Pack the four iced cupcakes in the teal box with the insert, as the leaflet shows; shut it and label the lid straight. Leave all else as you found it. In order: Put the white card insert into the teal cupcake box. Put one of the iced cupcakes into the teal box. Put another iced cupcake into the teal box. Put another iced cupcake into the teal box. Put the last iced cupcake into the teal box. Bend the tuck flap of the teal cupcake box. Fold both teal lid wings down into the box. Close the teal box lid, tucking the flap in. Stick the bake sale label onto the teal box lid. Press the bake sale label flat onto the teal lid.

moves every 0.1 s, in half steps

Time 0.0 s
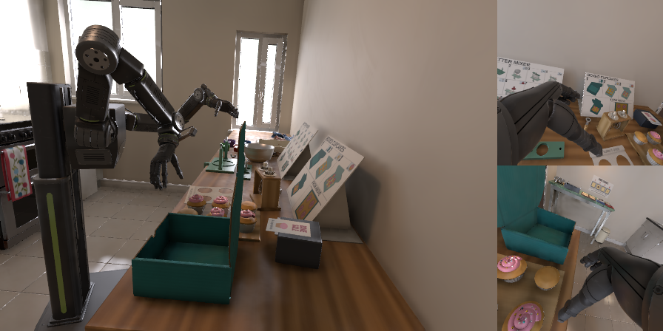C515 R445573452530595490469500405081t513490603i518589604m503590605r489590602l476588586e403483436 L476529571522556420402512482080t513510603i518411604m503411605r489410602l476412586e393554634

R497498500 L497498500
R497496500 L497496500
R497488500e503490500 L497488500e501490499
R499476499e504476501 L497474500e501476499
R499460499e504460501 L497460500e500460500
R497448500e501450501 L497448500e501450499
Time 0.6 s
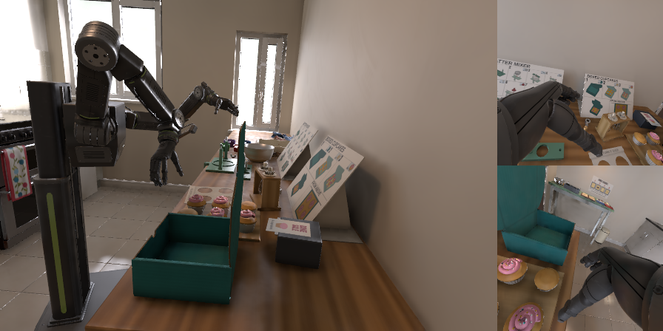C515 R445570451530595490469500405081t513490603i518589604m503590605r489590602l476588586e403480436 L476525571521556420402511482080t513510603i518411604m503411605r489410602l476412586e393551634

R497436500e494444500 L497436500e504442498
R497434500e494444500 L497434500e506440497
R497436500e497444500 L497436500e503442497
R497442500e503444500 L497442500e501444499
R499440501e501444501 L499440499e501442499
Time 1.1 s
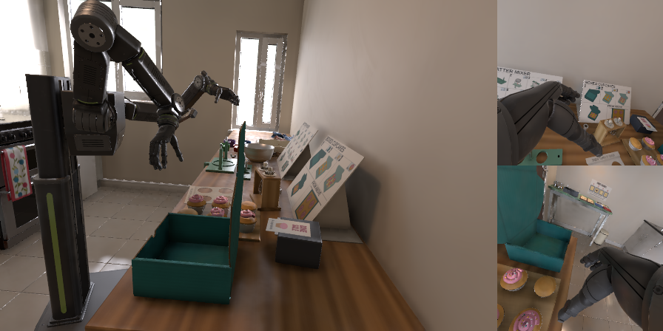C515 R445557452530595490469500405081t513490603i518589604m503590605r489590602l476588586e401469436 L476513571521556420402511482080t513510603i518411604m503411605r489410602l476412586e393539633

R500444500e503446503 L499444499e501446499
R500446500e503448503 L497446500e501448499
R497450500e506450503 L497450500e500450500
R497448500e504448501 L497448500e500450500
R497446500e503446500 L497446500e500448500
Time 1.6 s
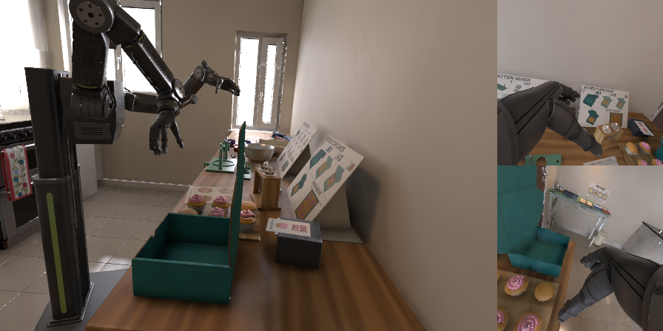C515 R445546452530595490469500405081t513490603i518589604m503590605r489590602l476588586e401458436 L476502571521556420402511482080t513510603i518411604m503411605r489410602l476412586e393528633

R497444500e503446500 L497444500e501446499
R497446500e504446501 L497444500e500446500
R497444500e504446501 L497444500e501446499
R497446500e504446501 L497444500e500446500
R497444500e503446503 L497444500e501446499
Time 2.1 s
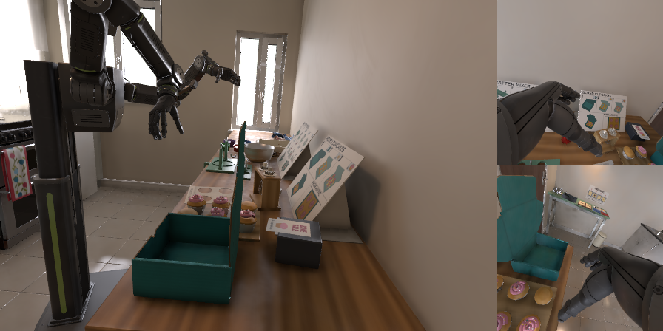C515 R445535452530595490469500405081t513490603i518589604m503590605r489590602l476588586e401447436 L476491571521556420402511482080t513510603i518411604m503411605r489410602l476412586e393517633

R497446500e504446501 L497446500e500448500
R499448499e506446503 L497450500e500450500
R499458499e513450504 L497458500e497454500
R499470499e513462504 L497470500e497466500
R497482500 L497482500
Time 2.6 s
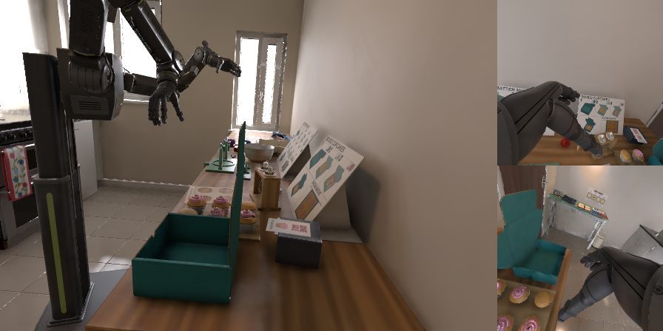C515 R445525451530595490469500405081t513490603i518589604m503590605r489590602l476588586e403436436 L476481571522556420402511482080t513510603i518411604m503411605r489410602l476412586e393507634

hold
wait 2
R497498500
hold
hold
B500498499
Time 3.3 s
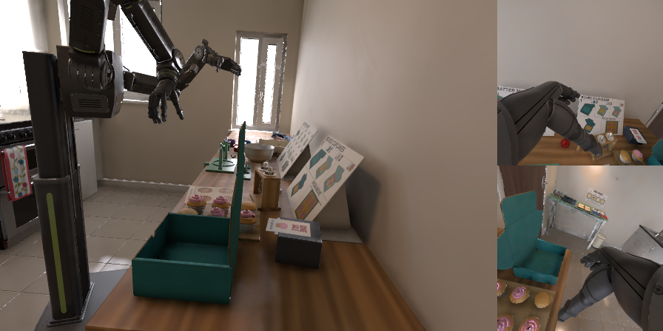C515 R445525452530595490469500405081t513490603i518589604m503590605r489590602l476588586e403435436 L476480571521556420402511482080t513510603i518411604m503411605r489410602l476412586e393506634

B499491497
B498482495
B496473492
B495465489
B494457487
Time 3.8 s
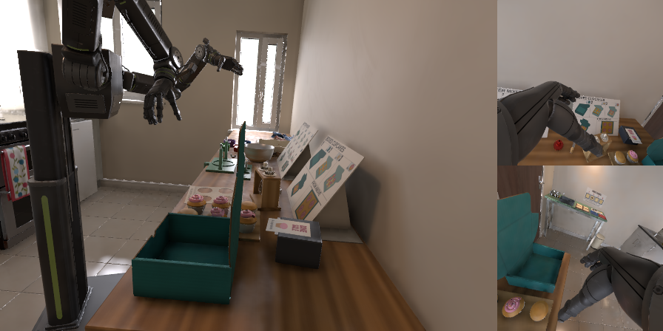C515 R445524440530595489467500406081t513490603i518589604m503590605r489590602l476588586e402435425 L479480558520555419402511484080t513510603i518411604m503411605r489410602l476412586e397506622

B493450485
B492445483
B491440481
B491436480
B491434480
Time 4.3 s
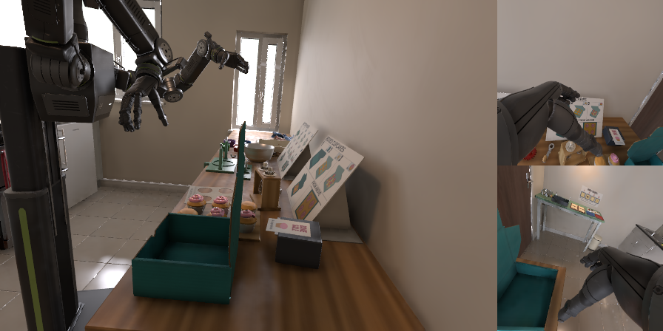C515 R444524404529595487461500408081t513490603i518589604m503590605r489590602l476588586e400435392 L485480521515555418401511490080t513510603i518411604m503411605r489410602l476412586e407506590

B491433480
B490433479
B490434480
B491437481
B492441482
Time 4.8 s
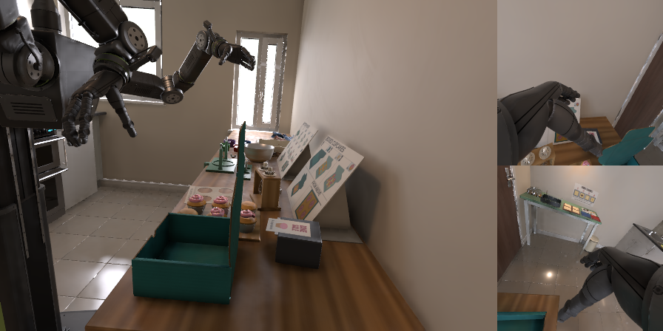C515 R440525366528595486455500411081t513490603i518589604m503590605r489590602l476588586e396435354 L489480480509556417401511497080t513510603i518411604m503411605r489410602l476412586e417506551

B493447483
L498500506 B493453485
B494460488
B496468490
B497476493
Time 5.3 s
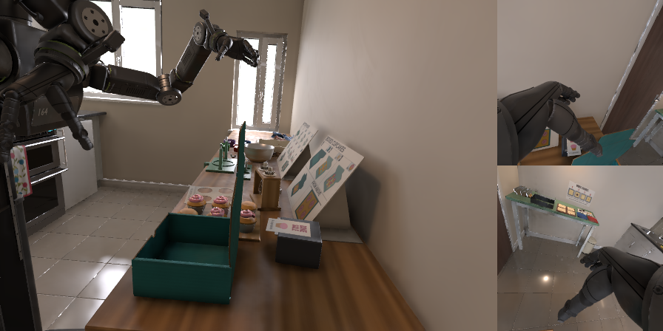C515 R435525334527595484450500413081t513490603i518589604m503590605r489590602l476588586e391435329 L490480445505556417401511502080t513510603i518411604m503411605r489410602l476412586e421506524

B498485495
hold
hold
hold
hold
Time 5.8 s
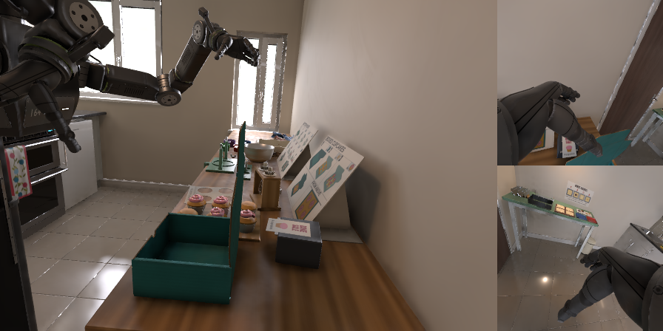C515 R434524331527595484449500414081t513490603i518589604m503590605r489590602l476588586e390435325 L490480441504556417401511503080t513510603i518411604m503411605r489410602l476412586e422506520

hold
hold
E508501
E529502
E560504
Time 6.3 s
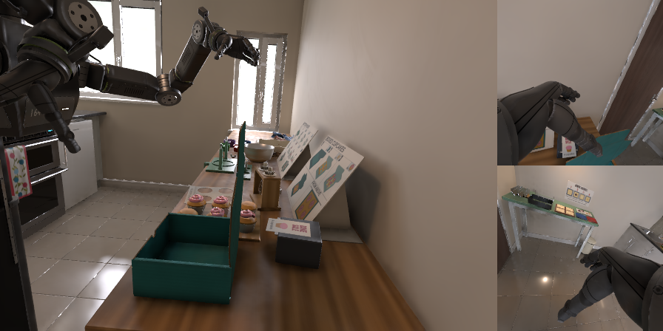C515 R434525330527595484449500414081t513490603i518589604m503590605r489590602l476588586e390435325 L490480440504556417401511503080t513510603i518411604m503411605r489410602l476412586e422506519

E594506
E624508
E645509
E657510
E657510
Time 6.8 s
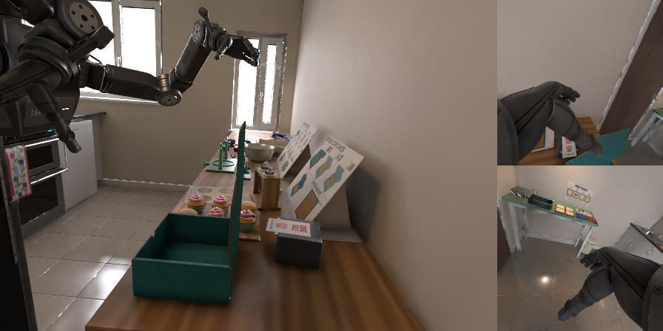C515 R434525331527595484449500414081t513490603i518589604m503590605r489590602l476588586e390435325 L490480440504556417401511503080t513510603i518411604m503411605r489410602l476412586e422506519

E647510
E625508
E595506
E558504
hold
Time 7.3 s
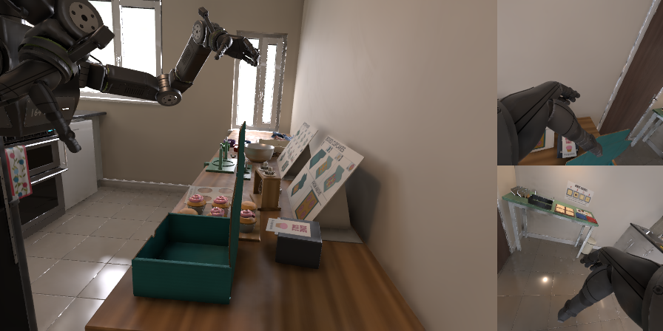C515 R434525331527595484449500414081t513490603i518589604m503590605r489590602l476588586e390435325 L490480440504556417401511503080t513510603i518411604m503411605r489410602l476412586e422506519

hold
hold
hold
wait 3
R499504504504502499500
R504516514513504497500
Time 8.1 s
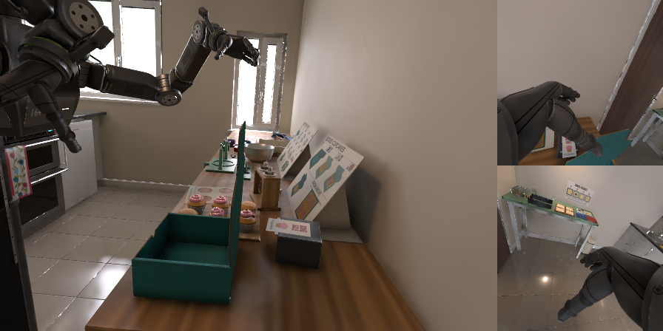C515 R435525331527595485449501414081t513490603i518589604m503590605r489590602l476588586e390435325 L490480440504556417401511503080t513510603i518411604m503411605r489410602l476412586e422506519

R514532531531510494500
R527552553550520491500
R539564575572530487500
R552570594592544484500
R567566610609558483500
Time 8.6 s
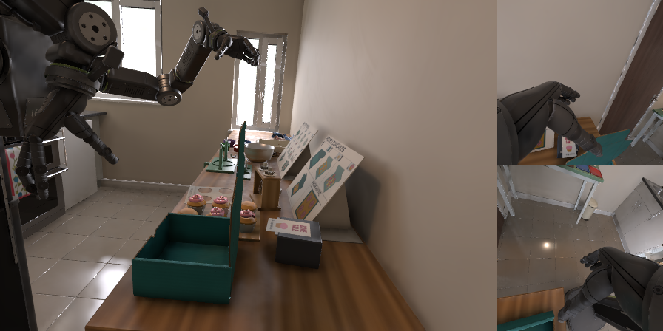C515 R442537345535592519435538434081t513490603i518589604m503590605r489590602l476588586e394445315 L490480441504556417401511503080t513510603i518411604m503411605r489410602l476412586e422506519

R580550620623578483500
R589526625639598487500
R597494619653622495500
R602458595667644512500
R604428550678662532500
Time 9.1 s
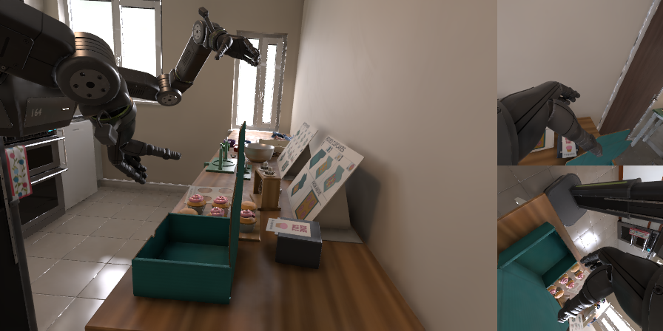C515 R462537371571549551430551550081t513490603i518589604m503590605r490590602l476588586e393475298 L490480440504556417401511503080t513510603i518411604m503411605r489410602l476412586e422506520

R601418487684672554500e407696455
R585436418683672572500e388682477
R561476359676664585500
R523524322661652591500
R486566315647636589500e368616525
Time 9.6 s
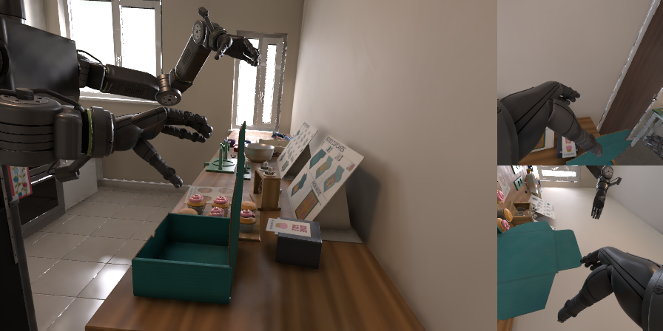C515 R478531350581557510534439571081t513490603i518589604m503590605r490590602l476588586e372508293 L490480440504556417401511503080t513510603i518411604m503411605r489410602l476412586e422506520

R454592331630620584500e376596534
R431602360610602575500
R424596395588582564500
R429578428567562550500
R447552458546542536500
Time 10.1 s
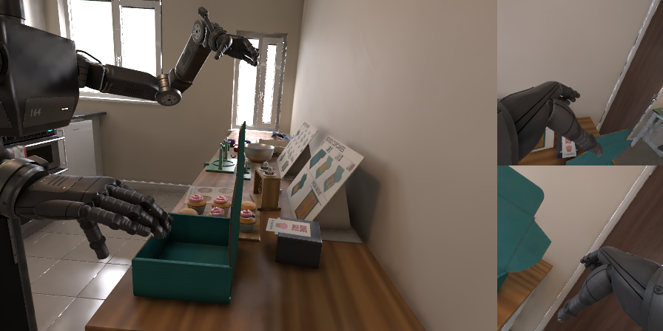C515 R465550325554583516584448486081t513490603i518589604m503590605r490590602l476588586e350523299 L490480440504556417401511503080t513510603i518411604m503411605r489410602l476412586e422506519

R469528479526524520500
R484512491
hold
hold
R498498501
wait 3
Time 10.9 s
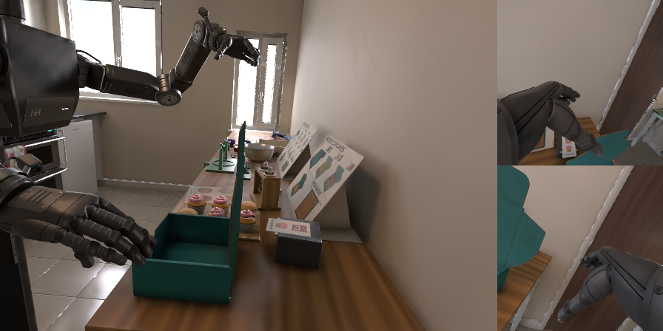C515 R462553323550585519586455476081t513490603i518589604m503590605r490590602l476588586e347524301 L490480440504556417401511503080t513510603i518411604m503411605r489410602l476412586e422506519

R497496503
hold
hold
hold
R499492518506496500500t500504501i500496501m500496500r500496500l500497502 L494518513505504495500t500497501i500504501m500504500r500504500l500503502
R502484538513492499500m500495500r500495500 L492538523513510491500t500491501i500509501m500509500r500510500l500507504
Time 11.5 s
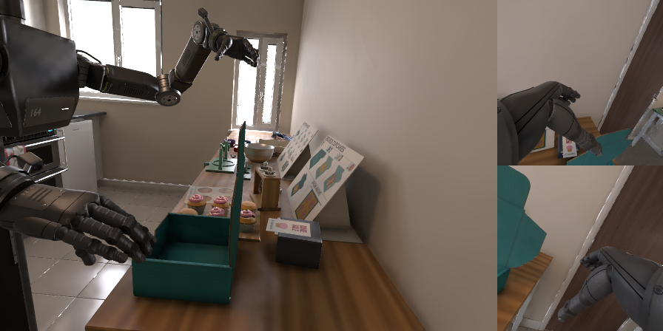C515 R462552324550584520586455476081t513492604i518586605m503587605r490587602l476586587e347524301 L490482441504557418401512504080t513509604i518414605m503413605r490413602l476414587e422506520

R505476562519488497500t500505501i500497501m500497500 L487566538523518486500t500488501i500513501m500512500r500512500l500509504
R507470577524484494500t500513502i500493501m500495500l500499501 L484586548530524481500t500488500i500512500m500512500r500512500l501510504
R508468590529482494500t500501500i500499500m500499500 L482602555533528478500t500497500i500501500m500501500r500505500l500504502
R510464596531480494500 L482608557533530478500t500484500i500507500m500505500r500505500l500504501
R512464599533480495500t500494499 L482612557533532478500t500497500i500502500
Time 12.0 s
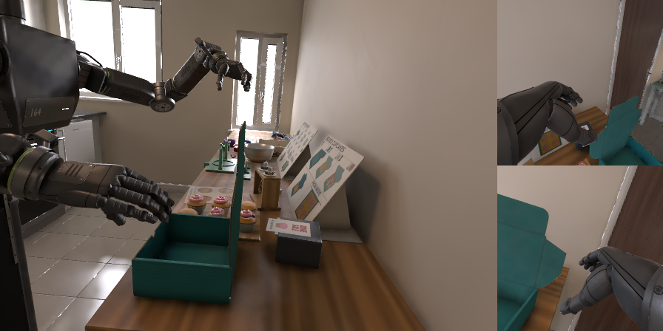C515 R464547339549578538587456478074t513497605i518583606m503584605r490585602l476584588e352525300 L487499450500571429405522522057t513494605i518425606m503423605r490425602l477424591e415513526

R512464599533480495500 L484612558533532478500t501487499i500506500r500502500
R512464599533478495500 L483614560533534478500t500504500i500499500
R512464599533478493500 L483614562533534480500
R511464601533478493500 L484614564533534480500
R511464601533478493500 L483614566531534480500
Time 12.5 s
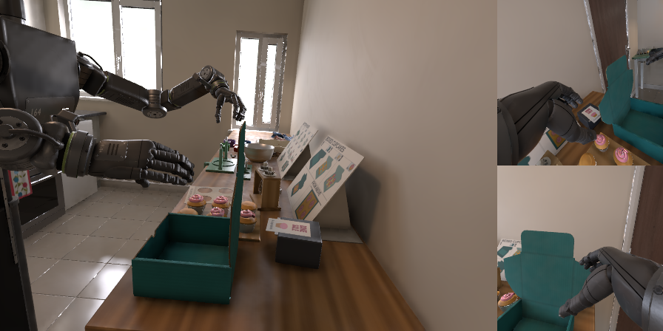C515 R467539363544563564589458481078t513494604i518584605m503584605r490585602l476584588e362529300 L484525464497587450419527552052t513493605i518428606m503428605r490427602l477426591e406521531

R511464601533478493500 L485610568531536480500
R512466599533480495500 L484608572531536480500e469516514
R514466599535480495500 L483606574531536480500
R513466601535480493500 L483604576531536480500
R513464601535478493500 L482602578531536480500
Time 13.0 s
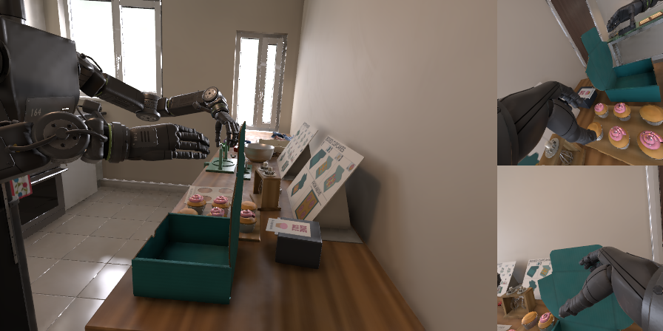C515 R469531384535544582589458484078t513494604i518584605m503584605r490585602l476584588e375539305 L481548479500595470439524575053t513493605i518428606m503428605r490427602l477426591e399525533

R513464601533478493500 L484598581531538480500
R513466601533478493500 L483596582529538479500
R513466601533478493500 L481596582529538479500
R513466601533478493500 L479598581528538481500
R513466601533480495500 L477598581528538481500
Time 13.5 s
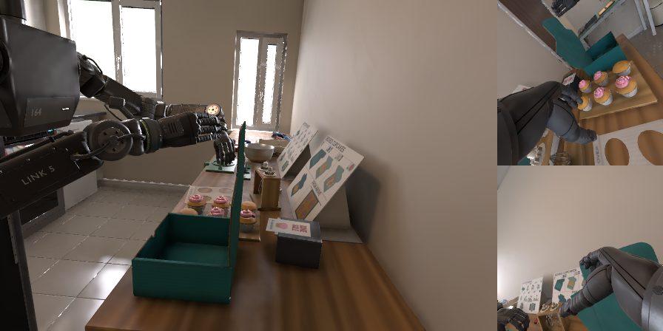C515 R472524405523522595590458488078t513494604i518584605m503584605r490585602l476584588e388550318 L478569497509599488465515592053t513493605i518428606m503428605r490427602l477426591e395528534

R512468597533480495500 L475598580526540480500
R512470591530482496500 L476596578524538480500
R509474577526484495500 L477584566521534483500
R507478564520488495500 L481568551518528486500
R503486540513492497500 L487540532
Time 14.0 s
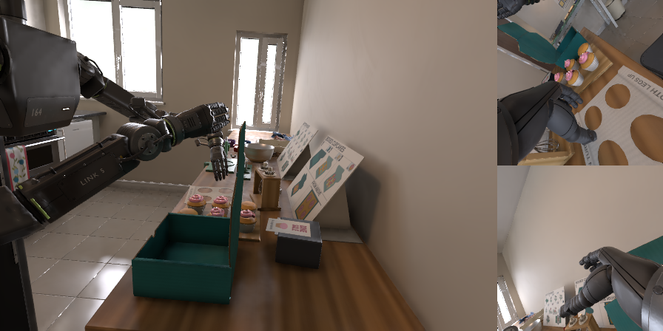C515 R474518421513504599590457490078t513494604i518584605m503584605r490585602l476584588e399556331 L474585511519598498488504599053t513493605i518428606m503428605r490427602l477426591e393532533

hold
L495504503502502499500
hold
L499498498
hold
hold
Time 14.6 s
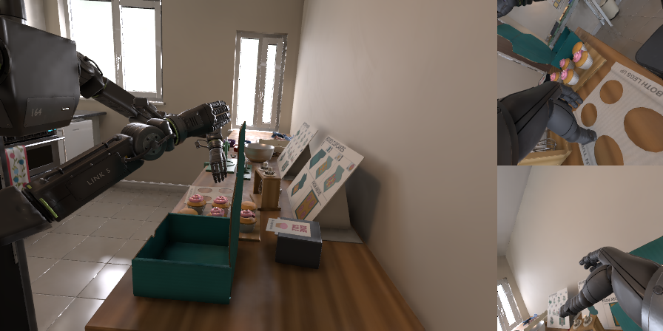C515 R474517424511501599590457491078t513494604i518584605m503584605r490585602l476584588e401556333 L474588513521598500491502600053t513493605i518428606m503428605r490427602l477426591e393532533

hold
R497500495 L497496497
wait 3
R499498498
hold
hold
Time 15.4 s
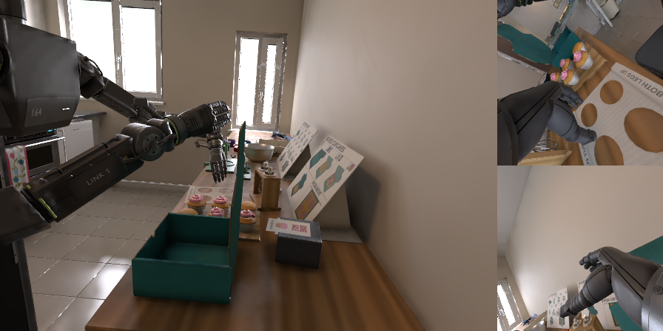C515 R475517424511501599590457491078t513494604i518584605m503584605r490585602l476584588e401556333 L474588513521598500491502600053t513493605i518428606m503428605r490427602l477426591e393532533

L498524499
L498550499501500498500
L498572499e515522477
L499574498
L499560498
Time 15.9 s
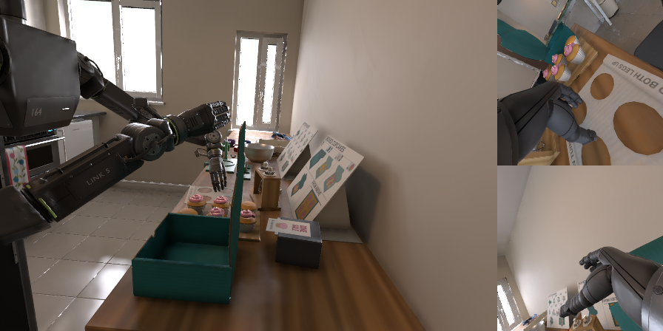C515 R475517424511501599590457491078t513494604i518584605m503584605r490585602l476584588e401556333 L474599513521598500491502600053t513493605i518428606m503428605r490427602l477426591e394535530

L499544498
hold
L499510498
hold
hold
Lt500495500i500502500m500502500
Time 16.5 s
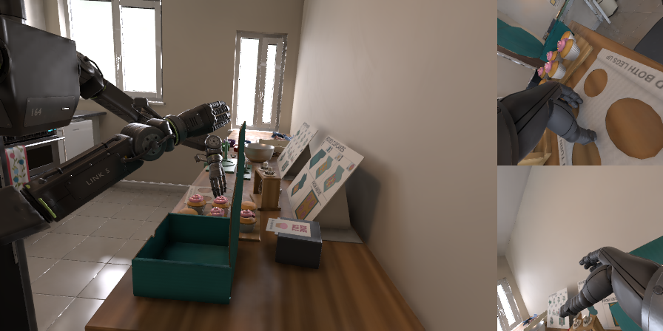C515 R474517423511501599590457491078t513494604i518584605m503584605r490585602l476584588e401556333 L474603513521598500491502600053t512493605i518428606m503428605r490427602l477426591e396537528

Lt501487499i500506500m500504500
L488498499502502501500t501480497i500510499m500506499
L471498500t501486498i500508499m500503499
L451498503500504500500t500509500i500498500m500499500r500503500l500503500
L437498503t499517502i500491501m500495501r500501500l500500501
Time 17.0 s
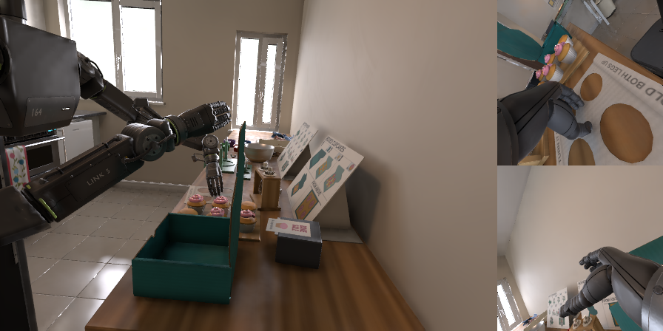C515 R475517423511501599590457491078t513494604i518584605m503584605r490585602l476584588e401556333 L471603513521598501492501600032t513479603i517435605m503432605r490428602l477427591e392537530

L439498502500504500500t499515501i500491500r500499500
L458498501i500496500
Lr500499500l500499500
Li500501500l500499500
hold
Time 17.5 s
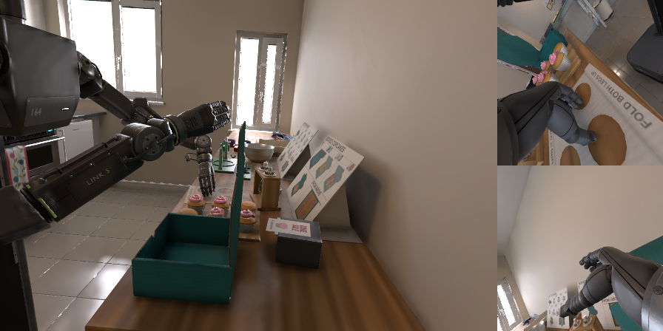C515 R475517424511501599590457491078t513494604i518584605m503584605r490585602l476584588e401556333 L463603513521598501494501600053t512493604i517428605m503428605r490427602l477425592e385536534

hold
hold
L511490497
L528482497500498500500
L542482497500496500500
L549488497
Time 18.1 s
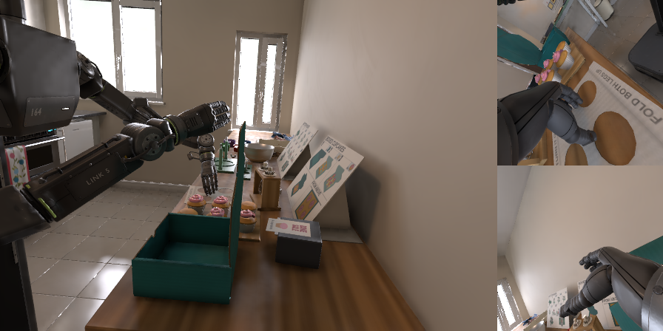C515 R474517424511501599590457491078t513494604i518584605m503584605r490585602l476584588e401556333 L467601513521598500493501600053t512494604i517428605m503428605r490427602l477426592e388536533

L545500496
L537508496500498500500
L524514496
L511514497
hold
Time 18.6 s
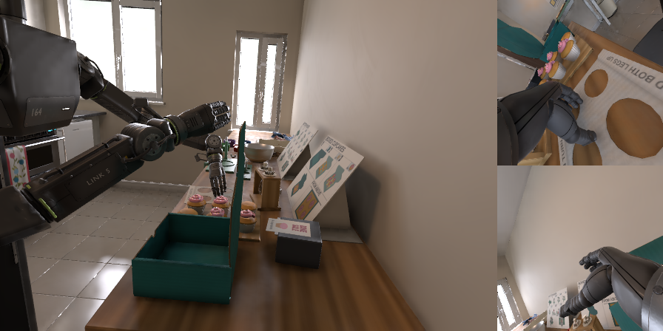C515 R475517424511501599590457491078t513494604i518584605m503584605r490585602l476584588e401556333 L474603513520598500492501600053t512494604i517428605m503428605r490427602l477426592e396538528

L498504499
hold
hold
hold
L482504499
L463504500502502501500
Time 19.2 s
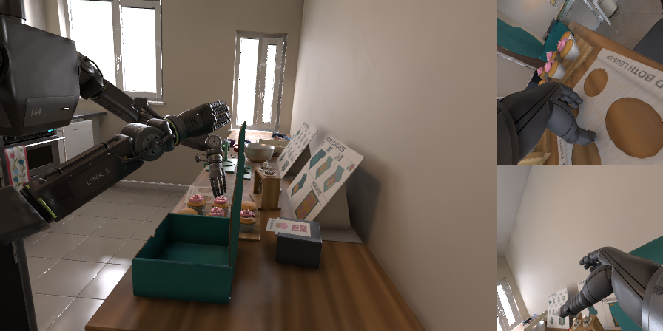C515 R474517423511501599590457491078t513494604i518584605m503584605r490585602l476584588e401556333 L474603513521598500491501600053t512494604i517428605m503428605r490427602l477426592e396538528

L442504500t501500500i501500500
L429504503500504500500
L422504503500504500500i502501500
L420504502500506500500
L421504501
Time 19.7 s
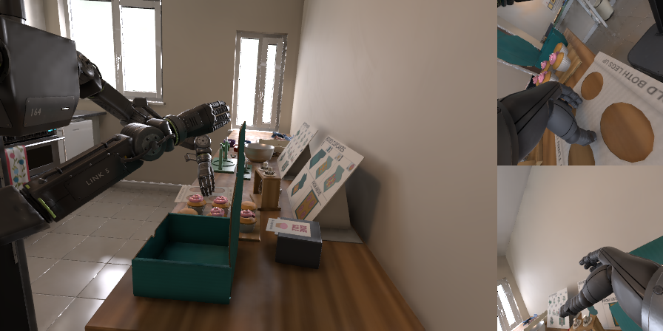C515 R474517423511501599590457491078t513494604i518584605m503584605r490585602l476584588e401556333 L461603513521598500493501600053t512494604i517428605m503428605r490427602l477426592e383536535

L423504501502506501500i502501501
L429504503e452472530
L439502502499504502500i500501500
L458502501i500501500
L475500499
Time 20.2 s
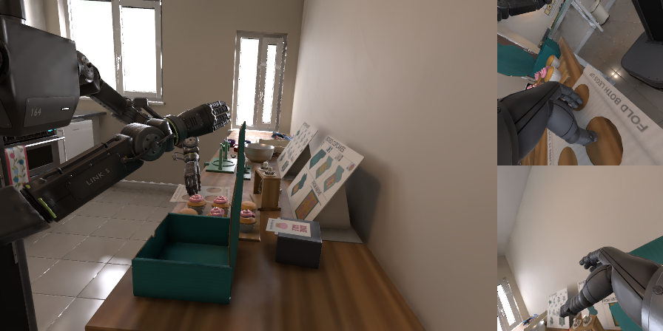C515 R474517423511501599590457491078t513494604i518584605m503584605r490585602l476584588e401556333 L448604514521598500496501600053t513494604i517428605m503428605r490427602l477426592e373531540

L485490500
L484480500
L468478497
L449486496
L435496496
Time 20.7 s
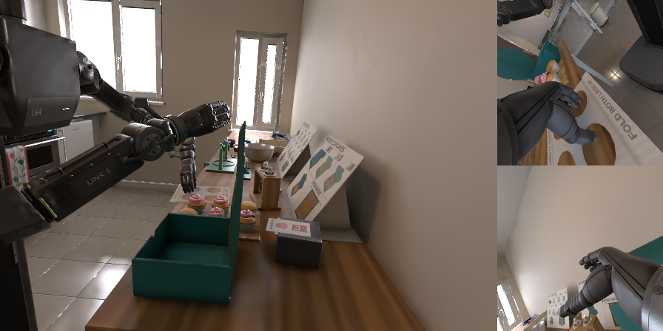C515 R475517424511501599590457491078t513494604i518584605m503584605r490585602l476584588e401556333 L443601514521598500496501600053t513494604i518429606m503428605r490427602l477426592e369527543

L430500497502500501500i500499500
L434502498
L445500497
L462500495
hold
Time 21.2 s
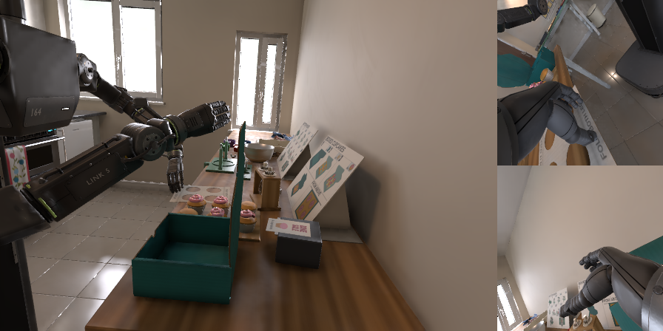C515 R474517424511501599590457491078t513494604i518584605m503584605r490585602l476584588e401556333 L431601513521598501496500600053t513494604i518428606m503428605r490427602l477426592e362519547

hold
hold
L498498499
hold
L511496499
L530494498
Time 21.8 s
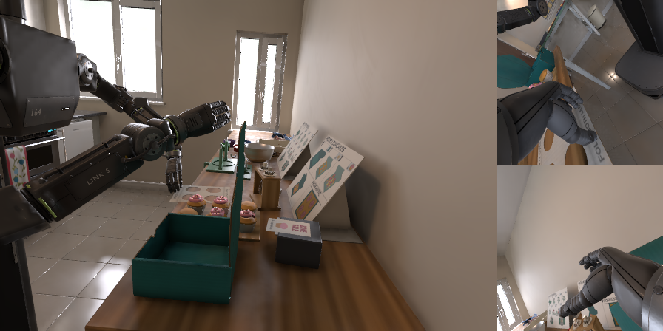C515 R474517424511501599590457491078t513494604i518584605m503584605r490585602l476584588e401556333 L430601513520598501496500600053t513494604i518428606m503428605r490427602l477426592e362518547

L555492497
L575490498501498498500
L588488498
L592486497
L588490496498498499500
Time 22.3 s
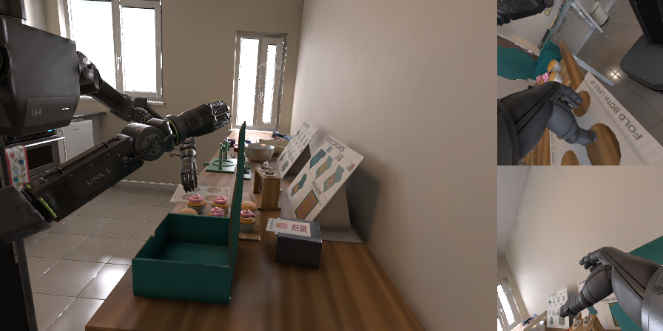C515 R475517424511501599590457491078t513494604i518584605m503584605r490585602l476584588e401556333 L447600513521598500496500600053t513494604i518428606m503428605r490427602l477426592e370528542

L578498497
L565508498
L555514497
L540518497
L525518499
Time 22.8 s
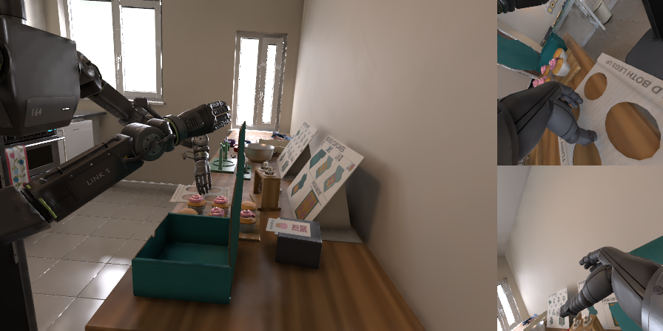C515 R475517424511501599590457491078t513494604i518584605m503584605r490585602l476584588e401556333 L460602513520598499495502600053t513494604i518428606m503428605r490427602l477426592e382536536

L511516499
hold
hold
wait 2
L496502499
L488504499
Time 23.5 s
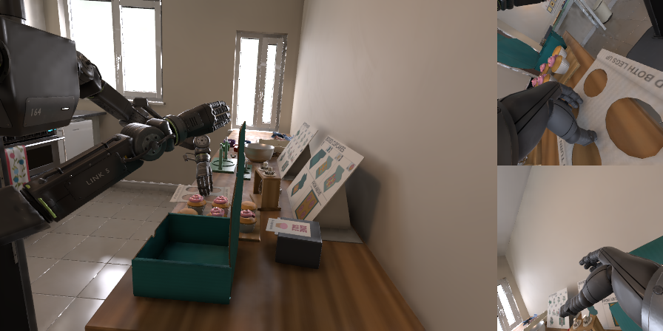C515 R474517423511501599590457491078t513494604i518584605m503584605r490585602l476584588e401556333 L461603513521598499495502600053t513494604i518428605m503428605r490427602l477426592e384537534

L475504499
L460504501
L452504501502502501500i501500500
L448504502502504501500i501501500
L450504500
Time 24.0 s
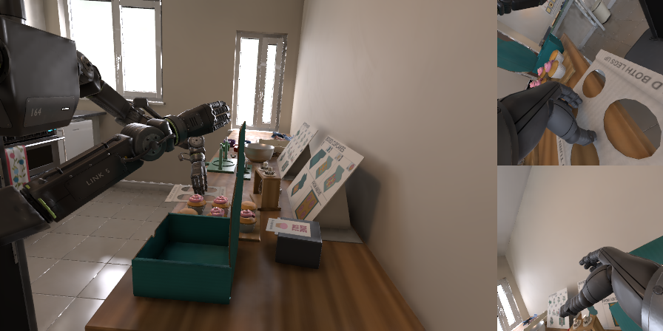C515 R474517423511501599590457491078t513494604i518584605m503584605r490585602l476584588e401556333 L454603513521598500496501600053t512494604i517427605m503428605r490427602l477426592e378535537

L452504501500504500500
L458506501i502502500
L471506500t500499500
L481506501
Li502502500
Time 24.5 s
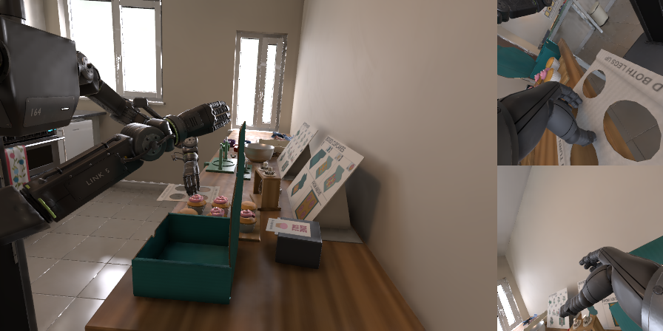C515 R474517423511501599590457491078t513494604i518584605m503584605r490585602l476584588e401556333 L448603513522598499497502600053t511494604i517428605m503428605r490427602l477426592e372533540

hold
Lt502499501
Li502502501
L494504500
L490506499t503499500
L487498501
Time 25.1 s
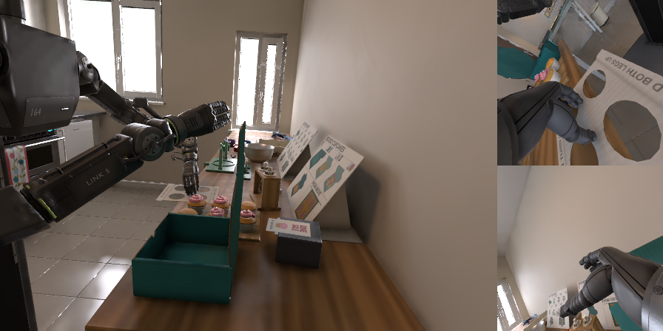C515 R475517423511501599590457491078t513494604i518584605m503584605r490585602l476584588e401556333 L447603513521598499497502600052t512493605i518428606m503428605r490427602l477426592e372532540

L487486501
L477480500t502500500
L461482497502500501500t500501500
L443492494t499501500i499499500
L435500496502502501500
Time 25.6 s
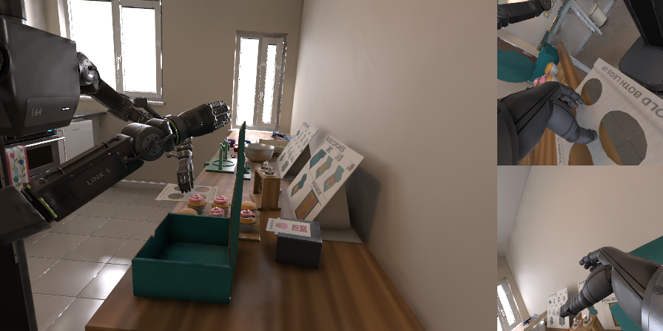C515 R474517424511501599590457491078t513494604i518584605m503584605r490585602l476584588e401556333 L440601513521598500497501600052t514493605i519429606m503428605r490427602l477426592e367528543

L435504496502502501500
L438504497t499500500i499499500
L453504497501500502500
hold
hold
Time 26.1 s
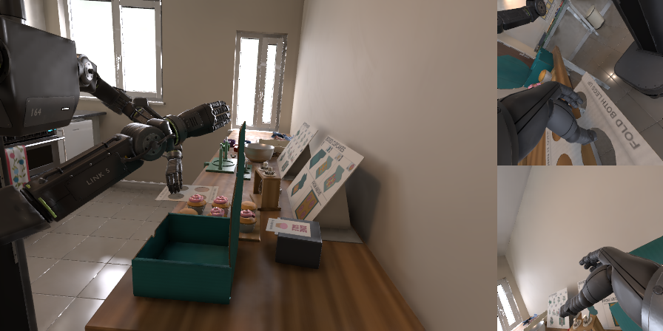C515 R474517424511501599590457491078t513494604i518584605m503584605r490585602l476584588e401556333 L431602513520598501498499600052t513493605i518428606m503428605r490427602l477426592e362521546

hold
hold
L501510498501502498500
L502522499
L505530497
L505530497
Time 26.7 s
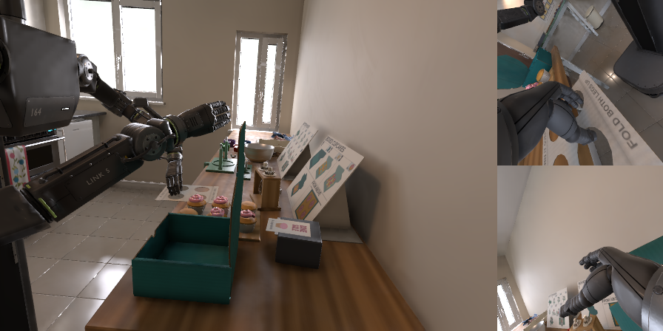C515 R474517424511501599590457491078t513494604i518584605m503584605r490585602l476584588e401556333 L431605513521598501498499600052t513493605i518428606m503428605r490427602l477426592e362523545

L502520499
L501510498
hold
hold
hold
Lt500496500i500503500m500505500r500505500l500504500
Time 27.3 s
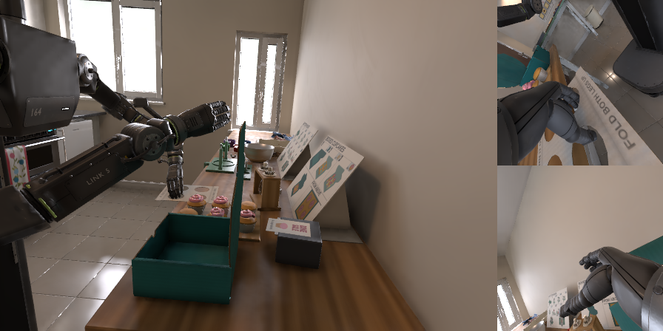C515 R474517424511501599590457491078t513494604i518584605m503584605r490585602l476584588e401556333 L432608513521598501498499600052t513493605i518428606m503428605r490428602l477426592e362526544

Ll500504500
Li500503500m500505500r500505500l500502499
Lt500496500i500504500m500505500r500505500l500499499
Lm500505500r500505500l499497498
L498498499498500499500t500496500i500505500m500506500r500505500l499496498
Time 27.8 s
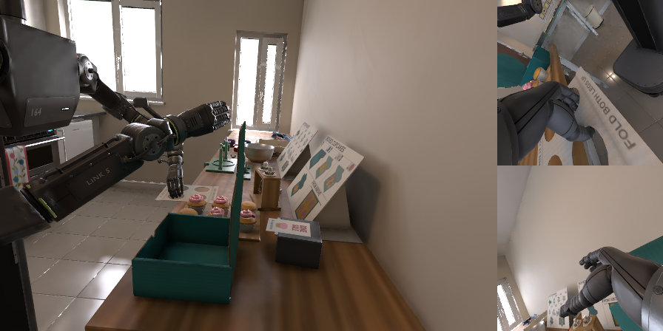C515 R474517424511501599590457491078t513494604i518584605m503584605r490585602l476584588e401556333 L432608513521598501498499600039t513487605i518434606m504437606r490436602l478432593e362526544

Lt500496500i500506500m500506500r500505500l499492498
Lt500496500i500506500m500506500r500505500
Lt500495500i500507500m500506500r500505500
Lt500495500i500507500m500506500r500505500
Lt500498500i500507500m500506500r500505500
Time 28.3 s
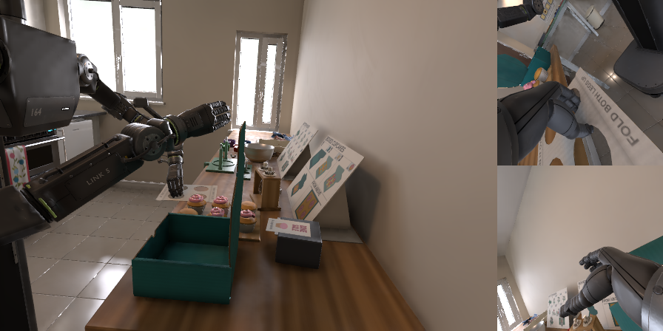C515 R474517424511501599590457491078t513494604i518584605m503584605r490585602l476584588e401556333 L432608513521598500498500600025t513482605i517443606m504447606r490443602l477424592e362526544

Lt500500499i500501499m500506499r500500499
Li500500499m500506499r500499500
Lm500505500
Lm500504500
Lm500505500
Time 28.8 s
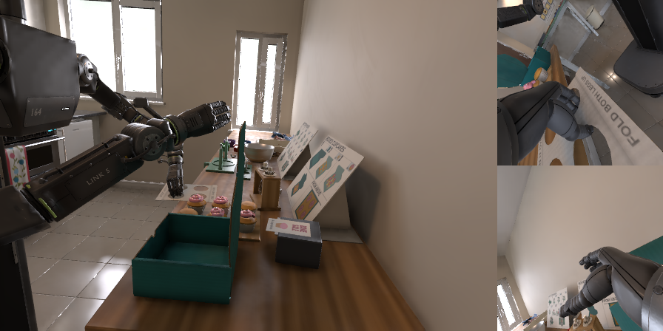C515 R474517424511501599590457491078t513494604i518584605m503584605r490585602l476584588e401556333 L432608513521598500498500600022t513483604i517443605m504454605r490443602l477424592e362526544

Lt500498500i500501500m500500499r500501500
Lt500493499i500504499m500501499
Lt500488498i500506499m500501499r500502499l500501500
hold
L499490498t500495499
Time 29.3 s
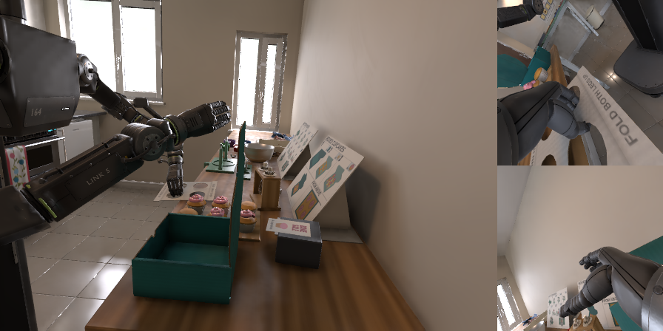C515 R474517424511501599590457491078t513494604i518584605m503584605r490585602l476584588e401556333 L432608513521598500498500600011t513475603i517447605m504456604r490445602l477425592e362526544

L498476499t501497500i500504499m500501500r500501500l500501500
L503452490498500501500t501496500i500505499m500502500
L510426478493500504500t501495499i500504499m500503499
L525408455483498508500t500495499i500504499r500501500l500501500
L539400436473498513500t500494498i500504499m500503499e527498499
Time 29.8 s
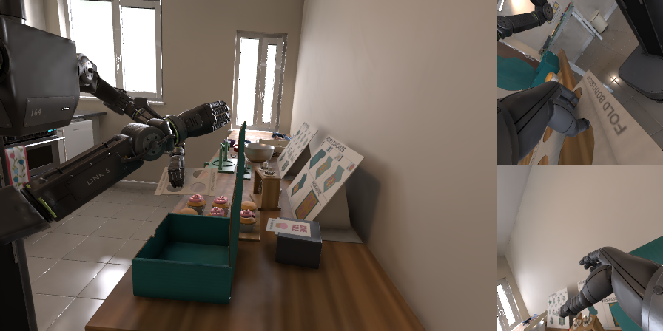C515 R474517424511501599590457491078t513494604i518584605m503584605r490585602l476584588e401556333 L433598510519598497498504600004t513472603i517451604m503459604r490445602l477427592e363521546

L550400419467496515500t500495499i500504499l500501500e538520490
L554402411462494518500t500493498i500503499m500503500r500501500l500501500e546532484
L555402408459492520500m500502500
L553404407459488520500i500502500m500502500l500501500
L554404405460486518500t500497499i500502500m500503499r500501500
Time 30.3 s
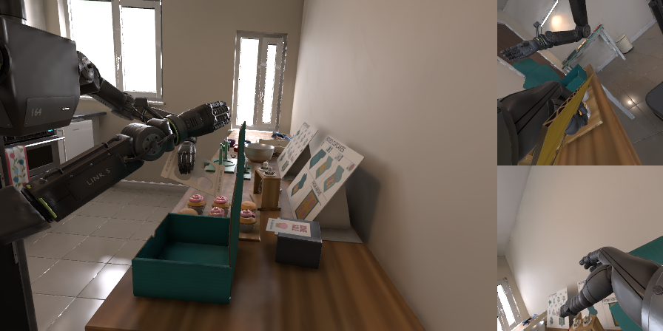C515 R475517424511501599590457491078t513494604i518584605m503584605r490585602l476584588e401556333 L445576490507595470490531595000t514465601i518455603m503462604r490447602l477429592e371527543

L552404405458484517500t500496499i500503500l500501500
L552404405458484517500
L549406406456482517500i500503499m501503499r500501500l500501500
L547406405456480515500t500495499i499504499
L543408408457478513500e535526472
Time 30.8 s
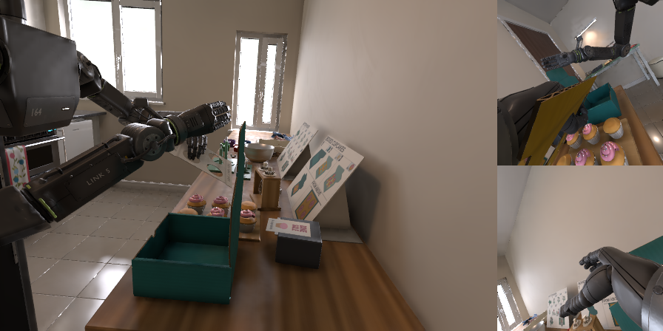C515 R475517424511501599590457491078t513494604i518584605m503584605r490585602l476584588e401556333 L455558472501584446475552582000t514465601i518456604m504463604r490448602l477430592e381534537

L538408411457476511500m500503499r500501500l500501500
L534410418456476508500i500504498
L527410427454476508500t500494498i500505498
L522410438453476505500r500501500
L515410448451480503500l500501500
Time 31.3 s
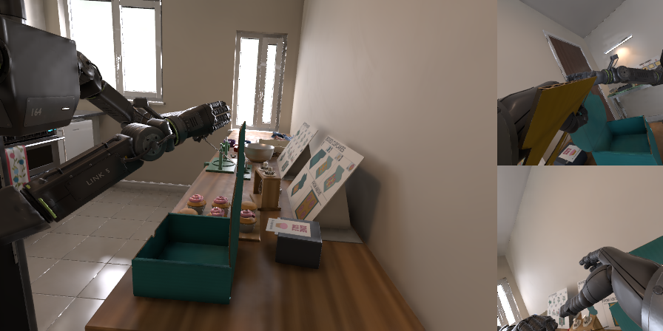C515 R475517423511501599590457491078t513494604i518584605m503584605r490585602l476584588e401556333 L463537454507562422459573554000t514464602i517456604m503464604r490449602l477431592e386539532

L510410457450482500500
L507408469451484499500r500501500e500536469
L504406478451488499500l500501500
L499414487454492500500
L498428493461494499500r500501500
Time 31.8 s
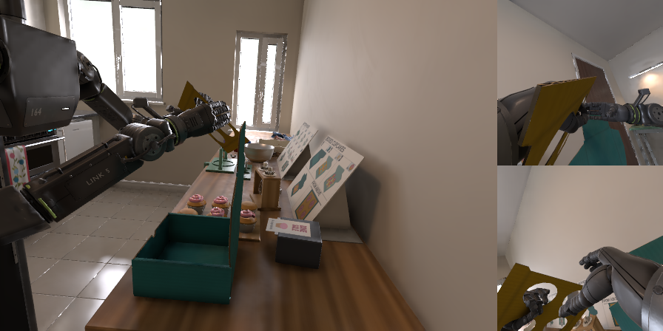C515 R475517423511501599590457491078t513494604i518584605m503584605r490585602l476584588e401556333 L464517448514533407455586523000t514464602i517456604m503464604r490450602l477432592e386546526

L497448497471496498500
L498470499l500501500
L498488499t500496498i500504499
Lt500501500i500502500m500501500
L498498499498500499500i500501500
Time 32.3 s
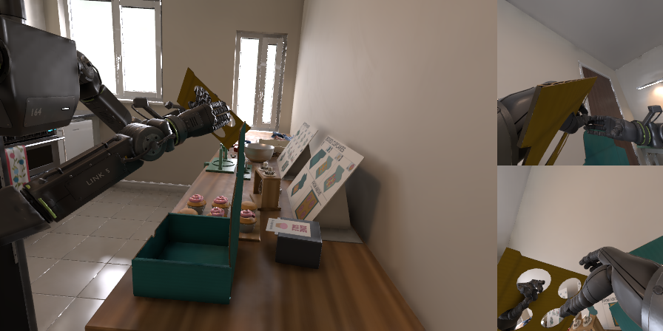C515 R475517423511501599590457491078t513494604i518584605m503584605r490585602l476584588e401556333 L465512448516524404455588514000t514465602i517456604m503464604r490450602l477433592e386549522

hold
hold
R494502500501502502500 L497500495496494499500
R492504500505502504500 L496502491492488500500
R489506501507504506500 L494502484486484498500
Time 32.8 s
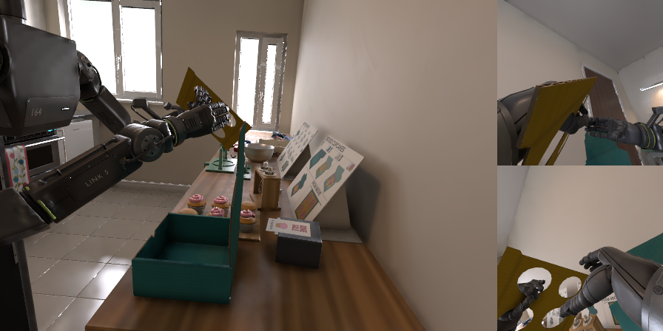C515 R474518423512500599590458489078t513494604i518584605m503584605r490585602l476584588e400557334 L465512447519520404455589510000t514466602i517456604m503464604r490450602l477433592e386551521

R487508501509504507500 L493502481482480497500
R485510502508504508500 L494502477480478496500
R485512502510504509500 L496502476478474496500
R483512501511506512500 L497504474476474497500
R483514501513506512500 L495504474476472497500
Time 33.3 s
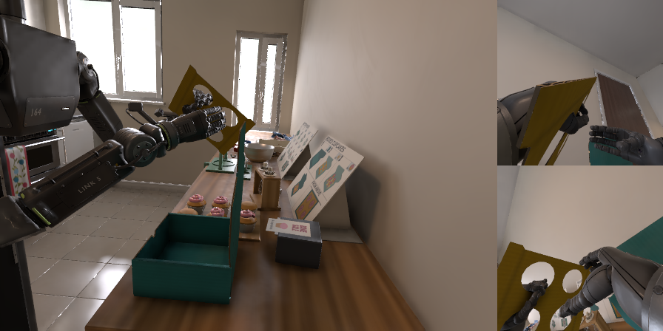C515 R472520424515494599592465484078t513494604i518584605m503584605r490585602l476584588e394562340 L465512443535506407457590489000t514466602i517456604m503464604r490450602l477433592e380560510

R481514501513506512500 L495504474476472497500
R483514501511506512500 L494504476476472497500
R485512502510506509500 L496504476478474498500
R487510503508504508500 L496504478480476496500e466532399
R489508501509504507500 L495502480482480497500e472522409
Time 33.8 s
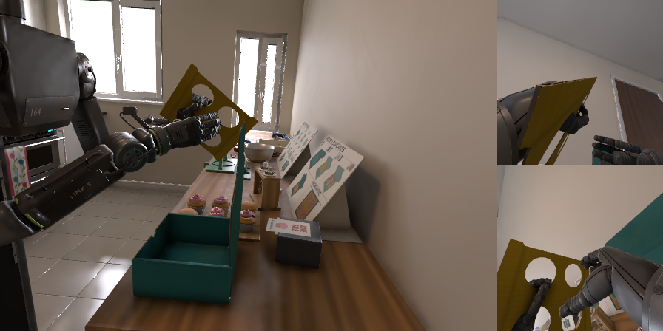C515 R469522424520488597594474478078t513494604i518584605m503584605r490585602l476584588e385568348 L465513438552490415463587467000t514466602i517456604m503464604r490450602l477433592e372570490

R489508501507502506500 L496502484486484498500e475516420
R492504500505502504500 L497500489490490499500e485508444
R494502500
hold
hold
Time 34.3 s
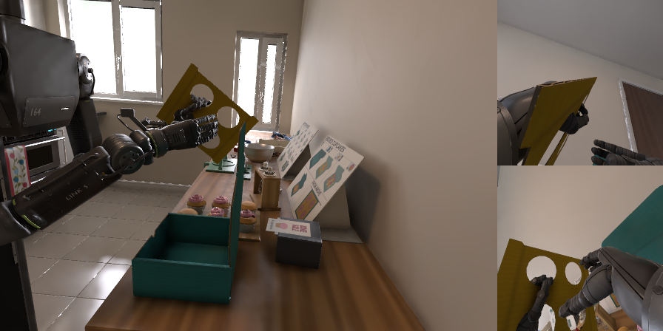C515 R468523424521486597594476476078t513494604i518584605m503584605r490585602l476584588e382569350 L465513436557485419466585460000t514466602i517456604m503464604r490450602l477433592e369572479

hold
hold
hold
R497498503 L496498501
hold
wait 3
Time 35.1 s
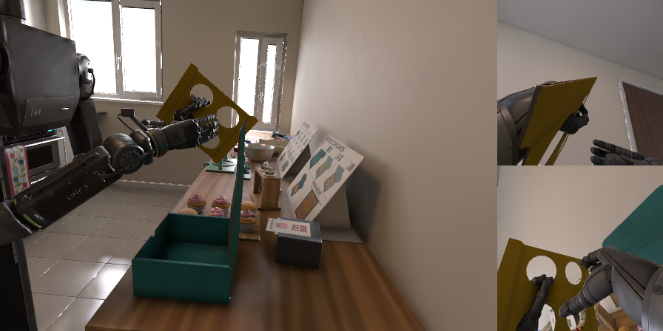C515 R468523425521486597594476476078t513494604i518584605m503584605r490585602l476584588e382569351 L465513436557485419466585461000t514466602i517456604m503464604r490450602l477433592e368572479

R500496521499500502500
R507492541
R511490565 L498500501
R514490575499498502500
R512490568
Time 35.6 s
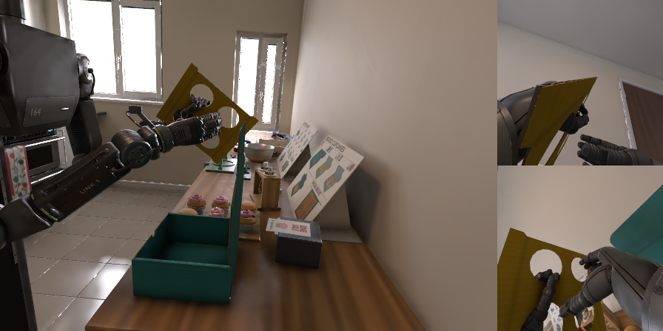C515 R470522433521486597595477477078t513494604i518584605m503584605r490585602l476584588e384570361 L465513436557485419466585461000t514466602i517456604m503464604r490450602l477433592e368572479

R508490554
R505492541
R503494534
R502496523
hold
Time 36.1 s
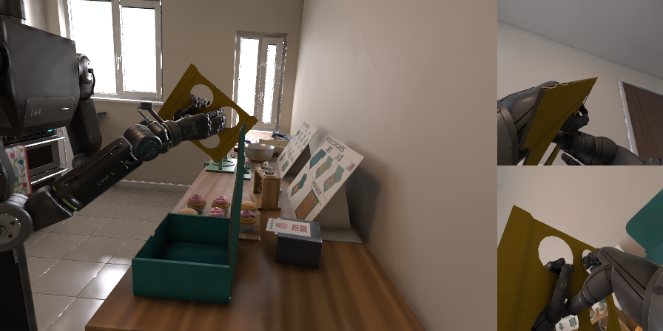C515 R471521442520487597595478477078t513494604i518584605m503584605r490585602l476584588e387570370 L465513437557485419466585461000t514466602i517456604m503464604r490450602l477433592e368572479

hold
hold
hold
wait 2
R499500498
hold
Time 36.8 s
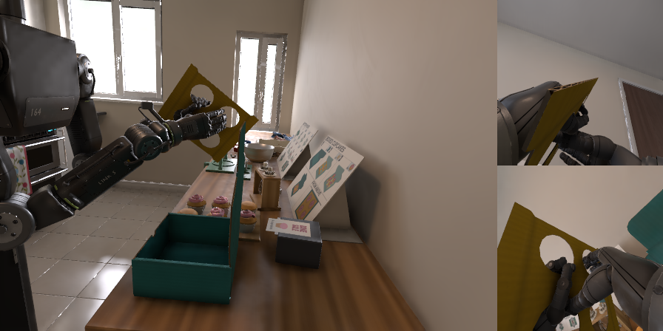C515 R472521443520487597595478477078t513494604i518584605m503584605r490585602l476584588e387570371 L465513437557485419466585461000t514466602i517456604m503464604r490450602l477433592e368572479

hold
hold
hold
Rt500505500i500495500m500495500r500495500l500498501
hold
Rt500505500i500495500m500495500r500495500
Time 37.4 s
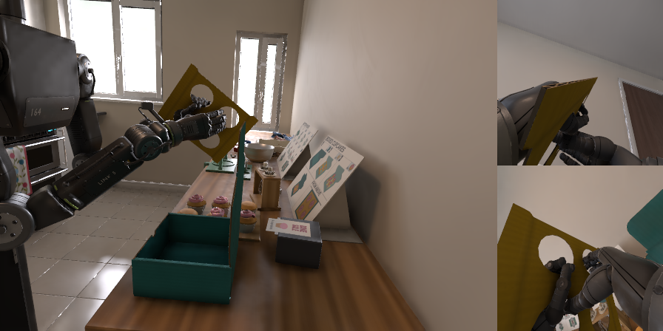C515 R472521443520487597595478477070t513498605i518580605m503581605r490581602l476583588e387570371 L465513437557485419466585461000t514466602i517456604m503464604r490450602l477433592e368572479

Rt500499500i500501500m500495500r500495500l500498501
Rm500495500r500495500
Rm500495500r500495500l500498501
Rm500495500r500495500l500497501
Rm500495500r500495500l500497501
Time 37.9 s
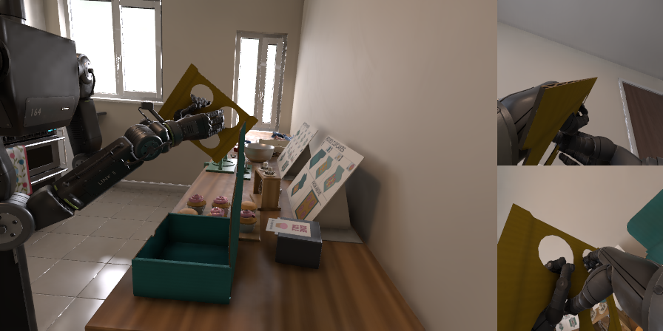C515 R472521443520487597595478477068t513497605i518582605m504573605r490574602l477580590e387570371 L465513437557485419466585461000t514466602i517456604m503464604r490450602l477433592e368572479

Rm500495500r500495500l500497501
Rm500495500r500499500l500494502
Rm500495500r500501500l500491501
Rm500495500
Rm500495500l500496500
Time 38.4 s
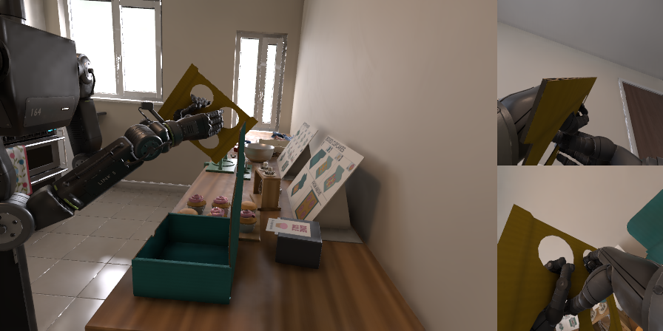C515 R472521443520487597595478477065t513496604i517582605m504565605r490572602l477569592e387570371 L465513437557485419466585461000t514466602i517456604m503464604r490450602l477433592e368572479

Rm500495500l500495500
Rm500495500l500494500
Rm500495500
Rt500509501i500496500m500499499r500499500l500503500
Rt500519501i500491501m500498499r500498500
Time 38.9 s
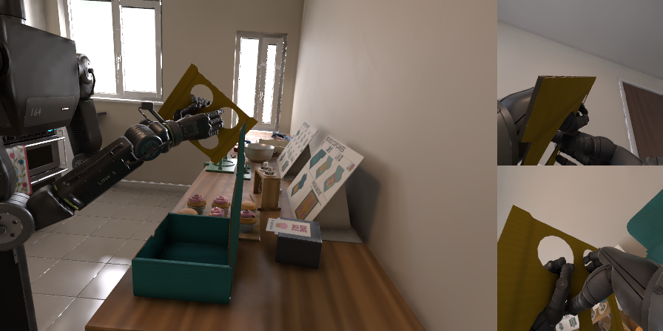C515 R472521443520487597595478477061t513497605i517581605m504560605r490572602l477564592e387570371 L465513437557485419466585461000t514466602i517456604m503464604r490450602l477433592e368572479

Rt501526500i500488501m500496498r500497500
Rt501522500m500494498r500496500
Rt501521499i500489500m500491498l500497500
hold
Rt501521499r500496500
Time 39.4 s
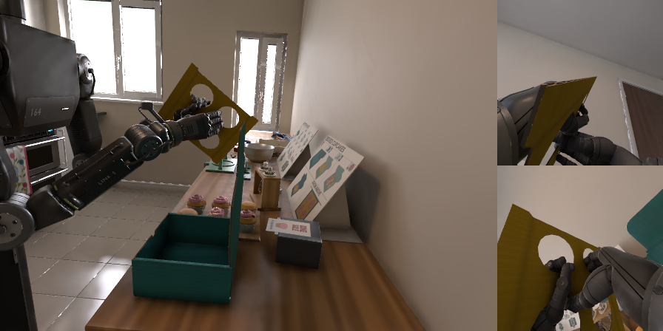C515 R472521443520487597595478477052t513502605i516575605m504560605r490572602l477567592e387570371 L465513437557485419466585461000t514466602i517456605m503464604r490450602l477433592e368572479

Ri501493501m500493498r500496500
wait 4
R498498499
hold
hold
L498500501t499500500m501500500
L497500503498500499500t501500500i500501500m500501500
Rt500521499i502492500r499496500l500499500 L495502503496500501500t500501500i500499500m500499500r500499500l500499500
L495500505493500502500t500502500i500498500m500498500r500498500l500498500
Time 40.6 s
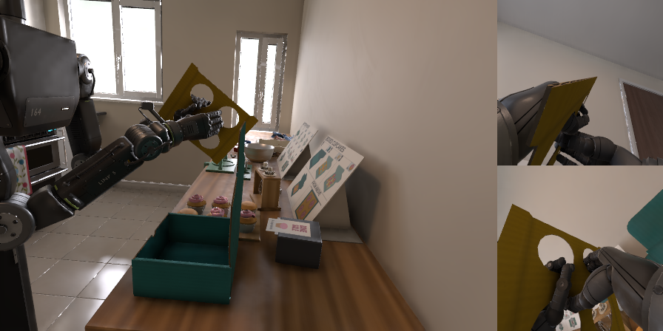C515 R472521443520487597595478477052t513502605i516575605m504560605r490571602l477566592e387570371 L464513437557484419465585459000t514467602i517455605m503463605r490449602l477433592e368572478

L493500504491502502500t499503500i500497500m500497500r500497500l500497500
L492498506491504502500t500503500i500497500m499497500r500497500l500496500
L490500507t499510501i500491500m499484501r500492500l500493500
L487502509496504501500t499517502i500485501m499477499r500491500l500490498
L482506514499504502500t499521502i500482501m499468499r500487500l500488496
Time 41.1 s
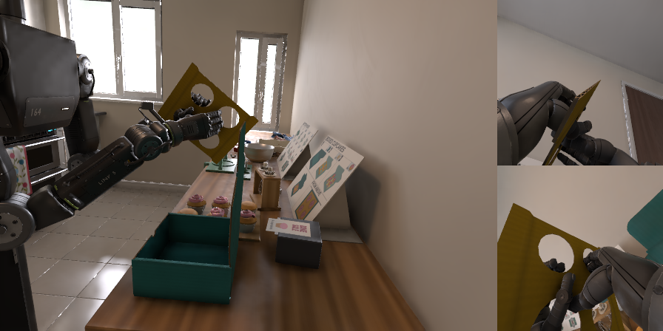C515 R472521443520487597595478477052t513503605i517575605m504560605r490571602l477566592e387570371 L463513438555481419463582456026t513481604i517442605m502443605r490440602l477422591e366572477

L479508517502506501500t499522501i500481500m500479499r500484500l500489495
L476512525506508502500t500514500m501488500
L479514531508512500500
L481512536512514501500m501499500r500498500l500499500
L487506540516516500500t499501499m501500500l500502501
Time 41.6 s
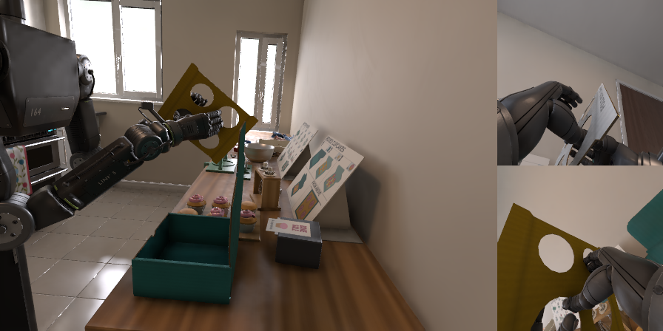C515 R472521443520487597595478477052t513503605i517575605m504560605r490571602l477566592e387570371 L459516443550485415460583462059t513498605i517427605m503426605r490425602l477413586e363571485

L494498542520518502500t499498500
L502490544524522503500t500497500l500503502
L513478543528524504500l500503502e552444631
L521472537529524502500l500504502e562434626
L518476526522518502500l500504502e550446589
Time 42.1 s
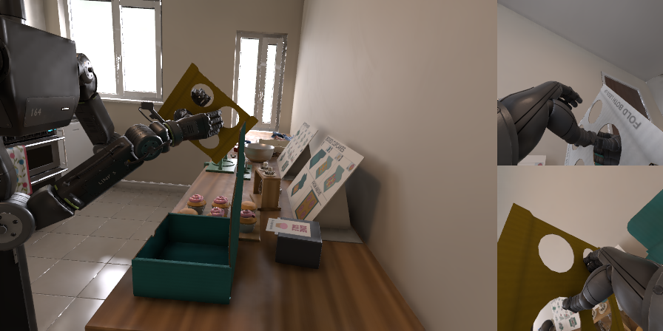C515 R472521443520487597595478477052t513503605i517575605m504560605r490571602l477566592e387570371 L460514452535503406454588486056t513495604i517426605m504426605r490425602l477418589e370563509

L511486513l500503502e527470545
Ll500503501e511490513
Ri503493501m500493499l499499500 Ll500503501
Ll500503501
Ll500503501
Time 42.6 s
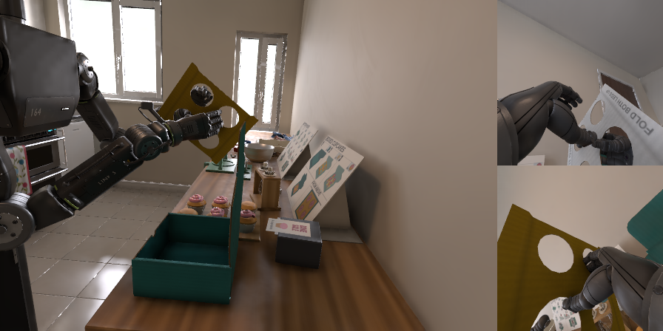C515 R472521443520487597595478477052t513503605i518576605m504560606r490571602l476566591e387570371 L461513454533507406453588490056t513495604i517426605m504426605r490425602l477424591e373559515

hold
Ll500500501
hold
L499498496
hold
hold
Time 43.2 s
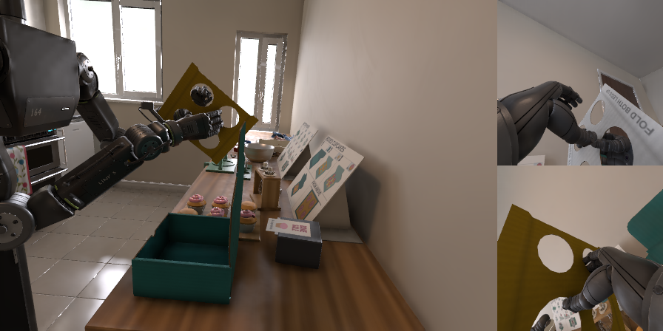C515 R472521443520487597595478477052t513503605i518576605m504560606r490571602l476566591e387570371 L461513453533506406453588490056t513495604i517426605m504426605r490425602l477426592e373559515

hold
hold
R500500500497500495500 L503504503499500504500t500504500i500496500m500497500r500497500l500495498
R503500503493496490500 L514508508495502511500
R508500508486492482500 L532518517489506524500e515494504
R511502512482488474500i501491501l501499500 L547524526486510535500e524488509
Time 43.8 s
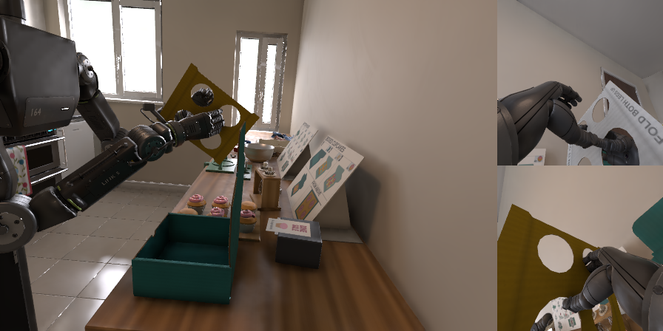C515 R472521444518489598594473480052t513503605i518576605m504560606r490571602l476566591e390569367 L464514455531506405449585488063t513498604i517423605m503423605r490423602l478424591e374559515

R515502515480486469500 L558528529482514541500l499497499e532484511
R515504515478486467500 L562524532482516543500e539482509
R515504515477486464500 L562522530482518543500e547478511
R515504515477486464500 L562518530482522543500e551474512
R515504515477486464500 L563514528482524541500e559476506
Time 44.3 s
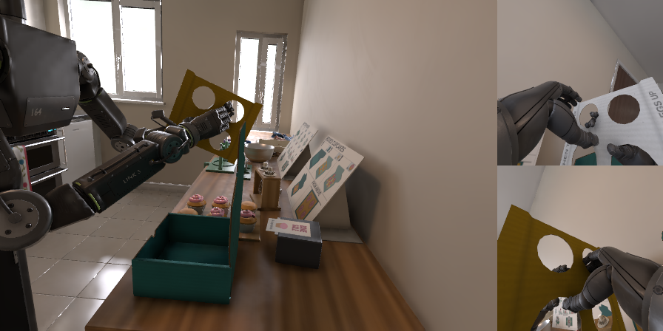C515 R475522448506503600585447496052t513503605i518576606m504560606r490571602l477566591e407560352 L477519462516500401422562487063t513499604i517423605m503423605r490422602l477422591e382555517

R517504515476486466500 L565510529482524541500e562474501
R517504515476484466500 L563504526483526539500
R515502515476484466500 L563500526483528537500
R515502515476484466500 L561494526486532535500e579462485
R515504515476486466500 L562490524486534535500e585456480
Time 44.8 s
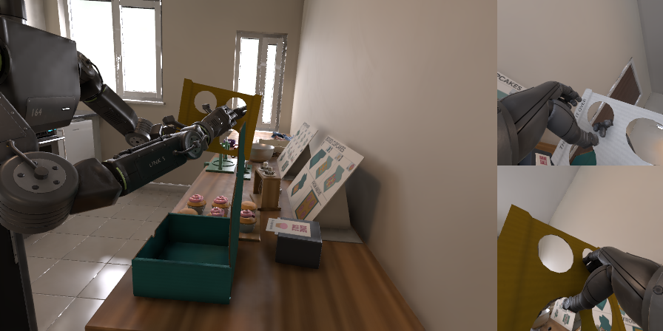C515 R479524452498518598569429514052t513503605i518576606m504560606r490571602l477566591e424543343 L490520468497489401407538499063t513499604i517423605m504423605r490422602l477422591e396549516

R514504516476486466500 L560486523486536534500
R512504516476486466500 L558482523489536532500
R511502513479488471500 L548482522491530524500
R508500508484490477500 L533482516495524519500
R503500505 L516486509
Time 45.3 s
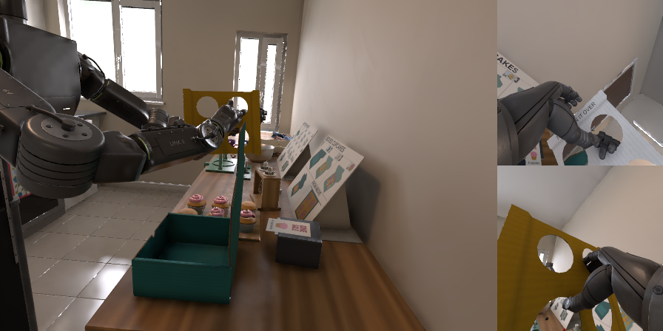C515 R482526454495531595552420529052t513503605i518576606m504560606r490571602l477566591e434528343 L500517472478479405404521517063t513499604i517423605m504423605r490422602l477422591e413538512

hold
hold
L498498499500500500500
hold
hold
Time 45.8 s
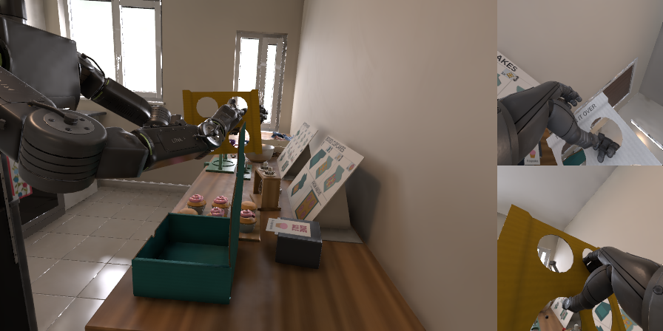C515 R482526455495533594550419531052t513503605i518576606m504560606r490571602l477566591e435526343 L501516473476479405404519520063t513499604i517423605m504423605r490422602l477422591e415536511

hold
L504492478
L508486458500502500500
L506484443
L497484443
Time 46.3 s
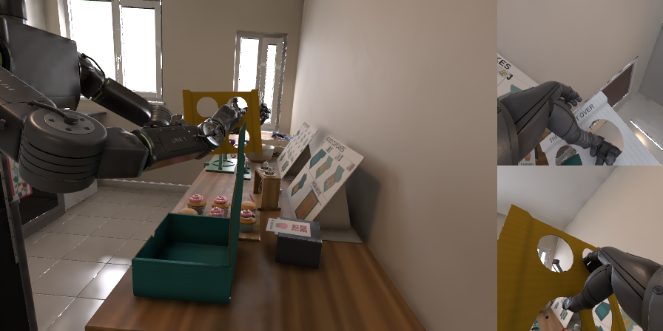C515 R482526455495533594550419531052t513503605i518576606m504560606r490571602l477566591e435526343 L502515467475478406404519521063t513499604i517423605m504423605r490422602l477422591e416536509

L484490460
L474496480
L473502501
L477504514
L481506517498500499500
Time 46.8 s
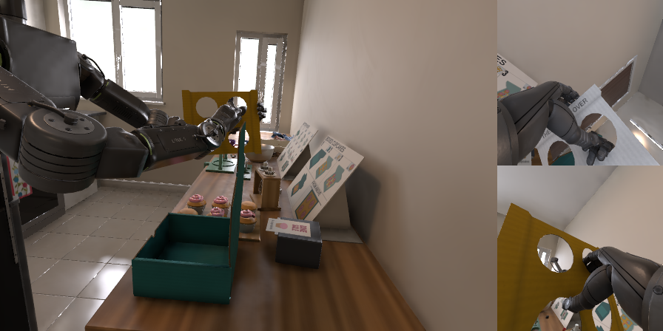C515 R481526455495533594550419532052t513503604i518575606m504560606r490572603l477565591e435526343 L499514464476478405404519521065t513499604i517421605m503423605r490421602l477422591e413539510

L479508517i500502501
L473508515r500502500
L467506514i500505501r500503500
Ri501495500m499494498r499496499l500501500 L464506509i500507501
L463504500i500508501r500504500
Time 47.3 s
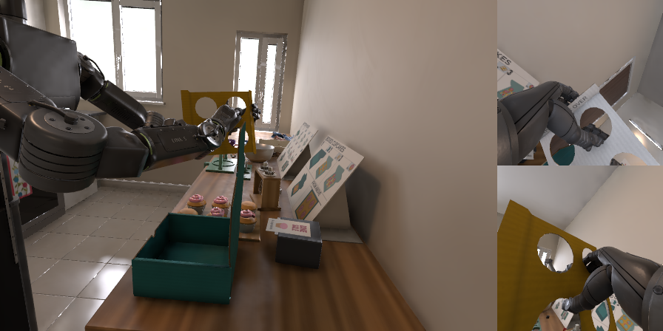C515 R481526455494534594549419532052t513502604i518574606m504559605r490572602l477565591e435526343 L494516467476478406404519520066t513499604i518421605m504420605r490420602l477422590e409541513

L463502490r500504500
R501498496500502500500 L466498480i500506500m500504500
L474496474i500507500r500503501
R501498498 L481494470m499506501
L486494475m499508501r500500501
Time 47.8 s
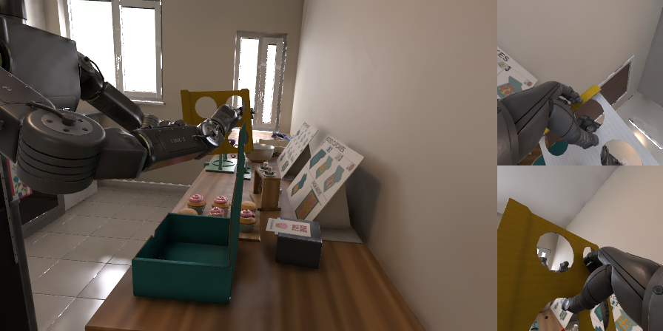C515 R482526454496533594549419531052t513502604i518573606m503559605r490572602l477566591e435527343 L489516464477478405404519519064t513499604i518427605m504418605r490424603l477422591e404544515

L492496485i500499500m499509501r500498500
L498500506i500496500m500507501
L507506525
L519510549
L524514561499498502500i500499500m500499500
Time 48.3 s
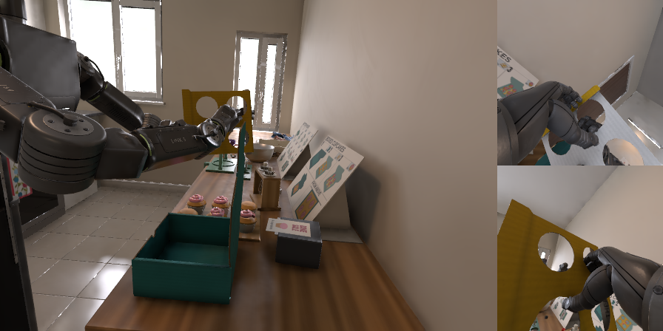C515 R482526455496533594550419531051t513503604i518574605m503560605r490572602l477566591e435527343 L491517468476478406404519520061t513499604i518423605m503427606r490422602l477422591e405544515

R498498499 L502518544499486504500m500497500
L468522516498472508500m500496499
L440524491495460511500
L425522477495456511500m500498500
L421522471493456510500
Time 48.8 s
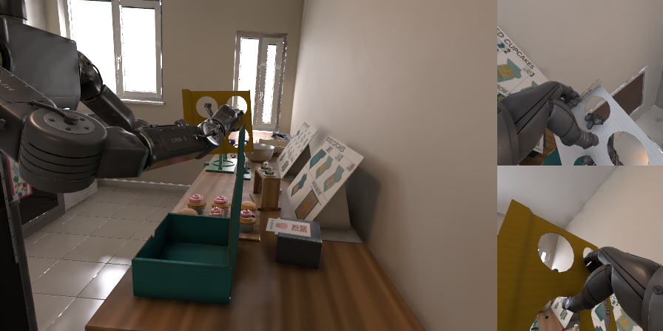C515 R482526455495534594550419531051t513503604i518574605m503560605r490572602l477566591e435526343 L486521471495475403401514501063t513499604i518423605m503423605r490422602l477422591e391550519

L421524469493456510500
L423524470492456512500
L423524470492456512500
L424522468493456510500
L424522468493456510500
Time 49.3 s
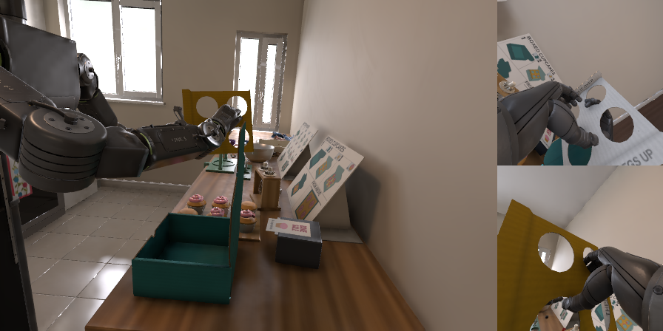C515 R482526455495534594550419531051t513503604i518574605m503560605r490572602l477566591e435526343 L470527465532472409406504466063t513499604i518423605m503423606r490422602l477422591e368555521

L424522468493456510500
L426522469493458510500
L437518474493464509500e441516475
L450514478496472507500e455518469
L471508486496482505500
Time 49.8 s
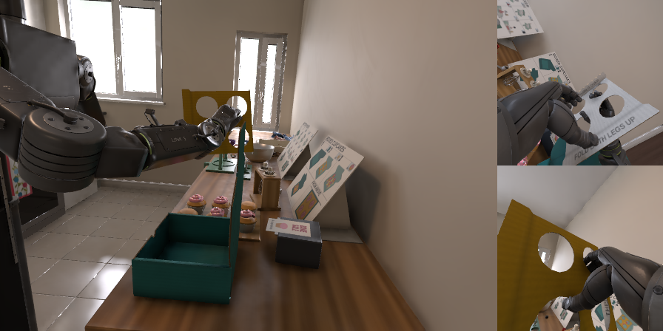C515 R482526455495534594550419531051t513503604i518574605m503560605r490572602l477566591e435526343 L458531460556472422418496442063t513499604i518423605m503423606r490422602l477422591e353557519

hold
Rt498520499i501494500r499495500l501499500
hold
hold
hold
R496500501496506499500 L499502502499508498500
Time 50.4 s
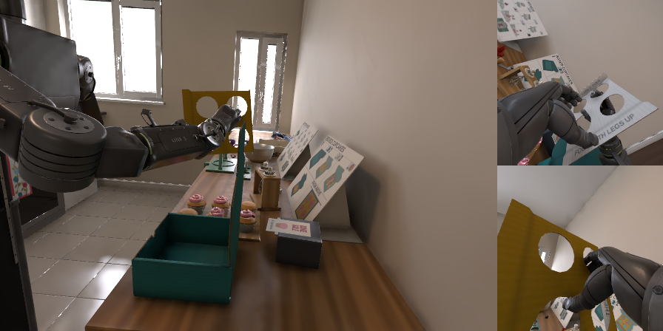C515 R482526455495534594550419531051t513503604i518574605m503560605r490572602l477566591e435526343 L457531459558471424420495441063t513499604i518423605m503423606r490422602l477422591e352558517

R495502503493512496500 L500506506495516496500
R493504504489520495500 L501508513493522494500
R492504506487526494500 L502510515491524495500
R490506507485530494500 L502512515489526495500
R490506507486532492500 L504514516489526495500
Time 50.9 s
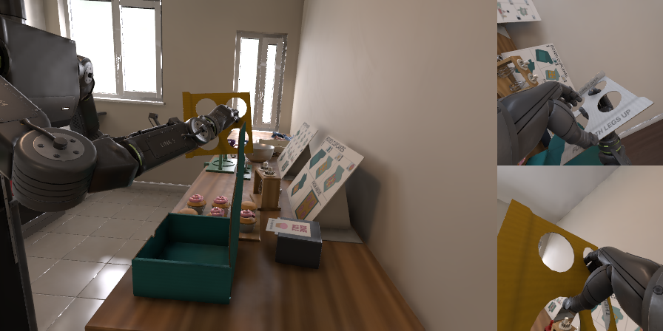C515 R481527456511541590552420530051t512503604i517574605m503560605r490572602l477566591e431534344 L458533462544465418411494454063t513499604i518423605m503423606r490422602l477422591e349560512

R492508506486532492500 L504514516490526493500
R494508507486532492500 L504512516491526493500
R495506505487528494500 L502510515491524493500
R495504505489524495500 L501508511491522495500
L500498494
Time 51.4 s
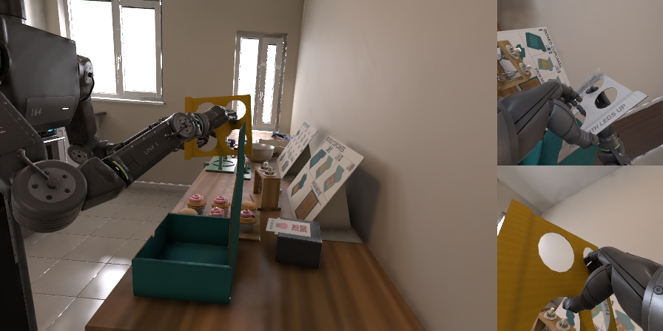C515 R481529457529548583554420528051t512503604i517574605m503560605r490572602l477566591e423548351 L458535465529458414405496470063t513499604i518423605m503423606r490422602l477422591e350565503

L503488474496508499500
R498500499 L511482468
L521486477
L524494496
L520502510
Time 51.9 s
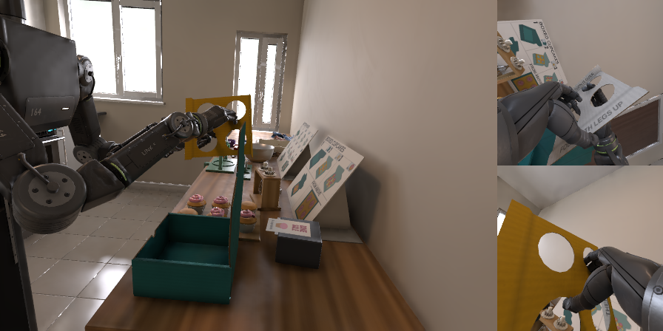C515 R481529457532549581554420527051t512503604i517574605m503560605r490572602l477566591e421550353 L461533461526457414404496473064t513500604i518423605m503423606r490422602l477422591e355566503

L516506517
L515506519
R497498497500500500500 L520506518t500496501
Rt500519500i500494501m501492498l502498500 L527504516t500494501
L532500511t500492501
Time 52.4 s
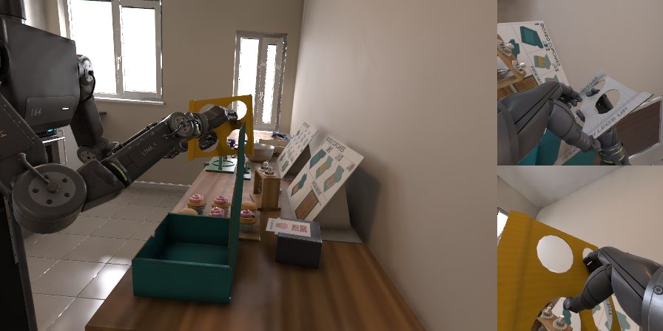C515 R482529457533549581554420527052t512504605i517575605m503561605r489572602l476567591e421550353 L465534465526457414404496473070t512506604i518423605m503423606r490422602l477422591e358566503

L534498505t500489501
R492498500 L533494495t500487501
L529490485t501488501
L521486479t501488501
Rt502519500 L513484475t501488501e524496509
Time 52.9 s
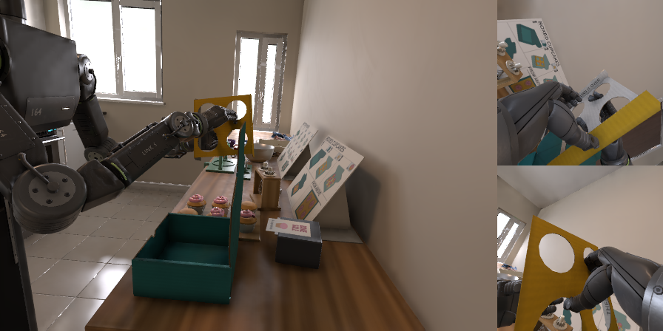C515 R481529457532549581554420527051t511504605i516575605m504561605r489573602l477566591e421550353 L471533463525457414404496474066t512502604i518423605m503423606r490422602l477422591e365566503

L506488479t501488501e516496509
Ri502492501l499500500 L501494488t501488501
R496500501 L497500503
L491508518
L483516532t500497500
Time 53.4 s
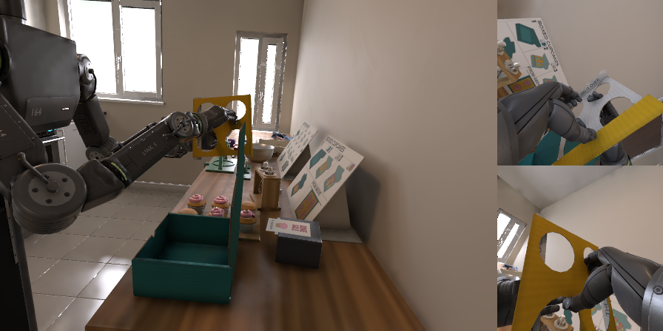C515 R481529457532549581554420527051t513503605i516575606m504560605r490572602l477565591e422550353 L472533464526457414404496473055t513491605i518423605m503423606r490422602l477422591e366566504

L475522543t500500499
L473522544t500502500
L472520540t500505500
L480514526t500507500
hold
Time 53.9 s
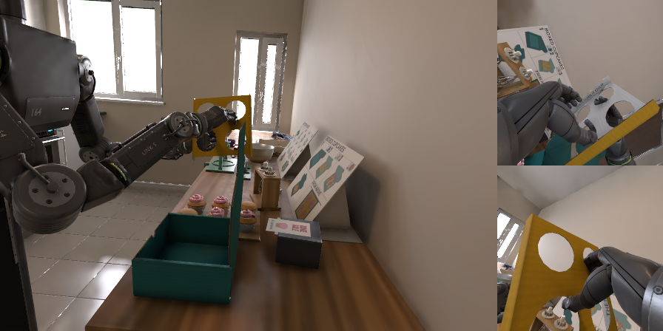C515 R481529458532549581554420527052t513503605i516575606m504560605r490572602l477565591e421550353 L467537471526457414404496473060t513496605i518423605m503423606r490422602l477422591e359566503

Rt500520499i502493500
L498498499
Lt500501500
hold
hold
R482504482493502502500 L504500495509500498500
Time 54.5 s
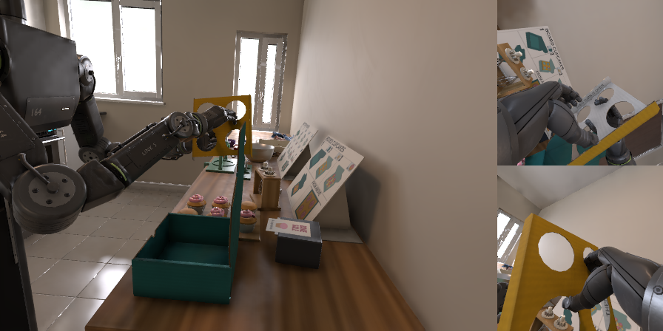C515 R481529457532549581554420527051t513504605i517574605m504560605r490572602l477565591e421550353 L467537472526457414404496473063t513498605i518423605m503423606r490422602l477422591e359566503

R467512462486502504500 L511504491519498497500
R450522434477502506500 L520504487533498495500
R442534411471500508500 L527502485541496495500
R446544396466500509500 L532500488547496495500
R457554388464498511500 L533496495549496495500e544456573
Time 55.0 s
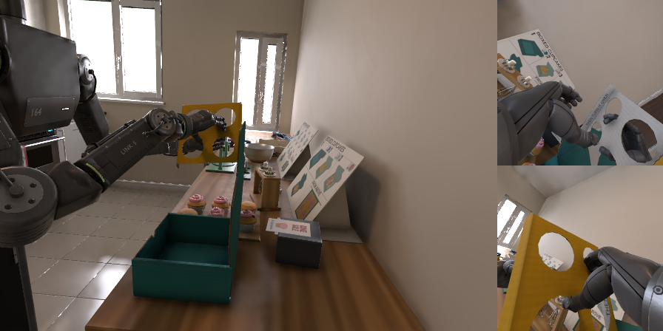C515 R472534444531562572558427538051t513504605i517574605m504560605r490572602l477565591e417547338 L471539469526475407404504472063t513498605i518423605m503423606r490422602l477422591e364563510

R472562386463498512500 L532494503550496493500e544446579
R483568385463496512500 L533490509550496493500e544438581
R490572387465496515500 L531490515550496493500
R494574388465496515500t499519499i503494500m499493498 L529488516549496495500
R498576389463496514500 L526488520549496495500
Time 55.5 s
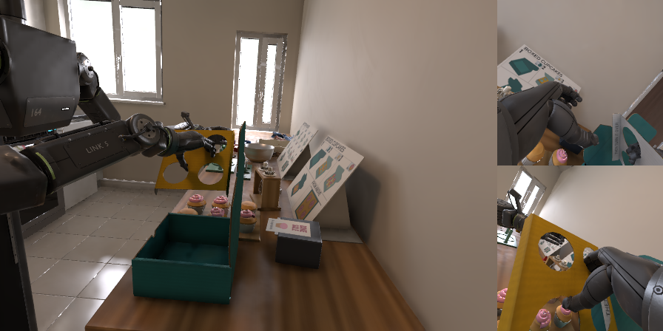C515 R469549421523580555562444555051t513504605i517574605m504560605r490572602l477565591e412533316 L478539471528507404405518473063t513498605i518423605m503423606r490422602l477422591e373551525

R502576390461496514500 L523490523549496495500
R510574391459496513500 L518492526549496495500
R518566393457498511500e495432465 L513494529551496496500
R524552409463498506500e500448479 L506498529551496496500
R522536429468498501500e503464488 L503500528550496493500
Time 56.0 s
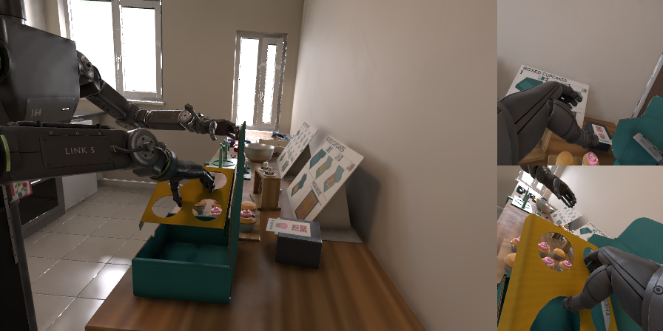C515 R471564398516594531565467569051t513504605i518574605m503560605r490572602l477565591e409518307 L483538476532539414407530479063t513498605i518423605m503423606r490422602l477422591e378534538

R514520456 L497506526550498493500
R506508479490500499500 L495510524550498493500
L492512523549498495500
Rt498519499l499500501 L490514520549498495500
L491516518550498493500
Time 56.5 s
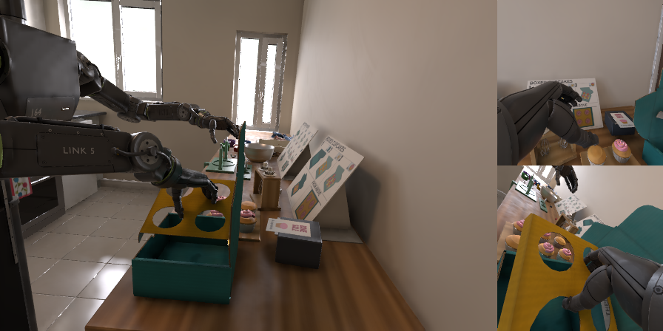C515 R473567393516596523564473572051t513504605i518574605m503560605r490572602l477565591e409516306 L482542482535565433409539490063t513498605i518423605m503423606r490422602l477422591e378528541

L491518516550498493500
L492520512550496493500
L493520509548496493500
L495516505541496495500
L497512503533496495500
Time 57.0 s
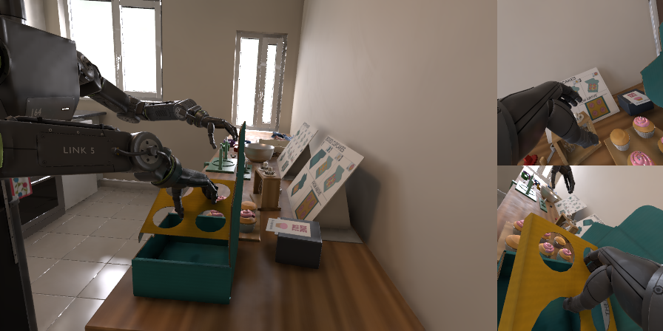C515 R473567393516596523564473572051t512504604i518574605m503560605r490572602l477565592e409516306 L481546485539581456410544501063t513498605i518423605m503423606r490422602l477422591e378529541

hold
L498502499511498499500
L498500499
hold
hold
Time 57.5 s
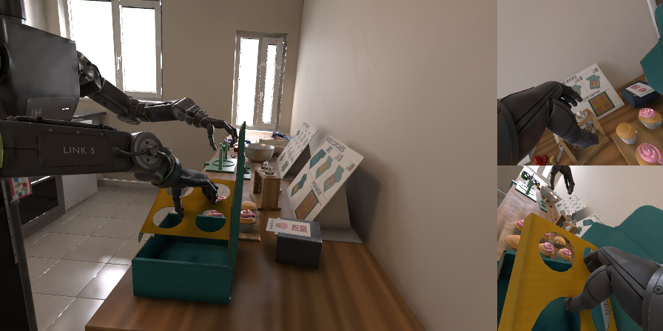C515 R473567393516596523564473572051t512504604i518574605m503560605r490572602l477565592e409516306 L481547486541585467411545505063t513498605i518423605m503423606r490422602l477422591e378530540

R501516502498502499500t501519499i501494501
R503534503
R503550503498502499500
R501554502498502499500
R499556502
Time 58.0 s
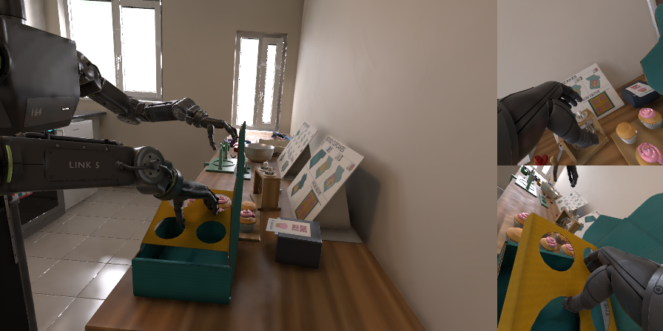C515 R474575393516596521565474571051t513504604i517575605m503560605r490572602l477565592e410520308 L481547486541585467411545505063t513498605i518423605m503423606r490422602l477422591e378530540

R498556499
R498558499
R498558499
R498558499
R498556499
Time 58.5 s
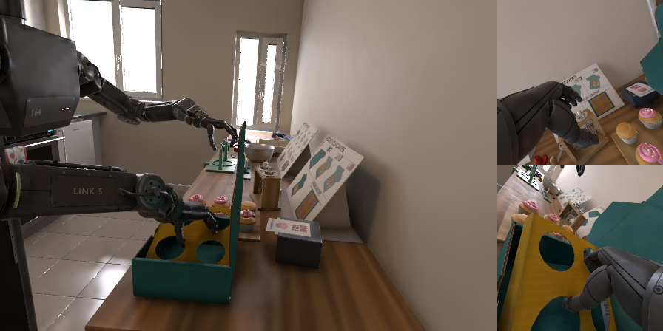C515 R474587393516596521565474571051t513504604i517575605m503560605r490572602l477565592e410526310 L481547486541585467411545505063t513498605i518423605m503423606r490422602l477422591e378530540

R498548499494500498500
R498538501490500499500
R498526501485500500500t499519500
R498518501484500500500
R498512501484500500500
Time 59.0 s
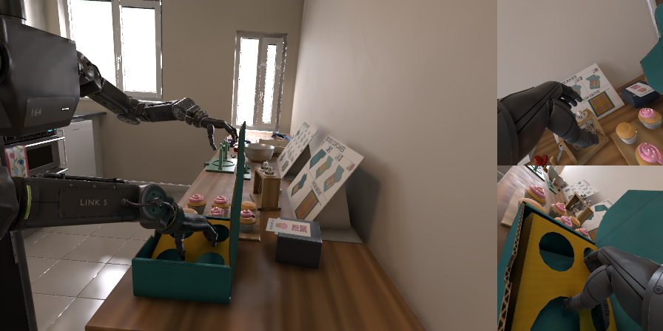C515 R474594393516598513565479573051t513503605i517575605m503560605r490572602l477565592e411530313 L481547486541585467411545505063t513498605i518423605m503423606r490422602l477422591e378530540

R499512502484500500500
R499512504485500502500
R499512502483500501500
R498512501483502501500
R498512501484500500500
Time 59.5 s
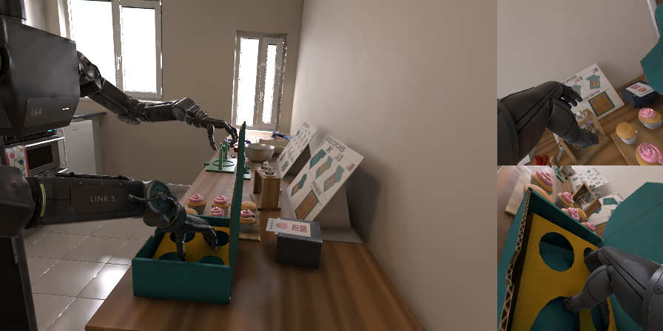C515 R474597393516599502565488575051t513503605i517575605m503560605r490572602l477565592e413531316 L481547486541585467411545505063t513498605i518423605m503423606r490422602l477422591e378530540

R497512503484500500500
R498512501484500500500
R498514501485500500500
R498516501485500500500
R498518501487500501500
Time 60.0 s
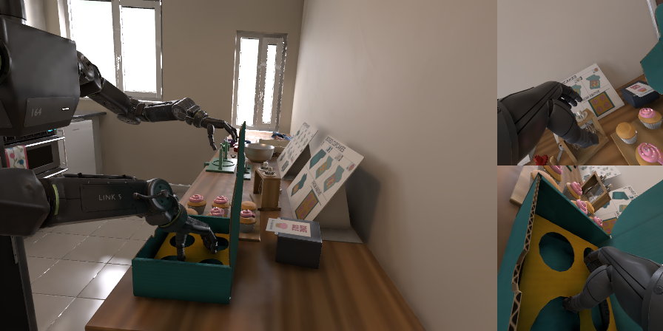C515 R474600393516598491565496576051t513503605i517575605m503560605r490572602l477565592e414533319 L481547486541585467411545505063t513498605i518423605m503423606r490422602l477422591e378530540

R498518499487500501500
R498514499
hold
hold
R498500499
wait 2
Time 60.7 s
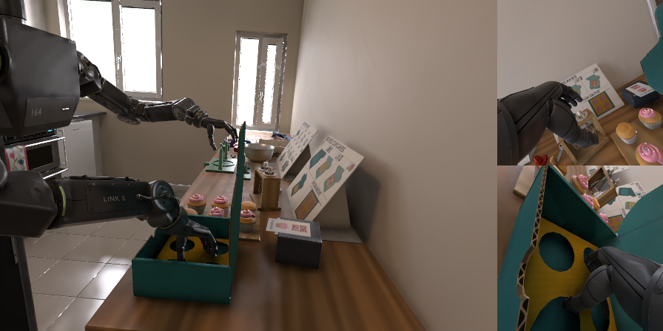C515 R474602393515598487565500576051t513503605i517575605m503560605r490572602l477565592e415535321 L481547486541585467411545505063t513498605i518423605m503423606r490422602l477422591e378530540

Rt499510500i501497500m500496499r499498500
R498498499t499500500i500499500m500499500r500500501l500501500
Rt500499500i500501500m500501500r500501500
Rt500499500i500502500m500501500r500501500l500502500
Rt500499500i500503500m500502500r500502499l500502500
Rt500498500i500503500m500503499r500503500l500502500
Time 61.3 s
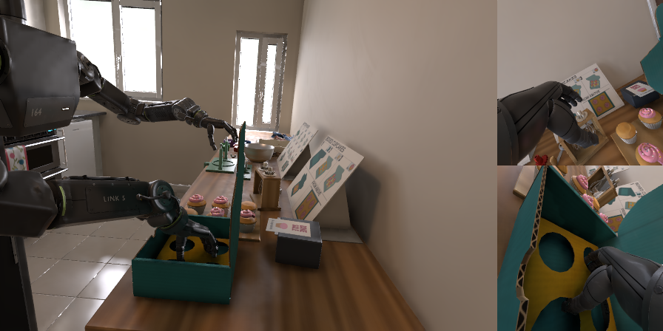C515 R474602393515598487565500576058t513500604i517578605m503563606r490575602l476567592e415535321 L481547486541585467411545505063t513498605i518423605m503423606r490422602l477422591e378530540

Rt500492500i501506501m500512500r500508500l499511499
Ri501506501m500518500r500508500l500514497
Rt500497500i501504500m500516500r500505500l501510497
Rt500502500m500508499r500501500l501505498
R498490499t500504500
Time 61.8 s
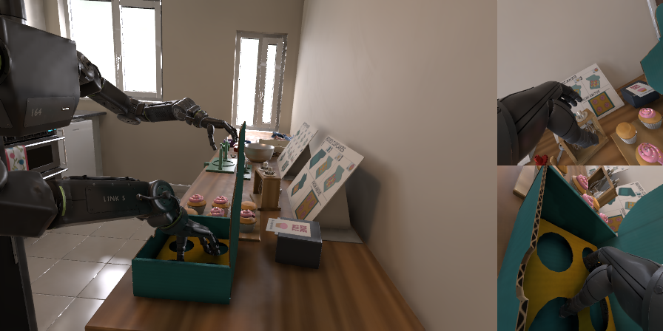C515 R474602393515598487565500576076t513495605i518585606m503581605r490583602l477580590e415535321 L481547486541585467411545505063t513498605i518423605m503423606r490422602l477422591e378530540

R498474499i500498500
R498444499e510472488
R498412499i500498499e512458480
R497390510e517452484
R492384527498496499500e524458494
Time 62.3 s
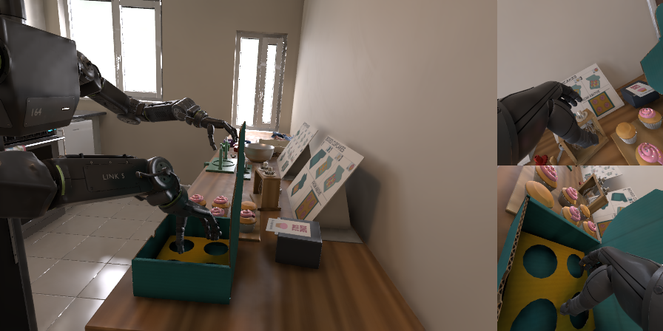C515 R474588394516598487565500576072t512497604i518582605m503582605r490582602l477582589e417529318 L481547486541585467411545505063t513498605i518423605m503423606r490422602l477422591e378530540

R488402559499490498500e534476518
R481434596497484495500e548500551
R479462627498480493500e557518578
R477480641498478493500
R476488645498478491500
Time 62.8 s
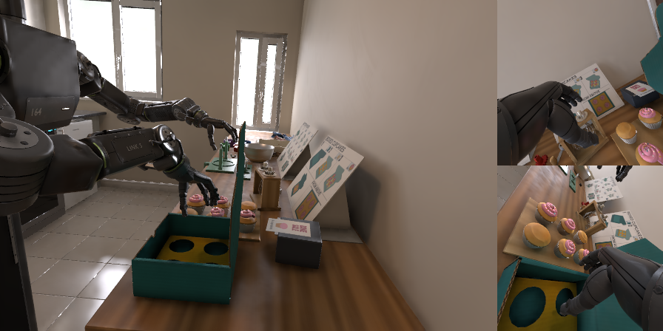C515 R471577416521597487556499583072t512497604i518582605m503582605r490582602l477582589e426528328 L481548486541585467411545505063t513498605i518423605m503423606r490422602l477422591e378530540

R476492645498478491500
R475496647498478491500
R480502646498476493500e539516625
R478510645496474493500e533510628
R474516644494474490500e523506631
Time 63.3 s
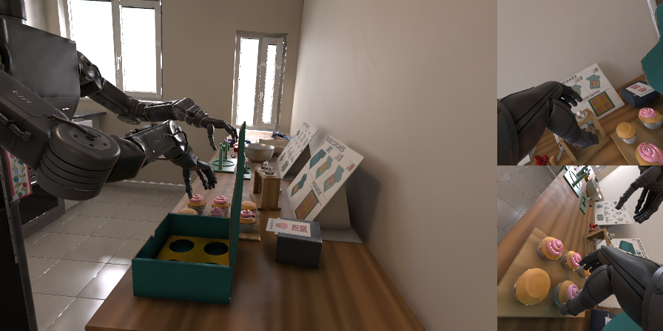C515 R467577446527595488541499591072t512497604i518582605m503582605r490582602l477582589e435533352 L481547486541585467411545505063t513498605i518423605m503423606r490422602l477422591e378530540

R469516631493476488500
R466510607493480488500
R469504572495486488500
R479500538
hold
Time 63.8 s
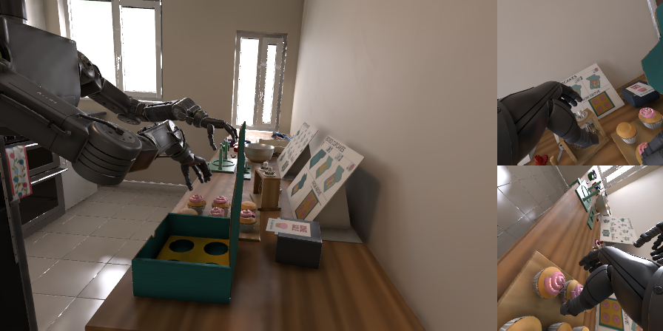C515 R462579464536593488531501595072t512497604i518582605m503582605r490582602l477582589e436534372 L481547486541585467411545505063t513498605i518423605m503423606r490422602l477422591e378530540

hold
hold
hold
R496522499t500498500i500502500m500502500r500501500l500501499
R495546496502498501500r500502500l500502499
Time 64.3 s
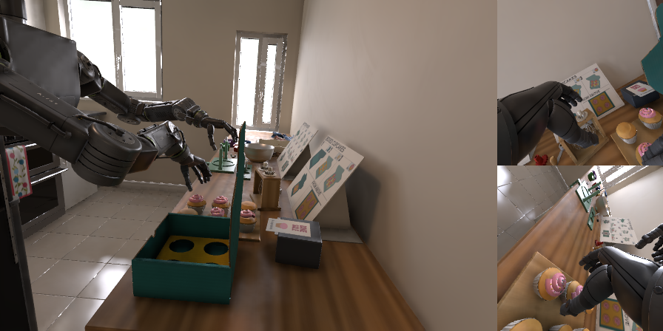C515 R461579464536593488530500595073t512496604i518582605m503582605r490583602l477582589e436535372 L481547486541585467411545505063t513498605i518423605m503423606r490422602l477422591e378530540

R495562496
R495564496
R497558497
R497552497
R499534498
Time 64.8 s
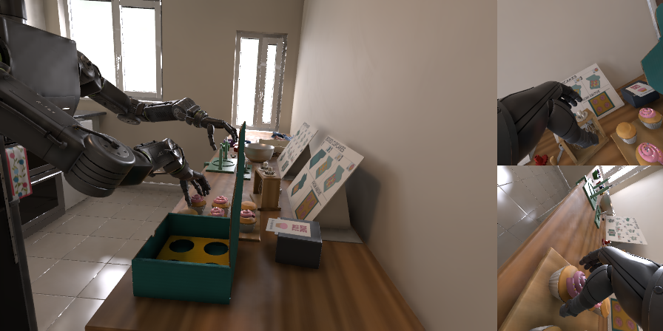C515 R461593464536593489530500595076t512495604i518584605m503583605r490584602l477584588e432540373 L481547486541585467411545505063t513498605i518423605m503423606r490422602l477422591e378530540

hold
hold
hold
hold
Rt500507500i500493500m500493500r500495500l500495502
Rt500512500i500487500m500488500r500490500l500491504
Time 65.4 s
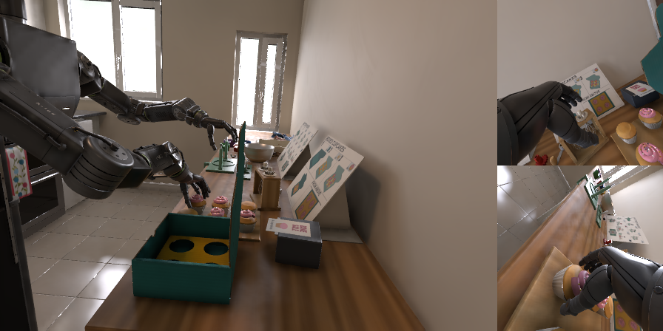C515 R461594464536593489530500596068t512499604i518579605m503579605r490581602l477580590e431541373 L481547486541585467411545505063t513498605i518423605m503423606r490422602l477422591e378530540

Rt500504501i500497501m500498501r500492500l500495502
Rt500509500i500496500m500497500r500492500l500495501
Ri500496500
hold
Rt500507500i500494500m500497500r500497500l499500499
Rl499500499
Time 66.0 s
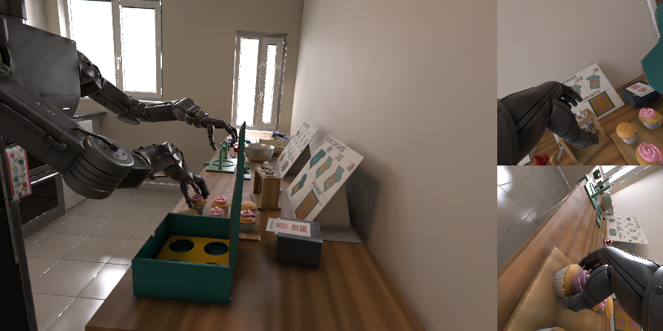C515 R461594464536593489530500596058t512505605i518575605m503575605r490571602l478570593e431541373 L481547486541585467411545505063t513498605i518423605m503423606r490422602l477422591e378530540

R497486497t501507500l499501499
R497466497t501508500m500497500r500499500l499501498
R501436490502502501500e522472488
R504406478504504501500i499494500r500498500e528460473
R514398452506508502500e529456450
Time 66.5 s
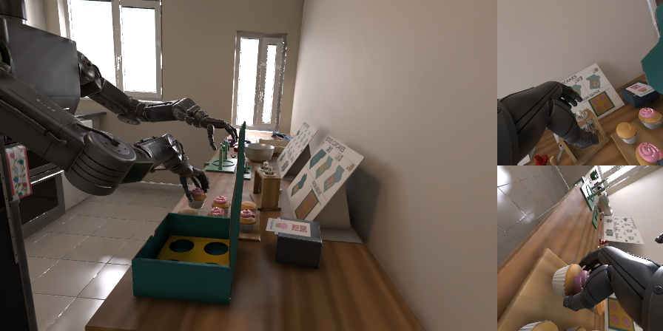C515 R461586463535593490531499595055t513506605i518575605m503573605r490569602l477569592e434538370 L481548486541585467411545505063t513498605i518423605m503423606r490422602l477422591e378530540

R527410420506512502500
R541432391504518501500
R550452373500522500500
R550462367498524499500
R547466364497526497500t500507500i500494500m501498500l500499500
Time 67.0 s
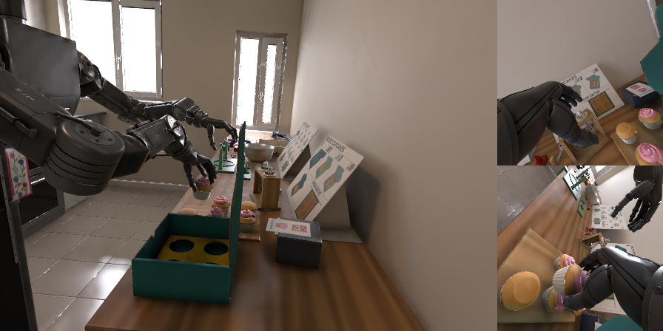C515 R469572443534593488542497591054t513507605i518574605m503573605r490568602l477570591e436531352 L481547486541585467411545505063t513498605i518423605m503423606r490422602l477422591e378530540

R543476363496528499500e480472401
R541490362498530499500e473476405
R544516367498528501500e466484414
R548542374498526501500e462496427
R546558390496520501500e467502447
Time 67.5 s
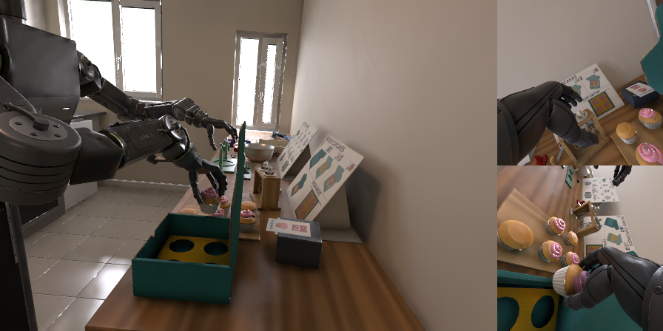C515 R479572416531593480558498581053t513507605i518573605m504572605r490568602l477569591e430527333 L481547486541585467411545505063t513498605i518423605m503423606r490422602l477422591e378530540

R539558413496516501500
R527544441
R515526469498506499500
Rt500507500m500498500r500499500l500499500
hold
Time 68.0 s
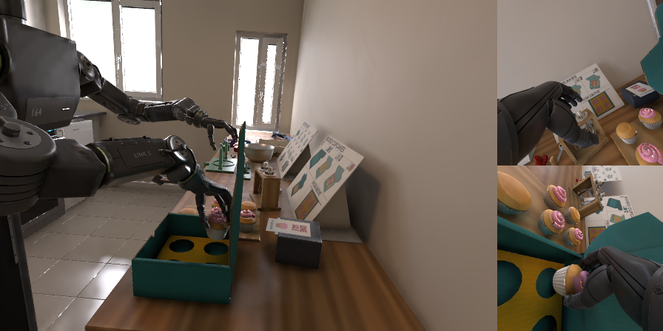C515 R484581404529593476564500577052t513507605i518573605m504572605r490568602l477569591e426528328 L481547486541585467411545505063t513498605i518423605m503423606r490422602l477422591e378530540

hold
R494512498497500495500
R492528498494500490500
R492544498493500488500
R492550498493500488500
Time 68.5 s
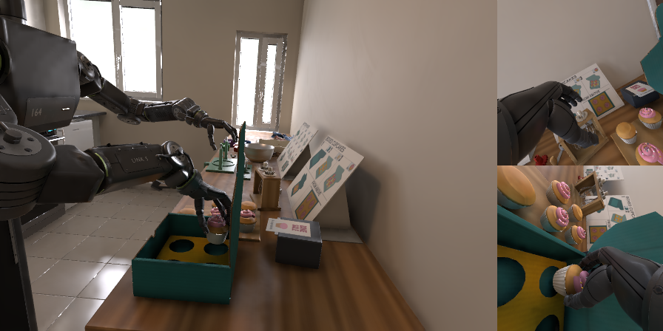C515 R484584403532591474564499577052t513508605i518572605m504572605r490567602l477568591e425531329 L481547486541585467411545505063t513498605i518423605m503423606r490422602l477422591e378530540

R494548498
R496546499
R496542499
R498538499501500498500
R496526499
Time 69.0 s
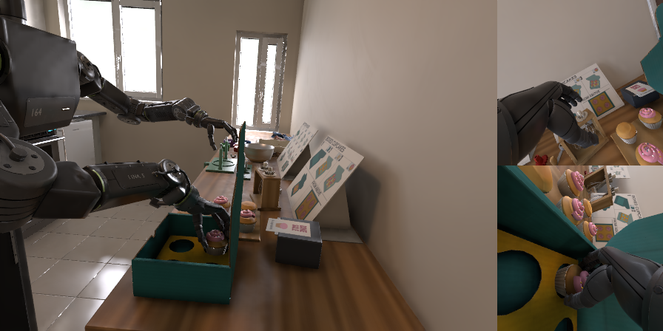C515 R484594403536589472564498577051t513508605i518572605m504572605r490567602l477568591e423536331 L481547486541585467411545505063t513498605i518423605m503423606r490422602l477422591e378530540

hold
hold
R498500499
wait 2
R498496499t500503500i500497500
R498494499t500499500i500501500m500500501
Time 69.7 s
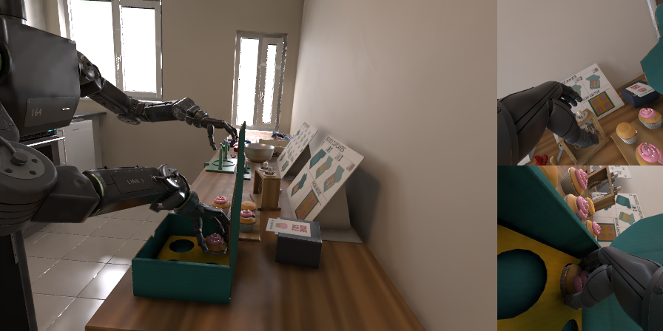C515 R484596403536589472564498577052t513508605i518572605m504572605r490567602l477568591e423537331 L481547486541585467411545505063t513498605i518423605m503423606r490422602l477422591e378530540

R499492498m500501500r500501500l500501500
R499488498t500499500i500502500m500502500r500502500l500502500
R499474498t500498500i500502500m500503499r500503500l500503500
R498454499t500497500i500503500m500504500r500504500l500504500
R498422501t500494500i500504500m500505500r500509500l500508499e516462486
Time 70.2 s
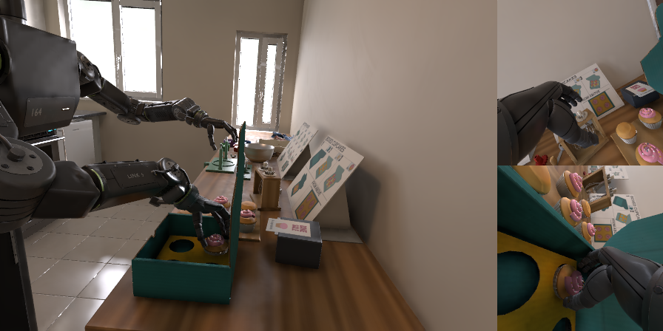C515 R484591403536589473564497577058t513505605i518576605m504576605r490571603l476573591e423536330 L481547486541585467411545505063t513498605i518423605m503423606r490422602l477422591e378530540

R497402510500498500500r500509500l500509498
R491418545498490499500
R486450585498482501500
R482474615497480503500
R483480628498482506500
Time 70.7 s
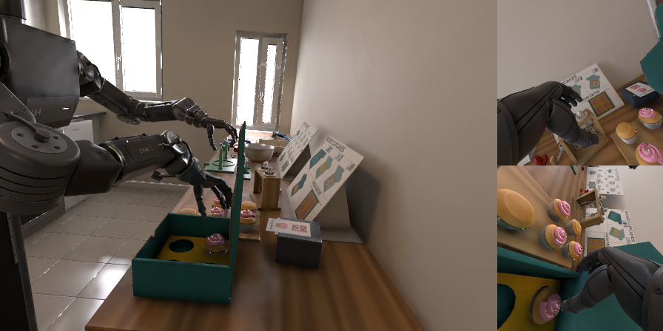C515 R482578417538589474557499582065t513500605i518578605m504579605r490579603l477580589e429531335 L481547486541585467411545505063t513498605i518423605m503423606r490422602l477422591e378530540

R485480633500484508500e545500604
R489482634502486509500e542496609
R494494633504486509500
R500504631506484508500
R503514630507482506500
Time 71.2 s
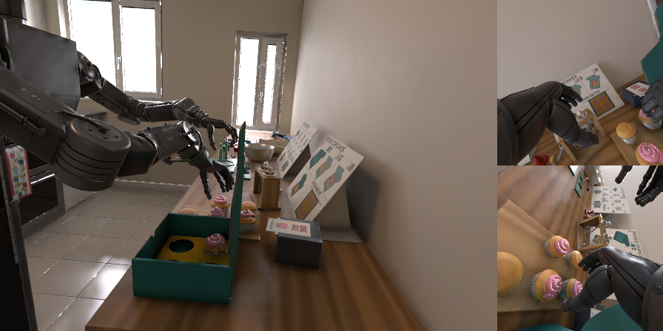C515 R481577445534592479548502587065t513500605i518578605m504579605r490579603l477580589e437531358 L481547486541585467411545505063t513498605i518423605m503423606r490422602l477422591e378530540

R506516624507482504500
R503512609
R501504585
R498498551502496499500
R498498522502498499500
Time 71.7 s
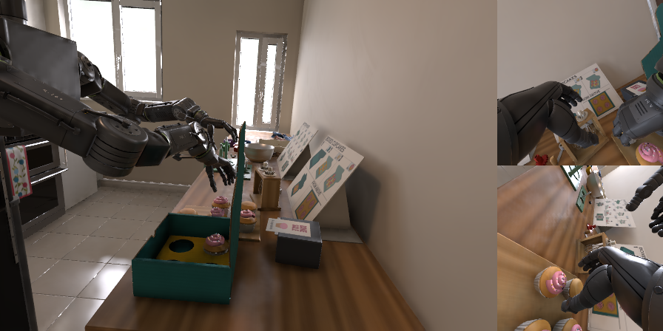C515 R482579464534593483542501591065t513500605i518578605m504579605r490579603l477580589e437532377 L481548486541585467411545505063t513498605i518423605m503423606r490422602l477422591e378530540

hold
hold
R499498498
hold
R496510499t500494500i500506500m500505500r500506500l500504498
R497534497e494508507
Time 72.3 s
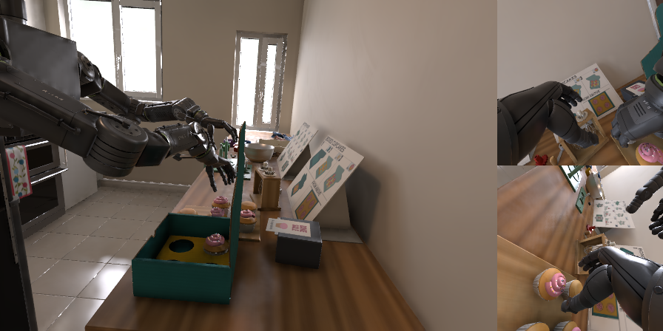C515 R482579465534593484542500591069t513499605i518580605m504580605r490580603l477581589e437532378 L481547486541585467411545505063t513498605i518423605m503423606r490422602l477422591e378530540

R497554497m500504500l500503499
R499562496
R497560497l500499501
R496556499l500499500
R496542499
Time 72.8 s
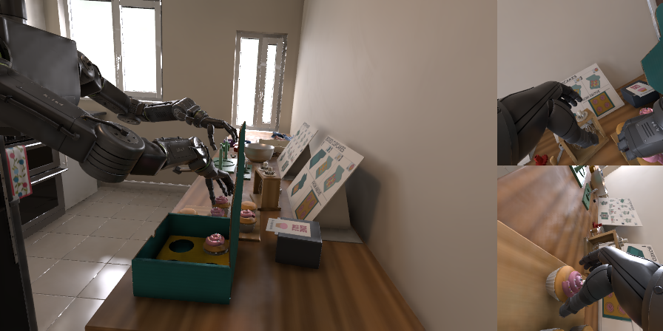C515 R481591464534593484542500591077t513494605i518584605m503584605r490584603l477583588e434536380 L481548486541585467411545505063t513498605i518423605m503423606r490422602l477422591e378530540

R497526497
hold
hold
hold
hold
Rt500504500i499494500m500495500r500496500l500495502
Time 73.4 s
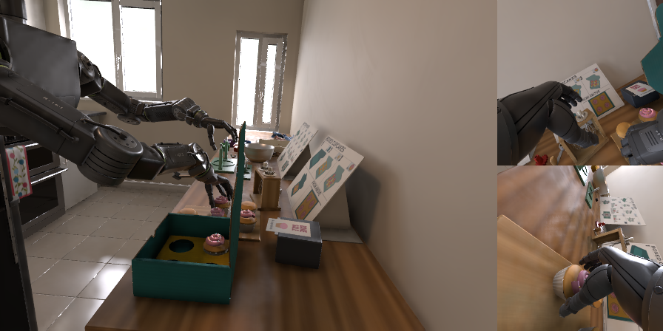C515 R481594464534593484542500591076t513495605i518584605m503584605r490584603l477581589e433537380 L481547486541585467411545505063t513498605i518423605m503423606r490422602l477422591e378530540

Rt500510500i499488500m500489500r500490500
Rt500510500i500488500m500488500r500489500l500494502
Rt500509499i500495500m500495500r500496500l500497500
Rt500499500i500499500m500501500r500496500l499497500
Rt500504500i500497500m500500499r500495500l499499499
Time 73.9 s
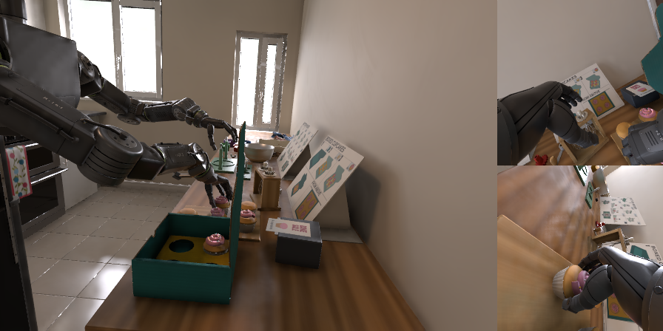C515 R481594464534593484542500591060t513502605i518574605m503575605r490573603l478569593e433537380 L481547486541585467411545505063t513498605i518423605m503423606r490422602l477422591e378530540

Rt500506500i500496500m500498499l499501499
Rt500508500i500495500m500497500l499502498
R499488498i500494500m500496500r500497500l499500498
R499468498t500507500r500497500
R502438492i500493500
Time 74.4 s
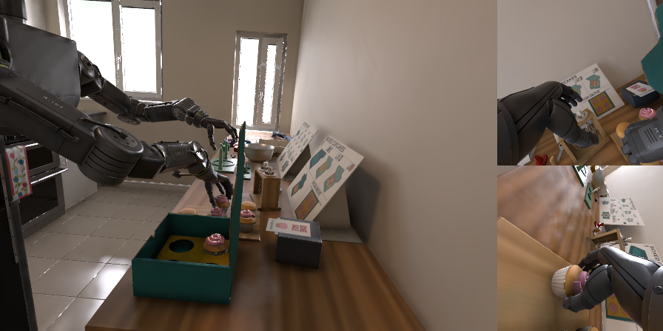C515 R481592464534593484542500591055t513504604i518573605m503571605r490567603l477568592e433537380 L481547486541585467411545505063t513498605i518423605m503423606r490422602l477422591e378530540

R509408482t501508500r500498500l500499500
R514396456498496499500e534450452
R517400426496492499500
R504420397496490501500
R487440378496490501500
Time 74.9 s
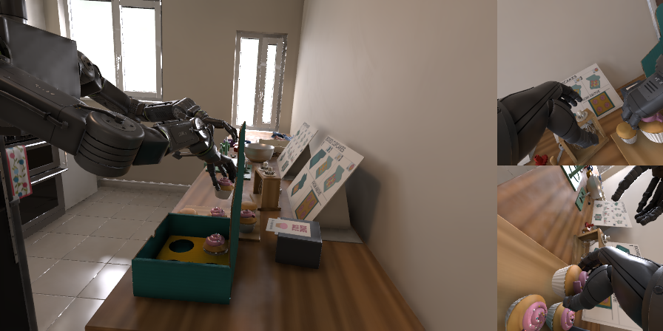C515 R484573452535592484538501592054t513505604i518573605m503571605r490566603l477567592e439529368 L481548486541585467411545505063t513498605i518423605m503423606r490422602l477422591e378530540

R469460367496492501500
R460474362498494499500
R461484360500494500500t500507500i499492500m500497500r500498500l500499500e466482362
R467490358e456478363
R480496357502494501500e448472369
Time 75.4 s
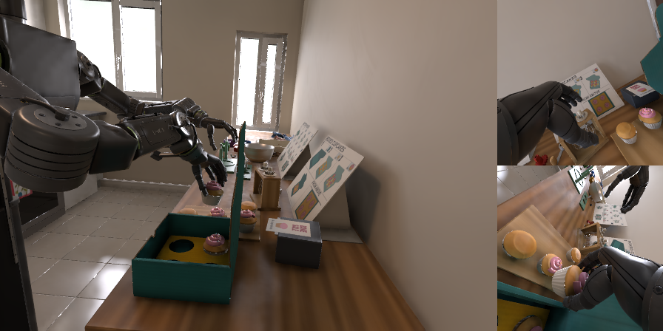C515 R477569425537592486534501594052t513506605i518571605m503569605r490564603l477566592e435525340 L481547486541585467411545505063t513498605i518423605m503423606r490422602l477422591e378530540

R493500355502496501500e440468375
R506508354504496501500
R516516355504496501500
R523528361
R527544368
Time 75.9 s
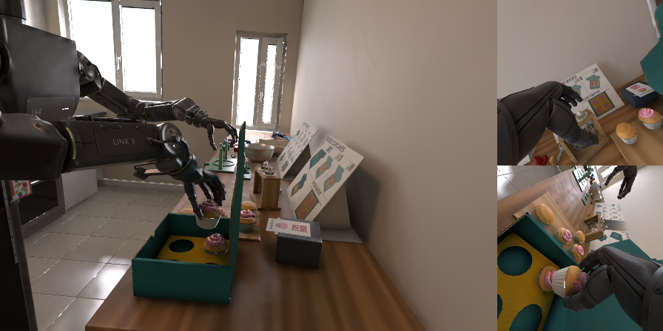C515 R479571399537592489531499595051t513506605i518570606m503569605r490564603l477566592e421519317 L481547486541585467411545505063t513498605i518423605m503423606r490422602l477422591e378530540

R524552384499498502500i499495499
R520554408t501506500
R512540437498498501500t501505500i500496500m500501500
R505524466498500501500t500504500i500497500
Rt500503500
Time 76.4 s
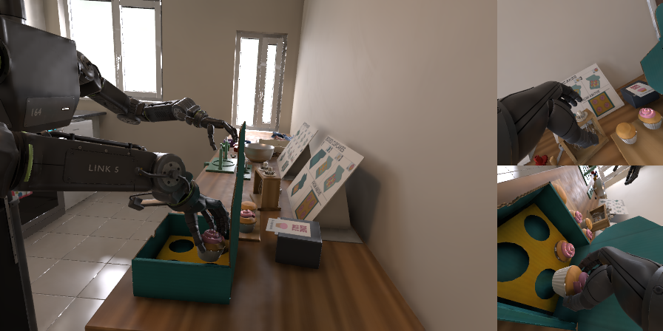C515 R483581380536593489530500595051t513506604i517571605m503569605r490564603l477566592e415517310 L481547486541585467411545505063t513498605i518423605m503423606r490422602l477422591e378530540

Rt500502500i500497500
Rt500503500
Rm500499500
Rt500505500i500496500l500499500
hold
Rm500499500l500499500
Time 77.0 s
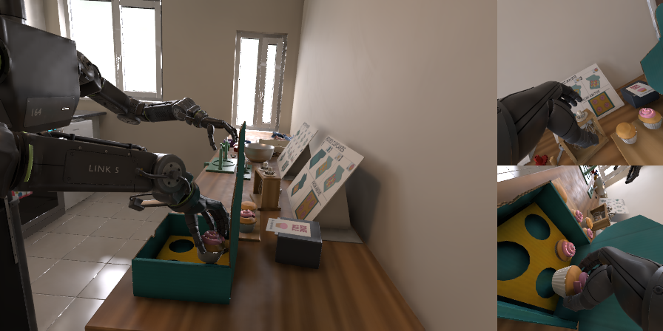C515 R483581380536593489530500595051t513506604i518571605m503569605r490564603l477566592e415517310 L481547486541585467411545505063t513498605i518423605m503423606r490422602l477422591e378530540

R498498501t500504500
Rt500503500
Rt500502500i500497500
hold
Rt500502500
hold
R498500499t500501500
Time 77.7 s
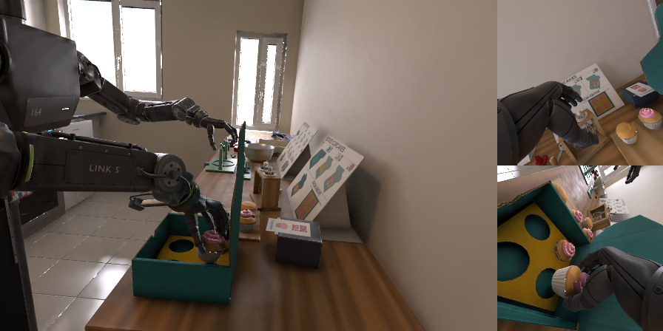C515 R483581381536593489530500595052t513505604i518571605m503568605r490564603l477565592e415517310 L481547486541585467411545505063t513498605i518423605m503423606r490422602l477422591e378530540

R496508499500500494500
R494516500499500487500
R494524500499500483500t500503500
R492528500497500481500
R494532500497500482500
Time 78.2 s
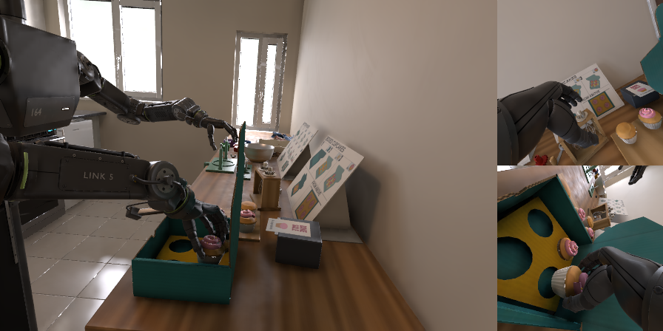C515 R483584381543590488530498595052t513505604i518570605m503568605r490564603l477565592e413520310 L481547486541585467411545505063t513498605i518423605m503423606r490422602l477422591e378530540

R494538500498500485500
R496540499499500489500
R496542499
R496540499t500502500
R498536501
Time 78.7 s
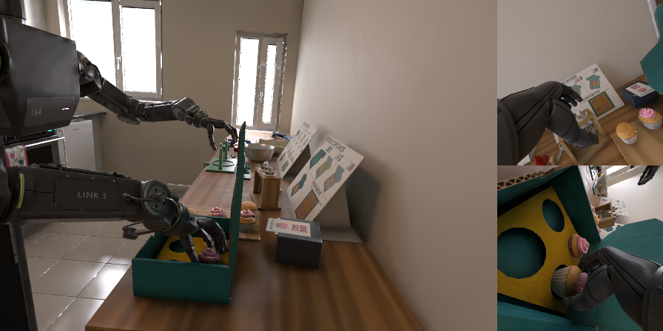C515 R483591380549586487530497595052t513505604i518570605m503568605r490564603l477565592e411526311 L481547486541585467411545505063t513498605i518423605m503423606r490422602l477422591e378530540

R498524499m500501500
hold
hold
Rt500505500
Rt500506500m500499500
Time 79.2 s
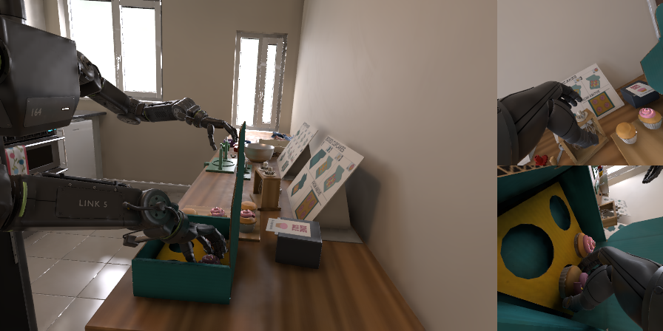C515 R483595380549586487530497595053t513504604i518570605m503569605r490564603l477565592e411527312 L481547486541585467411545505063t513498605i518423605m503423606r490422602l477422591e378530540

Ri500497500
Rt500503500i500498500
R498496499t500499500i500499500m500501500
R498494499t500498500i500501500m500502500r500501500l500501500
R498492499t500497500i500501500m500503500r500502500l500502500
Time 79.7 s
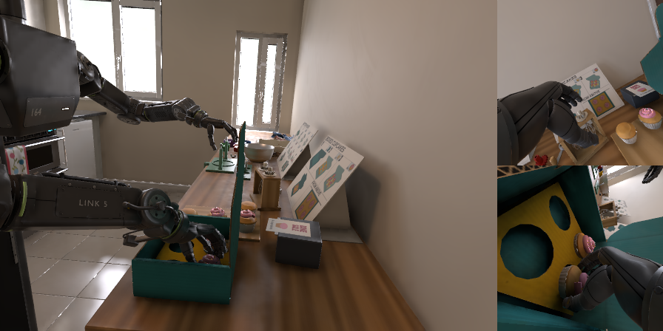C515 R483595380549586487530497595054t513504604i518571605m503569605r490564603l477565592e411527312 L481547486541585467411545505063t513498605i518423605m503423606r490422602l477422591e378530540

R498482499t500497500i500502500m500503500r500503500l500503500
R498466499t500497500i500503500m500503500r500504500l500504500
R498440501t500496500i500506500m500507500r500510500l500509499
R497410503t500498500m500507500r500512500l500511498e505452481
R495408526498496499500
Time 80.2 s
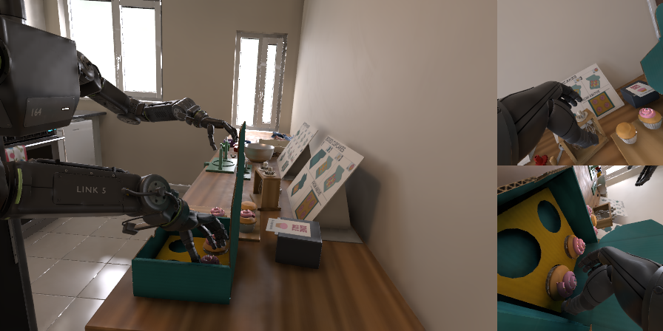C515 R483587381549586487530497595065t513499604i518577605m503577605r490575603l477576591e411523310 L481547486541585467411545505063t513498605i518423605m503423606r490422602l477422591e378530540

R492428564498490499500t500501500
R488460603498484501500l500501500
R488482623497482503500
R488492632498480506500
R490494632500482508500
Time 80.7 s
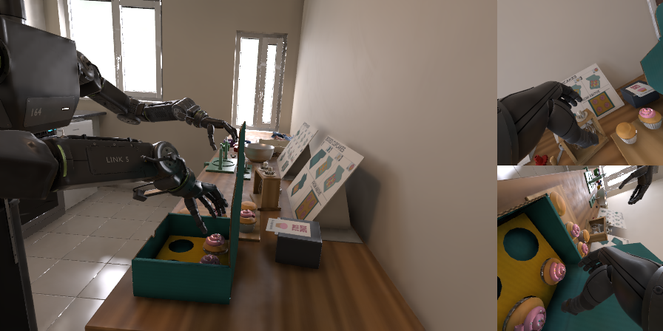C515 R481578399549587490521499598066t513500604i518578605m503579605r490579603l477580590e420523318 L481547486541585467411545505063t513498605i518423605m503423606r490422602l477422591e378530540

R490492632501482511500
R494488633501484513500
R496488632501486513500e564502603
R500492631501488513500
R500502616501488513500
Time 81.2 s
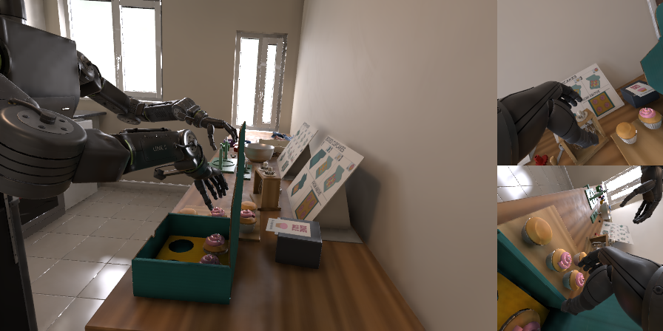C515 R480576427542591495510501600066t513500604i518578605m503579605r490579603l477580590e433526338 L481547486541585467411545505063t513498605i518423605m503423606r490422602l477422591e378530540

R499514593502488509500
R497518562502490507500
hold
R497504510
hold
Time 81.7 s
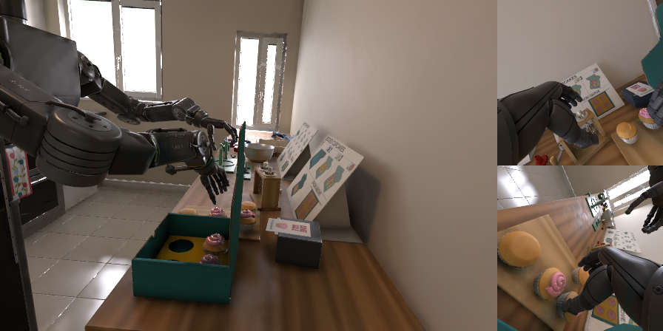C515 R480579440538593498504501600066t513500604i518578605m503579605r490579603l477580590e437527349 L481547486541585467411545505063t513498605i518423605m503423606r490422602l477422591e378530540

hold
hold
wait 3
R497500495
hold
hold
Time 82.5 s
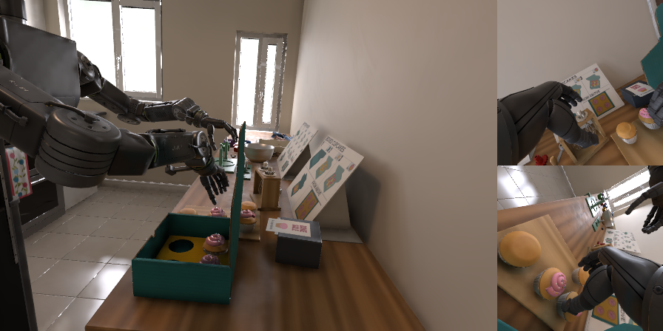C515 R480579440538593498504501600066t513500604i518578605m503579605r490579603l477580590e437527349 L481547486541585467411545505063t513498605i518423605m503423606r490422602l477422591e378530540

R499498498
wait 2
R499522498t500495500i499505500m500505500r500505499l500504498
R499544498502500501500i499506500
R499562498i500504500r500504500l500504498
R499562498
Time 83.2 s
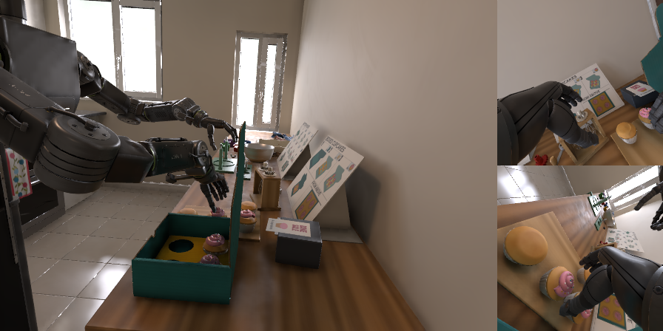C515 R481586440537593499504500600076t513495604i518584605m503583605r490584602l477584588e436529350 L481547486541585467411545505063t513498605i518423605m503423606r490422602l477422591e378530540

R499558498
R498550499
R499534498
hold
hold
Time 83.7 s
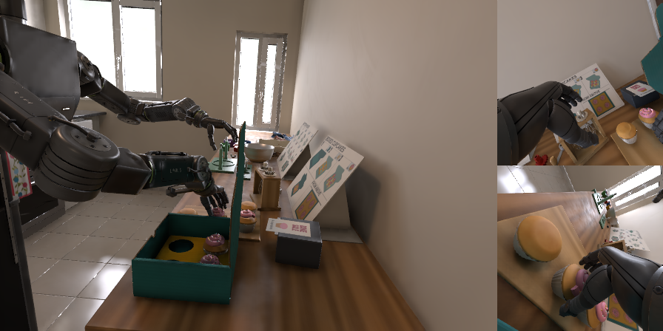C515 R481594440537593499504500600076t513495604i518584605m503583605r490584602l477584588e434534352 L481547486541585467411545505063t513498605i518423605m503423606r490422602l477422591e378530540

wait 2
Rt500507500i500495500m500494500r500495500l500498501
Rt500513500i500489500m500488500r500490500l500494503
Ri500489500m500489500r500489500l500493503
Rt500506500i500497500m500495500r500496500l500492503
Ri500501500m500501500r500496500l500493502
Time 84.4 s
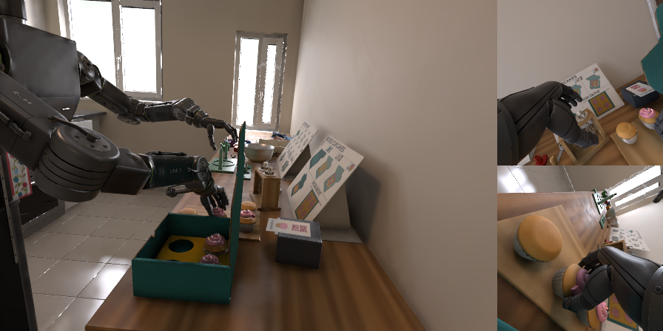C515 R481594440537593499504500600058t513504604i518575606m503574605r490573602l477577591e434534352 L481547486541585467411545505063t513498605i518423605m503423606r490422602l477422591e378530540

Rt500509500i500498500m500499500
R496488499l500498500
R496468499500502500500t500508500i499495500m500496500r500498500l500499500
R495438495502500501500i499494500r500498500l500499500
R494406484504494501500t500507500
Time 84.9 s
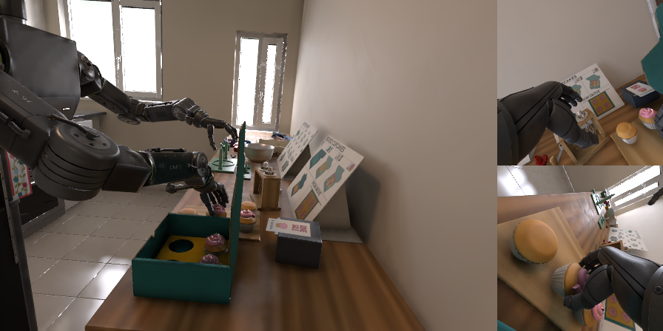C515 R480590440537593499504500600055t513507604i518576605m503574605r490570602l477572592e435532351 L481548486541585467411545505063t513498605i518423605m503423606r490422602l477422591e378530540

R489388464506484502500l500499500
R479386440508470502500
R471406419506460502500e491432408
R464432407502454499500
R458462397499452498500
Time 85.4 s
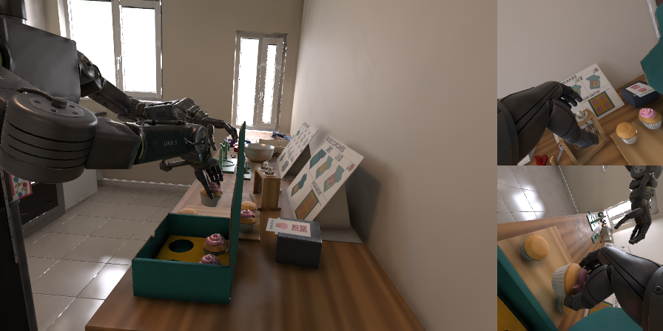C515 R477570429536593509485496599054t513507604i517575605m503573605r490569602l477571592e435520335 L481547486541585467411545505063t513498605i518423605m503423606r490422602l477422591e378530540

R452486389497450497500t500508500i500494500m501497500r500499500l500499500
R449512388497450497500
R443540392498450499500
R444560411498456501500
R450568440496464501500
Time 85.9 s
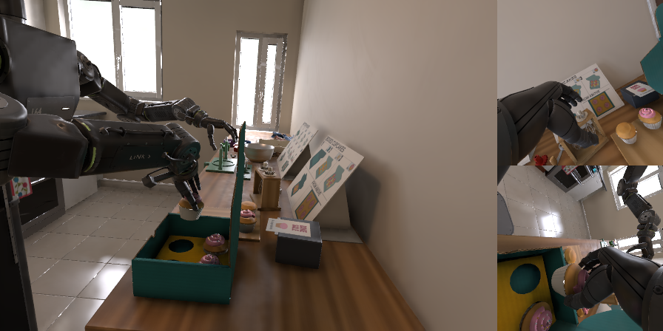C515 R466573408533592520452498588052t513508605i518574605m504572605r490569602l477570592e424519320 L481547486541585467411545505063t513498605i518423605m503423606r490422602l477422591e378530540

R465558469496476501500
R479536488
R491516495498494499500
hold
hold
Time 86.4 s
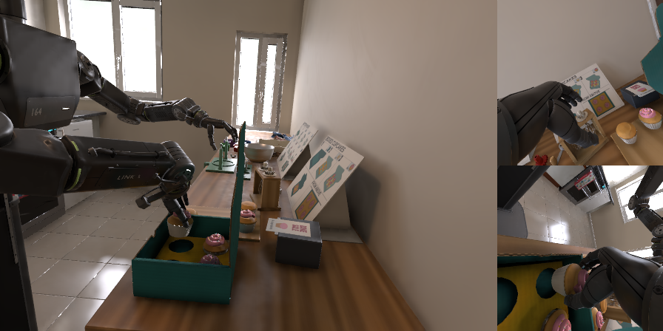C515 R462581404531593522443500582052t513509605i518574605m504572605r490569602l477570592e422522318 L481547486541585467411545505063t513498605i518423605m503423606r490422602l477422591e378530540

hold
R501512498505500497500t501507499i500495500m499497499r500499500l500499500
R503526497510500494500
R505542497513500491500
R504546495511500491500t501505500i499497500m500499500r500499500e491522504
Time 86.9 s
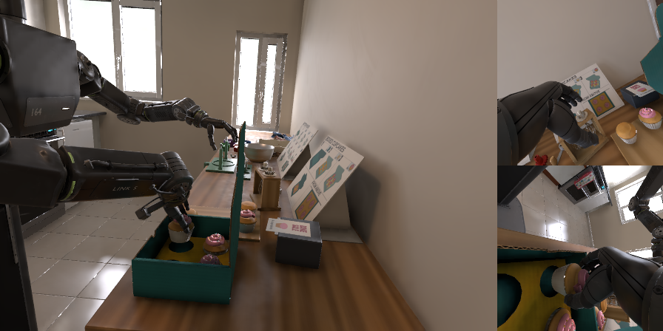C515 R463585404534590526443498582050t513509604i518573605m503570605r490568602l477569592e420524318 L481547486541585467411545505063t513498605i518423605m503423606r490422602l477422591e378530540

R501546496t500503500
R499544498t500502500i499498500m501500500
R498540499i500498500
R498538499t499502500i500499500m500501500
R498526499t499501500
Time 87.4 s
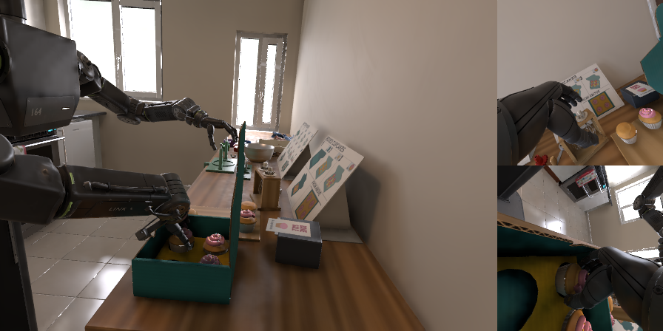C515 R463594403536589528443497582051t513509604i518574605m503571605r490567602l477569592e419528320 L481547486541585467411545505063t513498605i518423605m503423606r490422602l477422591e378530540

hold
Rt500503500i500497500m500499500
Rt500505500i500496500
Rt500506500i500495500m500498500
hold
Rt500503500i500498500m500499500
R498496499t500499500i500501500m500501500
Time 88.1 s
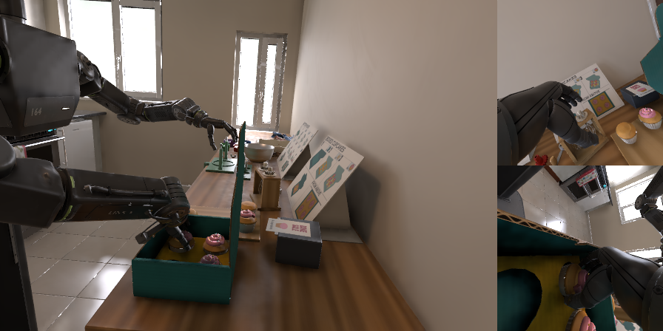C515 R463595403536589528443497582051t513509605i518574605m503571605r490567602l477569592e419529320 L481547486541585467411545505063t513498605i518423605m503423606r490422602l477422591e378530540

R498494499r500501500l500501500
R498492499t500498500i500502500m500502500r500502500l500502500
R498480499t500497500i500502500m500503500r500503500
R498462499t500497500i500503500m500504500r500504500l500503500
R499436502t500493500i500505500m500506500r500510500l500508498
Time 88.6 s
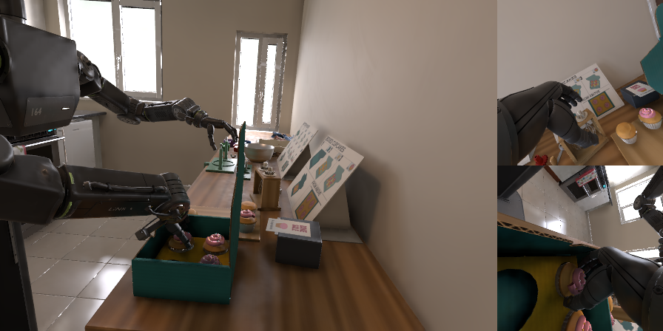C515 R463593403536589528443497582057t513505605i518577605m503574605r490570602l477571592e419528320 L481547486541585467411545505063t513498605i518423605m503423606r490422602l477422591e378530540

R505408505499502502500i500503500
R519404520498510506500t500496500i499500500
R542428541497524512500l500502500e544470529
R558458560494534515500l500501500
R565478570493542517500l500501500
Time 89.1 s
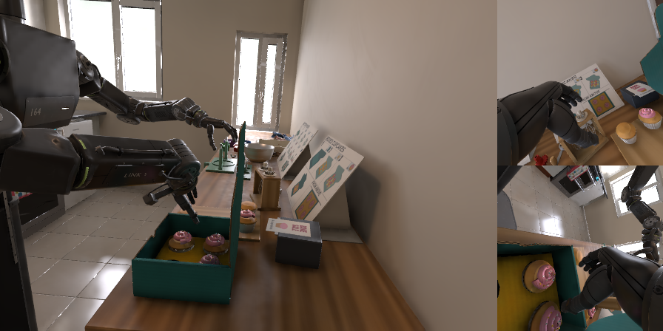C515 R467578407534591524449496586066t512500605i517579605m503579605r490579603l477579590e425522322 L481547486541585467411545505063t513498605i518423605m503423606r490422602l477422591e378530540

R561486571492544514500
R551488569492546512500m501500501
R542490564491546510500
R535492562490548507500
R529494560490548506500
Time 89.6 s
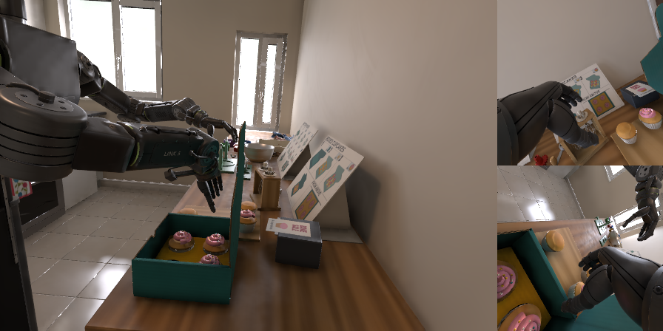C515 R480576422529596506482499598066t512500605i517579605m504579606r490579602l477580590e435519335 L481547486541585467411545505063t513498605i518423605m503423606r490422602l477422591e378530540

R525494557491548502500
R522494554491546502500e529488560
R521496550492546500500
R522496548492548500500
R522496546492548498500
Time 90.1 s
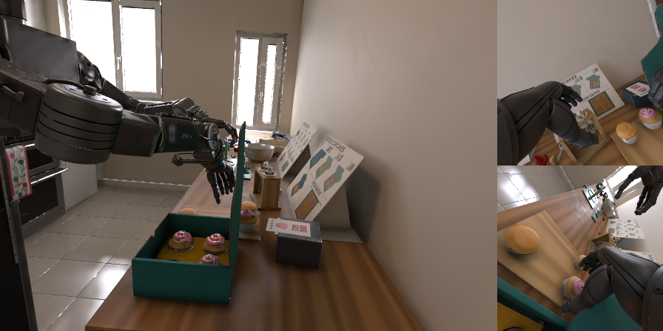C515 R485575433526596490515506599066t512500605i517579605m504579606r490579602l477580590e441517348 L481547486541585467411545505063t513498605i518423605m503423606r490422602l477422591e378530540

R523498542493548496500
R525500538493548496500
R526502534495548496500
R527504530495548496500
R528504527495548495500
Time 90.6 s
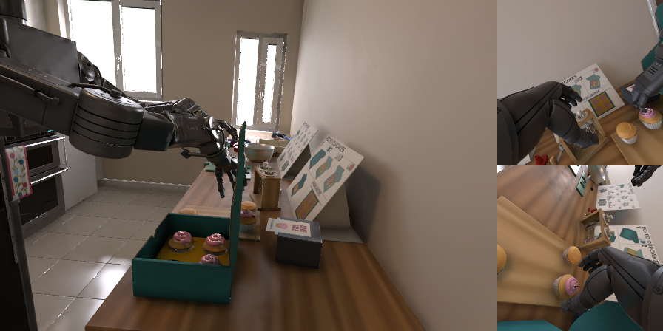C515 R491575440522595477547510587066t512500605i517579605m504579606r490579602l477580590e443519361 L481547486541585467411545505063t513498605i518423605m503423606r490422602l477422591e378530540

R528504520496548493500
R529504514498548493500
R529506508498548491500
R529508502498546491500
R528510496499546489500e495502548
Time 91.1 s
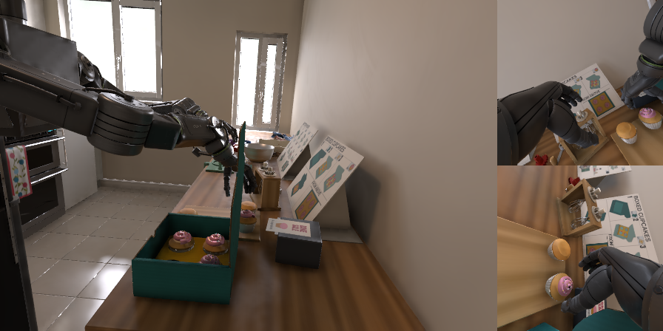C515 R497576444517593469574509566066t513500605i517579605m504579606r490579602l477580590e442520373 L481547486541585467411545505063t513498605i518423605m503423606r490422602l477422591e378530540

R528510489501546488500
R526510482503546488500
R522510479503542488500
R519508478503536490500
R513506483502524492500
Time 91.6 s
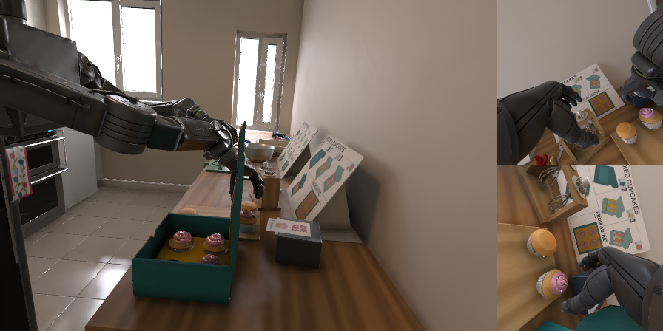C515 R503578441513593465592502540066t513500605i517579605m504579606r490579602l477580590e441522380 L481547486541585467411545505063t513498605i518423605m503423606r490422602l477422591e378530540

R505502489502514494500
hold
hold
hold
R499522498t500497500i500503500m500503500r500503500l500503499
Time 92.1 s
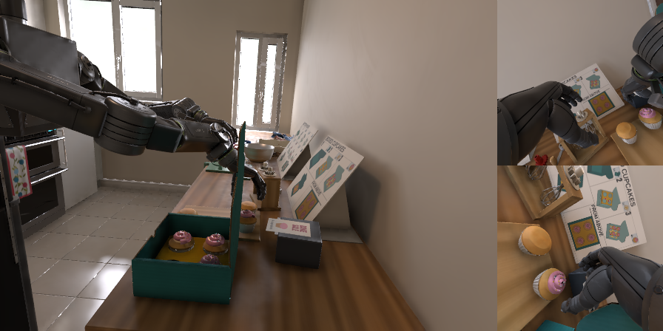C515 R503579440513593465594500534066t513500605i517579605m504579606r490579602l477580590e441522380 L481547486541585467411545505063t513498605i518423605m503423606r490422602l477422591e378530540

R499546498t500495500i500505500m500505500r500506500l500504498
R499564498l500504498
R499564498
R497560497500500500500
R497552497
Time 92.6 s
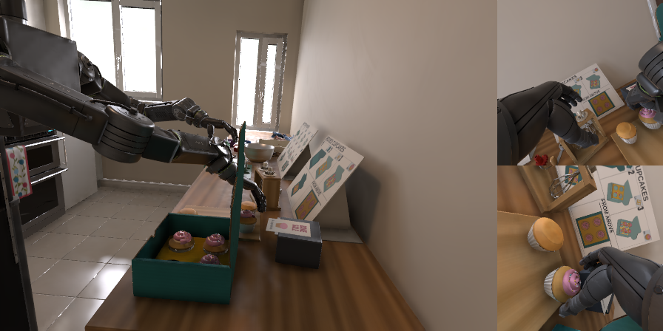C515 R504589440513593465594500534076t512495605i517584605m504583606r490585603l477583589e438527384 L481547486541585467411545505063t513498605i518423605m503423606r490422602l477422591e378530540

R496536499
hold
hold
hold
hold
Rt500505500i500494500m500495500r500496500l500495502
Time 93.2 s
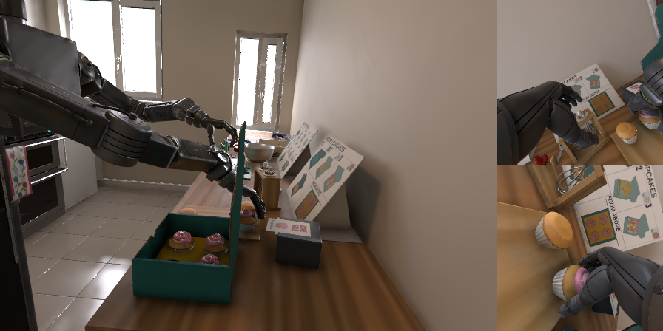C515 R504594440513593465594500534076t512495605i517584605m504583606r490585603l477583588e437529386 L481547486541585467411545505063t513498605i518423605m503423606r490422602l477422591e378530540

Rt500511500i500488500m500490500r500490500l500490503
Rt500511500i500489500m500489500r500489500l500495502
Rt500505500i500495500m500495500r500491500l499497500
Rt500499500i500499500m500500499l499499499
Rt500505500i500497500m500500499r500496500l499498499
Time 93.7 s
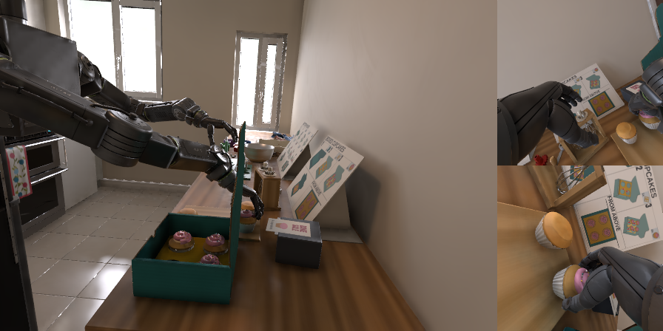C515 R504594440513593465594500534059t513502605i517574605m504575605r490572603l477571593e437529386 L481547486541585467411545505063t513498605i518423605m503423606r490422602l477422591e378530540

Rt500509500i500496500m500499500
Rm500498500
R497486497i500495500m500497500r500498500l500500499
R497464495i500494500m500496500l500499500
R491438504501498498500t500507500r500498500e519472478
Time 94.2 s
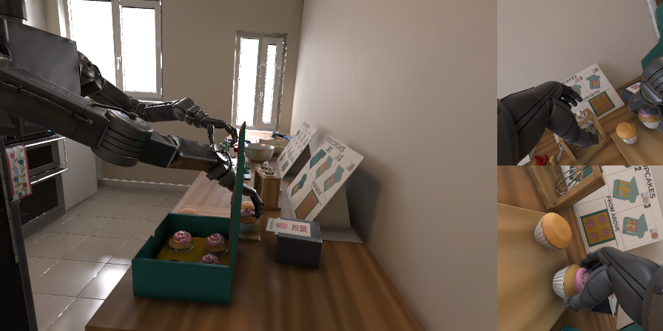C515 R504594440513593465594500534056t513505605i518573605m504574605r490569603l477570591e437529385 L481547486541585467411545505063t513498605i518423605m503423606r490422602l477422591e378530540

R477416516501496496500l500499500e522464475
R448412531504490493500e520466466
R416420539505480491500
R395434518505470489500
R388444479502460492500t501508500i500494500m500497500r500499500l500499500e512484399
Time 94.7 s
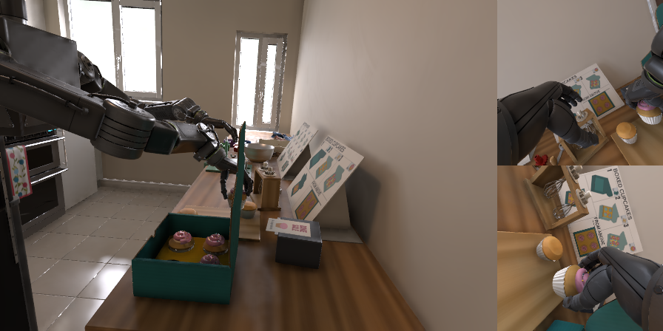C515 R493577445521593469590494543055t513505605i518572605m504573605r490567603l477569591e441523377 L481547486541585467411545505063t513498605i518423605m503423606r490422602l477422591e378530540

R396452433500456494500e514460371
R408458397497456497500e506448354
R422462378494460498500e492446346
R431466370494462500500e474452343
R438476366494464500500e455460344
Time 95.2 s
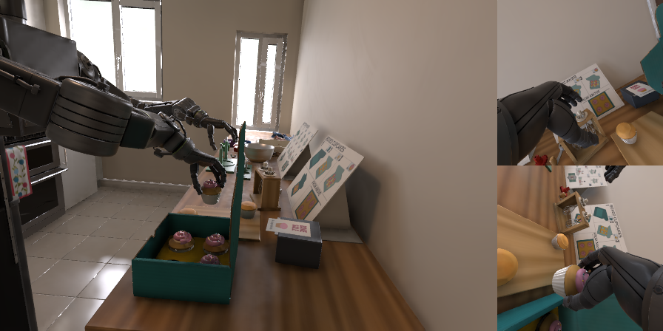C515 R477569430533591475575491566053t513506605i518571605m504572605r490566603l477568591e441515347 L481547486541585467411545505063t513498605i518423605m503423606r490422602l477422591e378530540

R443490363495466503500e434472342
R450510361495468505500
R456530361496468507500t500508500i499494500m500498500r500498500l500499500
R461546364496470507500
R465556367495470509500
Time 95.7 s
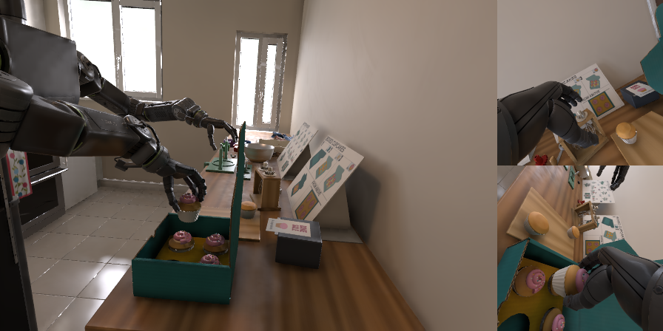C515 R466571400537591482555495583052t513507605i518571605m504571606r490565603l477567591e425510317 L481547486541585467411545505063t513498605i518423605m503423606r490422602l477422591e378530540

R469558381495474509500
R476550402495478509500
R482536432496486507500
R490520462499492504500
hold
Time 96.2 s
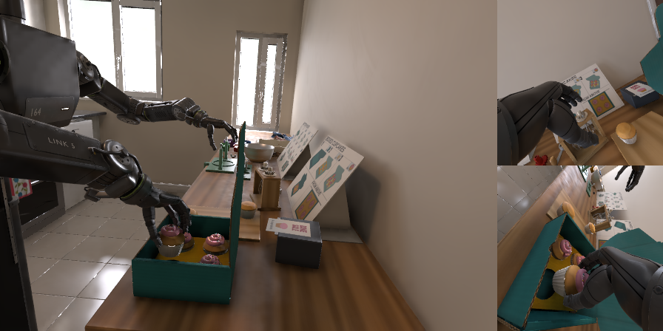C515 R461580381535593484542500591051t513507605i517570605m504571606r490565603l477567591e411507305 L481547486541585467411545505063t513498605i518423605m503423606r490422602l477422591e378530540

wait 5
R498500501
hold
hold
Rt499506500m500498499
hold
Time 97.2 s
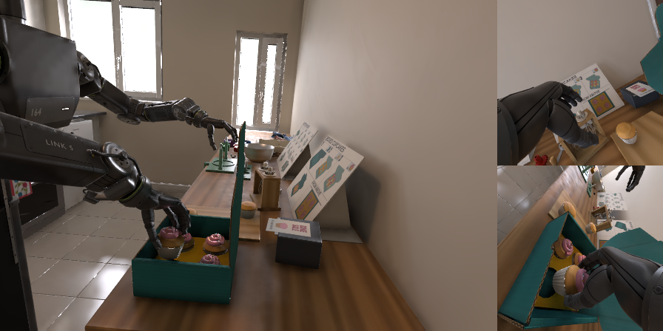C515 R461581381534593485542500591050t513508605i517570605m504571605r490565603l477567591e411507304 L481547486541585467411545505063t513498605i518423605m503423606r490422602l477422591e378530540

hold
R498516499t500505500
R501534498498500501500
R501546498i500496500
R501548498e513522514
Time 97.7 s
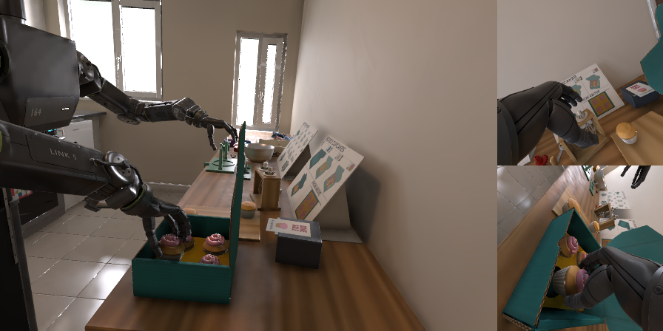C515 R462586381534593484542501591050t512507605i518570606m504570605r490565603l477567591e412510305 L481547486541585467411545505063t513498605i518423605m503423606r490422602l477422591e378530540

R498546499e511522513
R496544499e509522513
R496542499t501506499i499495499l500499500e506522510
R498536499e506520510
R498524499t501506500
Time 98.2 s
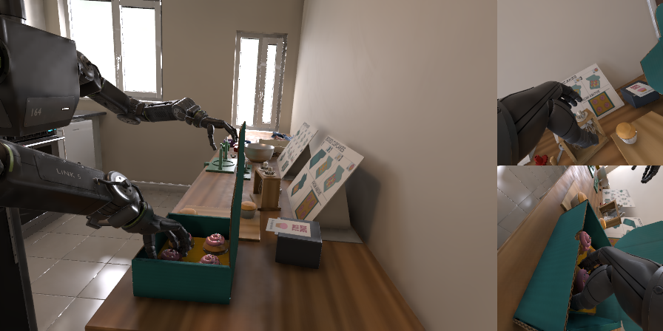C515 R462595381534593484542501591050t513508604i517570605m503570605r490565603l477566591e413514308 L481547486541585467411545505063t513498605i518423605m503423606r490422602l477422591e378530540

Rt500504500i500496500
Rt500503500i500497500m500500501
R498500499t500502500
Rt500501500i500497500
hold
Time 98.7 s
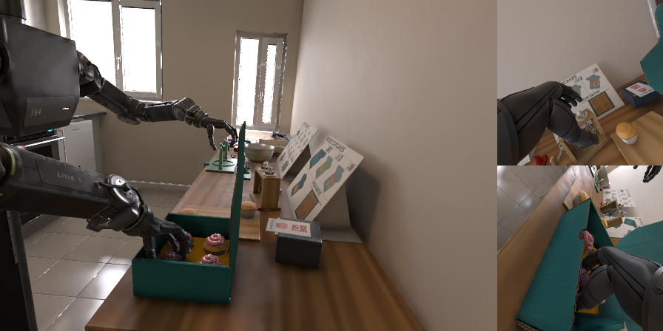C515 R462596381534593484542501591051t513507604i518570605m503570606r490565603l477566591e413515308 L481547486541585467411545505063t513498605i518423605m503423606r490422602l477422591e378530540

Rt500501500i500499500
R498496499t500501500i499500500
R498494499t500499500i500501500m500501500r500501500l500501500
R498492499i500502500m500502500r500502500l500502500
R498484499t500498500i500502500m500503500r500503500l500503500
R498472499t500497500i500503500m500503500r500504500l500504500
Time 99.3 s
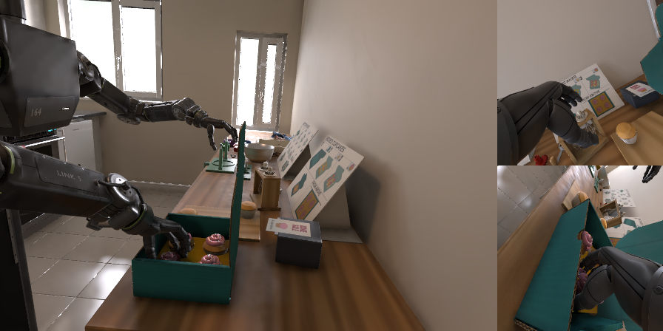C515 R462595381534593484542501591055t513505604i518573605m503572606r490566603l477568591e413514308 L481547486541585467411545505063t513498605i518423605m503423606r490422602l477422591e378530540

R498450499t500494500i500506500m500506500r500511500l500509499
R498426499r500512500l500510499
R498406499t500497500l500506499
R496394499
R496400499l500501500
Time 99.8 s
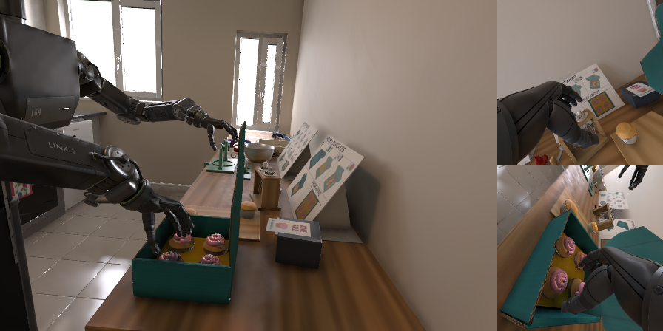C515 R462580381534593484542501591066t513500604i518579605m503578606r490579603l477579590e411507304 L481547486541585467411545505063t513498605i518423605m503423606r490422602l477422591e378530540

R496416499
R498442499e495470495
hold
hold
hold
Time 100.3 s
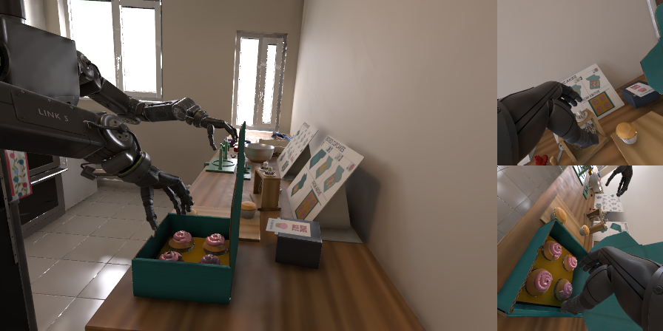C515 R461569381534593484542501591066t513499604i518579605m503578606r490579603l477580590e409501303 L481547486541585467411545505063t513498605i518423605m503423606r490422602l477422591e378530540

hold
R498496499
R498488499e502488501 L498488499e502488501
R498472499e502472501 L498472499e502472501
R498456501e502456501 L498454499e502454501
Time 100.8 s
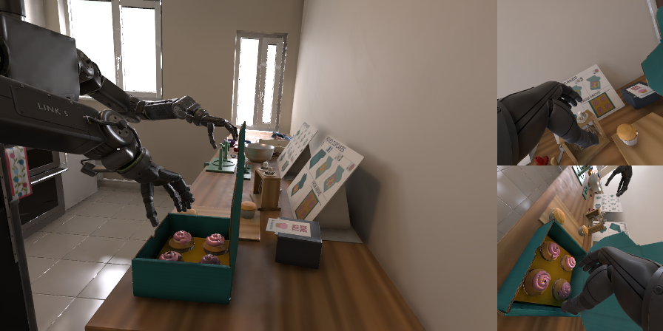C515 R462567381534593484542501591066t513499604i518579605m503578606r490579603l477580590e409499303 L481546486541585467411545505063t513498605i518423605m503423606r490422602l477422591e378529540

R498448501e502450501 L496448499e500448500
R498454501e502454501 L496454499e500454500
R498470499e502470501 L496470499
L498486499
hold
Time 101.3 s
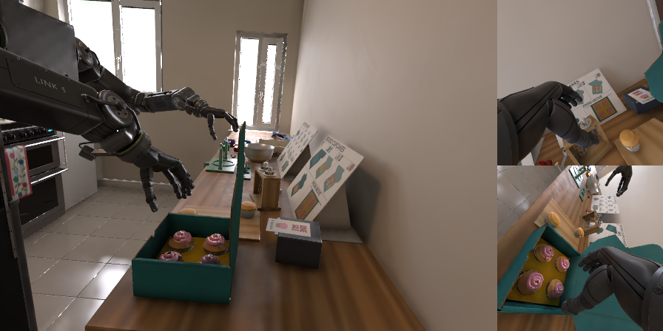C515 R462559381534593484542501591066t513499604i518579605m503578606r490579603l477580590e409492303 L481538486541585467411545505063t513498605i518423605m503423606r490422602l477422591e378521540

hold
hold
hold
B497498498
B489490491
B477480481
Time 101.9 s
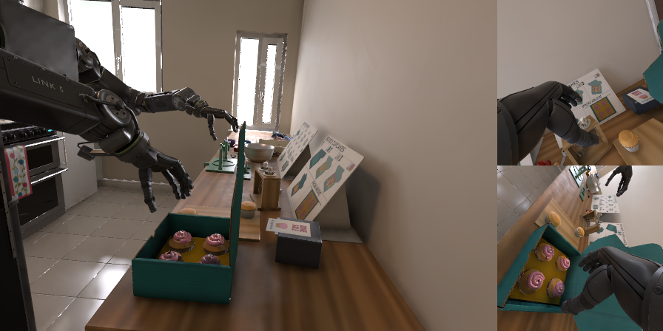C515 R460559379533593483543501590066t513500604i518579605m503578606r490579603l477580590e407491301 L481539484541585466411545506063t513498605i518423605m503423606r490422602l477422591e378520538

B466470473
B460466469
L490492491500500498500 B460466469
B466471473
L506506511 B477480482
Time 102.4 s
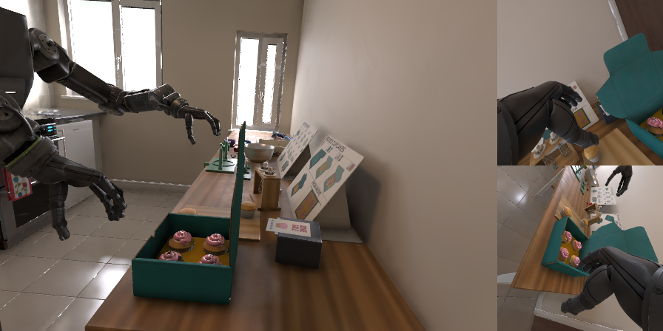C515 R438559351532593481551500586066t513500604i518579605m503578606r490579603l477580590e377491278 L468537453538585463412546515063t513498605i518423605m503423606r490422602l477422591e372520518

B490491492
hold
hold
hold
hold
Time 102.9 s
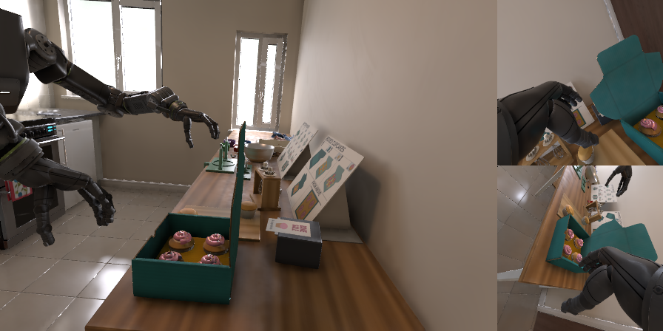C515 R435559347531593479553501585066t513500604i518579605m503578606r490579603l477580590e373491276 L468539449537585462412545516063t513498605i518423605m503423606r490422602l477422591e371521515

hold
hold
hold
hold
hold
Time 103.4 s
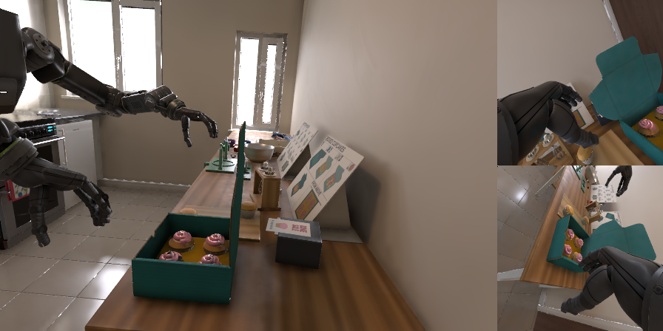C515 R434559347531593480553501585066t513500604i518579605m503578606r490579603l477580590e372491276 L467538448537585462412546516063t513498605i518423605m503423606r490422602l477422591e371521515

hold
hold
hold
Rt500496500i500506499m500503499r500500499
Rt500485496i500517494m500512496r500507498l500503499
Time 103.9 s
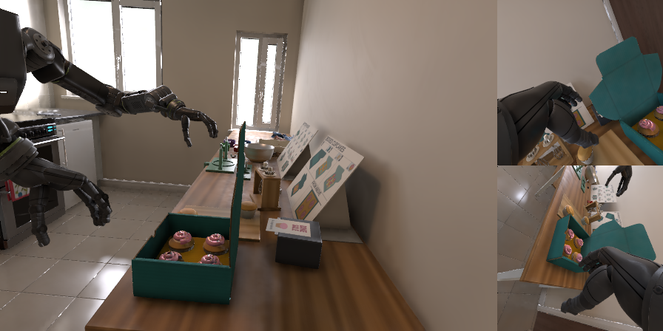C515 R434559347531593480553501585068t512498604i518580605m503579605r490579602l477580590e372491276 L467538448537585462412546516063t513498605i518423605m503423606r490422602l477422591e371520515

Rt498477491i500525488m500522492r500514496l499511494
Rt499476487i500523487m500523491r500524490l498518488
Rt500483488i500515490m500520489r500524488l498521482
Rt501492492
Rr500508494
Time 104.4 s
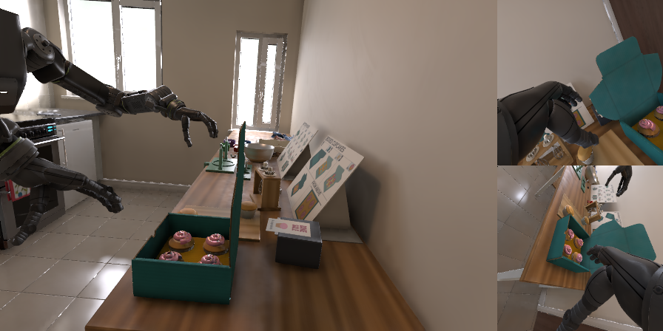C515 R434559347531593480553501585081t512469590i518609590m503609592r490608590l475601575e372491276 L467538448537585462412546516063t513498605i518423605m503423606r490422602l477422591e371520515

Rl499504495
R502498502502502500500 L502500500498500500500t500497500i500504500m500503500r500502500l500504501
R518492513507506497500 L512502498491496503500t500491500i500509500m500509500r500508500l500509501
R536484528513514494500l499502497 L529504498483494506500t500488500i500512500m500512500r500511500l500512501
R558468541520522489500 L549508497471490508500t500489500i500512500m500512500r500511500l499509499
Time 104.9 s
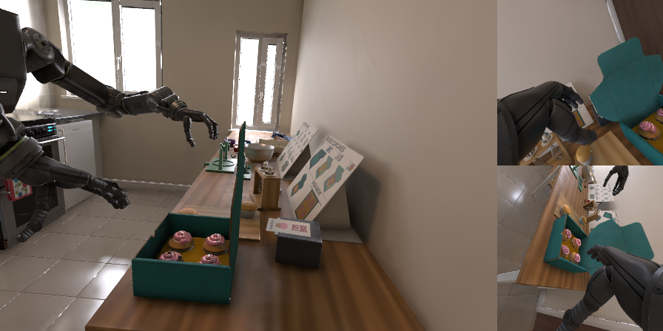C515 R437558348532593481555498583081t512469589i518610590m503610591r490611587l475603572e374492277 L468538448536584459412545513047t513491605i518432605m503431606r490429602l477432592e372522514

R573454552527528484500 L565512496462486508500t500490500i500507500r500511500l499507499
R577438554529530480500 L574514495458484510500t500497500i500505500m500506500r500505500
R574428556532530477500 L574516493456482511500t500497500i500503500r500505500l500502500
R571418553532530475500 L574514493456482511500t500499500i500501500m500501500
R569414553534528473500 L574514493456482511500t500489498i500506499m500503499
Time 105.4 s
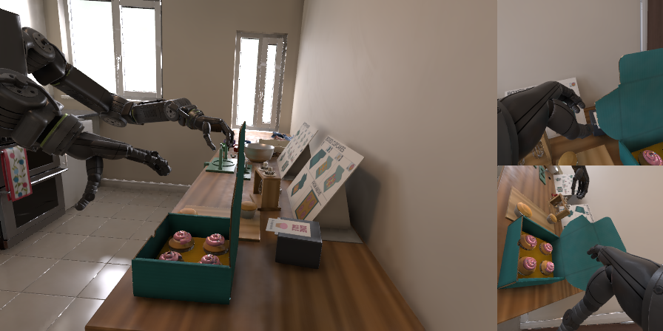C515 R452546360541591492569475568081t512469589i518610590m503610591r490611587l475603572e383496282 L483541446535572440408539492030t513483605i518440605m503440606r490440603l477439591e380529505

R571414553534528473500e547518537 L576514493456482511500t500498500i500501500m500501500
R572420556534528473500e552520544 L574514495458482510500t500493498i500504499m500503499
R574428558534528473500 L561512495464484509500t500503500i500498500m500499500
R578438562534528473500 L547510495473488506500m500499500
R580452563534530475500 L527504496483492504500
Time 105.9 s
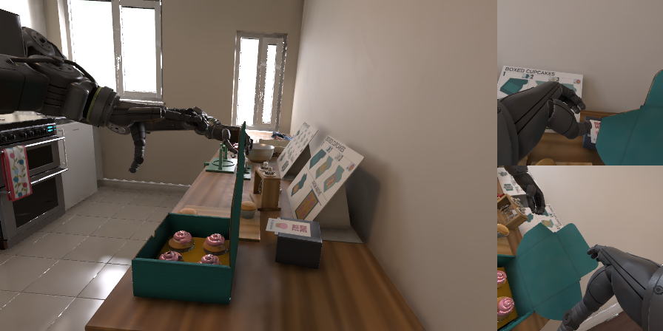C515 R468531371556583503574449544081t512469589i518610590m503610591r490611587l475603572e394500291 L498544445538556426408527473024t513478604i518442605m503441605r490441603l477439592e388533495

R581466565534530477500
R581482563532532477500e557552594 L502498500
R580494561530532478500
R569502551525528482500
R553506538520522485500
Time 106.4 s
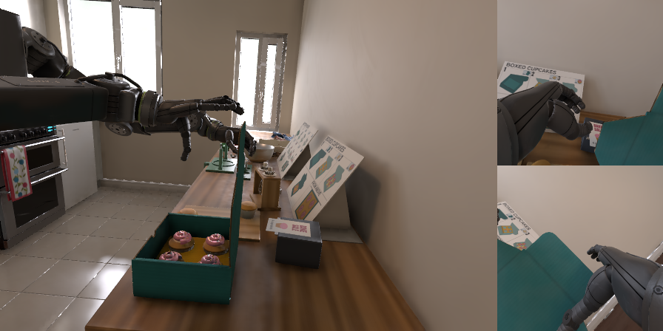C515 R486526384568573507572432515081t512469589i518610590m503610591r490611587l475603572e405510309 L499544445539554425408525470026t513480604i518441605m503441605r490441603l477439592e389533494

R531506523512514490500
hold
hold
hold
hold
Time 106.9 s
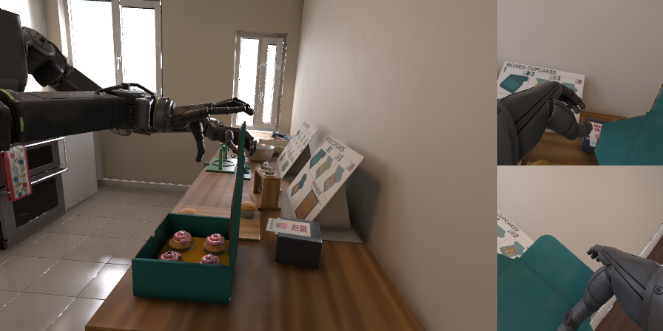C515 R490527387572569507569428507081t512469589i518610590m503610591r490611587l475603572e406514315 L499544445539554425408525470026t513480604i518441605m503441605r490441603l477439592e389533494

R498502498
R496512499
R492524499
R488532498
R482532499
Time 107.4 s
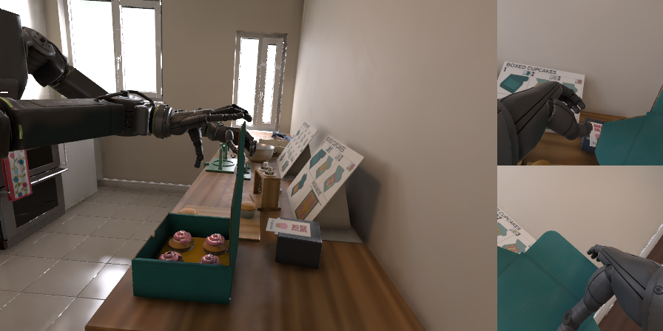C515 R490530387572569507569428507081t512469589i518610590m503610591r490611587l475603572e406515315 L499544445539554425408525470026t513480604i518441605m503441605r490441603l477439592e389533494

R476526498
R470516499
R468512499e493506493
R465510501e493504493
R467512501
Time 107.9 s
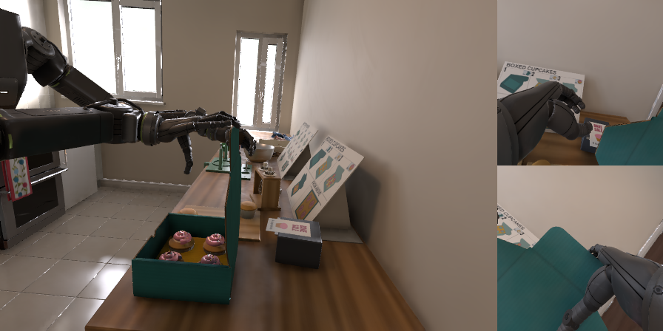C515 R484534388572569507569428507081t512469589i518612588m503611591r490611587l475603572e404518314 L499544445539554425408525470026t513480604i518441605m503441605r490441603l477439592e389533494

R470516499i500497503
R472518500i500496504
R474522500i500494505r500499501
R472526500
R470532499i500491507
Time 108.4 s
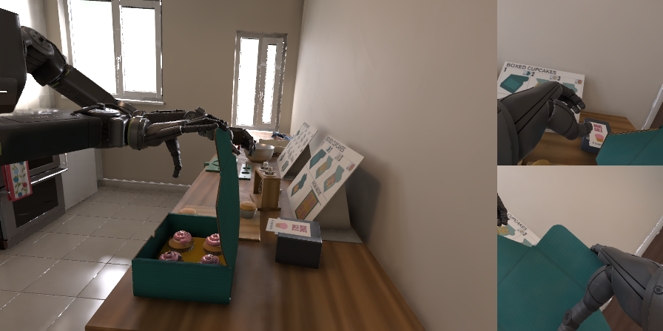C515 R477537388573568507568427507081t512469589i518616585m503611590r490613586l475604571e402520313 L499544445539554425408525470026t513480604i518441605m503441605r490441603l477439592e390533494

R468538499i500490508r500497502
R467542501i500488509r500497503
R474550500i500486510m500498502r500496503e490518499
R480556499i500485511r499495504e490518500
R488558498i500486509m500499500l499502497e491518503
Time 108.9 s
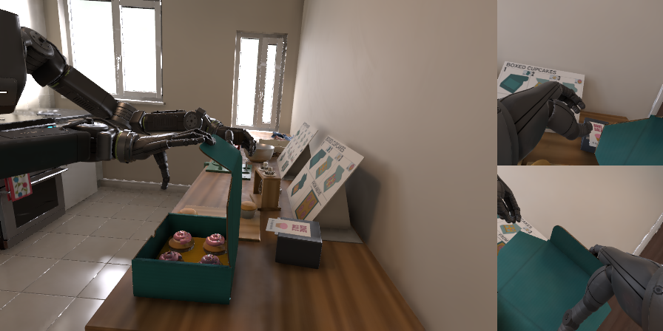C515 R472544388573568507568427506081t512469589i518608591m503610592r489609589l474604571e399524312 L500544445539554425408525470026t513480604i518441605m503441605r490441603l477439592e390533493

R490556498m500501499r500501500l499502498e489520506
R494558499m500501499r500502499e490520511
R500558498i500495503l500501499
R509560497i500496503r500501499
R516556498
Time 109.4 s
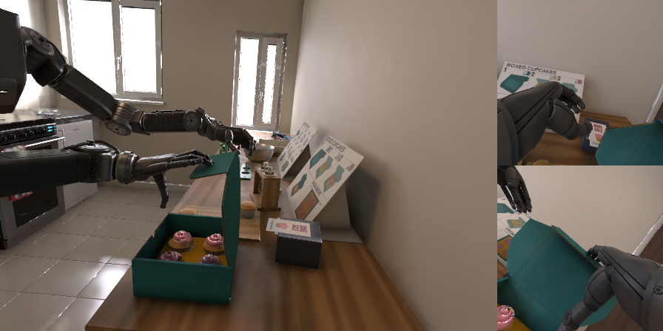C515 R472556388573569507568427507081t512469589i518607592m503611591r489611588l474606569e397529313 L499544445539554425408525470026t513480604i518441605m503441605r490441603l477439592e390533494

R521550497i499496503
R525542498i499496503
R525534498i500497502
R523528497
R514518498i500498501m500498502
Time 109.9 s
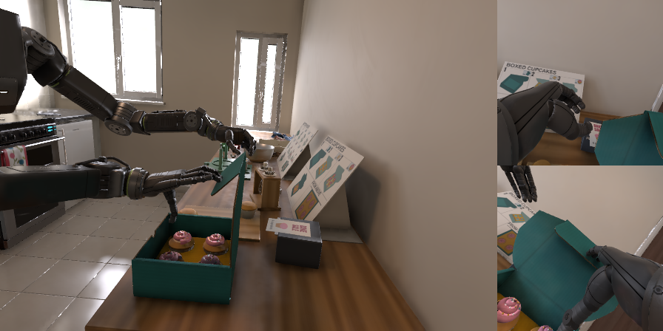C515 R477563388572569507568427507081t512469589i518607592m503612590r489611588l474606569e396531317 L499544445539554425408525470026t513480604i518441605m503441605r490441603l477439592e390533494

Rm500497502
Ri500499500
Ri500500499m500496502
Ri500501499m500496502
Ri500502499
R486498498502500502500t500505505i500497504m500492506r500494505l502495506e503496496
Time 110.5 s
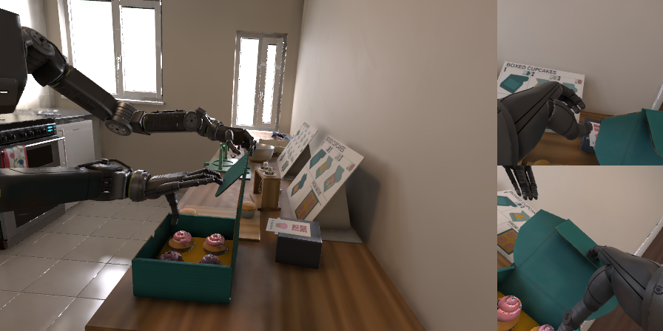C515 R477564388572569507569428507081t512469589i518608591m503612590r489611588l474606569e396532317 L499544445539554425408525470026t513480604i518441605m503441605r490441603l477439592e390533494

R464492501t500510509i500491508m500488510r500488509l502491510e496498487
R442482493503502505500t500511509i500488509m500488510r500487509l502490510e486498472
R432470480509502505500i500486509m500486509r500487508l501489509e478494456
R453466450517502511500t500505502i500486507m500485507r500488506l500490508
R496470419528500516500t500504502i500485505m500486505r500489504l500490507
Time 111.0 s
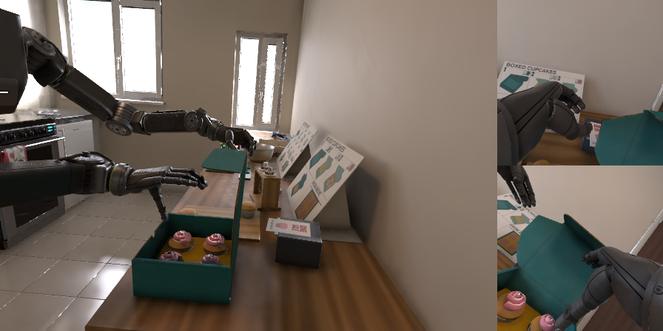C515 R468560386570571509571430503081t512481599i518592603m503594603r489593600l476591583e393531311 L499544445539554425408525470026t513480604i518441605m503441605r490441603l477439592e390533494

R528474393537500520500t500505502i500487502m500488502r500490502l500491506
R540472385543500521500t500506503i500490500m500489500r500489501l501492504e465450414
R533464388548498519500t500507504i500489500m500488500r500487500l501491504e460446417
R522454394548496517500t500510503i500488500m500488500r500488500l500492503e457444423
R523450402548496515500t500512502i500488500m500488500r500488500l500491502e460448433
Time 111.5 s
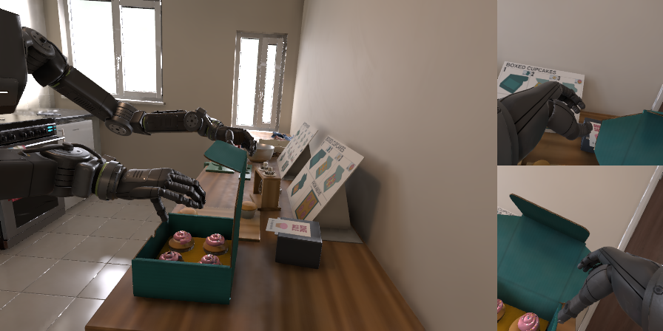C515 R473555367560575529580441487073t512489603i517573605m504576605r489576602l477578590e386521294 L499544444539554425408525470026t513480604i518441605m503441605r490441603l477439592e390533494

R530448407548496515500t500513501i500489500m500488500r500488500l500489501
R549452414548496515500t500509500i500495500m500488500r500489500l500488500
R567460417548496515500t500508499i500495500m500495500r500495500l500491500
R581470421549498513500t500510500m500496500r500496500l500497500
R584482426548500515500t500511500l500498500
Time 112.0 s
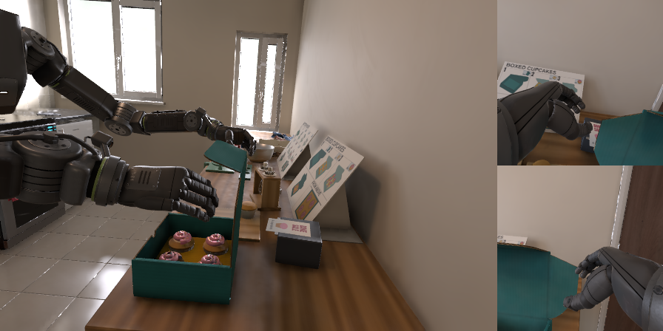C515 R484546348549565557587460471040t512508605i517559605m504561605r489561602l477562592e382513286 L499544444539554425408525470026t513480604i518441605m503441605r490441603l477439592e390533494

R572492438545502513500t500512500
R550500451537504512500t500504499i500497499m500498499
R527504470525504508500t501514497i500492498m500496499
R511504483t500501500i501500500m500501500
Rt501510499i500497500m500499500
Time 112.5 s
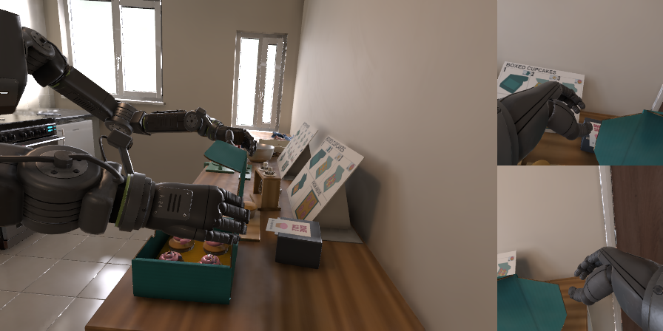C515 R495545339545553571589476461020t513523603i518554604m504557604r489559602l477561592e386511289 L499544444539554425408525470026t513480604i518441605m503441605r490441603l477439592e389533494

Rt500497501i500505501m500502501
hold
hold
R502510516502500502500 L502510486497500504500
R505518531503500505500 L505522470495500505500
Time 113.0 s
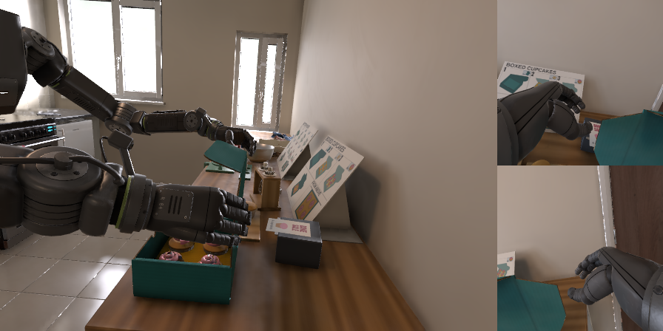C515 R495545339546553571589476461026t513520604i518559605m504559605r489559602l477561592e387512289 L499544444539554425408525470026t513480604i518441605m503441605r490441603l477439592e390533493

R507530548503500507500 L507536453495500507500
R508534554503500507500 L506540446495500507500
R504534553 L502538446
R501530547 L497532453
R498526540 L494526459
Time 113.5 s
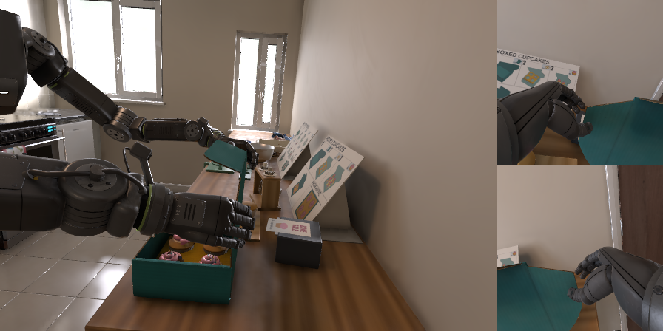C515 R497552349543553573590480461026t513520604i518559605m504559605r489559602l477561592e390517295 L501552434536553423407520470026t513480604i518441605m503441605r490441603l477439592e392538485

R497522534 L493522465
R498514524 L494516475
R498506514
hold
L498498500
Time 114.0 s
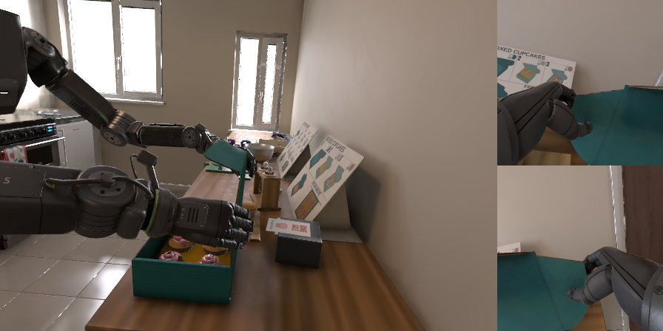C515 R497555353544553573590480461026t513520604i518559605m504559605r489559602l477561592e391520298 L500555429536553423407520469026t513480604i518441605m503441605r490441603l477439592e392540482

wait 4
L496498501
hold
hold
hold
Rt500503500i500498500m500497500r500497500l500498500 Lt500499500i500501500m500503500r500504500l500503500
Rt500505500i500495500m500495500r500495500l500495500 Lt500497500i500503500m500505500r500506500l500505500
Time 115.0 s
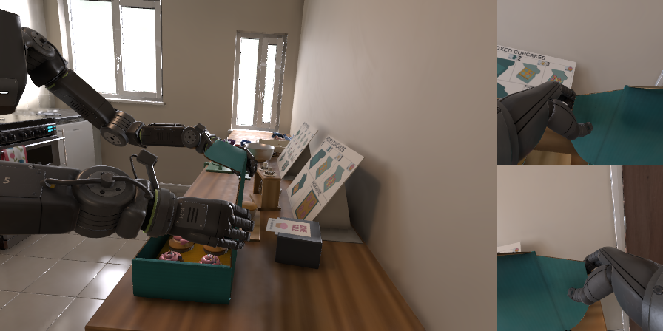C515 R496555353544553573590480461025t513520604i518558605m504558605r489558602l477560592e391520298 L500555429536553423407520469025t513480604i518442605m503442605r490442603l477439592e392540482

Rm500495500r500495500 Lm500505500r500506500l500505500
Rt500504500i500495500m500495500r500495500l500495500 Lt500497500i500503500m500505500r500506500l500505500
Rt500503500i500495500m500495500r500495500l500495500 Lt500497501i500503501m500505500r500506500l500505500
Rt500503500i500495500m500494500r500495500l500495500 Li500503501m500505500r500506499l500505500
Rt500504500i500495500m500494500r500495500l500494500 Lt499497500i500505500m500505500r500506499l500505500
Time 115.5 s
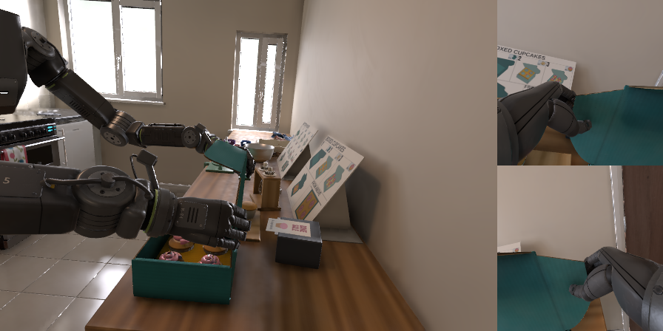C515 R496555353544553573590480461012t513526604i518551605m504551606r489551602l477553592e391520298 L500555429536553423407520469016t513476604i518446606m503449605r490451603l477447592e392540482

Rt500504500i500495500m500494500r500495500l500494500 Lt499495500i500507500m500505500r500506500l500505500
Rt500504500i500495500m500494500r500495500l500494500 Lt500495500i500506500m500505500l500505500
Rt500504500i500494500r500495500l500495500 Lt500495500i500506500m500505500l500505500
Rt500505499i500498499m500499499r500497499l500495500 Lt500499500i500506500m500502500l500504500
Rt501513495i499494497m500498498r501497499 Lt501491497i499505498m500501499r500503499l500504500
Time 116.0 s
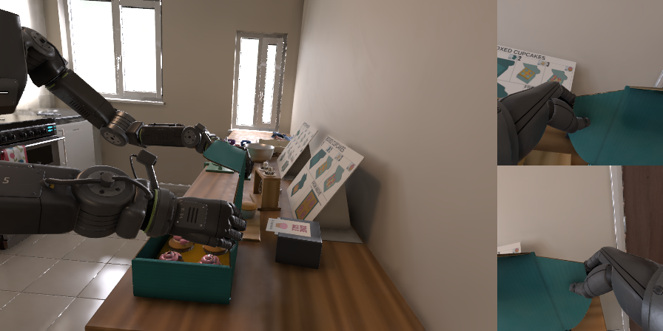C515 R496555353543553573590480461003t513528605i518546607m504543606r489543602l477544592e391520298 L500555430536553423407520469003t512471605i518455606m503457606r489456603l477455592e392540482

Rt502522490i499489494m500496497r501497499 Lt502483493i499507496m500503497r501504498
Rt503524489 Lt503477490i499508495m501504497r501504498
Rt502525490i499491495m500494498r500498499l500498500 Lr501505498
Rt502522491m501493497r500496498 L498496502i499509496m501506497l500501500
Lt502481492
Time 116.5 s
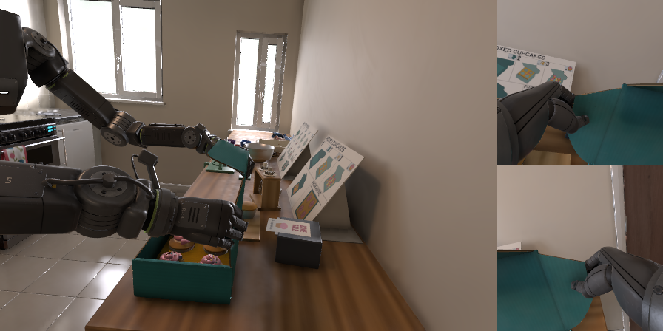C515 R497555354543553573590480461000t513532604i516544605m503543605r489543602l477541592e391520298 L500555429536553423407520470000t513468604i517456604m504457604r489457603l477458592e392540482

L495496503500500500500l500501500
hold
Ri501489495m500492495
hold
R494496497500504502500 L496496501500498502500
R490494497499510504500e501494496 L490496500501492504500
R484494498501518508500t501521491i499490496m500492496r502495498e495494493 L484494500501484508500
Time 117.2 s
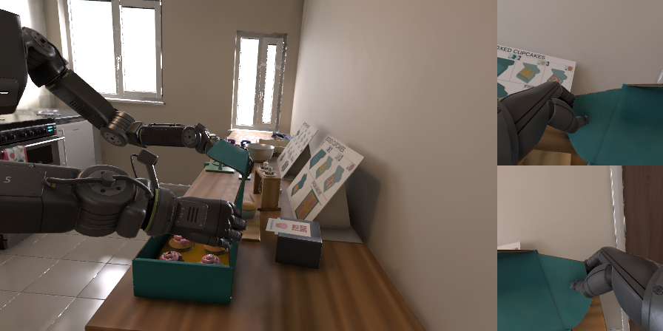C515 R496555354544554572589481460000t513532604i518543605m504542605r489543602l477540592e391520298 L500555429536553424407519469000t513468604i516457604m504457604r489457603l477459592e392540481

R478494501502526510500 L478494499502476510500
R473494504502530512500 L474496498500470514500
R471496506504532515500 L472496498498468514500
R472496510504532515500 L473496494498466514500i501508497r501507497
R474496514506532515500i499492497 L473496492496466514500
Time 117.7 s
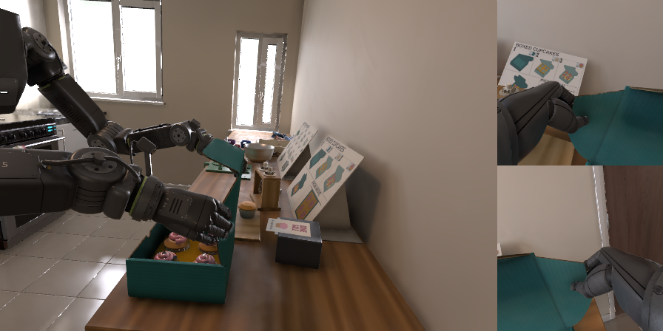C515 R492555354553557563581489442000t512531604i518542605m502542605r490544603l477540592e389521297 L496554429545557431413511452000t512468604i517457604m504457605r489456603l477459592e385549472

R475496516506532513500 L474496488496466514500e482526443
R475496520508532513500 L474496486494466515500i499507497r502508496e490516456
R476498523508532511500 L474498482492466513500e495510467
R478496527510532512500 L477496480490466513500e500506472
R480496527511532510500t503521491m503491495r500494497e519514533 L477496476490468511500e504502472
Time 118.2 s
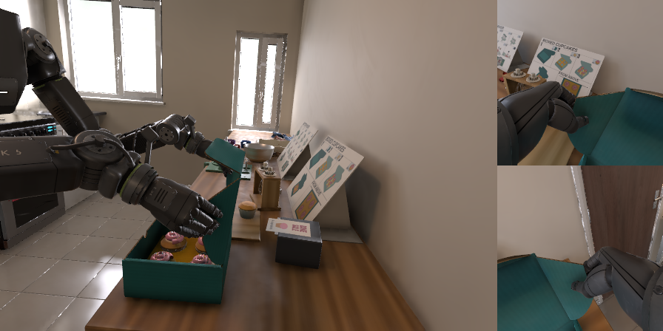C515 R488554356561559553566499425000t512532604i517542605m502542605r490543603l477540592e390525300 L491554427555559441427501432000t512468604i517457604m504457605r490456603l477459592e382553463

R481498530513532510500 L480496475490468511500e508500475
R484498528513532508500 L480496473488468510500e512496475
R485498530513532508500 L482498471489468508500e516494476
R487498530513534506500 L484498471487468508500e515496470
R489500531513534506500 L486498472487468506500r500505497e513498457
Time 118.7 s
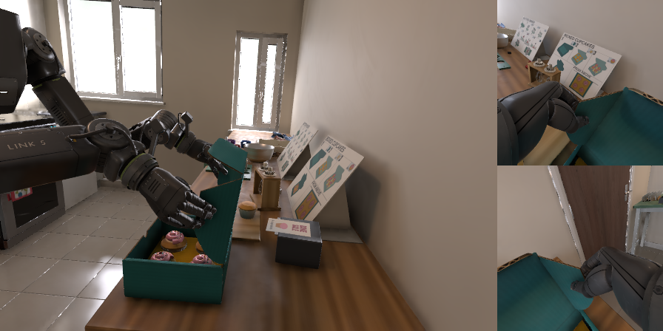C515 R485554361568559543547509412000t513532604i517542605m507542605r489541602l477540592e393528307 L488554423564559451445491417000t512468604i517457604m504457604r490458602l477459592e384553459

R493492544514528502500e502560583 L488500472487470506500
R496492540514526500500e459616635 L490500472487472504500
R495498530514528500500e430638682 L492500472487472504500
R493508517514532502500t503522490m497490494e432612684 L492500471488472502500r501502499
R492514515512534502500e449566662 L493500469486472502500e511490453
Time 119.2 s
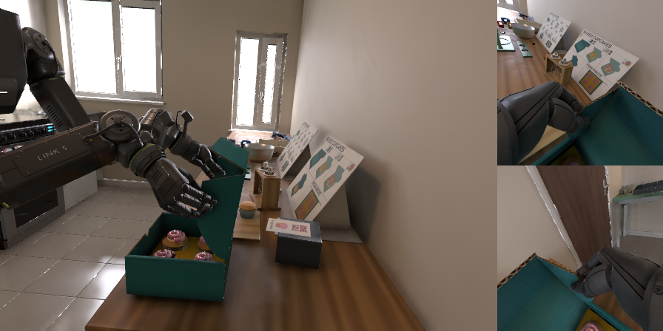C515 R484553367575557534528518406000t513531605i517542605m507542605r489542602l477540592e386547332 L486554419572558461464482408000t513468604i517457605m504457604r489459601l477459592e384553449

R487514518512528498500e466536620 L488504472488476498500e505494466
R483512520511522494500e469522582 L485508478489482494500
R475514516508512489500t504523490i500494497 L476514484491490491500
R470520514506506487500 L470520487492496489500
R466526511504500484500 L465526491494502487500
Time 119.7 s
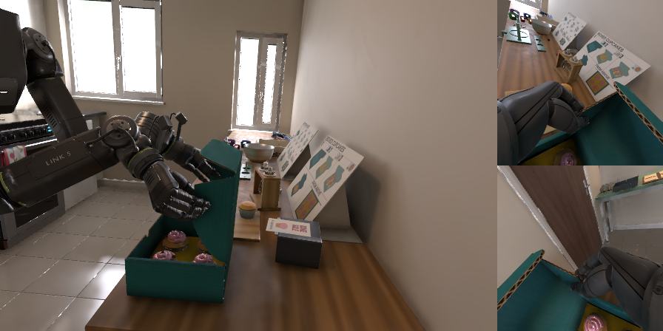C515 R481555368582552525515523404000t512531604i518542605m507543605r489543602l477540592e378553348 L483555416579552468476478406000t512468604i517457605m504456605r490456602l477459592e382554445

R464532509505498483500m497488493r502494497 L463532492494504485500i500507497m500508496r501504498
R462538508505498483500 L462538494494504483500
R462544508505496483500 L462544494493504483500e447524526
R464548509505496483500 L462548494493506483500e454518536
R466550509503494482500e452516470 L466552495493506483500m499510495e456516538
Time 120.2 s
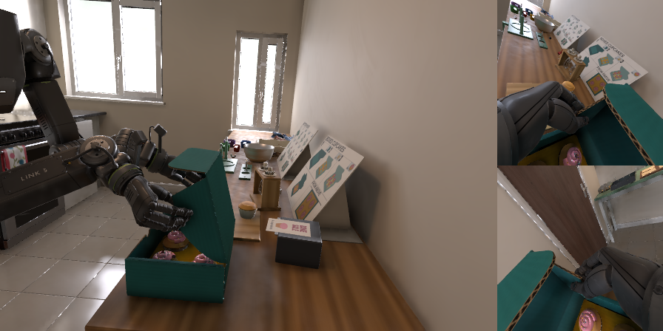C515 R472561369588540525518522404000t513531604i519542605m506544605r490544602l477540592e367558345 L475560417585540466473478406000t512468604i517457604m505455605r490456602l477459592e372558449

R471552508503494482500e458512467 L469552493494508483500e458514534
R473552506501494482500e460510468 L472554496496508483500e459512528
R475552504498492484500t505522491i498494498m499487493 L474552496500508484500i500506498m501509496e464510527
R477550503496492485500 L478552499504510486500
R482544499492490487500 L482546501506510487500
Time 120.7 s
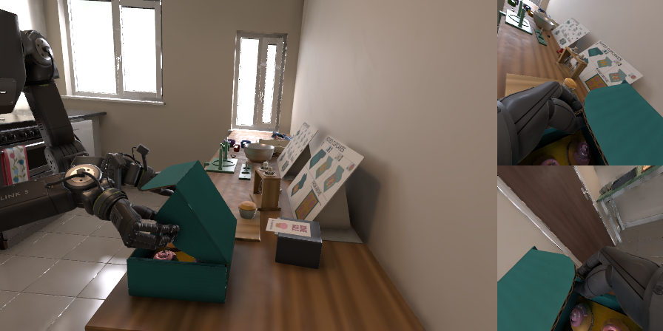C515 R466569369592528527522518404000t514531604i517543605m503544605r490544602l477540592e359561340 L469569417589528464468482407000t512468604i518456605m503454606r490456602l477459592e363561455

R486540498489492490500m501489494 L485540504510510489500t503482493m501510495
R492530497489492492500 L490532502509508493500
R494524497490494497500 L494524501511506496500
Rt502521491i500493497m503490495 Lm500511494
L498510498504504501500
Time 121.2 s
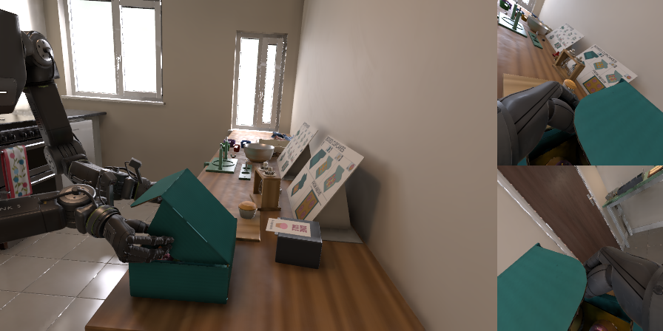C515 R464575368593524527526509404000t515532604i517543605m502544605r490543602l477540592e356561337 L467574418590524463464491407000t513468604i518456605m506455605r490456602l477459592e361561458

Rt501521491m502489494
Rm500488493 Lm497513492r500504498
hold
hold
R500502502t500511497i500497499m501493497r500497499 Lm499511493
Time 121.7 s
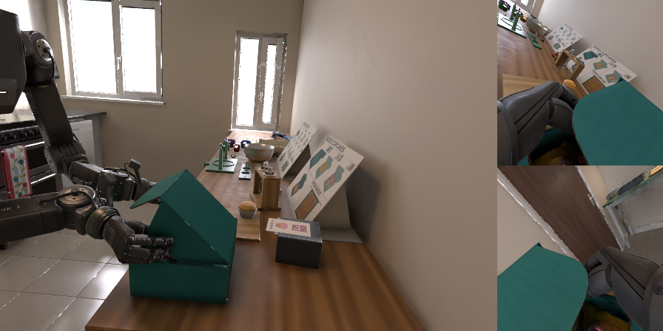C515 R464575368593525528526508404000t515532604i518543605m503544605r490543602l477540592e356561337 L467575418590524463464492407000t514468604i518456605m505456605r490456602l477459592e361561458

R495502503t501500500i500501500m501499500r500501500
Rt500499500m501501500l500501500 Lm500509495
R493502503t500499500i500501500m500502500r500501500l500502500 Lt502481492m502507496
R493500503t500498500i500502500r500502500l500503500
R492500501500498500500t500498500i500503500m501502500r500503500l500504500
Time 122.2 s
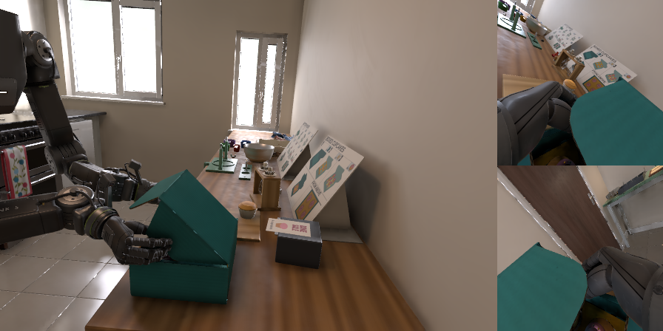C515 R463576368593525528527509404004t515529605i518546606m504546606r490545603l477542592e355561337 L467575418589525463463492407000t514468604i518456605m503455605r489457602l477459592e361561458

R488498500t499492500i500511499m501511499r500513501l500511500 Lm501509495
R482498501t499487500i500516499m501519500r500515500l500517500
R464498501t499483500i500518500m500518499r500516499l499522500
R444496498t499482500i500517501m499515500r500515499l498520500
R422490494492496501500t499485499i500514500m499512499r500512500l500515499e440500469 Lt501482492m502509496r501503499
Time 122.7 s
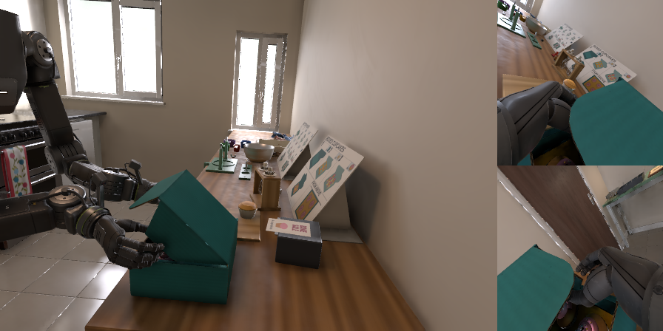C515 R458575368592525529528509404043t513511605i518567606m505567605r490565602l476567593e351562336 L467575418589525462463492407000t514468604i518456605m502456605r489457602l477459592e361561458

R410482492484494502500t499492500r500511500l501508499e434496456
R418476494471490504500
R433470500463486504500 Lt500482493m501510495
R450466507457482506500l500502500
R460464512455480505500 Lm500511494
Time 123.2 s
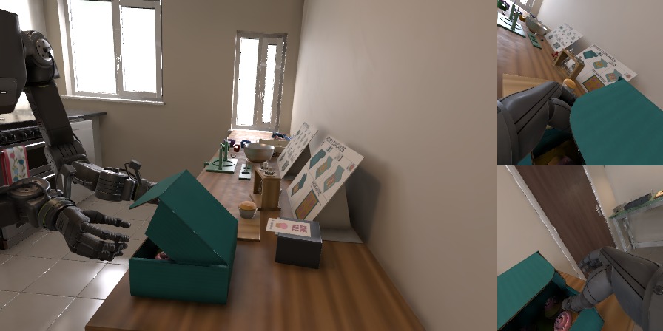C515 R443571368589534530535491407060t512503605i518575605m504575605r490576602l477576591e340560327 L467575418589525462463492407000t514468604i518456605m505456605r490456602l477459592e361561458

R465460517454478507500l500502499
R469458520456478508500
R474456524456476508500
R477456529458476508500e516490472
R483454532458474508500
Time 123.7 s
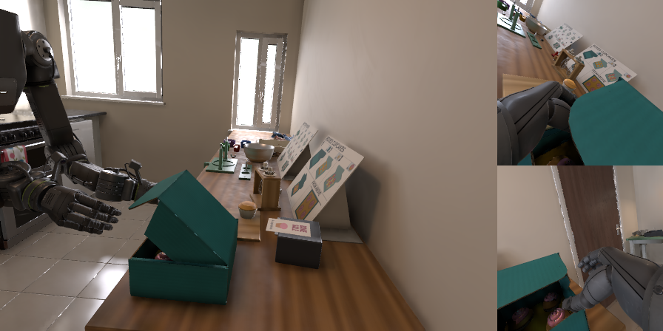C515 R437563372582548531550466420060t512503605i518575605m504575605r490576602l478575592e340559321 L467575418589525462463492407000t513468604i518456605m503456605r490456602l477459592e361561458

R488452537458474508500e520498491
R494452540458474508500e513504508
R497452544458474508500
R501454547460474508500e530504519
R505456549460472508500e532508527
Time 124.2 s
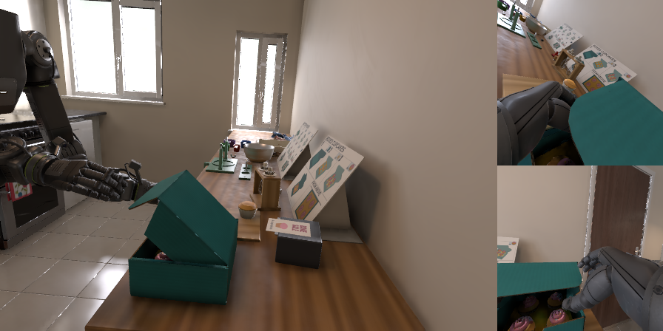C515 R435554380573562529565449444060t512503605i518575605m504575605r490576602l478575592e344559322 L467575418589525462463492407000t513468604i518456605m503456605r490456602l477459592e361561458

R513456548460472508500e542506529
R517458549458472508500e545506537
R525460548459472506500e553504538
R529464547459472506500e552502544
R540470542460472508500e558498541 Lt499482493
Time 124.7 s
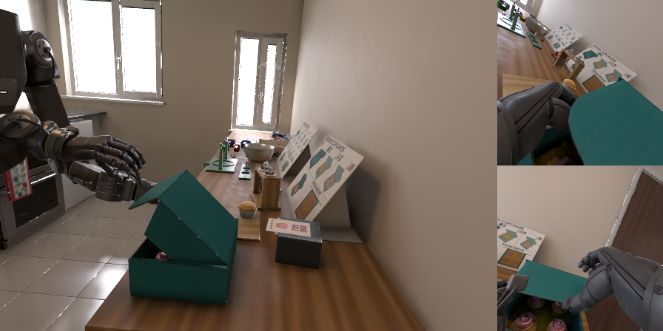C515 R438547389565572523576441471060t512503605i518575605m504575605r490576602l478575592e354560329 L467575418589525462463492407000t513468604i518456605m503456605r490456602l477459592e361561458

R547472535460472508500e573488527
R559480527462470508500
R568486518462470508500
R570504507468472509500
R565520500472476508500
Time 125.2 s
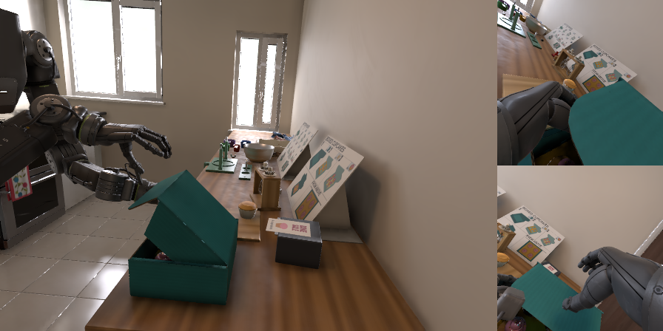C515 R451543396556582513582443507060t512503605i518575605m504575605r490576602l478575592e370556332 L467575418589525462463492407000t513468604i518456605m503456605r490456602l477459592e361561458

R543536494483484506500
R523542495
R507534497
hold
hold
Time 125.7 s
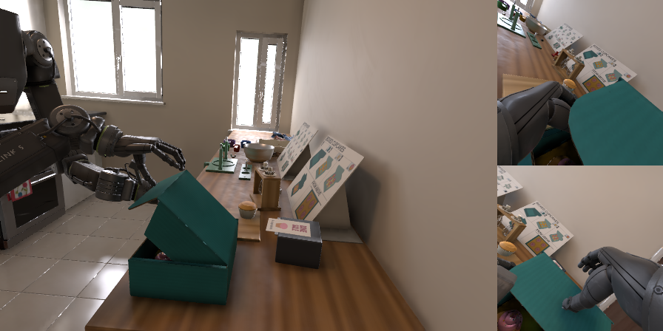C515 R457550395553584510582446517060t512503605i518575605m504575605r490576602l478575592e373554329 L467575418589525462463492407000t513468604i518456605m503456605r490456602l477459592e361561458

hold
hold
R498506498 Lt499487495i499505498m501509495r500502499
R498510500 L494500499t500495498i500502499m500503498r500501500
R498514500500502502500 Lt500501500i500499500m500499500r500499500l500499500
R498514500 L492500499t500501500i500499500r500499500l500498500
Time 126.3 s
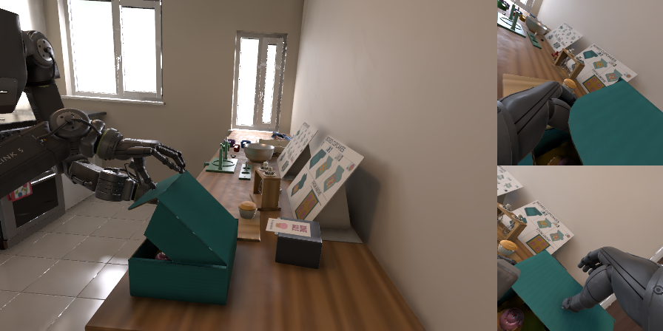C515 R457551395553584510583446516060t512503605i518575605m504575605r490576602l478575592e372554329 L466575418589525462463491407001t513469604i518455605m503455605r490455602l477459592e360561458

R498510500 L490500498t500502500i500498500m500498500r500498500l500497500
R498506500 L490498500t500502500i500498500m500498500r500498500l500497500
R498504500 L488498500t500505500i500493500m500493500r500493500l500495500
Rt501500499 L482498501t500511500i500488500m500488500r500489500l500485500
L465498503t500511500i500487500m500488500l499486500
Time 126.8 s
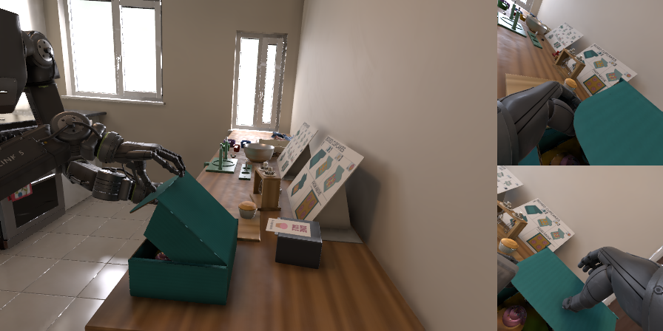C515 R457553395552585510583447516059t512504605i518575605m504575605r490576602l478575592e372554330 L465575418589525462463491408015t513475604i518447605m503447605r490448602l477451592e359561459

Rt501499499 L446496508t500507500r500491500
R500500500 L430488520506506501500l500493500
R500502500500500500500 L424478533514512500500t500501500e445494569
R504506501499500506500 L441468540524520502500e463486585
R508512501498500512500t500500501 L465464541532526501500e486478593
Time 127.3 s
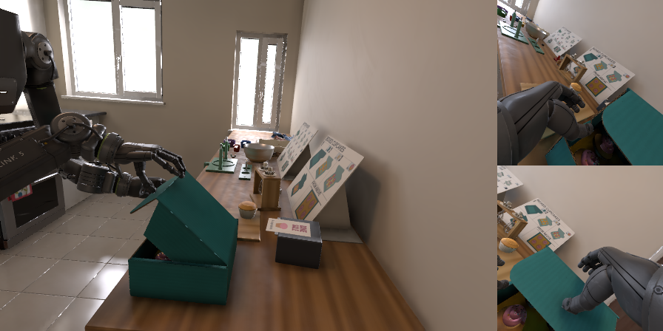C515 R457554395552585510583447516060t513503604i518575605m504575605r490576602l478575592e372555330 L452573422586528459458497409030t513482604i518439605m503439605r490439602l477438592e349561468

R514518502498500516500 L486458540536528501500l500499500e504470592
R516522500497500518500 L496456540538530502500
R516522500497500518500 L500452538538530502500i499500500
R516520498498500516500 L504452539538532502500
R518520499498500516500t499500500 L508450540538532502500
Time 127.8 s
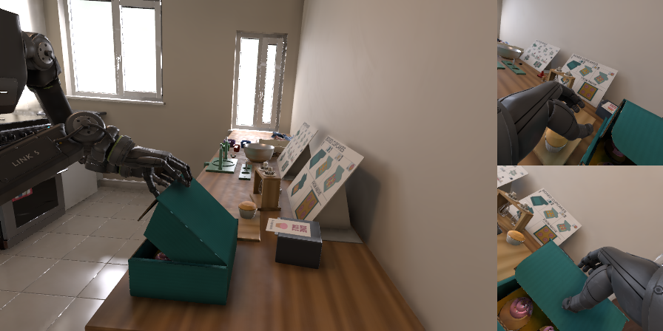C515 R460558395541591508589458517060t513503605i518575605m504575605r490576602l478575592e376553331 L450564430576542451440518422031t513482604i517439605m503439605r490439602l477437592e351553487

R516522498496500514500 L510448540538532502500
R510528500 L514448539538532502500
R498534500500500502500e495502495 L517448537538532502500
R488540498501500494500 L521448536538532502500
R482542497502500490500 L523448534536532501500
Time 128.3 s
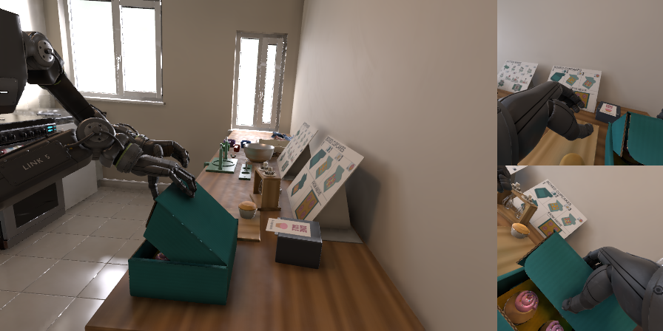C515 R462564395537593507591463517061t512502605i518576605m504575605r490576602l478575592e377552332 L453555438564557448424535445031t513482604i517439605m503439605r490439602l477437592e358539505

R482540497502500488500t500501500 L527450532536534501500
R484538498502500486500i499498501 L528452529536534501500
R486534498504500486500t500502500 L531456525536534501500
R488532498504500486500m499500501 L531458521534534501500
R488530498504500486500i500497500 L533460519534534501500
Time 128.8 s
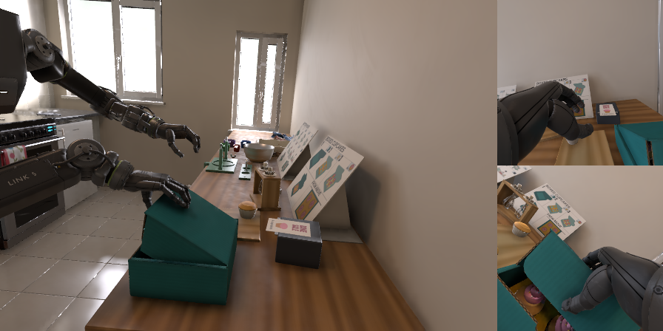C515 R459571395545589509588454516063t513501604i517577605m504576605r490576602l478575592e370556331 L459546444551571451414545476031t513482604i517439605m503439605r490439602l477437592e367521516

R488530496502500486500t500506500m500498500r500495500l499498500 L532462519534534501500
R486528496t500510500i500496500m500497499l499497500 L530462515534534501500
R485522494500500498500 L528464514534534501500
R483514489499500508500t500507501 L523468510530530501500
R484504487498500516500m500498500 L517474507524524500500
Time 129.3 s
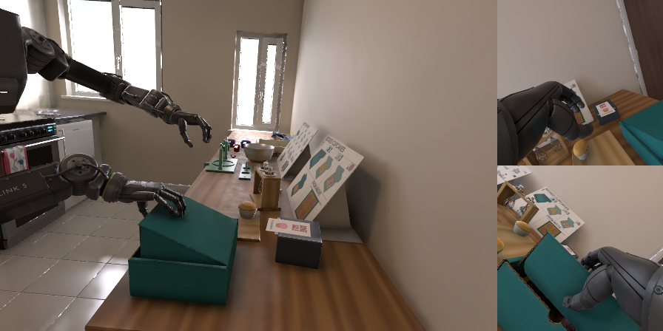C515 R457576395549587509585450516057t513507605i518577605m503575605r490572602l478570593e365557330 L465539448539582459411546508031t513482604i517439605m503439605r490439602l477437592e373508520

R482500485497500520500t499505500i500494500m500496500r500496500l499500499
R480496485497500522500t499503499i500495500r500497500l499500499 L502490500
R480496487496500524500t498501499i500496500l499501498 L498496500502502500500
R479496489494500523500t498499500i500498501r500498500
R473508492495500519500t500495500i500499500m500500501r500505500l500506498
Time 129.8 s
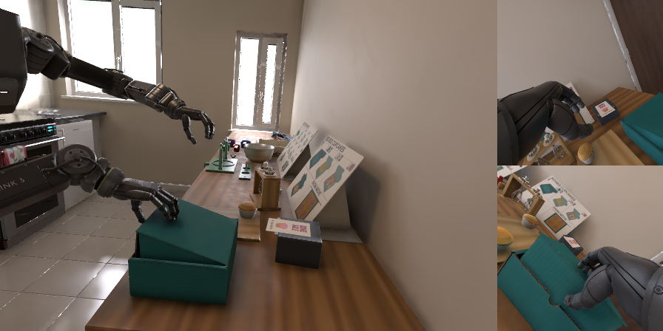C515 R453576393537593507591462517052t512509604i518574605m503574605r490569602l477568593e367556328 L466537449537585462412545516031t513482604i517439605m503439605r490439602l477437592e375504520

R466520495496500516500t501494500i500501500m500502500r500507500l500509499
R464530499t501496500m500502500
R468534499499500504500e481504493
R476536498500500498500
R484536498501500494500
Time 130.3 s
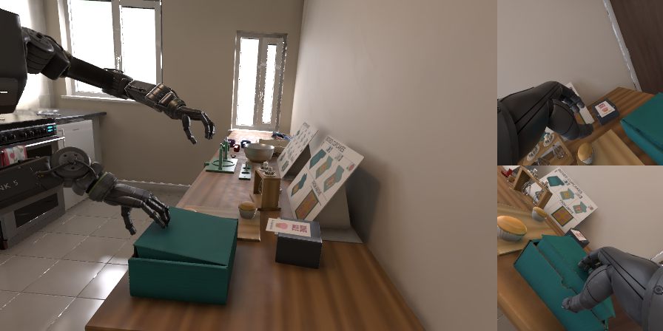C515 R447581392530595505594470518061t513503604i518577605m503578605r490576602l477577591e364557327 L466537449537585462412545516031t513482604i517439605m503439605r490439602l477437592e375504520

R488534498503500492500m500498500
R490532499503500492500m500497501
R492522499i499498501m500496501
hold
Ri500499500m500495500
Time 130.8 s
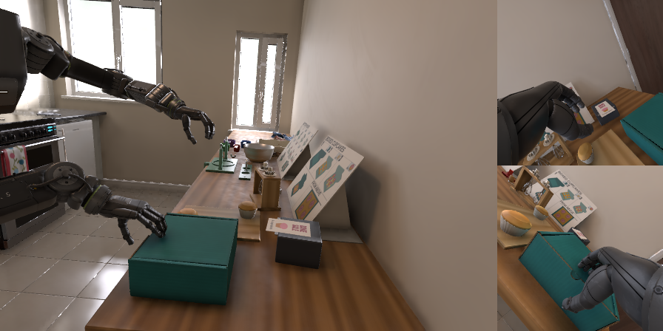C515 R445586392534594506592466517061t513503604i517576606m503578606r490576602l477577591e360558327 L466537449537585462412545516031t513482604i517439605m503439605r490439603l477437592e375504520

R498502500500500500500
Rm501494499
hold
Rm501494500
hold
Rm500495500
L499500496
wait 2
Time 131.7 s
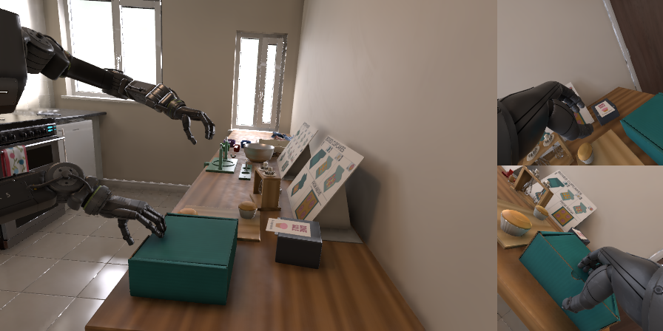C515 R445587392534594506592465517060t513503604i518575605m504576605r490576602l477577591e360558327 L467538449537585462412545516031t513482604i517439605m503439605r490439602l477437592e375505520

hold
R498476498t500503500i500497500m500495500r500498500l500495501
R498454498500498500500t500508500i500492500m500491500r500492500l500489501
R507436491496490501500t500512500i500488500m500488500r500488500l500487500
R515434482491480503500t500511500i500489500m500495500r500488500l500496500 L496498497
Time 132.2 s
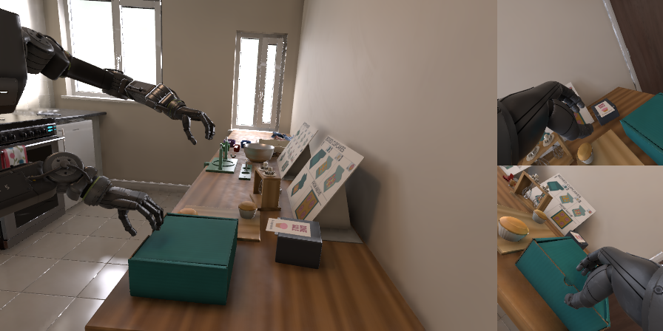C515 R446580392534594506592466520040t513512605i518565605m504565605r490566602l477565592e362557326 L467538449537585462412545516031t513482604i517439605m503439605r490439602l477437592e375505520

R523446471485472506500t500504500i500495500m500495500r500495500l500497500
R527460466483464507500t500503500i500497500m500497500r500497500
R532470462481460507500t500502500i500497500m500499500
R532476462481460507500t501514497i500492498m500497499
R532476460479460507500t500503500i500499500m500499500
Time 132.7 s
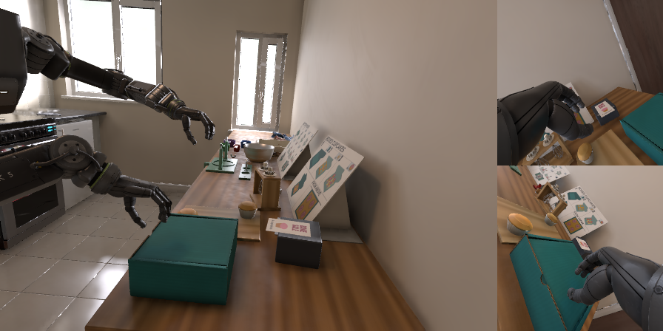C515 R452573385528596502585475547023t513523604i518557604m504561605r490562602l477564592e373549315 L467538448537585462412545516031t513482604i517439605m503439605r490439602l477437592e375505520

R532476462481460507500t500498500i500503500
R532476460481460507500
R532476462481460507500
R532476460481460507500
R530476462481460507500
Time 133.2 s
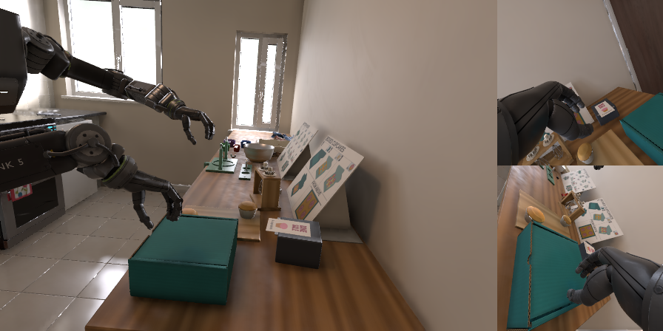C515 R459569377524597495568487572031t513518604i518561605m504561605r490562602l477564592e384536306 L466538448537585462412545516031t513482604i517439605m503439605r490439602l477437592e375505520

R530476462481460507500
R530476464481460507500
R527480470483466506500
R520484477487474504500
R510488485493484503500
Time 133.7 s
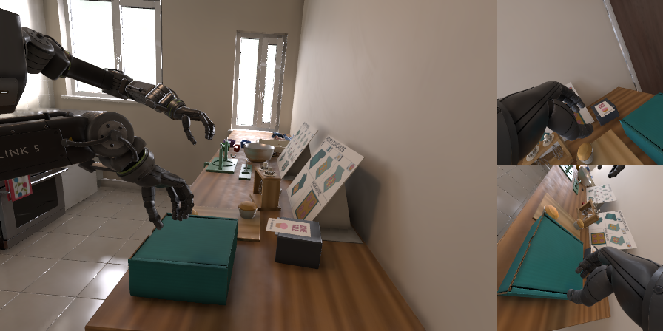C515 R465565371522597488549499587031t513518604i518561605m504561605r490562602l477564592e391526303 L467538448537585462412545516031t513482604i517439605m503439605r490439602l477437592e375505520

R503492490
hold
hold
hold
hold
R498500500 B504500500
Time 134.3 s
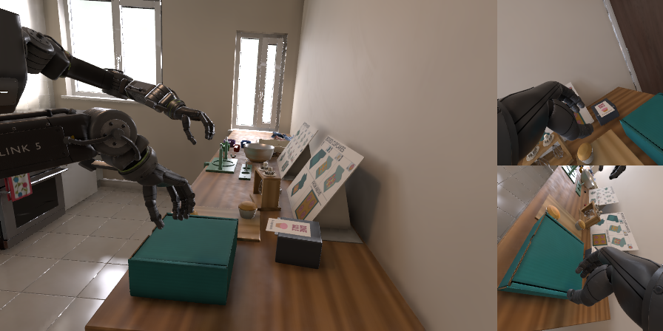C515 R465564370521597488547500588031t513518604i518561605m504561605r490562602l477564592e392525303 L466538448537585462412545516031t513482604i517439605m503439605r490439602l477437592e375505520

B513500500
B525500500
B533500500
L509504497 B532500501
B522500501
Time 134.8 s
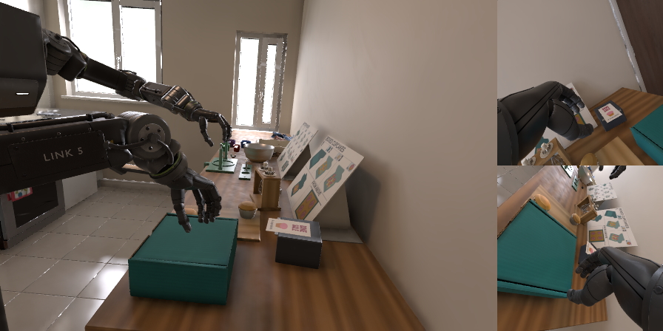C515 R480565370521597488547501588031t513518604i518561605m504561605r490562602l477564592e404525303 L481539448536585462412545516031t513482604i517439605m503439605r490439602l477437592e387505519

hold
hold
hold
hold
hold
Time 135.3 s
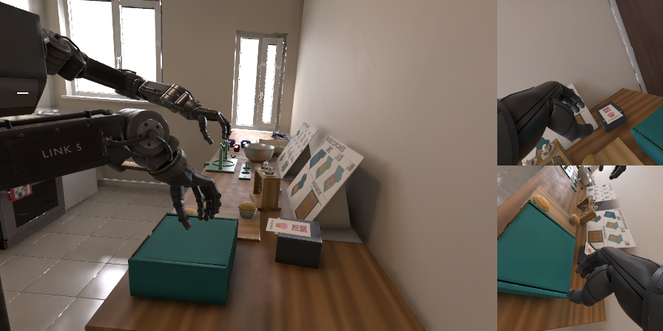C515 R478564370522597488547500588031t513518604i518561605m504561605r490562602l477564592e406525303 L479537448537585462412545516031t513482604i517439605m503439605r490439602l477437592e388504520

hold
hold
hold
hold
hold
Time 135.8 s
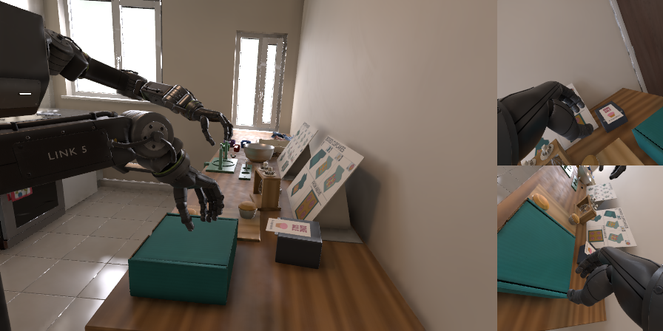C515 R479564370521597488547500588031t513518604i518561605m504561605r490562602l477564592e406525303 L480538448537585462412545516031t513482604i517439605m503439605r490439602l477437592e389505520

hold
hold
hold
L510514485503498496500
L527530472505496493500
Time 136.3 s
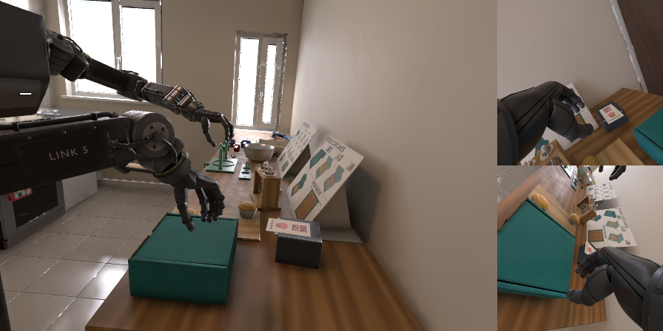C515 R479564370521597488547500588031t513518604i518561605m504561605r490562602l477564592e406525303 L481539447537585462412546516031t513482604i517439605m503439605r490439602l477437592e389505519

L550554451510492487500
L566572439513490484500
L575582431515488482500
L578586427515486480500
L578588425517486480500
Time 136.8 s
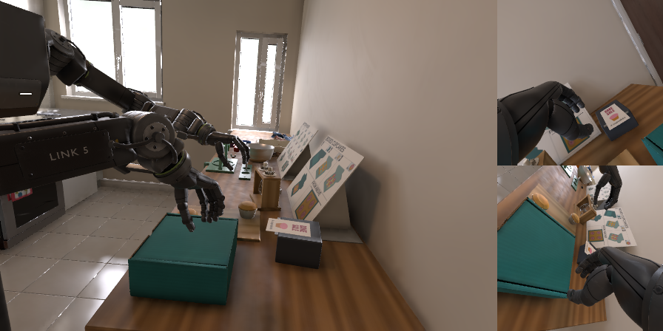C515 R479564370521597488547500588031t513518604i518561605m504561605r490562602l477564592e406525303 L497554435549583473417554514031t513482604i517439605m503439605r490439602l477437592e400523505

L578588425517486480500
L578588425515486480500e541582363
L576586427515488480500
L565574435513490482500
L548558449512492486500
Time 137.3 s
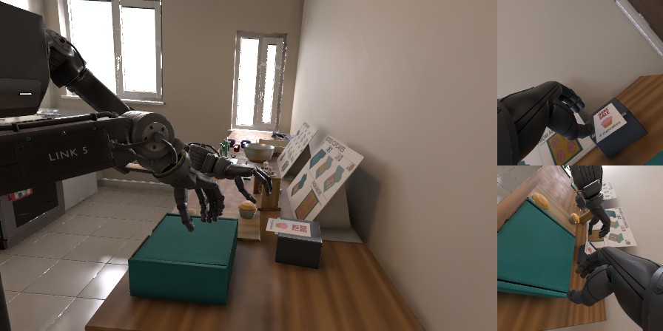C515 R479564369521597488547500588031t513518604i518561605m504561605r490562602l477564592e406525303 L513571421561578485423563514031t513482604i517439605m503439605r490439602l477437592e408539478

L527536468
hold
hold
hold
hold
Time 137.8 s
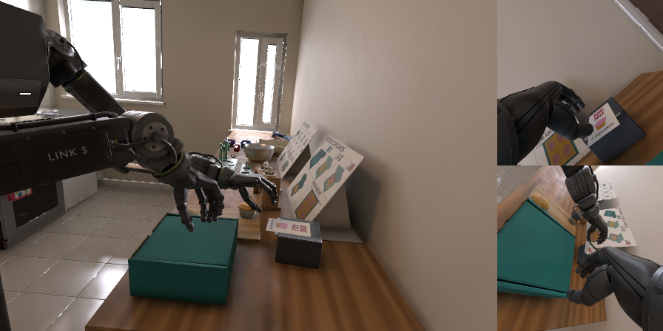C515 R479564369521597488547500588031t513518604i518561605m504561605r490562602l477564592e406525303 L516574419563577488425564514031t513482604i517439605m503439605r490439602l477437592e409543469

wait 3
L498498502
hold
hold
L500514502
L502532502
L504552501
L506560499
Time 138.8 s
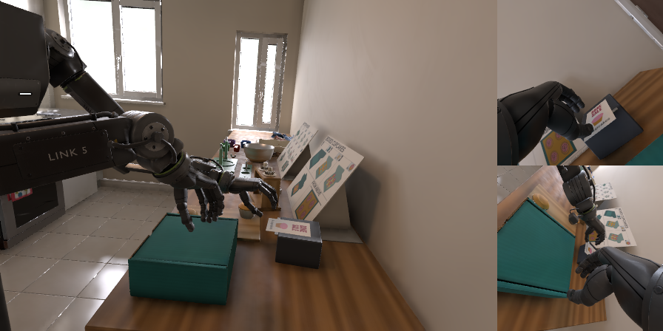C515 R479564369521597488547500588031t513518604i518561605m504561605r490562602l477564592e406525303 L516579419563577488425564514031t513482604i517439605m503439605r490439602l477437592e408544466

L510554498
L515540496
L511522496
hold
L500502500500498500500
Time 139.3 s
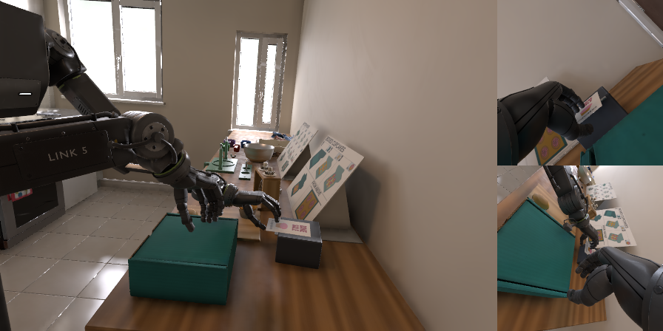C515 R479564369521597488547500588031t513518604i518561605m504561605r490562602l477564592e406525303 L519587418563577488425564514031t513482604i517439605m503439605r490439602l477437592e408546456

hold
hold
hold
Lt500496500i500505500m500505500r500506500l500505500
hold
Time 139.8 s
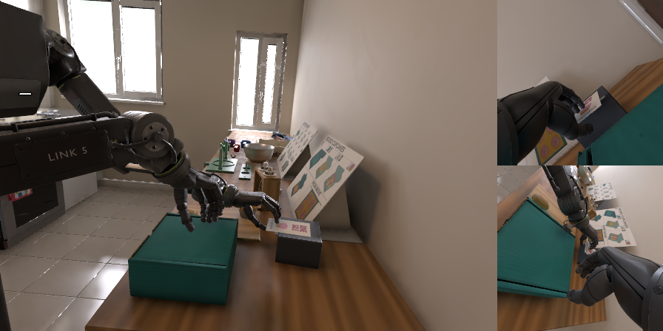C515 R479564369521597489547500588031t513518604i518561605m504561605r490562602l477564592e406525303 L519587418563577489425564513026t513480604i517441605m503442605r490442603l477439592e409546455

Lt500496500i500505500m500505500r500506500l500505500
Lt500496500i500505500m500505500r500506500l500505500
Li500505500m500505500r500506500l500505500
Lt500496500i500505500m500505500r500506500l500506500
Lt500496500i500505500m500505500r500506500l500506500
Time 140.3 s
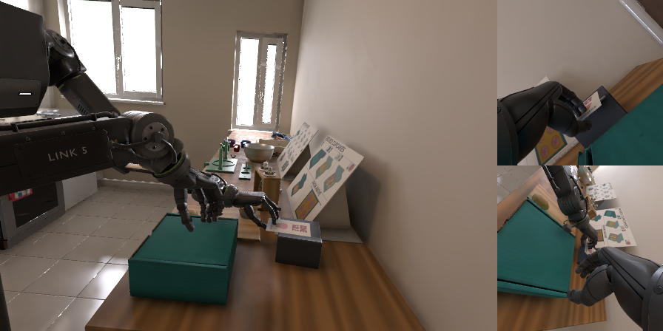C515 R479564369521597489547500588031t513518604i518561605m504561605r490562602l477564592e406525303 L519587418563577489425564513013t513475604i517449605m503449605r490451603l477448592e409546455

Lt500496500i500505500m500505500r500506499l500506500
Lt500496500i500505500m500505500r500506499l500506500
Lt500496500i500506500m500500499l500506500
Lt500498500i500506500m500500499
Lt500495499i500502499m500503499r499500500l500503500
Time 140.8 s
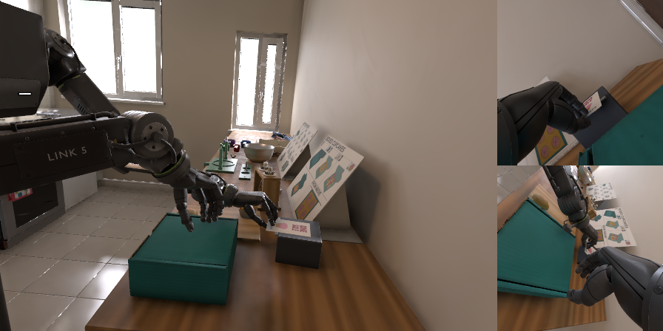C515 R479564369521597489547500588031t513518604i518561605m504561605r490562602l477564592e406525303 L519587418563577489425564513007t513473605i517455606m503452605r490457602l477456592e408546455

Lt500492497i500503497m500504499r500501500
Li500503498
L498490502
L498478502
L498460502t500492498i500503499
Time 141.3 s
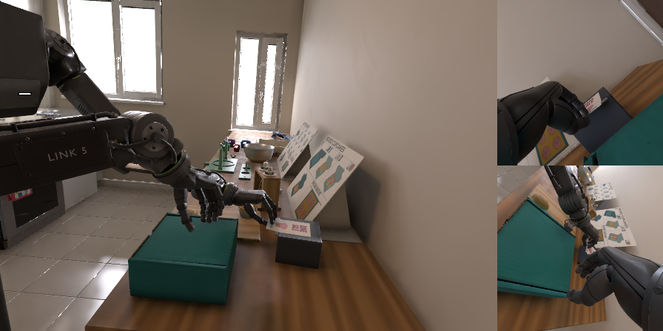C515 R479564369521597489547500588031t513518604i518561605m504561605r490562602l477564592e406525303 L519585418563577489425564513002t513469603i518455605m503454605r489457602l477457592e409545457

L498444502t500492498i500505498m501503499r500502499l500501500
L498430502t500493498i499506497e518474553
L496422501t500493498i499507497m500503499e522468554
L496416501t501494498
L496416499m500503499
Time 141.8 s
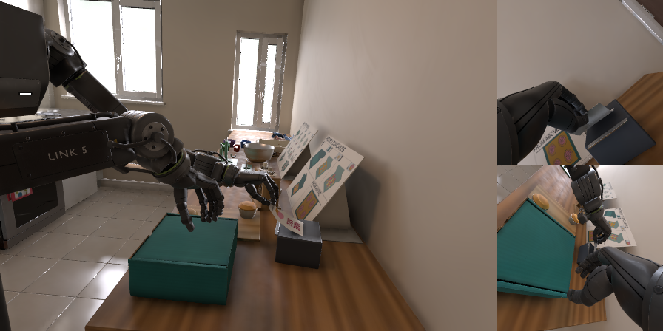C515 R479564369521597488547500588031t513518604i518561605m504561605r490562602l477564592e406525303 L519570418563577489425564513000t513466603i517457604m503456604r489459601l477458592e411541467

L499418496500500498500l500501500
L501422492500498490500
L504438484497494479500
L504464474495490469500
L483488469493488467500
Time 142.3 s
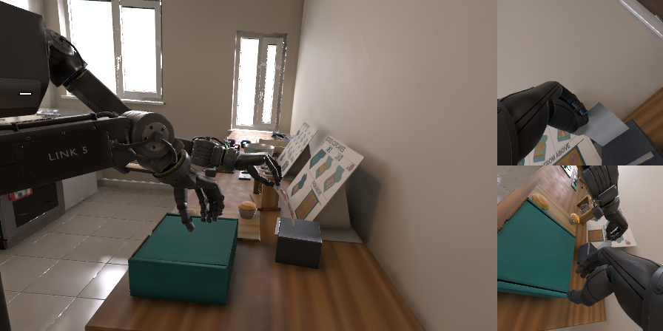C515 R479564370521597488547500588031t513518604i518561605m504561605r490562602l477564592e406525303 L520558416572569490432573510000t513466603i517457604m504456604r489459601l477459592e412540468

L444502469492490471500e443558461
L407508472492490474500e427560487
L383510470493490479500e415558497
L372510464495490481500
L369506456498488486500
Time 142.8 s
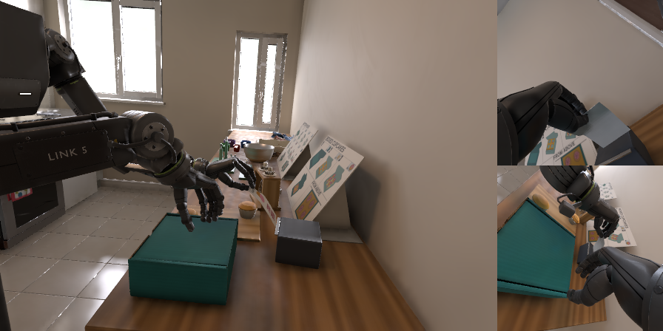C515 R479564369521597488547500588031t513518604i518561605m504561605r490562602l477564592e406525303 L501559409583556493444583502000t513466603i517457604m504456604r489459601l477459592e398552464

L370500450499488492500
L370492450498490498500
L372490452497492504500e426530481
L372490452497494506500e428524481
L390500453497496506500
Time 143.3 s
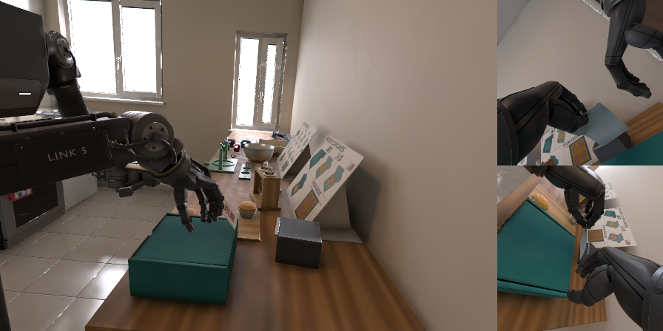C515 R479564369521597489547500588031t513518604i518561605m504561605r490562602l477564592e406525303 L476557399583556497444583497000t513466603i517457604m504456604r489459601l477459592e381559460

L420514455497502504500
L453520462
L477516478
Lt501495498m500503498
hold
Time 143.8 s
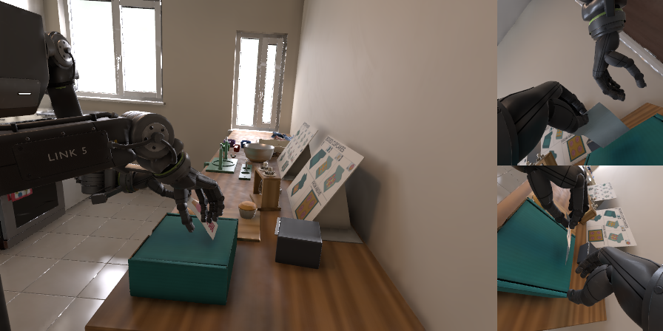C515 R479564369521597489547500588031t513518604i518561605m504561605r490562602l477564592e406525303 L468560393582557496443582497000t513466603i517457604m503457604r489459601l477459592e375561457

hold
hold
L498506500504502501500
L500512500508504501500
L500520500510504502500
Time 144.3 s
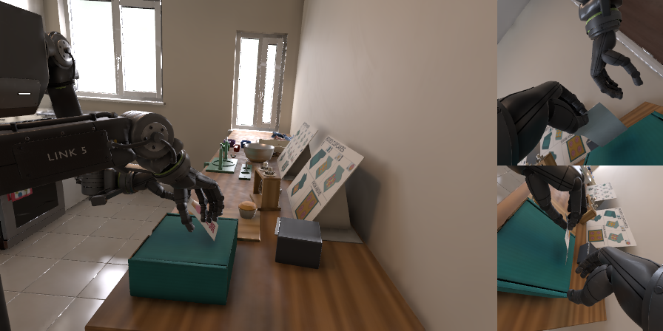C515 R479564369521597489547500588031t513518604i518561605m504561605r490562602l477564592e406525303 L468561393582557496442582500000t513466603i517457604m503457604r489459601l477459592e375561457

L498526500
L494534501504502499500
R497500504 L488538500
R501508522 L482540501
R507518546 L475538502501500496500
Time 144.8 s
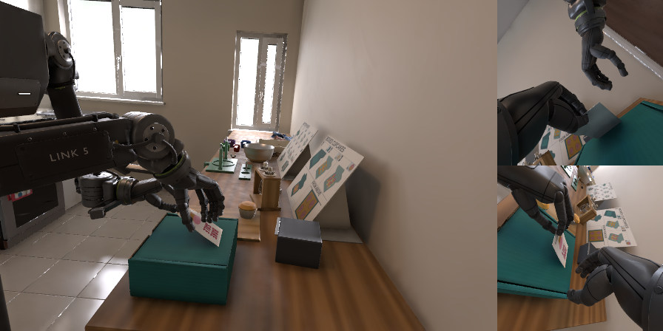C515 R479565370521597489547500588031t513518604i518561605m504561605r490562602l477564592e406525303 L466568393582557497443582503000t513466603i517457604m503457604r489459601l477459592e374561458

R513530575 L473538504501500494500
R517542598 L473538504499500494500
R516552604498500500500 L475540502499500494500
R514558595 L475540502499500494500
R504560565 L477540503499500492500
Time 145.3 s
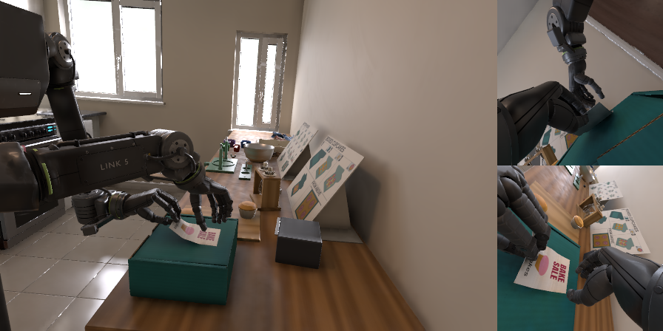C515 R483575389521597488547501588031t513518604i518561605m504561605r490562602l477564592e412530318 L461577393585553497447585503000t513466603i517457604m503457604r489459601l477459592e372561459

R497556534 L480538501499500492500
R494546511 L486526500
R496534501
R498518502
hold
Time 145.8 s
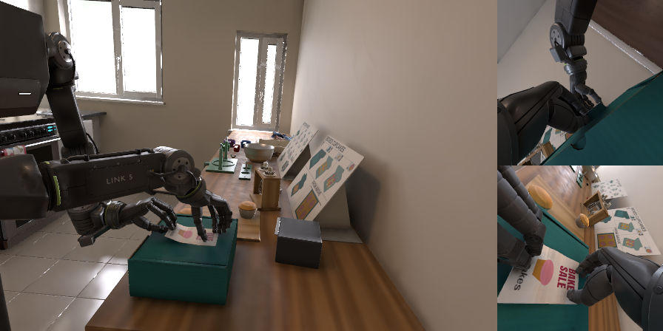C515 R483582392521597488547501588031t513518604i517561605m504561605r490562602l477564592e412534323 L459581393586550497450586502000t513467603i517457604m503457604r489459601l477459592e371561458

hold
hold
Ri501501501 Lt500496499i500504499m500502499
Lt500499500i500501500m500501500
Ri501502501 L500498502500500498500t500501500i500499500m500499500r500499500l500499500
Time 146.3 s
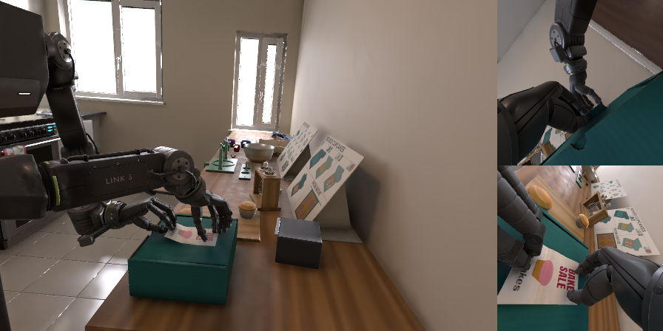C515 R483582392521597488547500588030t513518604i518560605m504561605r490562602l477564592e412534323 L459581393586551497449586502000t513468604i517457605m503457604r489459601l477459592e371561458

Lt500501500i500498500m500498500r500498500l500498500
Lt500502500i500498500m500497500r500497500l500497500
Lt500503500i500497500m500497500r500497500l500497500
Ri500503501 Lt500506500i500493500m500493500r500493500l500495500
L498500500t499508501i500492501m500493501r500490501l500491500
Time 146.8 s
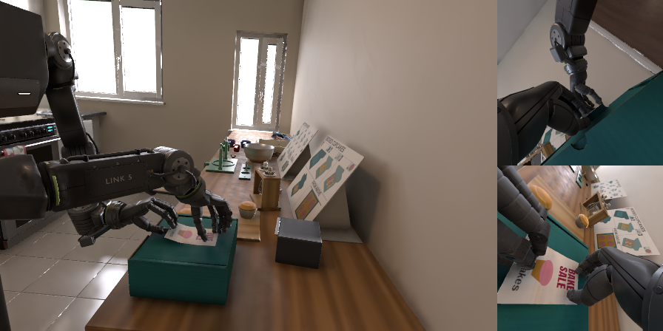C515 R483582392521597488547500588030t513518604i517560605m504561605r490562602l477564592e412534323 L459581393587550497450587503009t513472604i517451604m503451604r489453601l477454592e372561458

Lt499508501m500494502r500491501l500489500
Lt499507500i500496500
Lt499507500i500498500m500498500
Ri501504500 L494498501t499508501m500499500
L488496502
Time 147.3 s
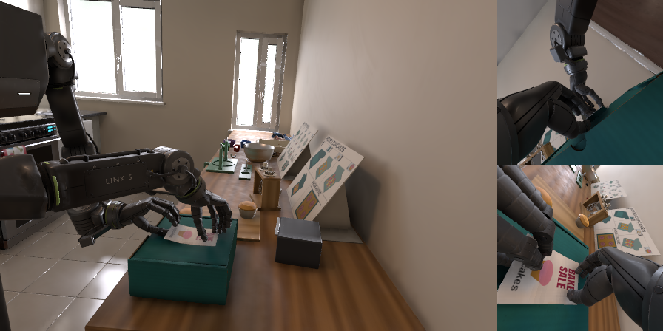C515 R483582392521597488547500588030t513518604i517560605m504561605r490562602l477564592e412534323 L460581393587550497450587502017t513475603i517446605m503446605r489445602l477444592e372561458

L481496503t499508502
R496504499i501504501 L473496502
L463496502t499507501
Ri500504501 L455494503
L444486510
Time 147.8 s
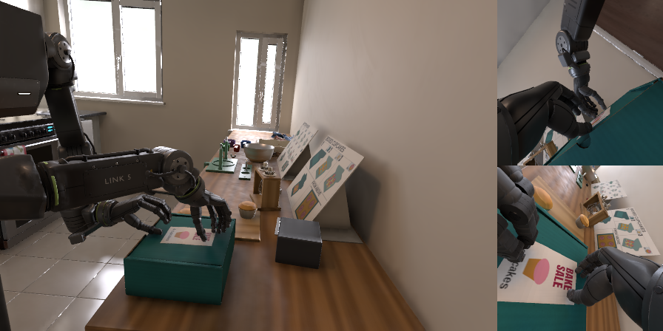C515 R482582392522597488547500588031t513518604i518561605m504561605r490562602l477564592e412534323 L453580393587550497450587502022t512481605i517446605m503446605r489445602l477444592e368562460

L442474519
L445458544t500499500
L455444570500500500500t501494500e464484579
Ri499504501 L470436590t501493499e471474597
R498504500 L485438601
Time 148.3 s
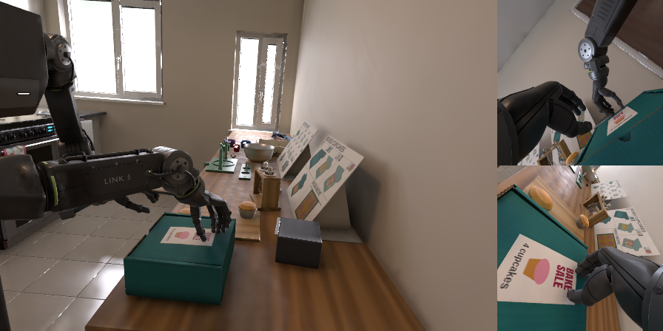C515 R482582392521597488547500588031t513518604i518561605m504561605r490562602l477564592e412534323 L444570405586551497449586503019t513477605i517446605m503446605r489445602l477444592e360560472

R486504500 L492446592
R471504502 L497458572t500499500
R455504501 L497472544
R447506502
R443506501i501500500
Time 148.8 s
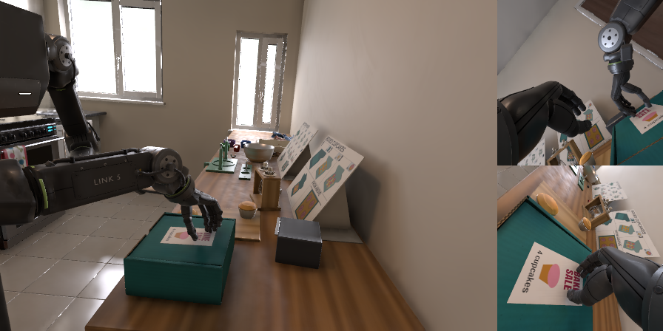C515 R476582392522597488547500588033t513518604i516566606m504561605r490562602l477564592e409535320 L443564417586550497450586503017t513476604i517446605m503446605r489445602l477444592e357554485

R443506501i501498499
R443506501i502497499 L500500500
R445504502i502496500
R447504502
R451504501i501497500
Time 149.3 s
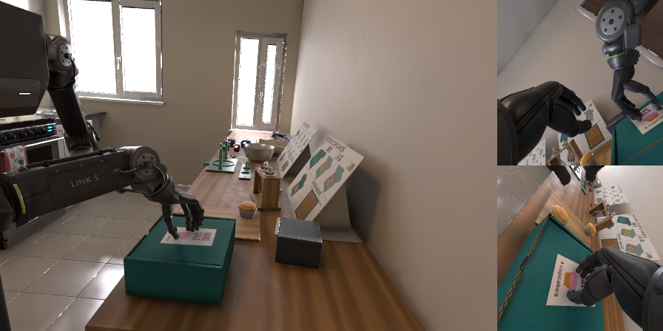C515 R465583393522597488547500588031t513518604i518562606m504561605r490562602l477564592e404538317 L443564417586550497450587503017t513476604i517446605m503446605r489445602l477444592e357554485

R464504500i501497500
hold
Ri501498500
hold
R496504499
hold
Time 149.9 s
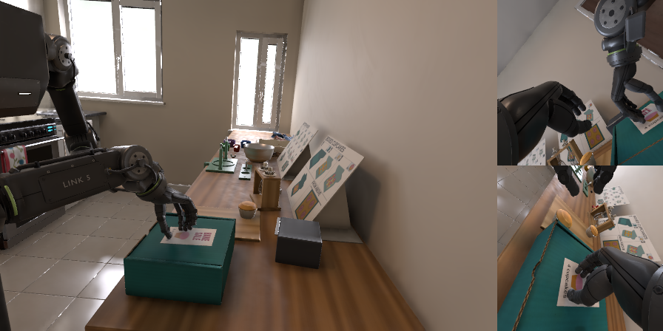C515 R462583393522597488547500588030t513518604i518560605m504561605r490562602l477564592e402539315 L443564417586550497450587503017t513476604i517446605m503446605r489445602l477444592e357554485

R490504498
R478504499
R467504501
R459504502
R465504501i501500500
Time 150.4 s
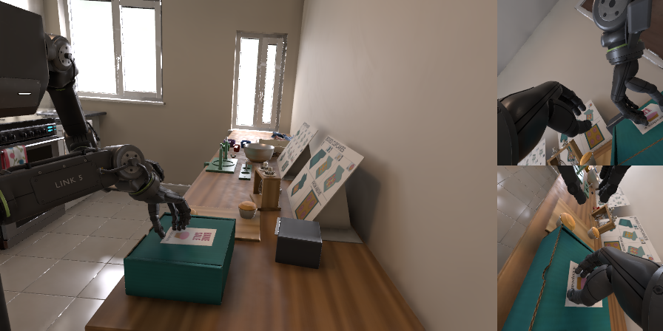C515 R458583393522597488547500588030t513518604i518560605m504561605r490562602l477564592e400540314 L443564417586550497450587503017t513476604i517446605m503446605r489445602l477444592e357554485

R476504500i500501500
hold
hold
hold
R496480499t500497500i501504500m500504500r500503500l500503500 L514488514499504508500t500503500i500497500m500497500r500497500l500496500
R497456495500502502500t500491500i501511500m500509500r500509500l500508500 L534474531496510516500t500509500i500491500m500491500r500491500l500491500
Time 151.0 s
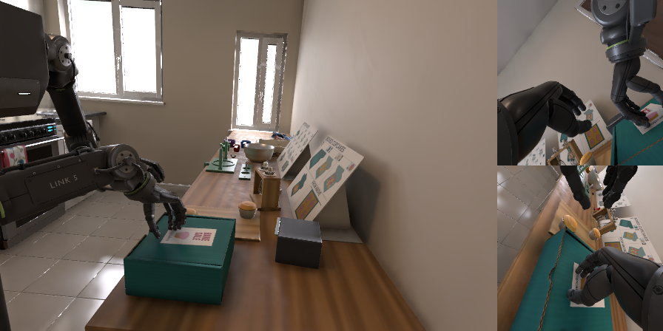C515 R456583393521597488547500588032t513517604i518561605m504562605r490562602l477564592e399541314 L444563417586551497449586503019t513476604i517445605m503445605r489445602l477443592e358554486

R506434477508508499500t500486500i500517500m500514500r500513500l500511500e509476471 L559458552492516527500t500514500i500486500m500486500r500490500l500487500
R513426455516518498500t500483500i500517500m500516500r500515500l500513498 L575446566489520533500t500517500i500483500m500485500r500486500l500486500e564440587
R520428434523526497500t500486500i499512500m500513500r500513500l500510497 L584436572488524539500t500518500i500483500m500483500r500485501l500487498
R524436423527530496500l500507497 L588432572488526541500t500515500i500486500m500485500r500485500l500489497
R525442417531532497500 L588432572488526541500i500491500r500488499l500492497
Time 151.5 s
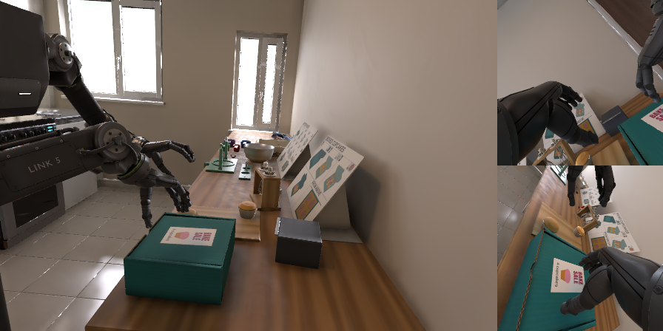C515 R459569385521598496558491581073t513497604i518583605m504582605r490582603l477581589e397536305 L459554429571568481431572506066t513500605i517421606m503422606r489423603l477423591e370542502

R525444415531534497500 L590432574488524541500
R526446413531534497500 L589432576490524541500
R528444413531536497500 L587434576488524541500
R528446413531534495500 L575442568489520535500
R525446415531534495500 L560450556490514529500
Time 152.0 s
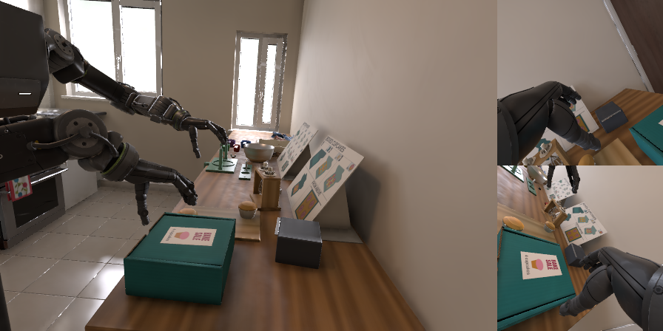C515 R465558368524596512575473561075t513496604i517583605m504583605r490583603l477582589e388532293 L476542444544583465415551515074t513504605i517417605m503417605r489417602l477417589e385515517

R525446415531534495500 L535468534493508517500
R525446415531534497500 L518482517
R525446415531534497500 L503494505
R525446415531534497500
R525446417531534495500
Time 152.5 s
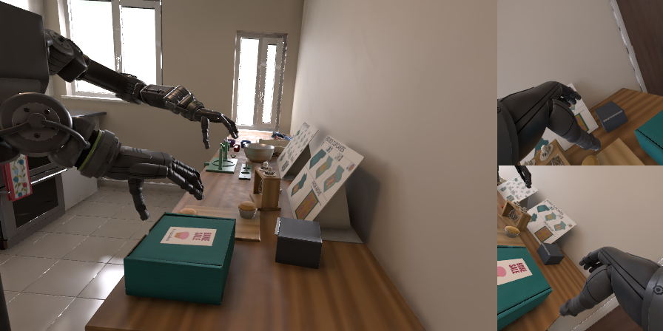C515 R471547351531591526585461534075t513496604i517583605m504583605r490583603l477582589e379527285 L481538448536585461412545516074t513504605i517417605m503417605r489417602l477417589e388508519

R525448419529534494500
R521456430525530496500
R514466446521524497500
R509480467
hold
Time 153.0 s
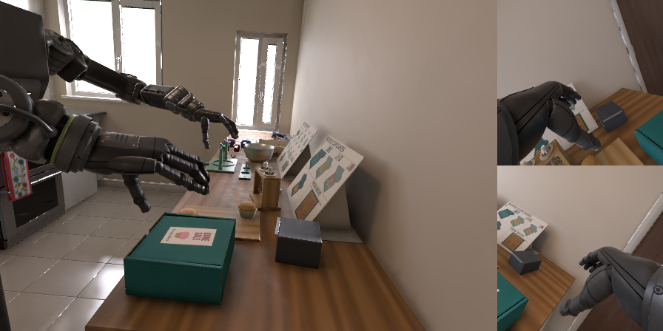C515 R475538338539585535589455510075t513496604i517583605m504583605r490583603l477582589e374525282 L481538448536585461412545516074t513504605i517417605m503417605r489417602l477417589e388508519

hold
R498498500
hold
hold
hold
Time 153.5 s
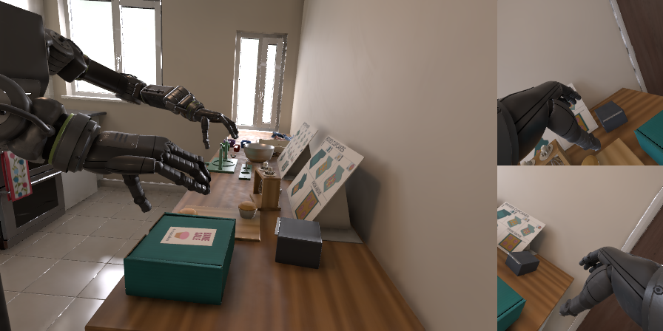C515 R476538337540585535589455509075t513496604i517583605m504583605r490583603l477582589e374525282 L481538448536585462412545516074t513504605i517417605m503417605r489417602l477417589e388508519

hold
hold
hold
hold
hold
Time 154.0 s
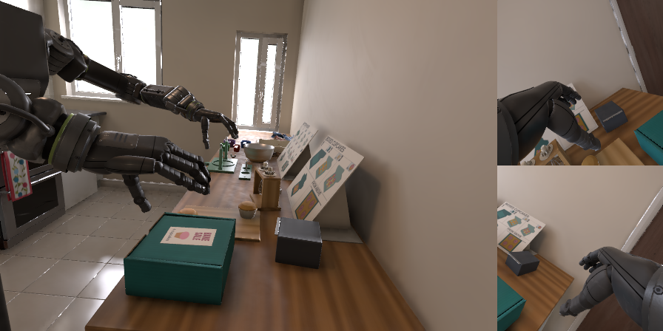C515 R476538337540585535589455509075t513496604i517583605m504583605r490583603l477582589e374525282 L481538448536585462412545516074t513504605i517417605m503417605r489417602l477417589e388508519

done
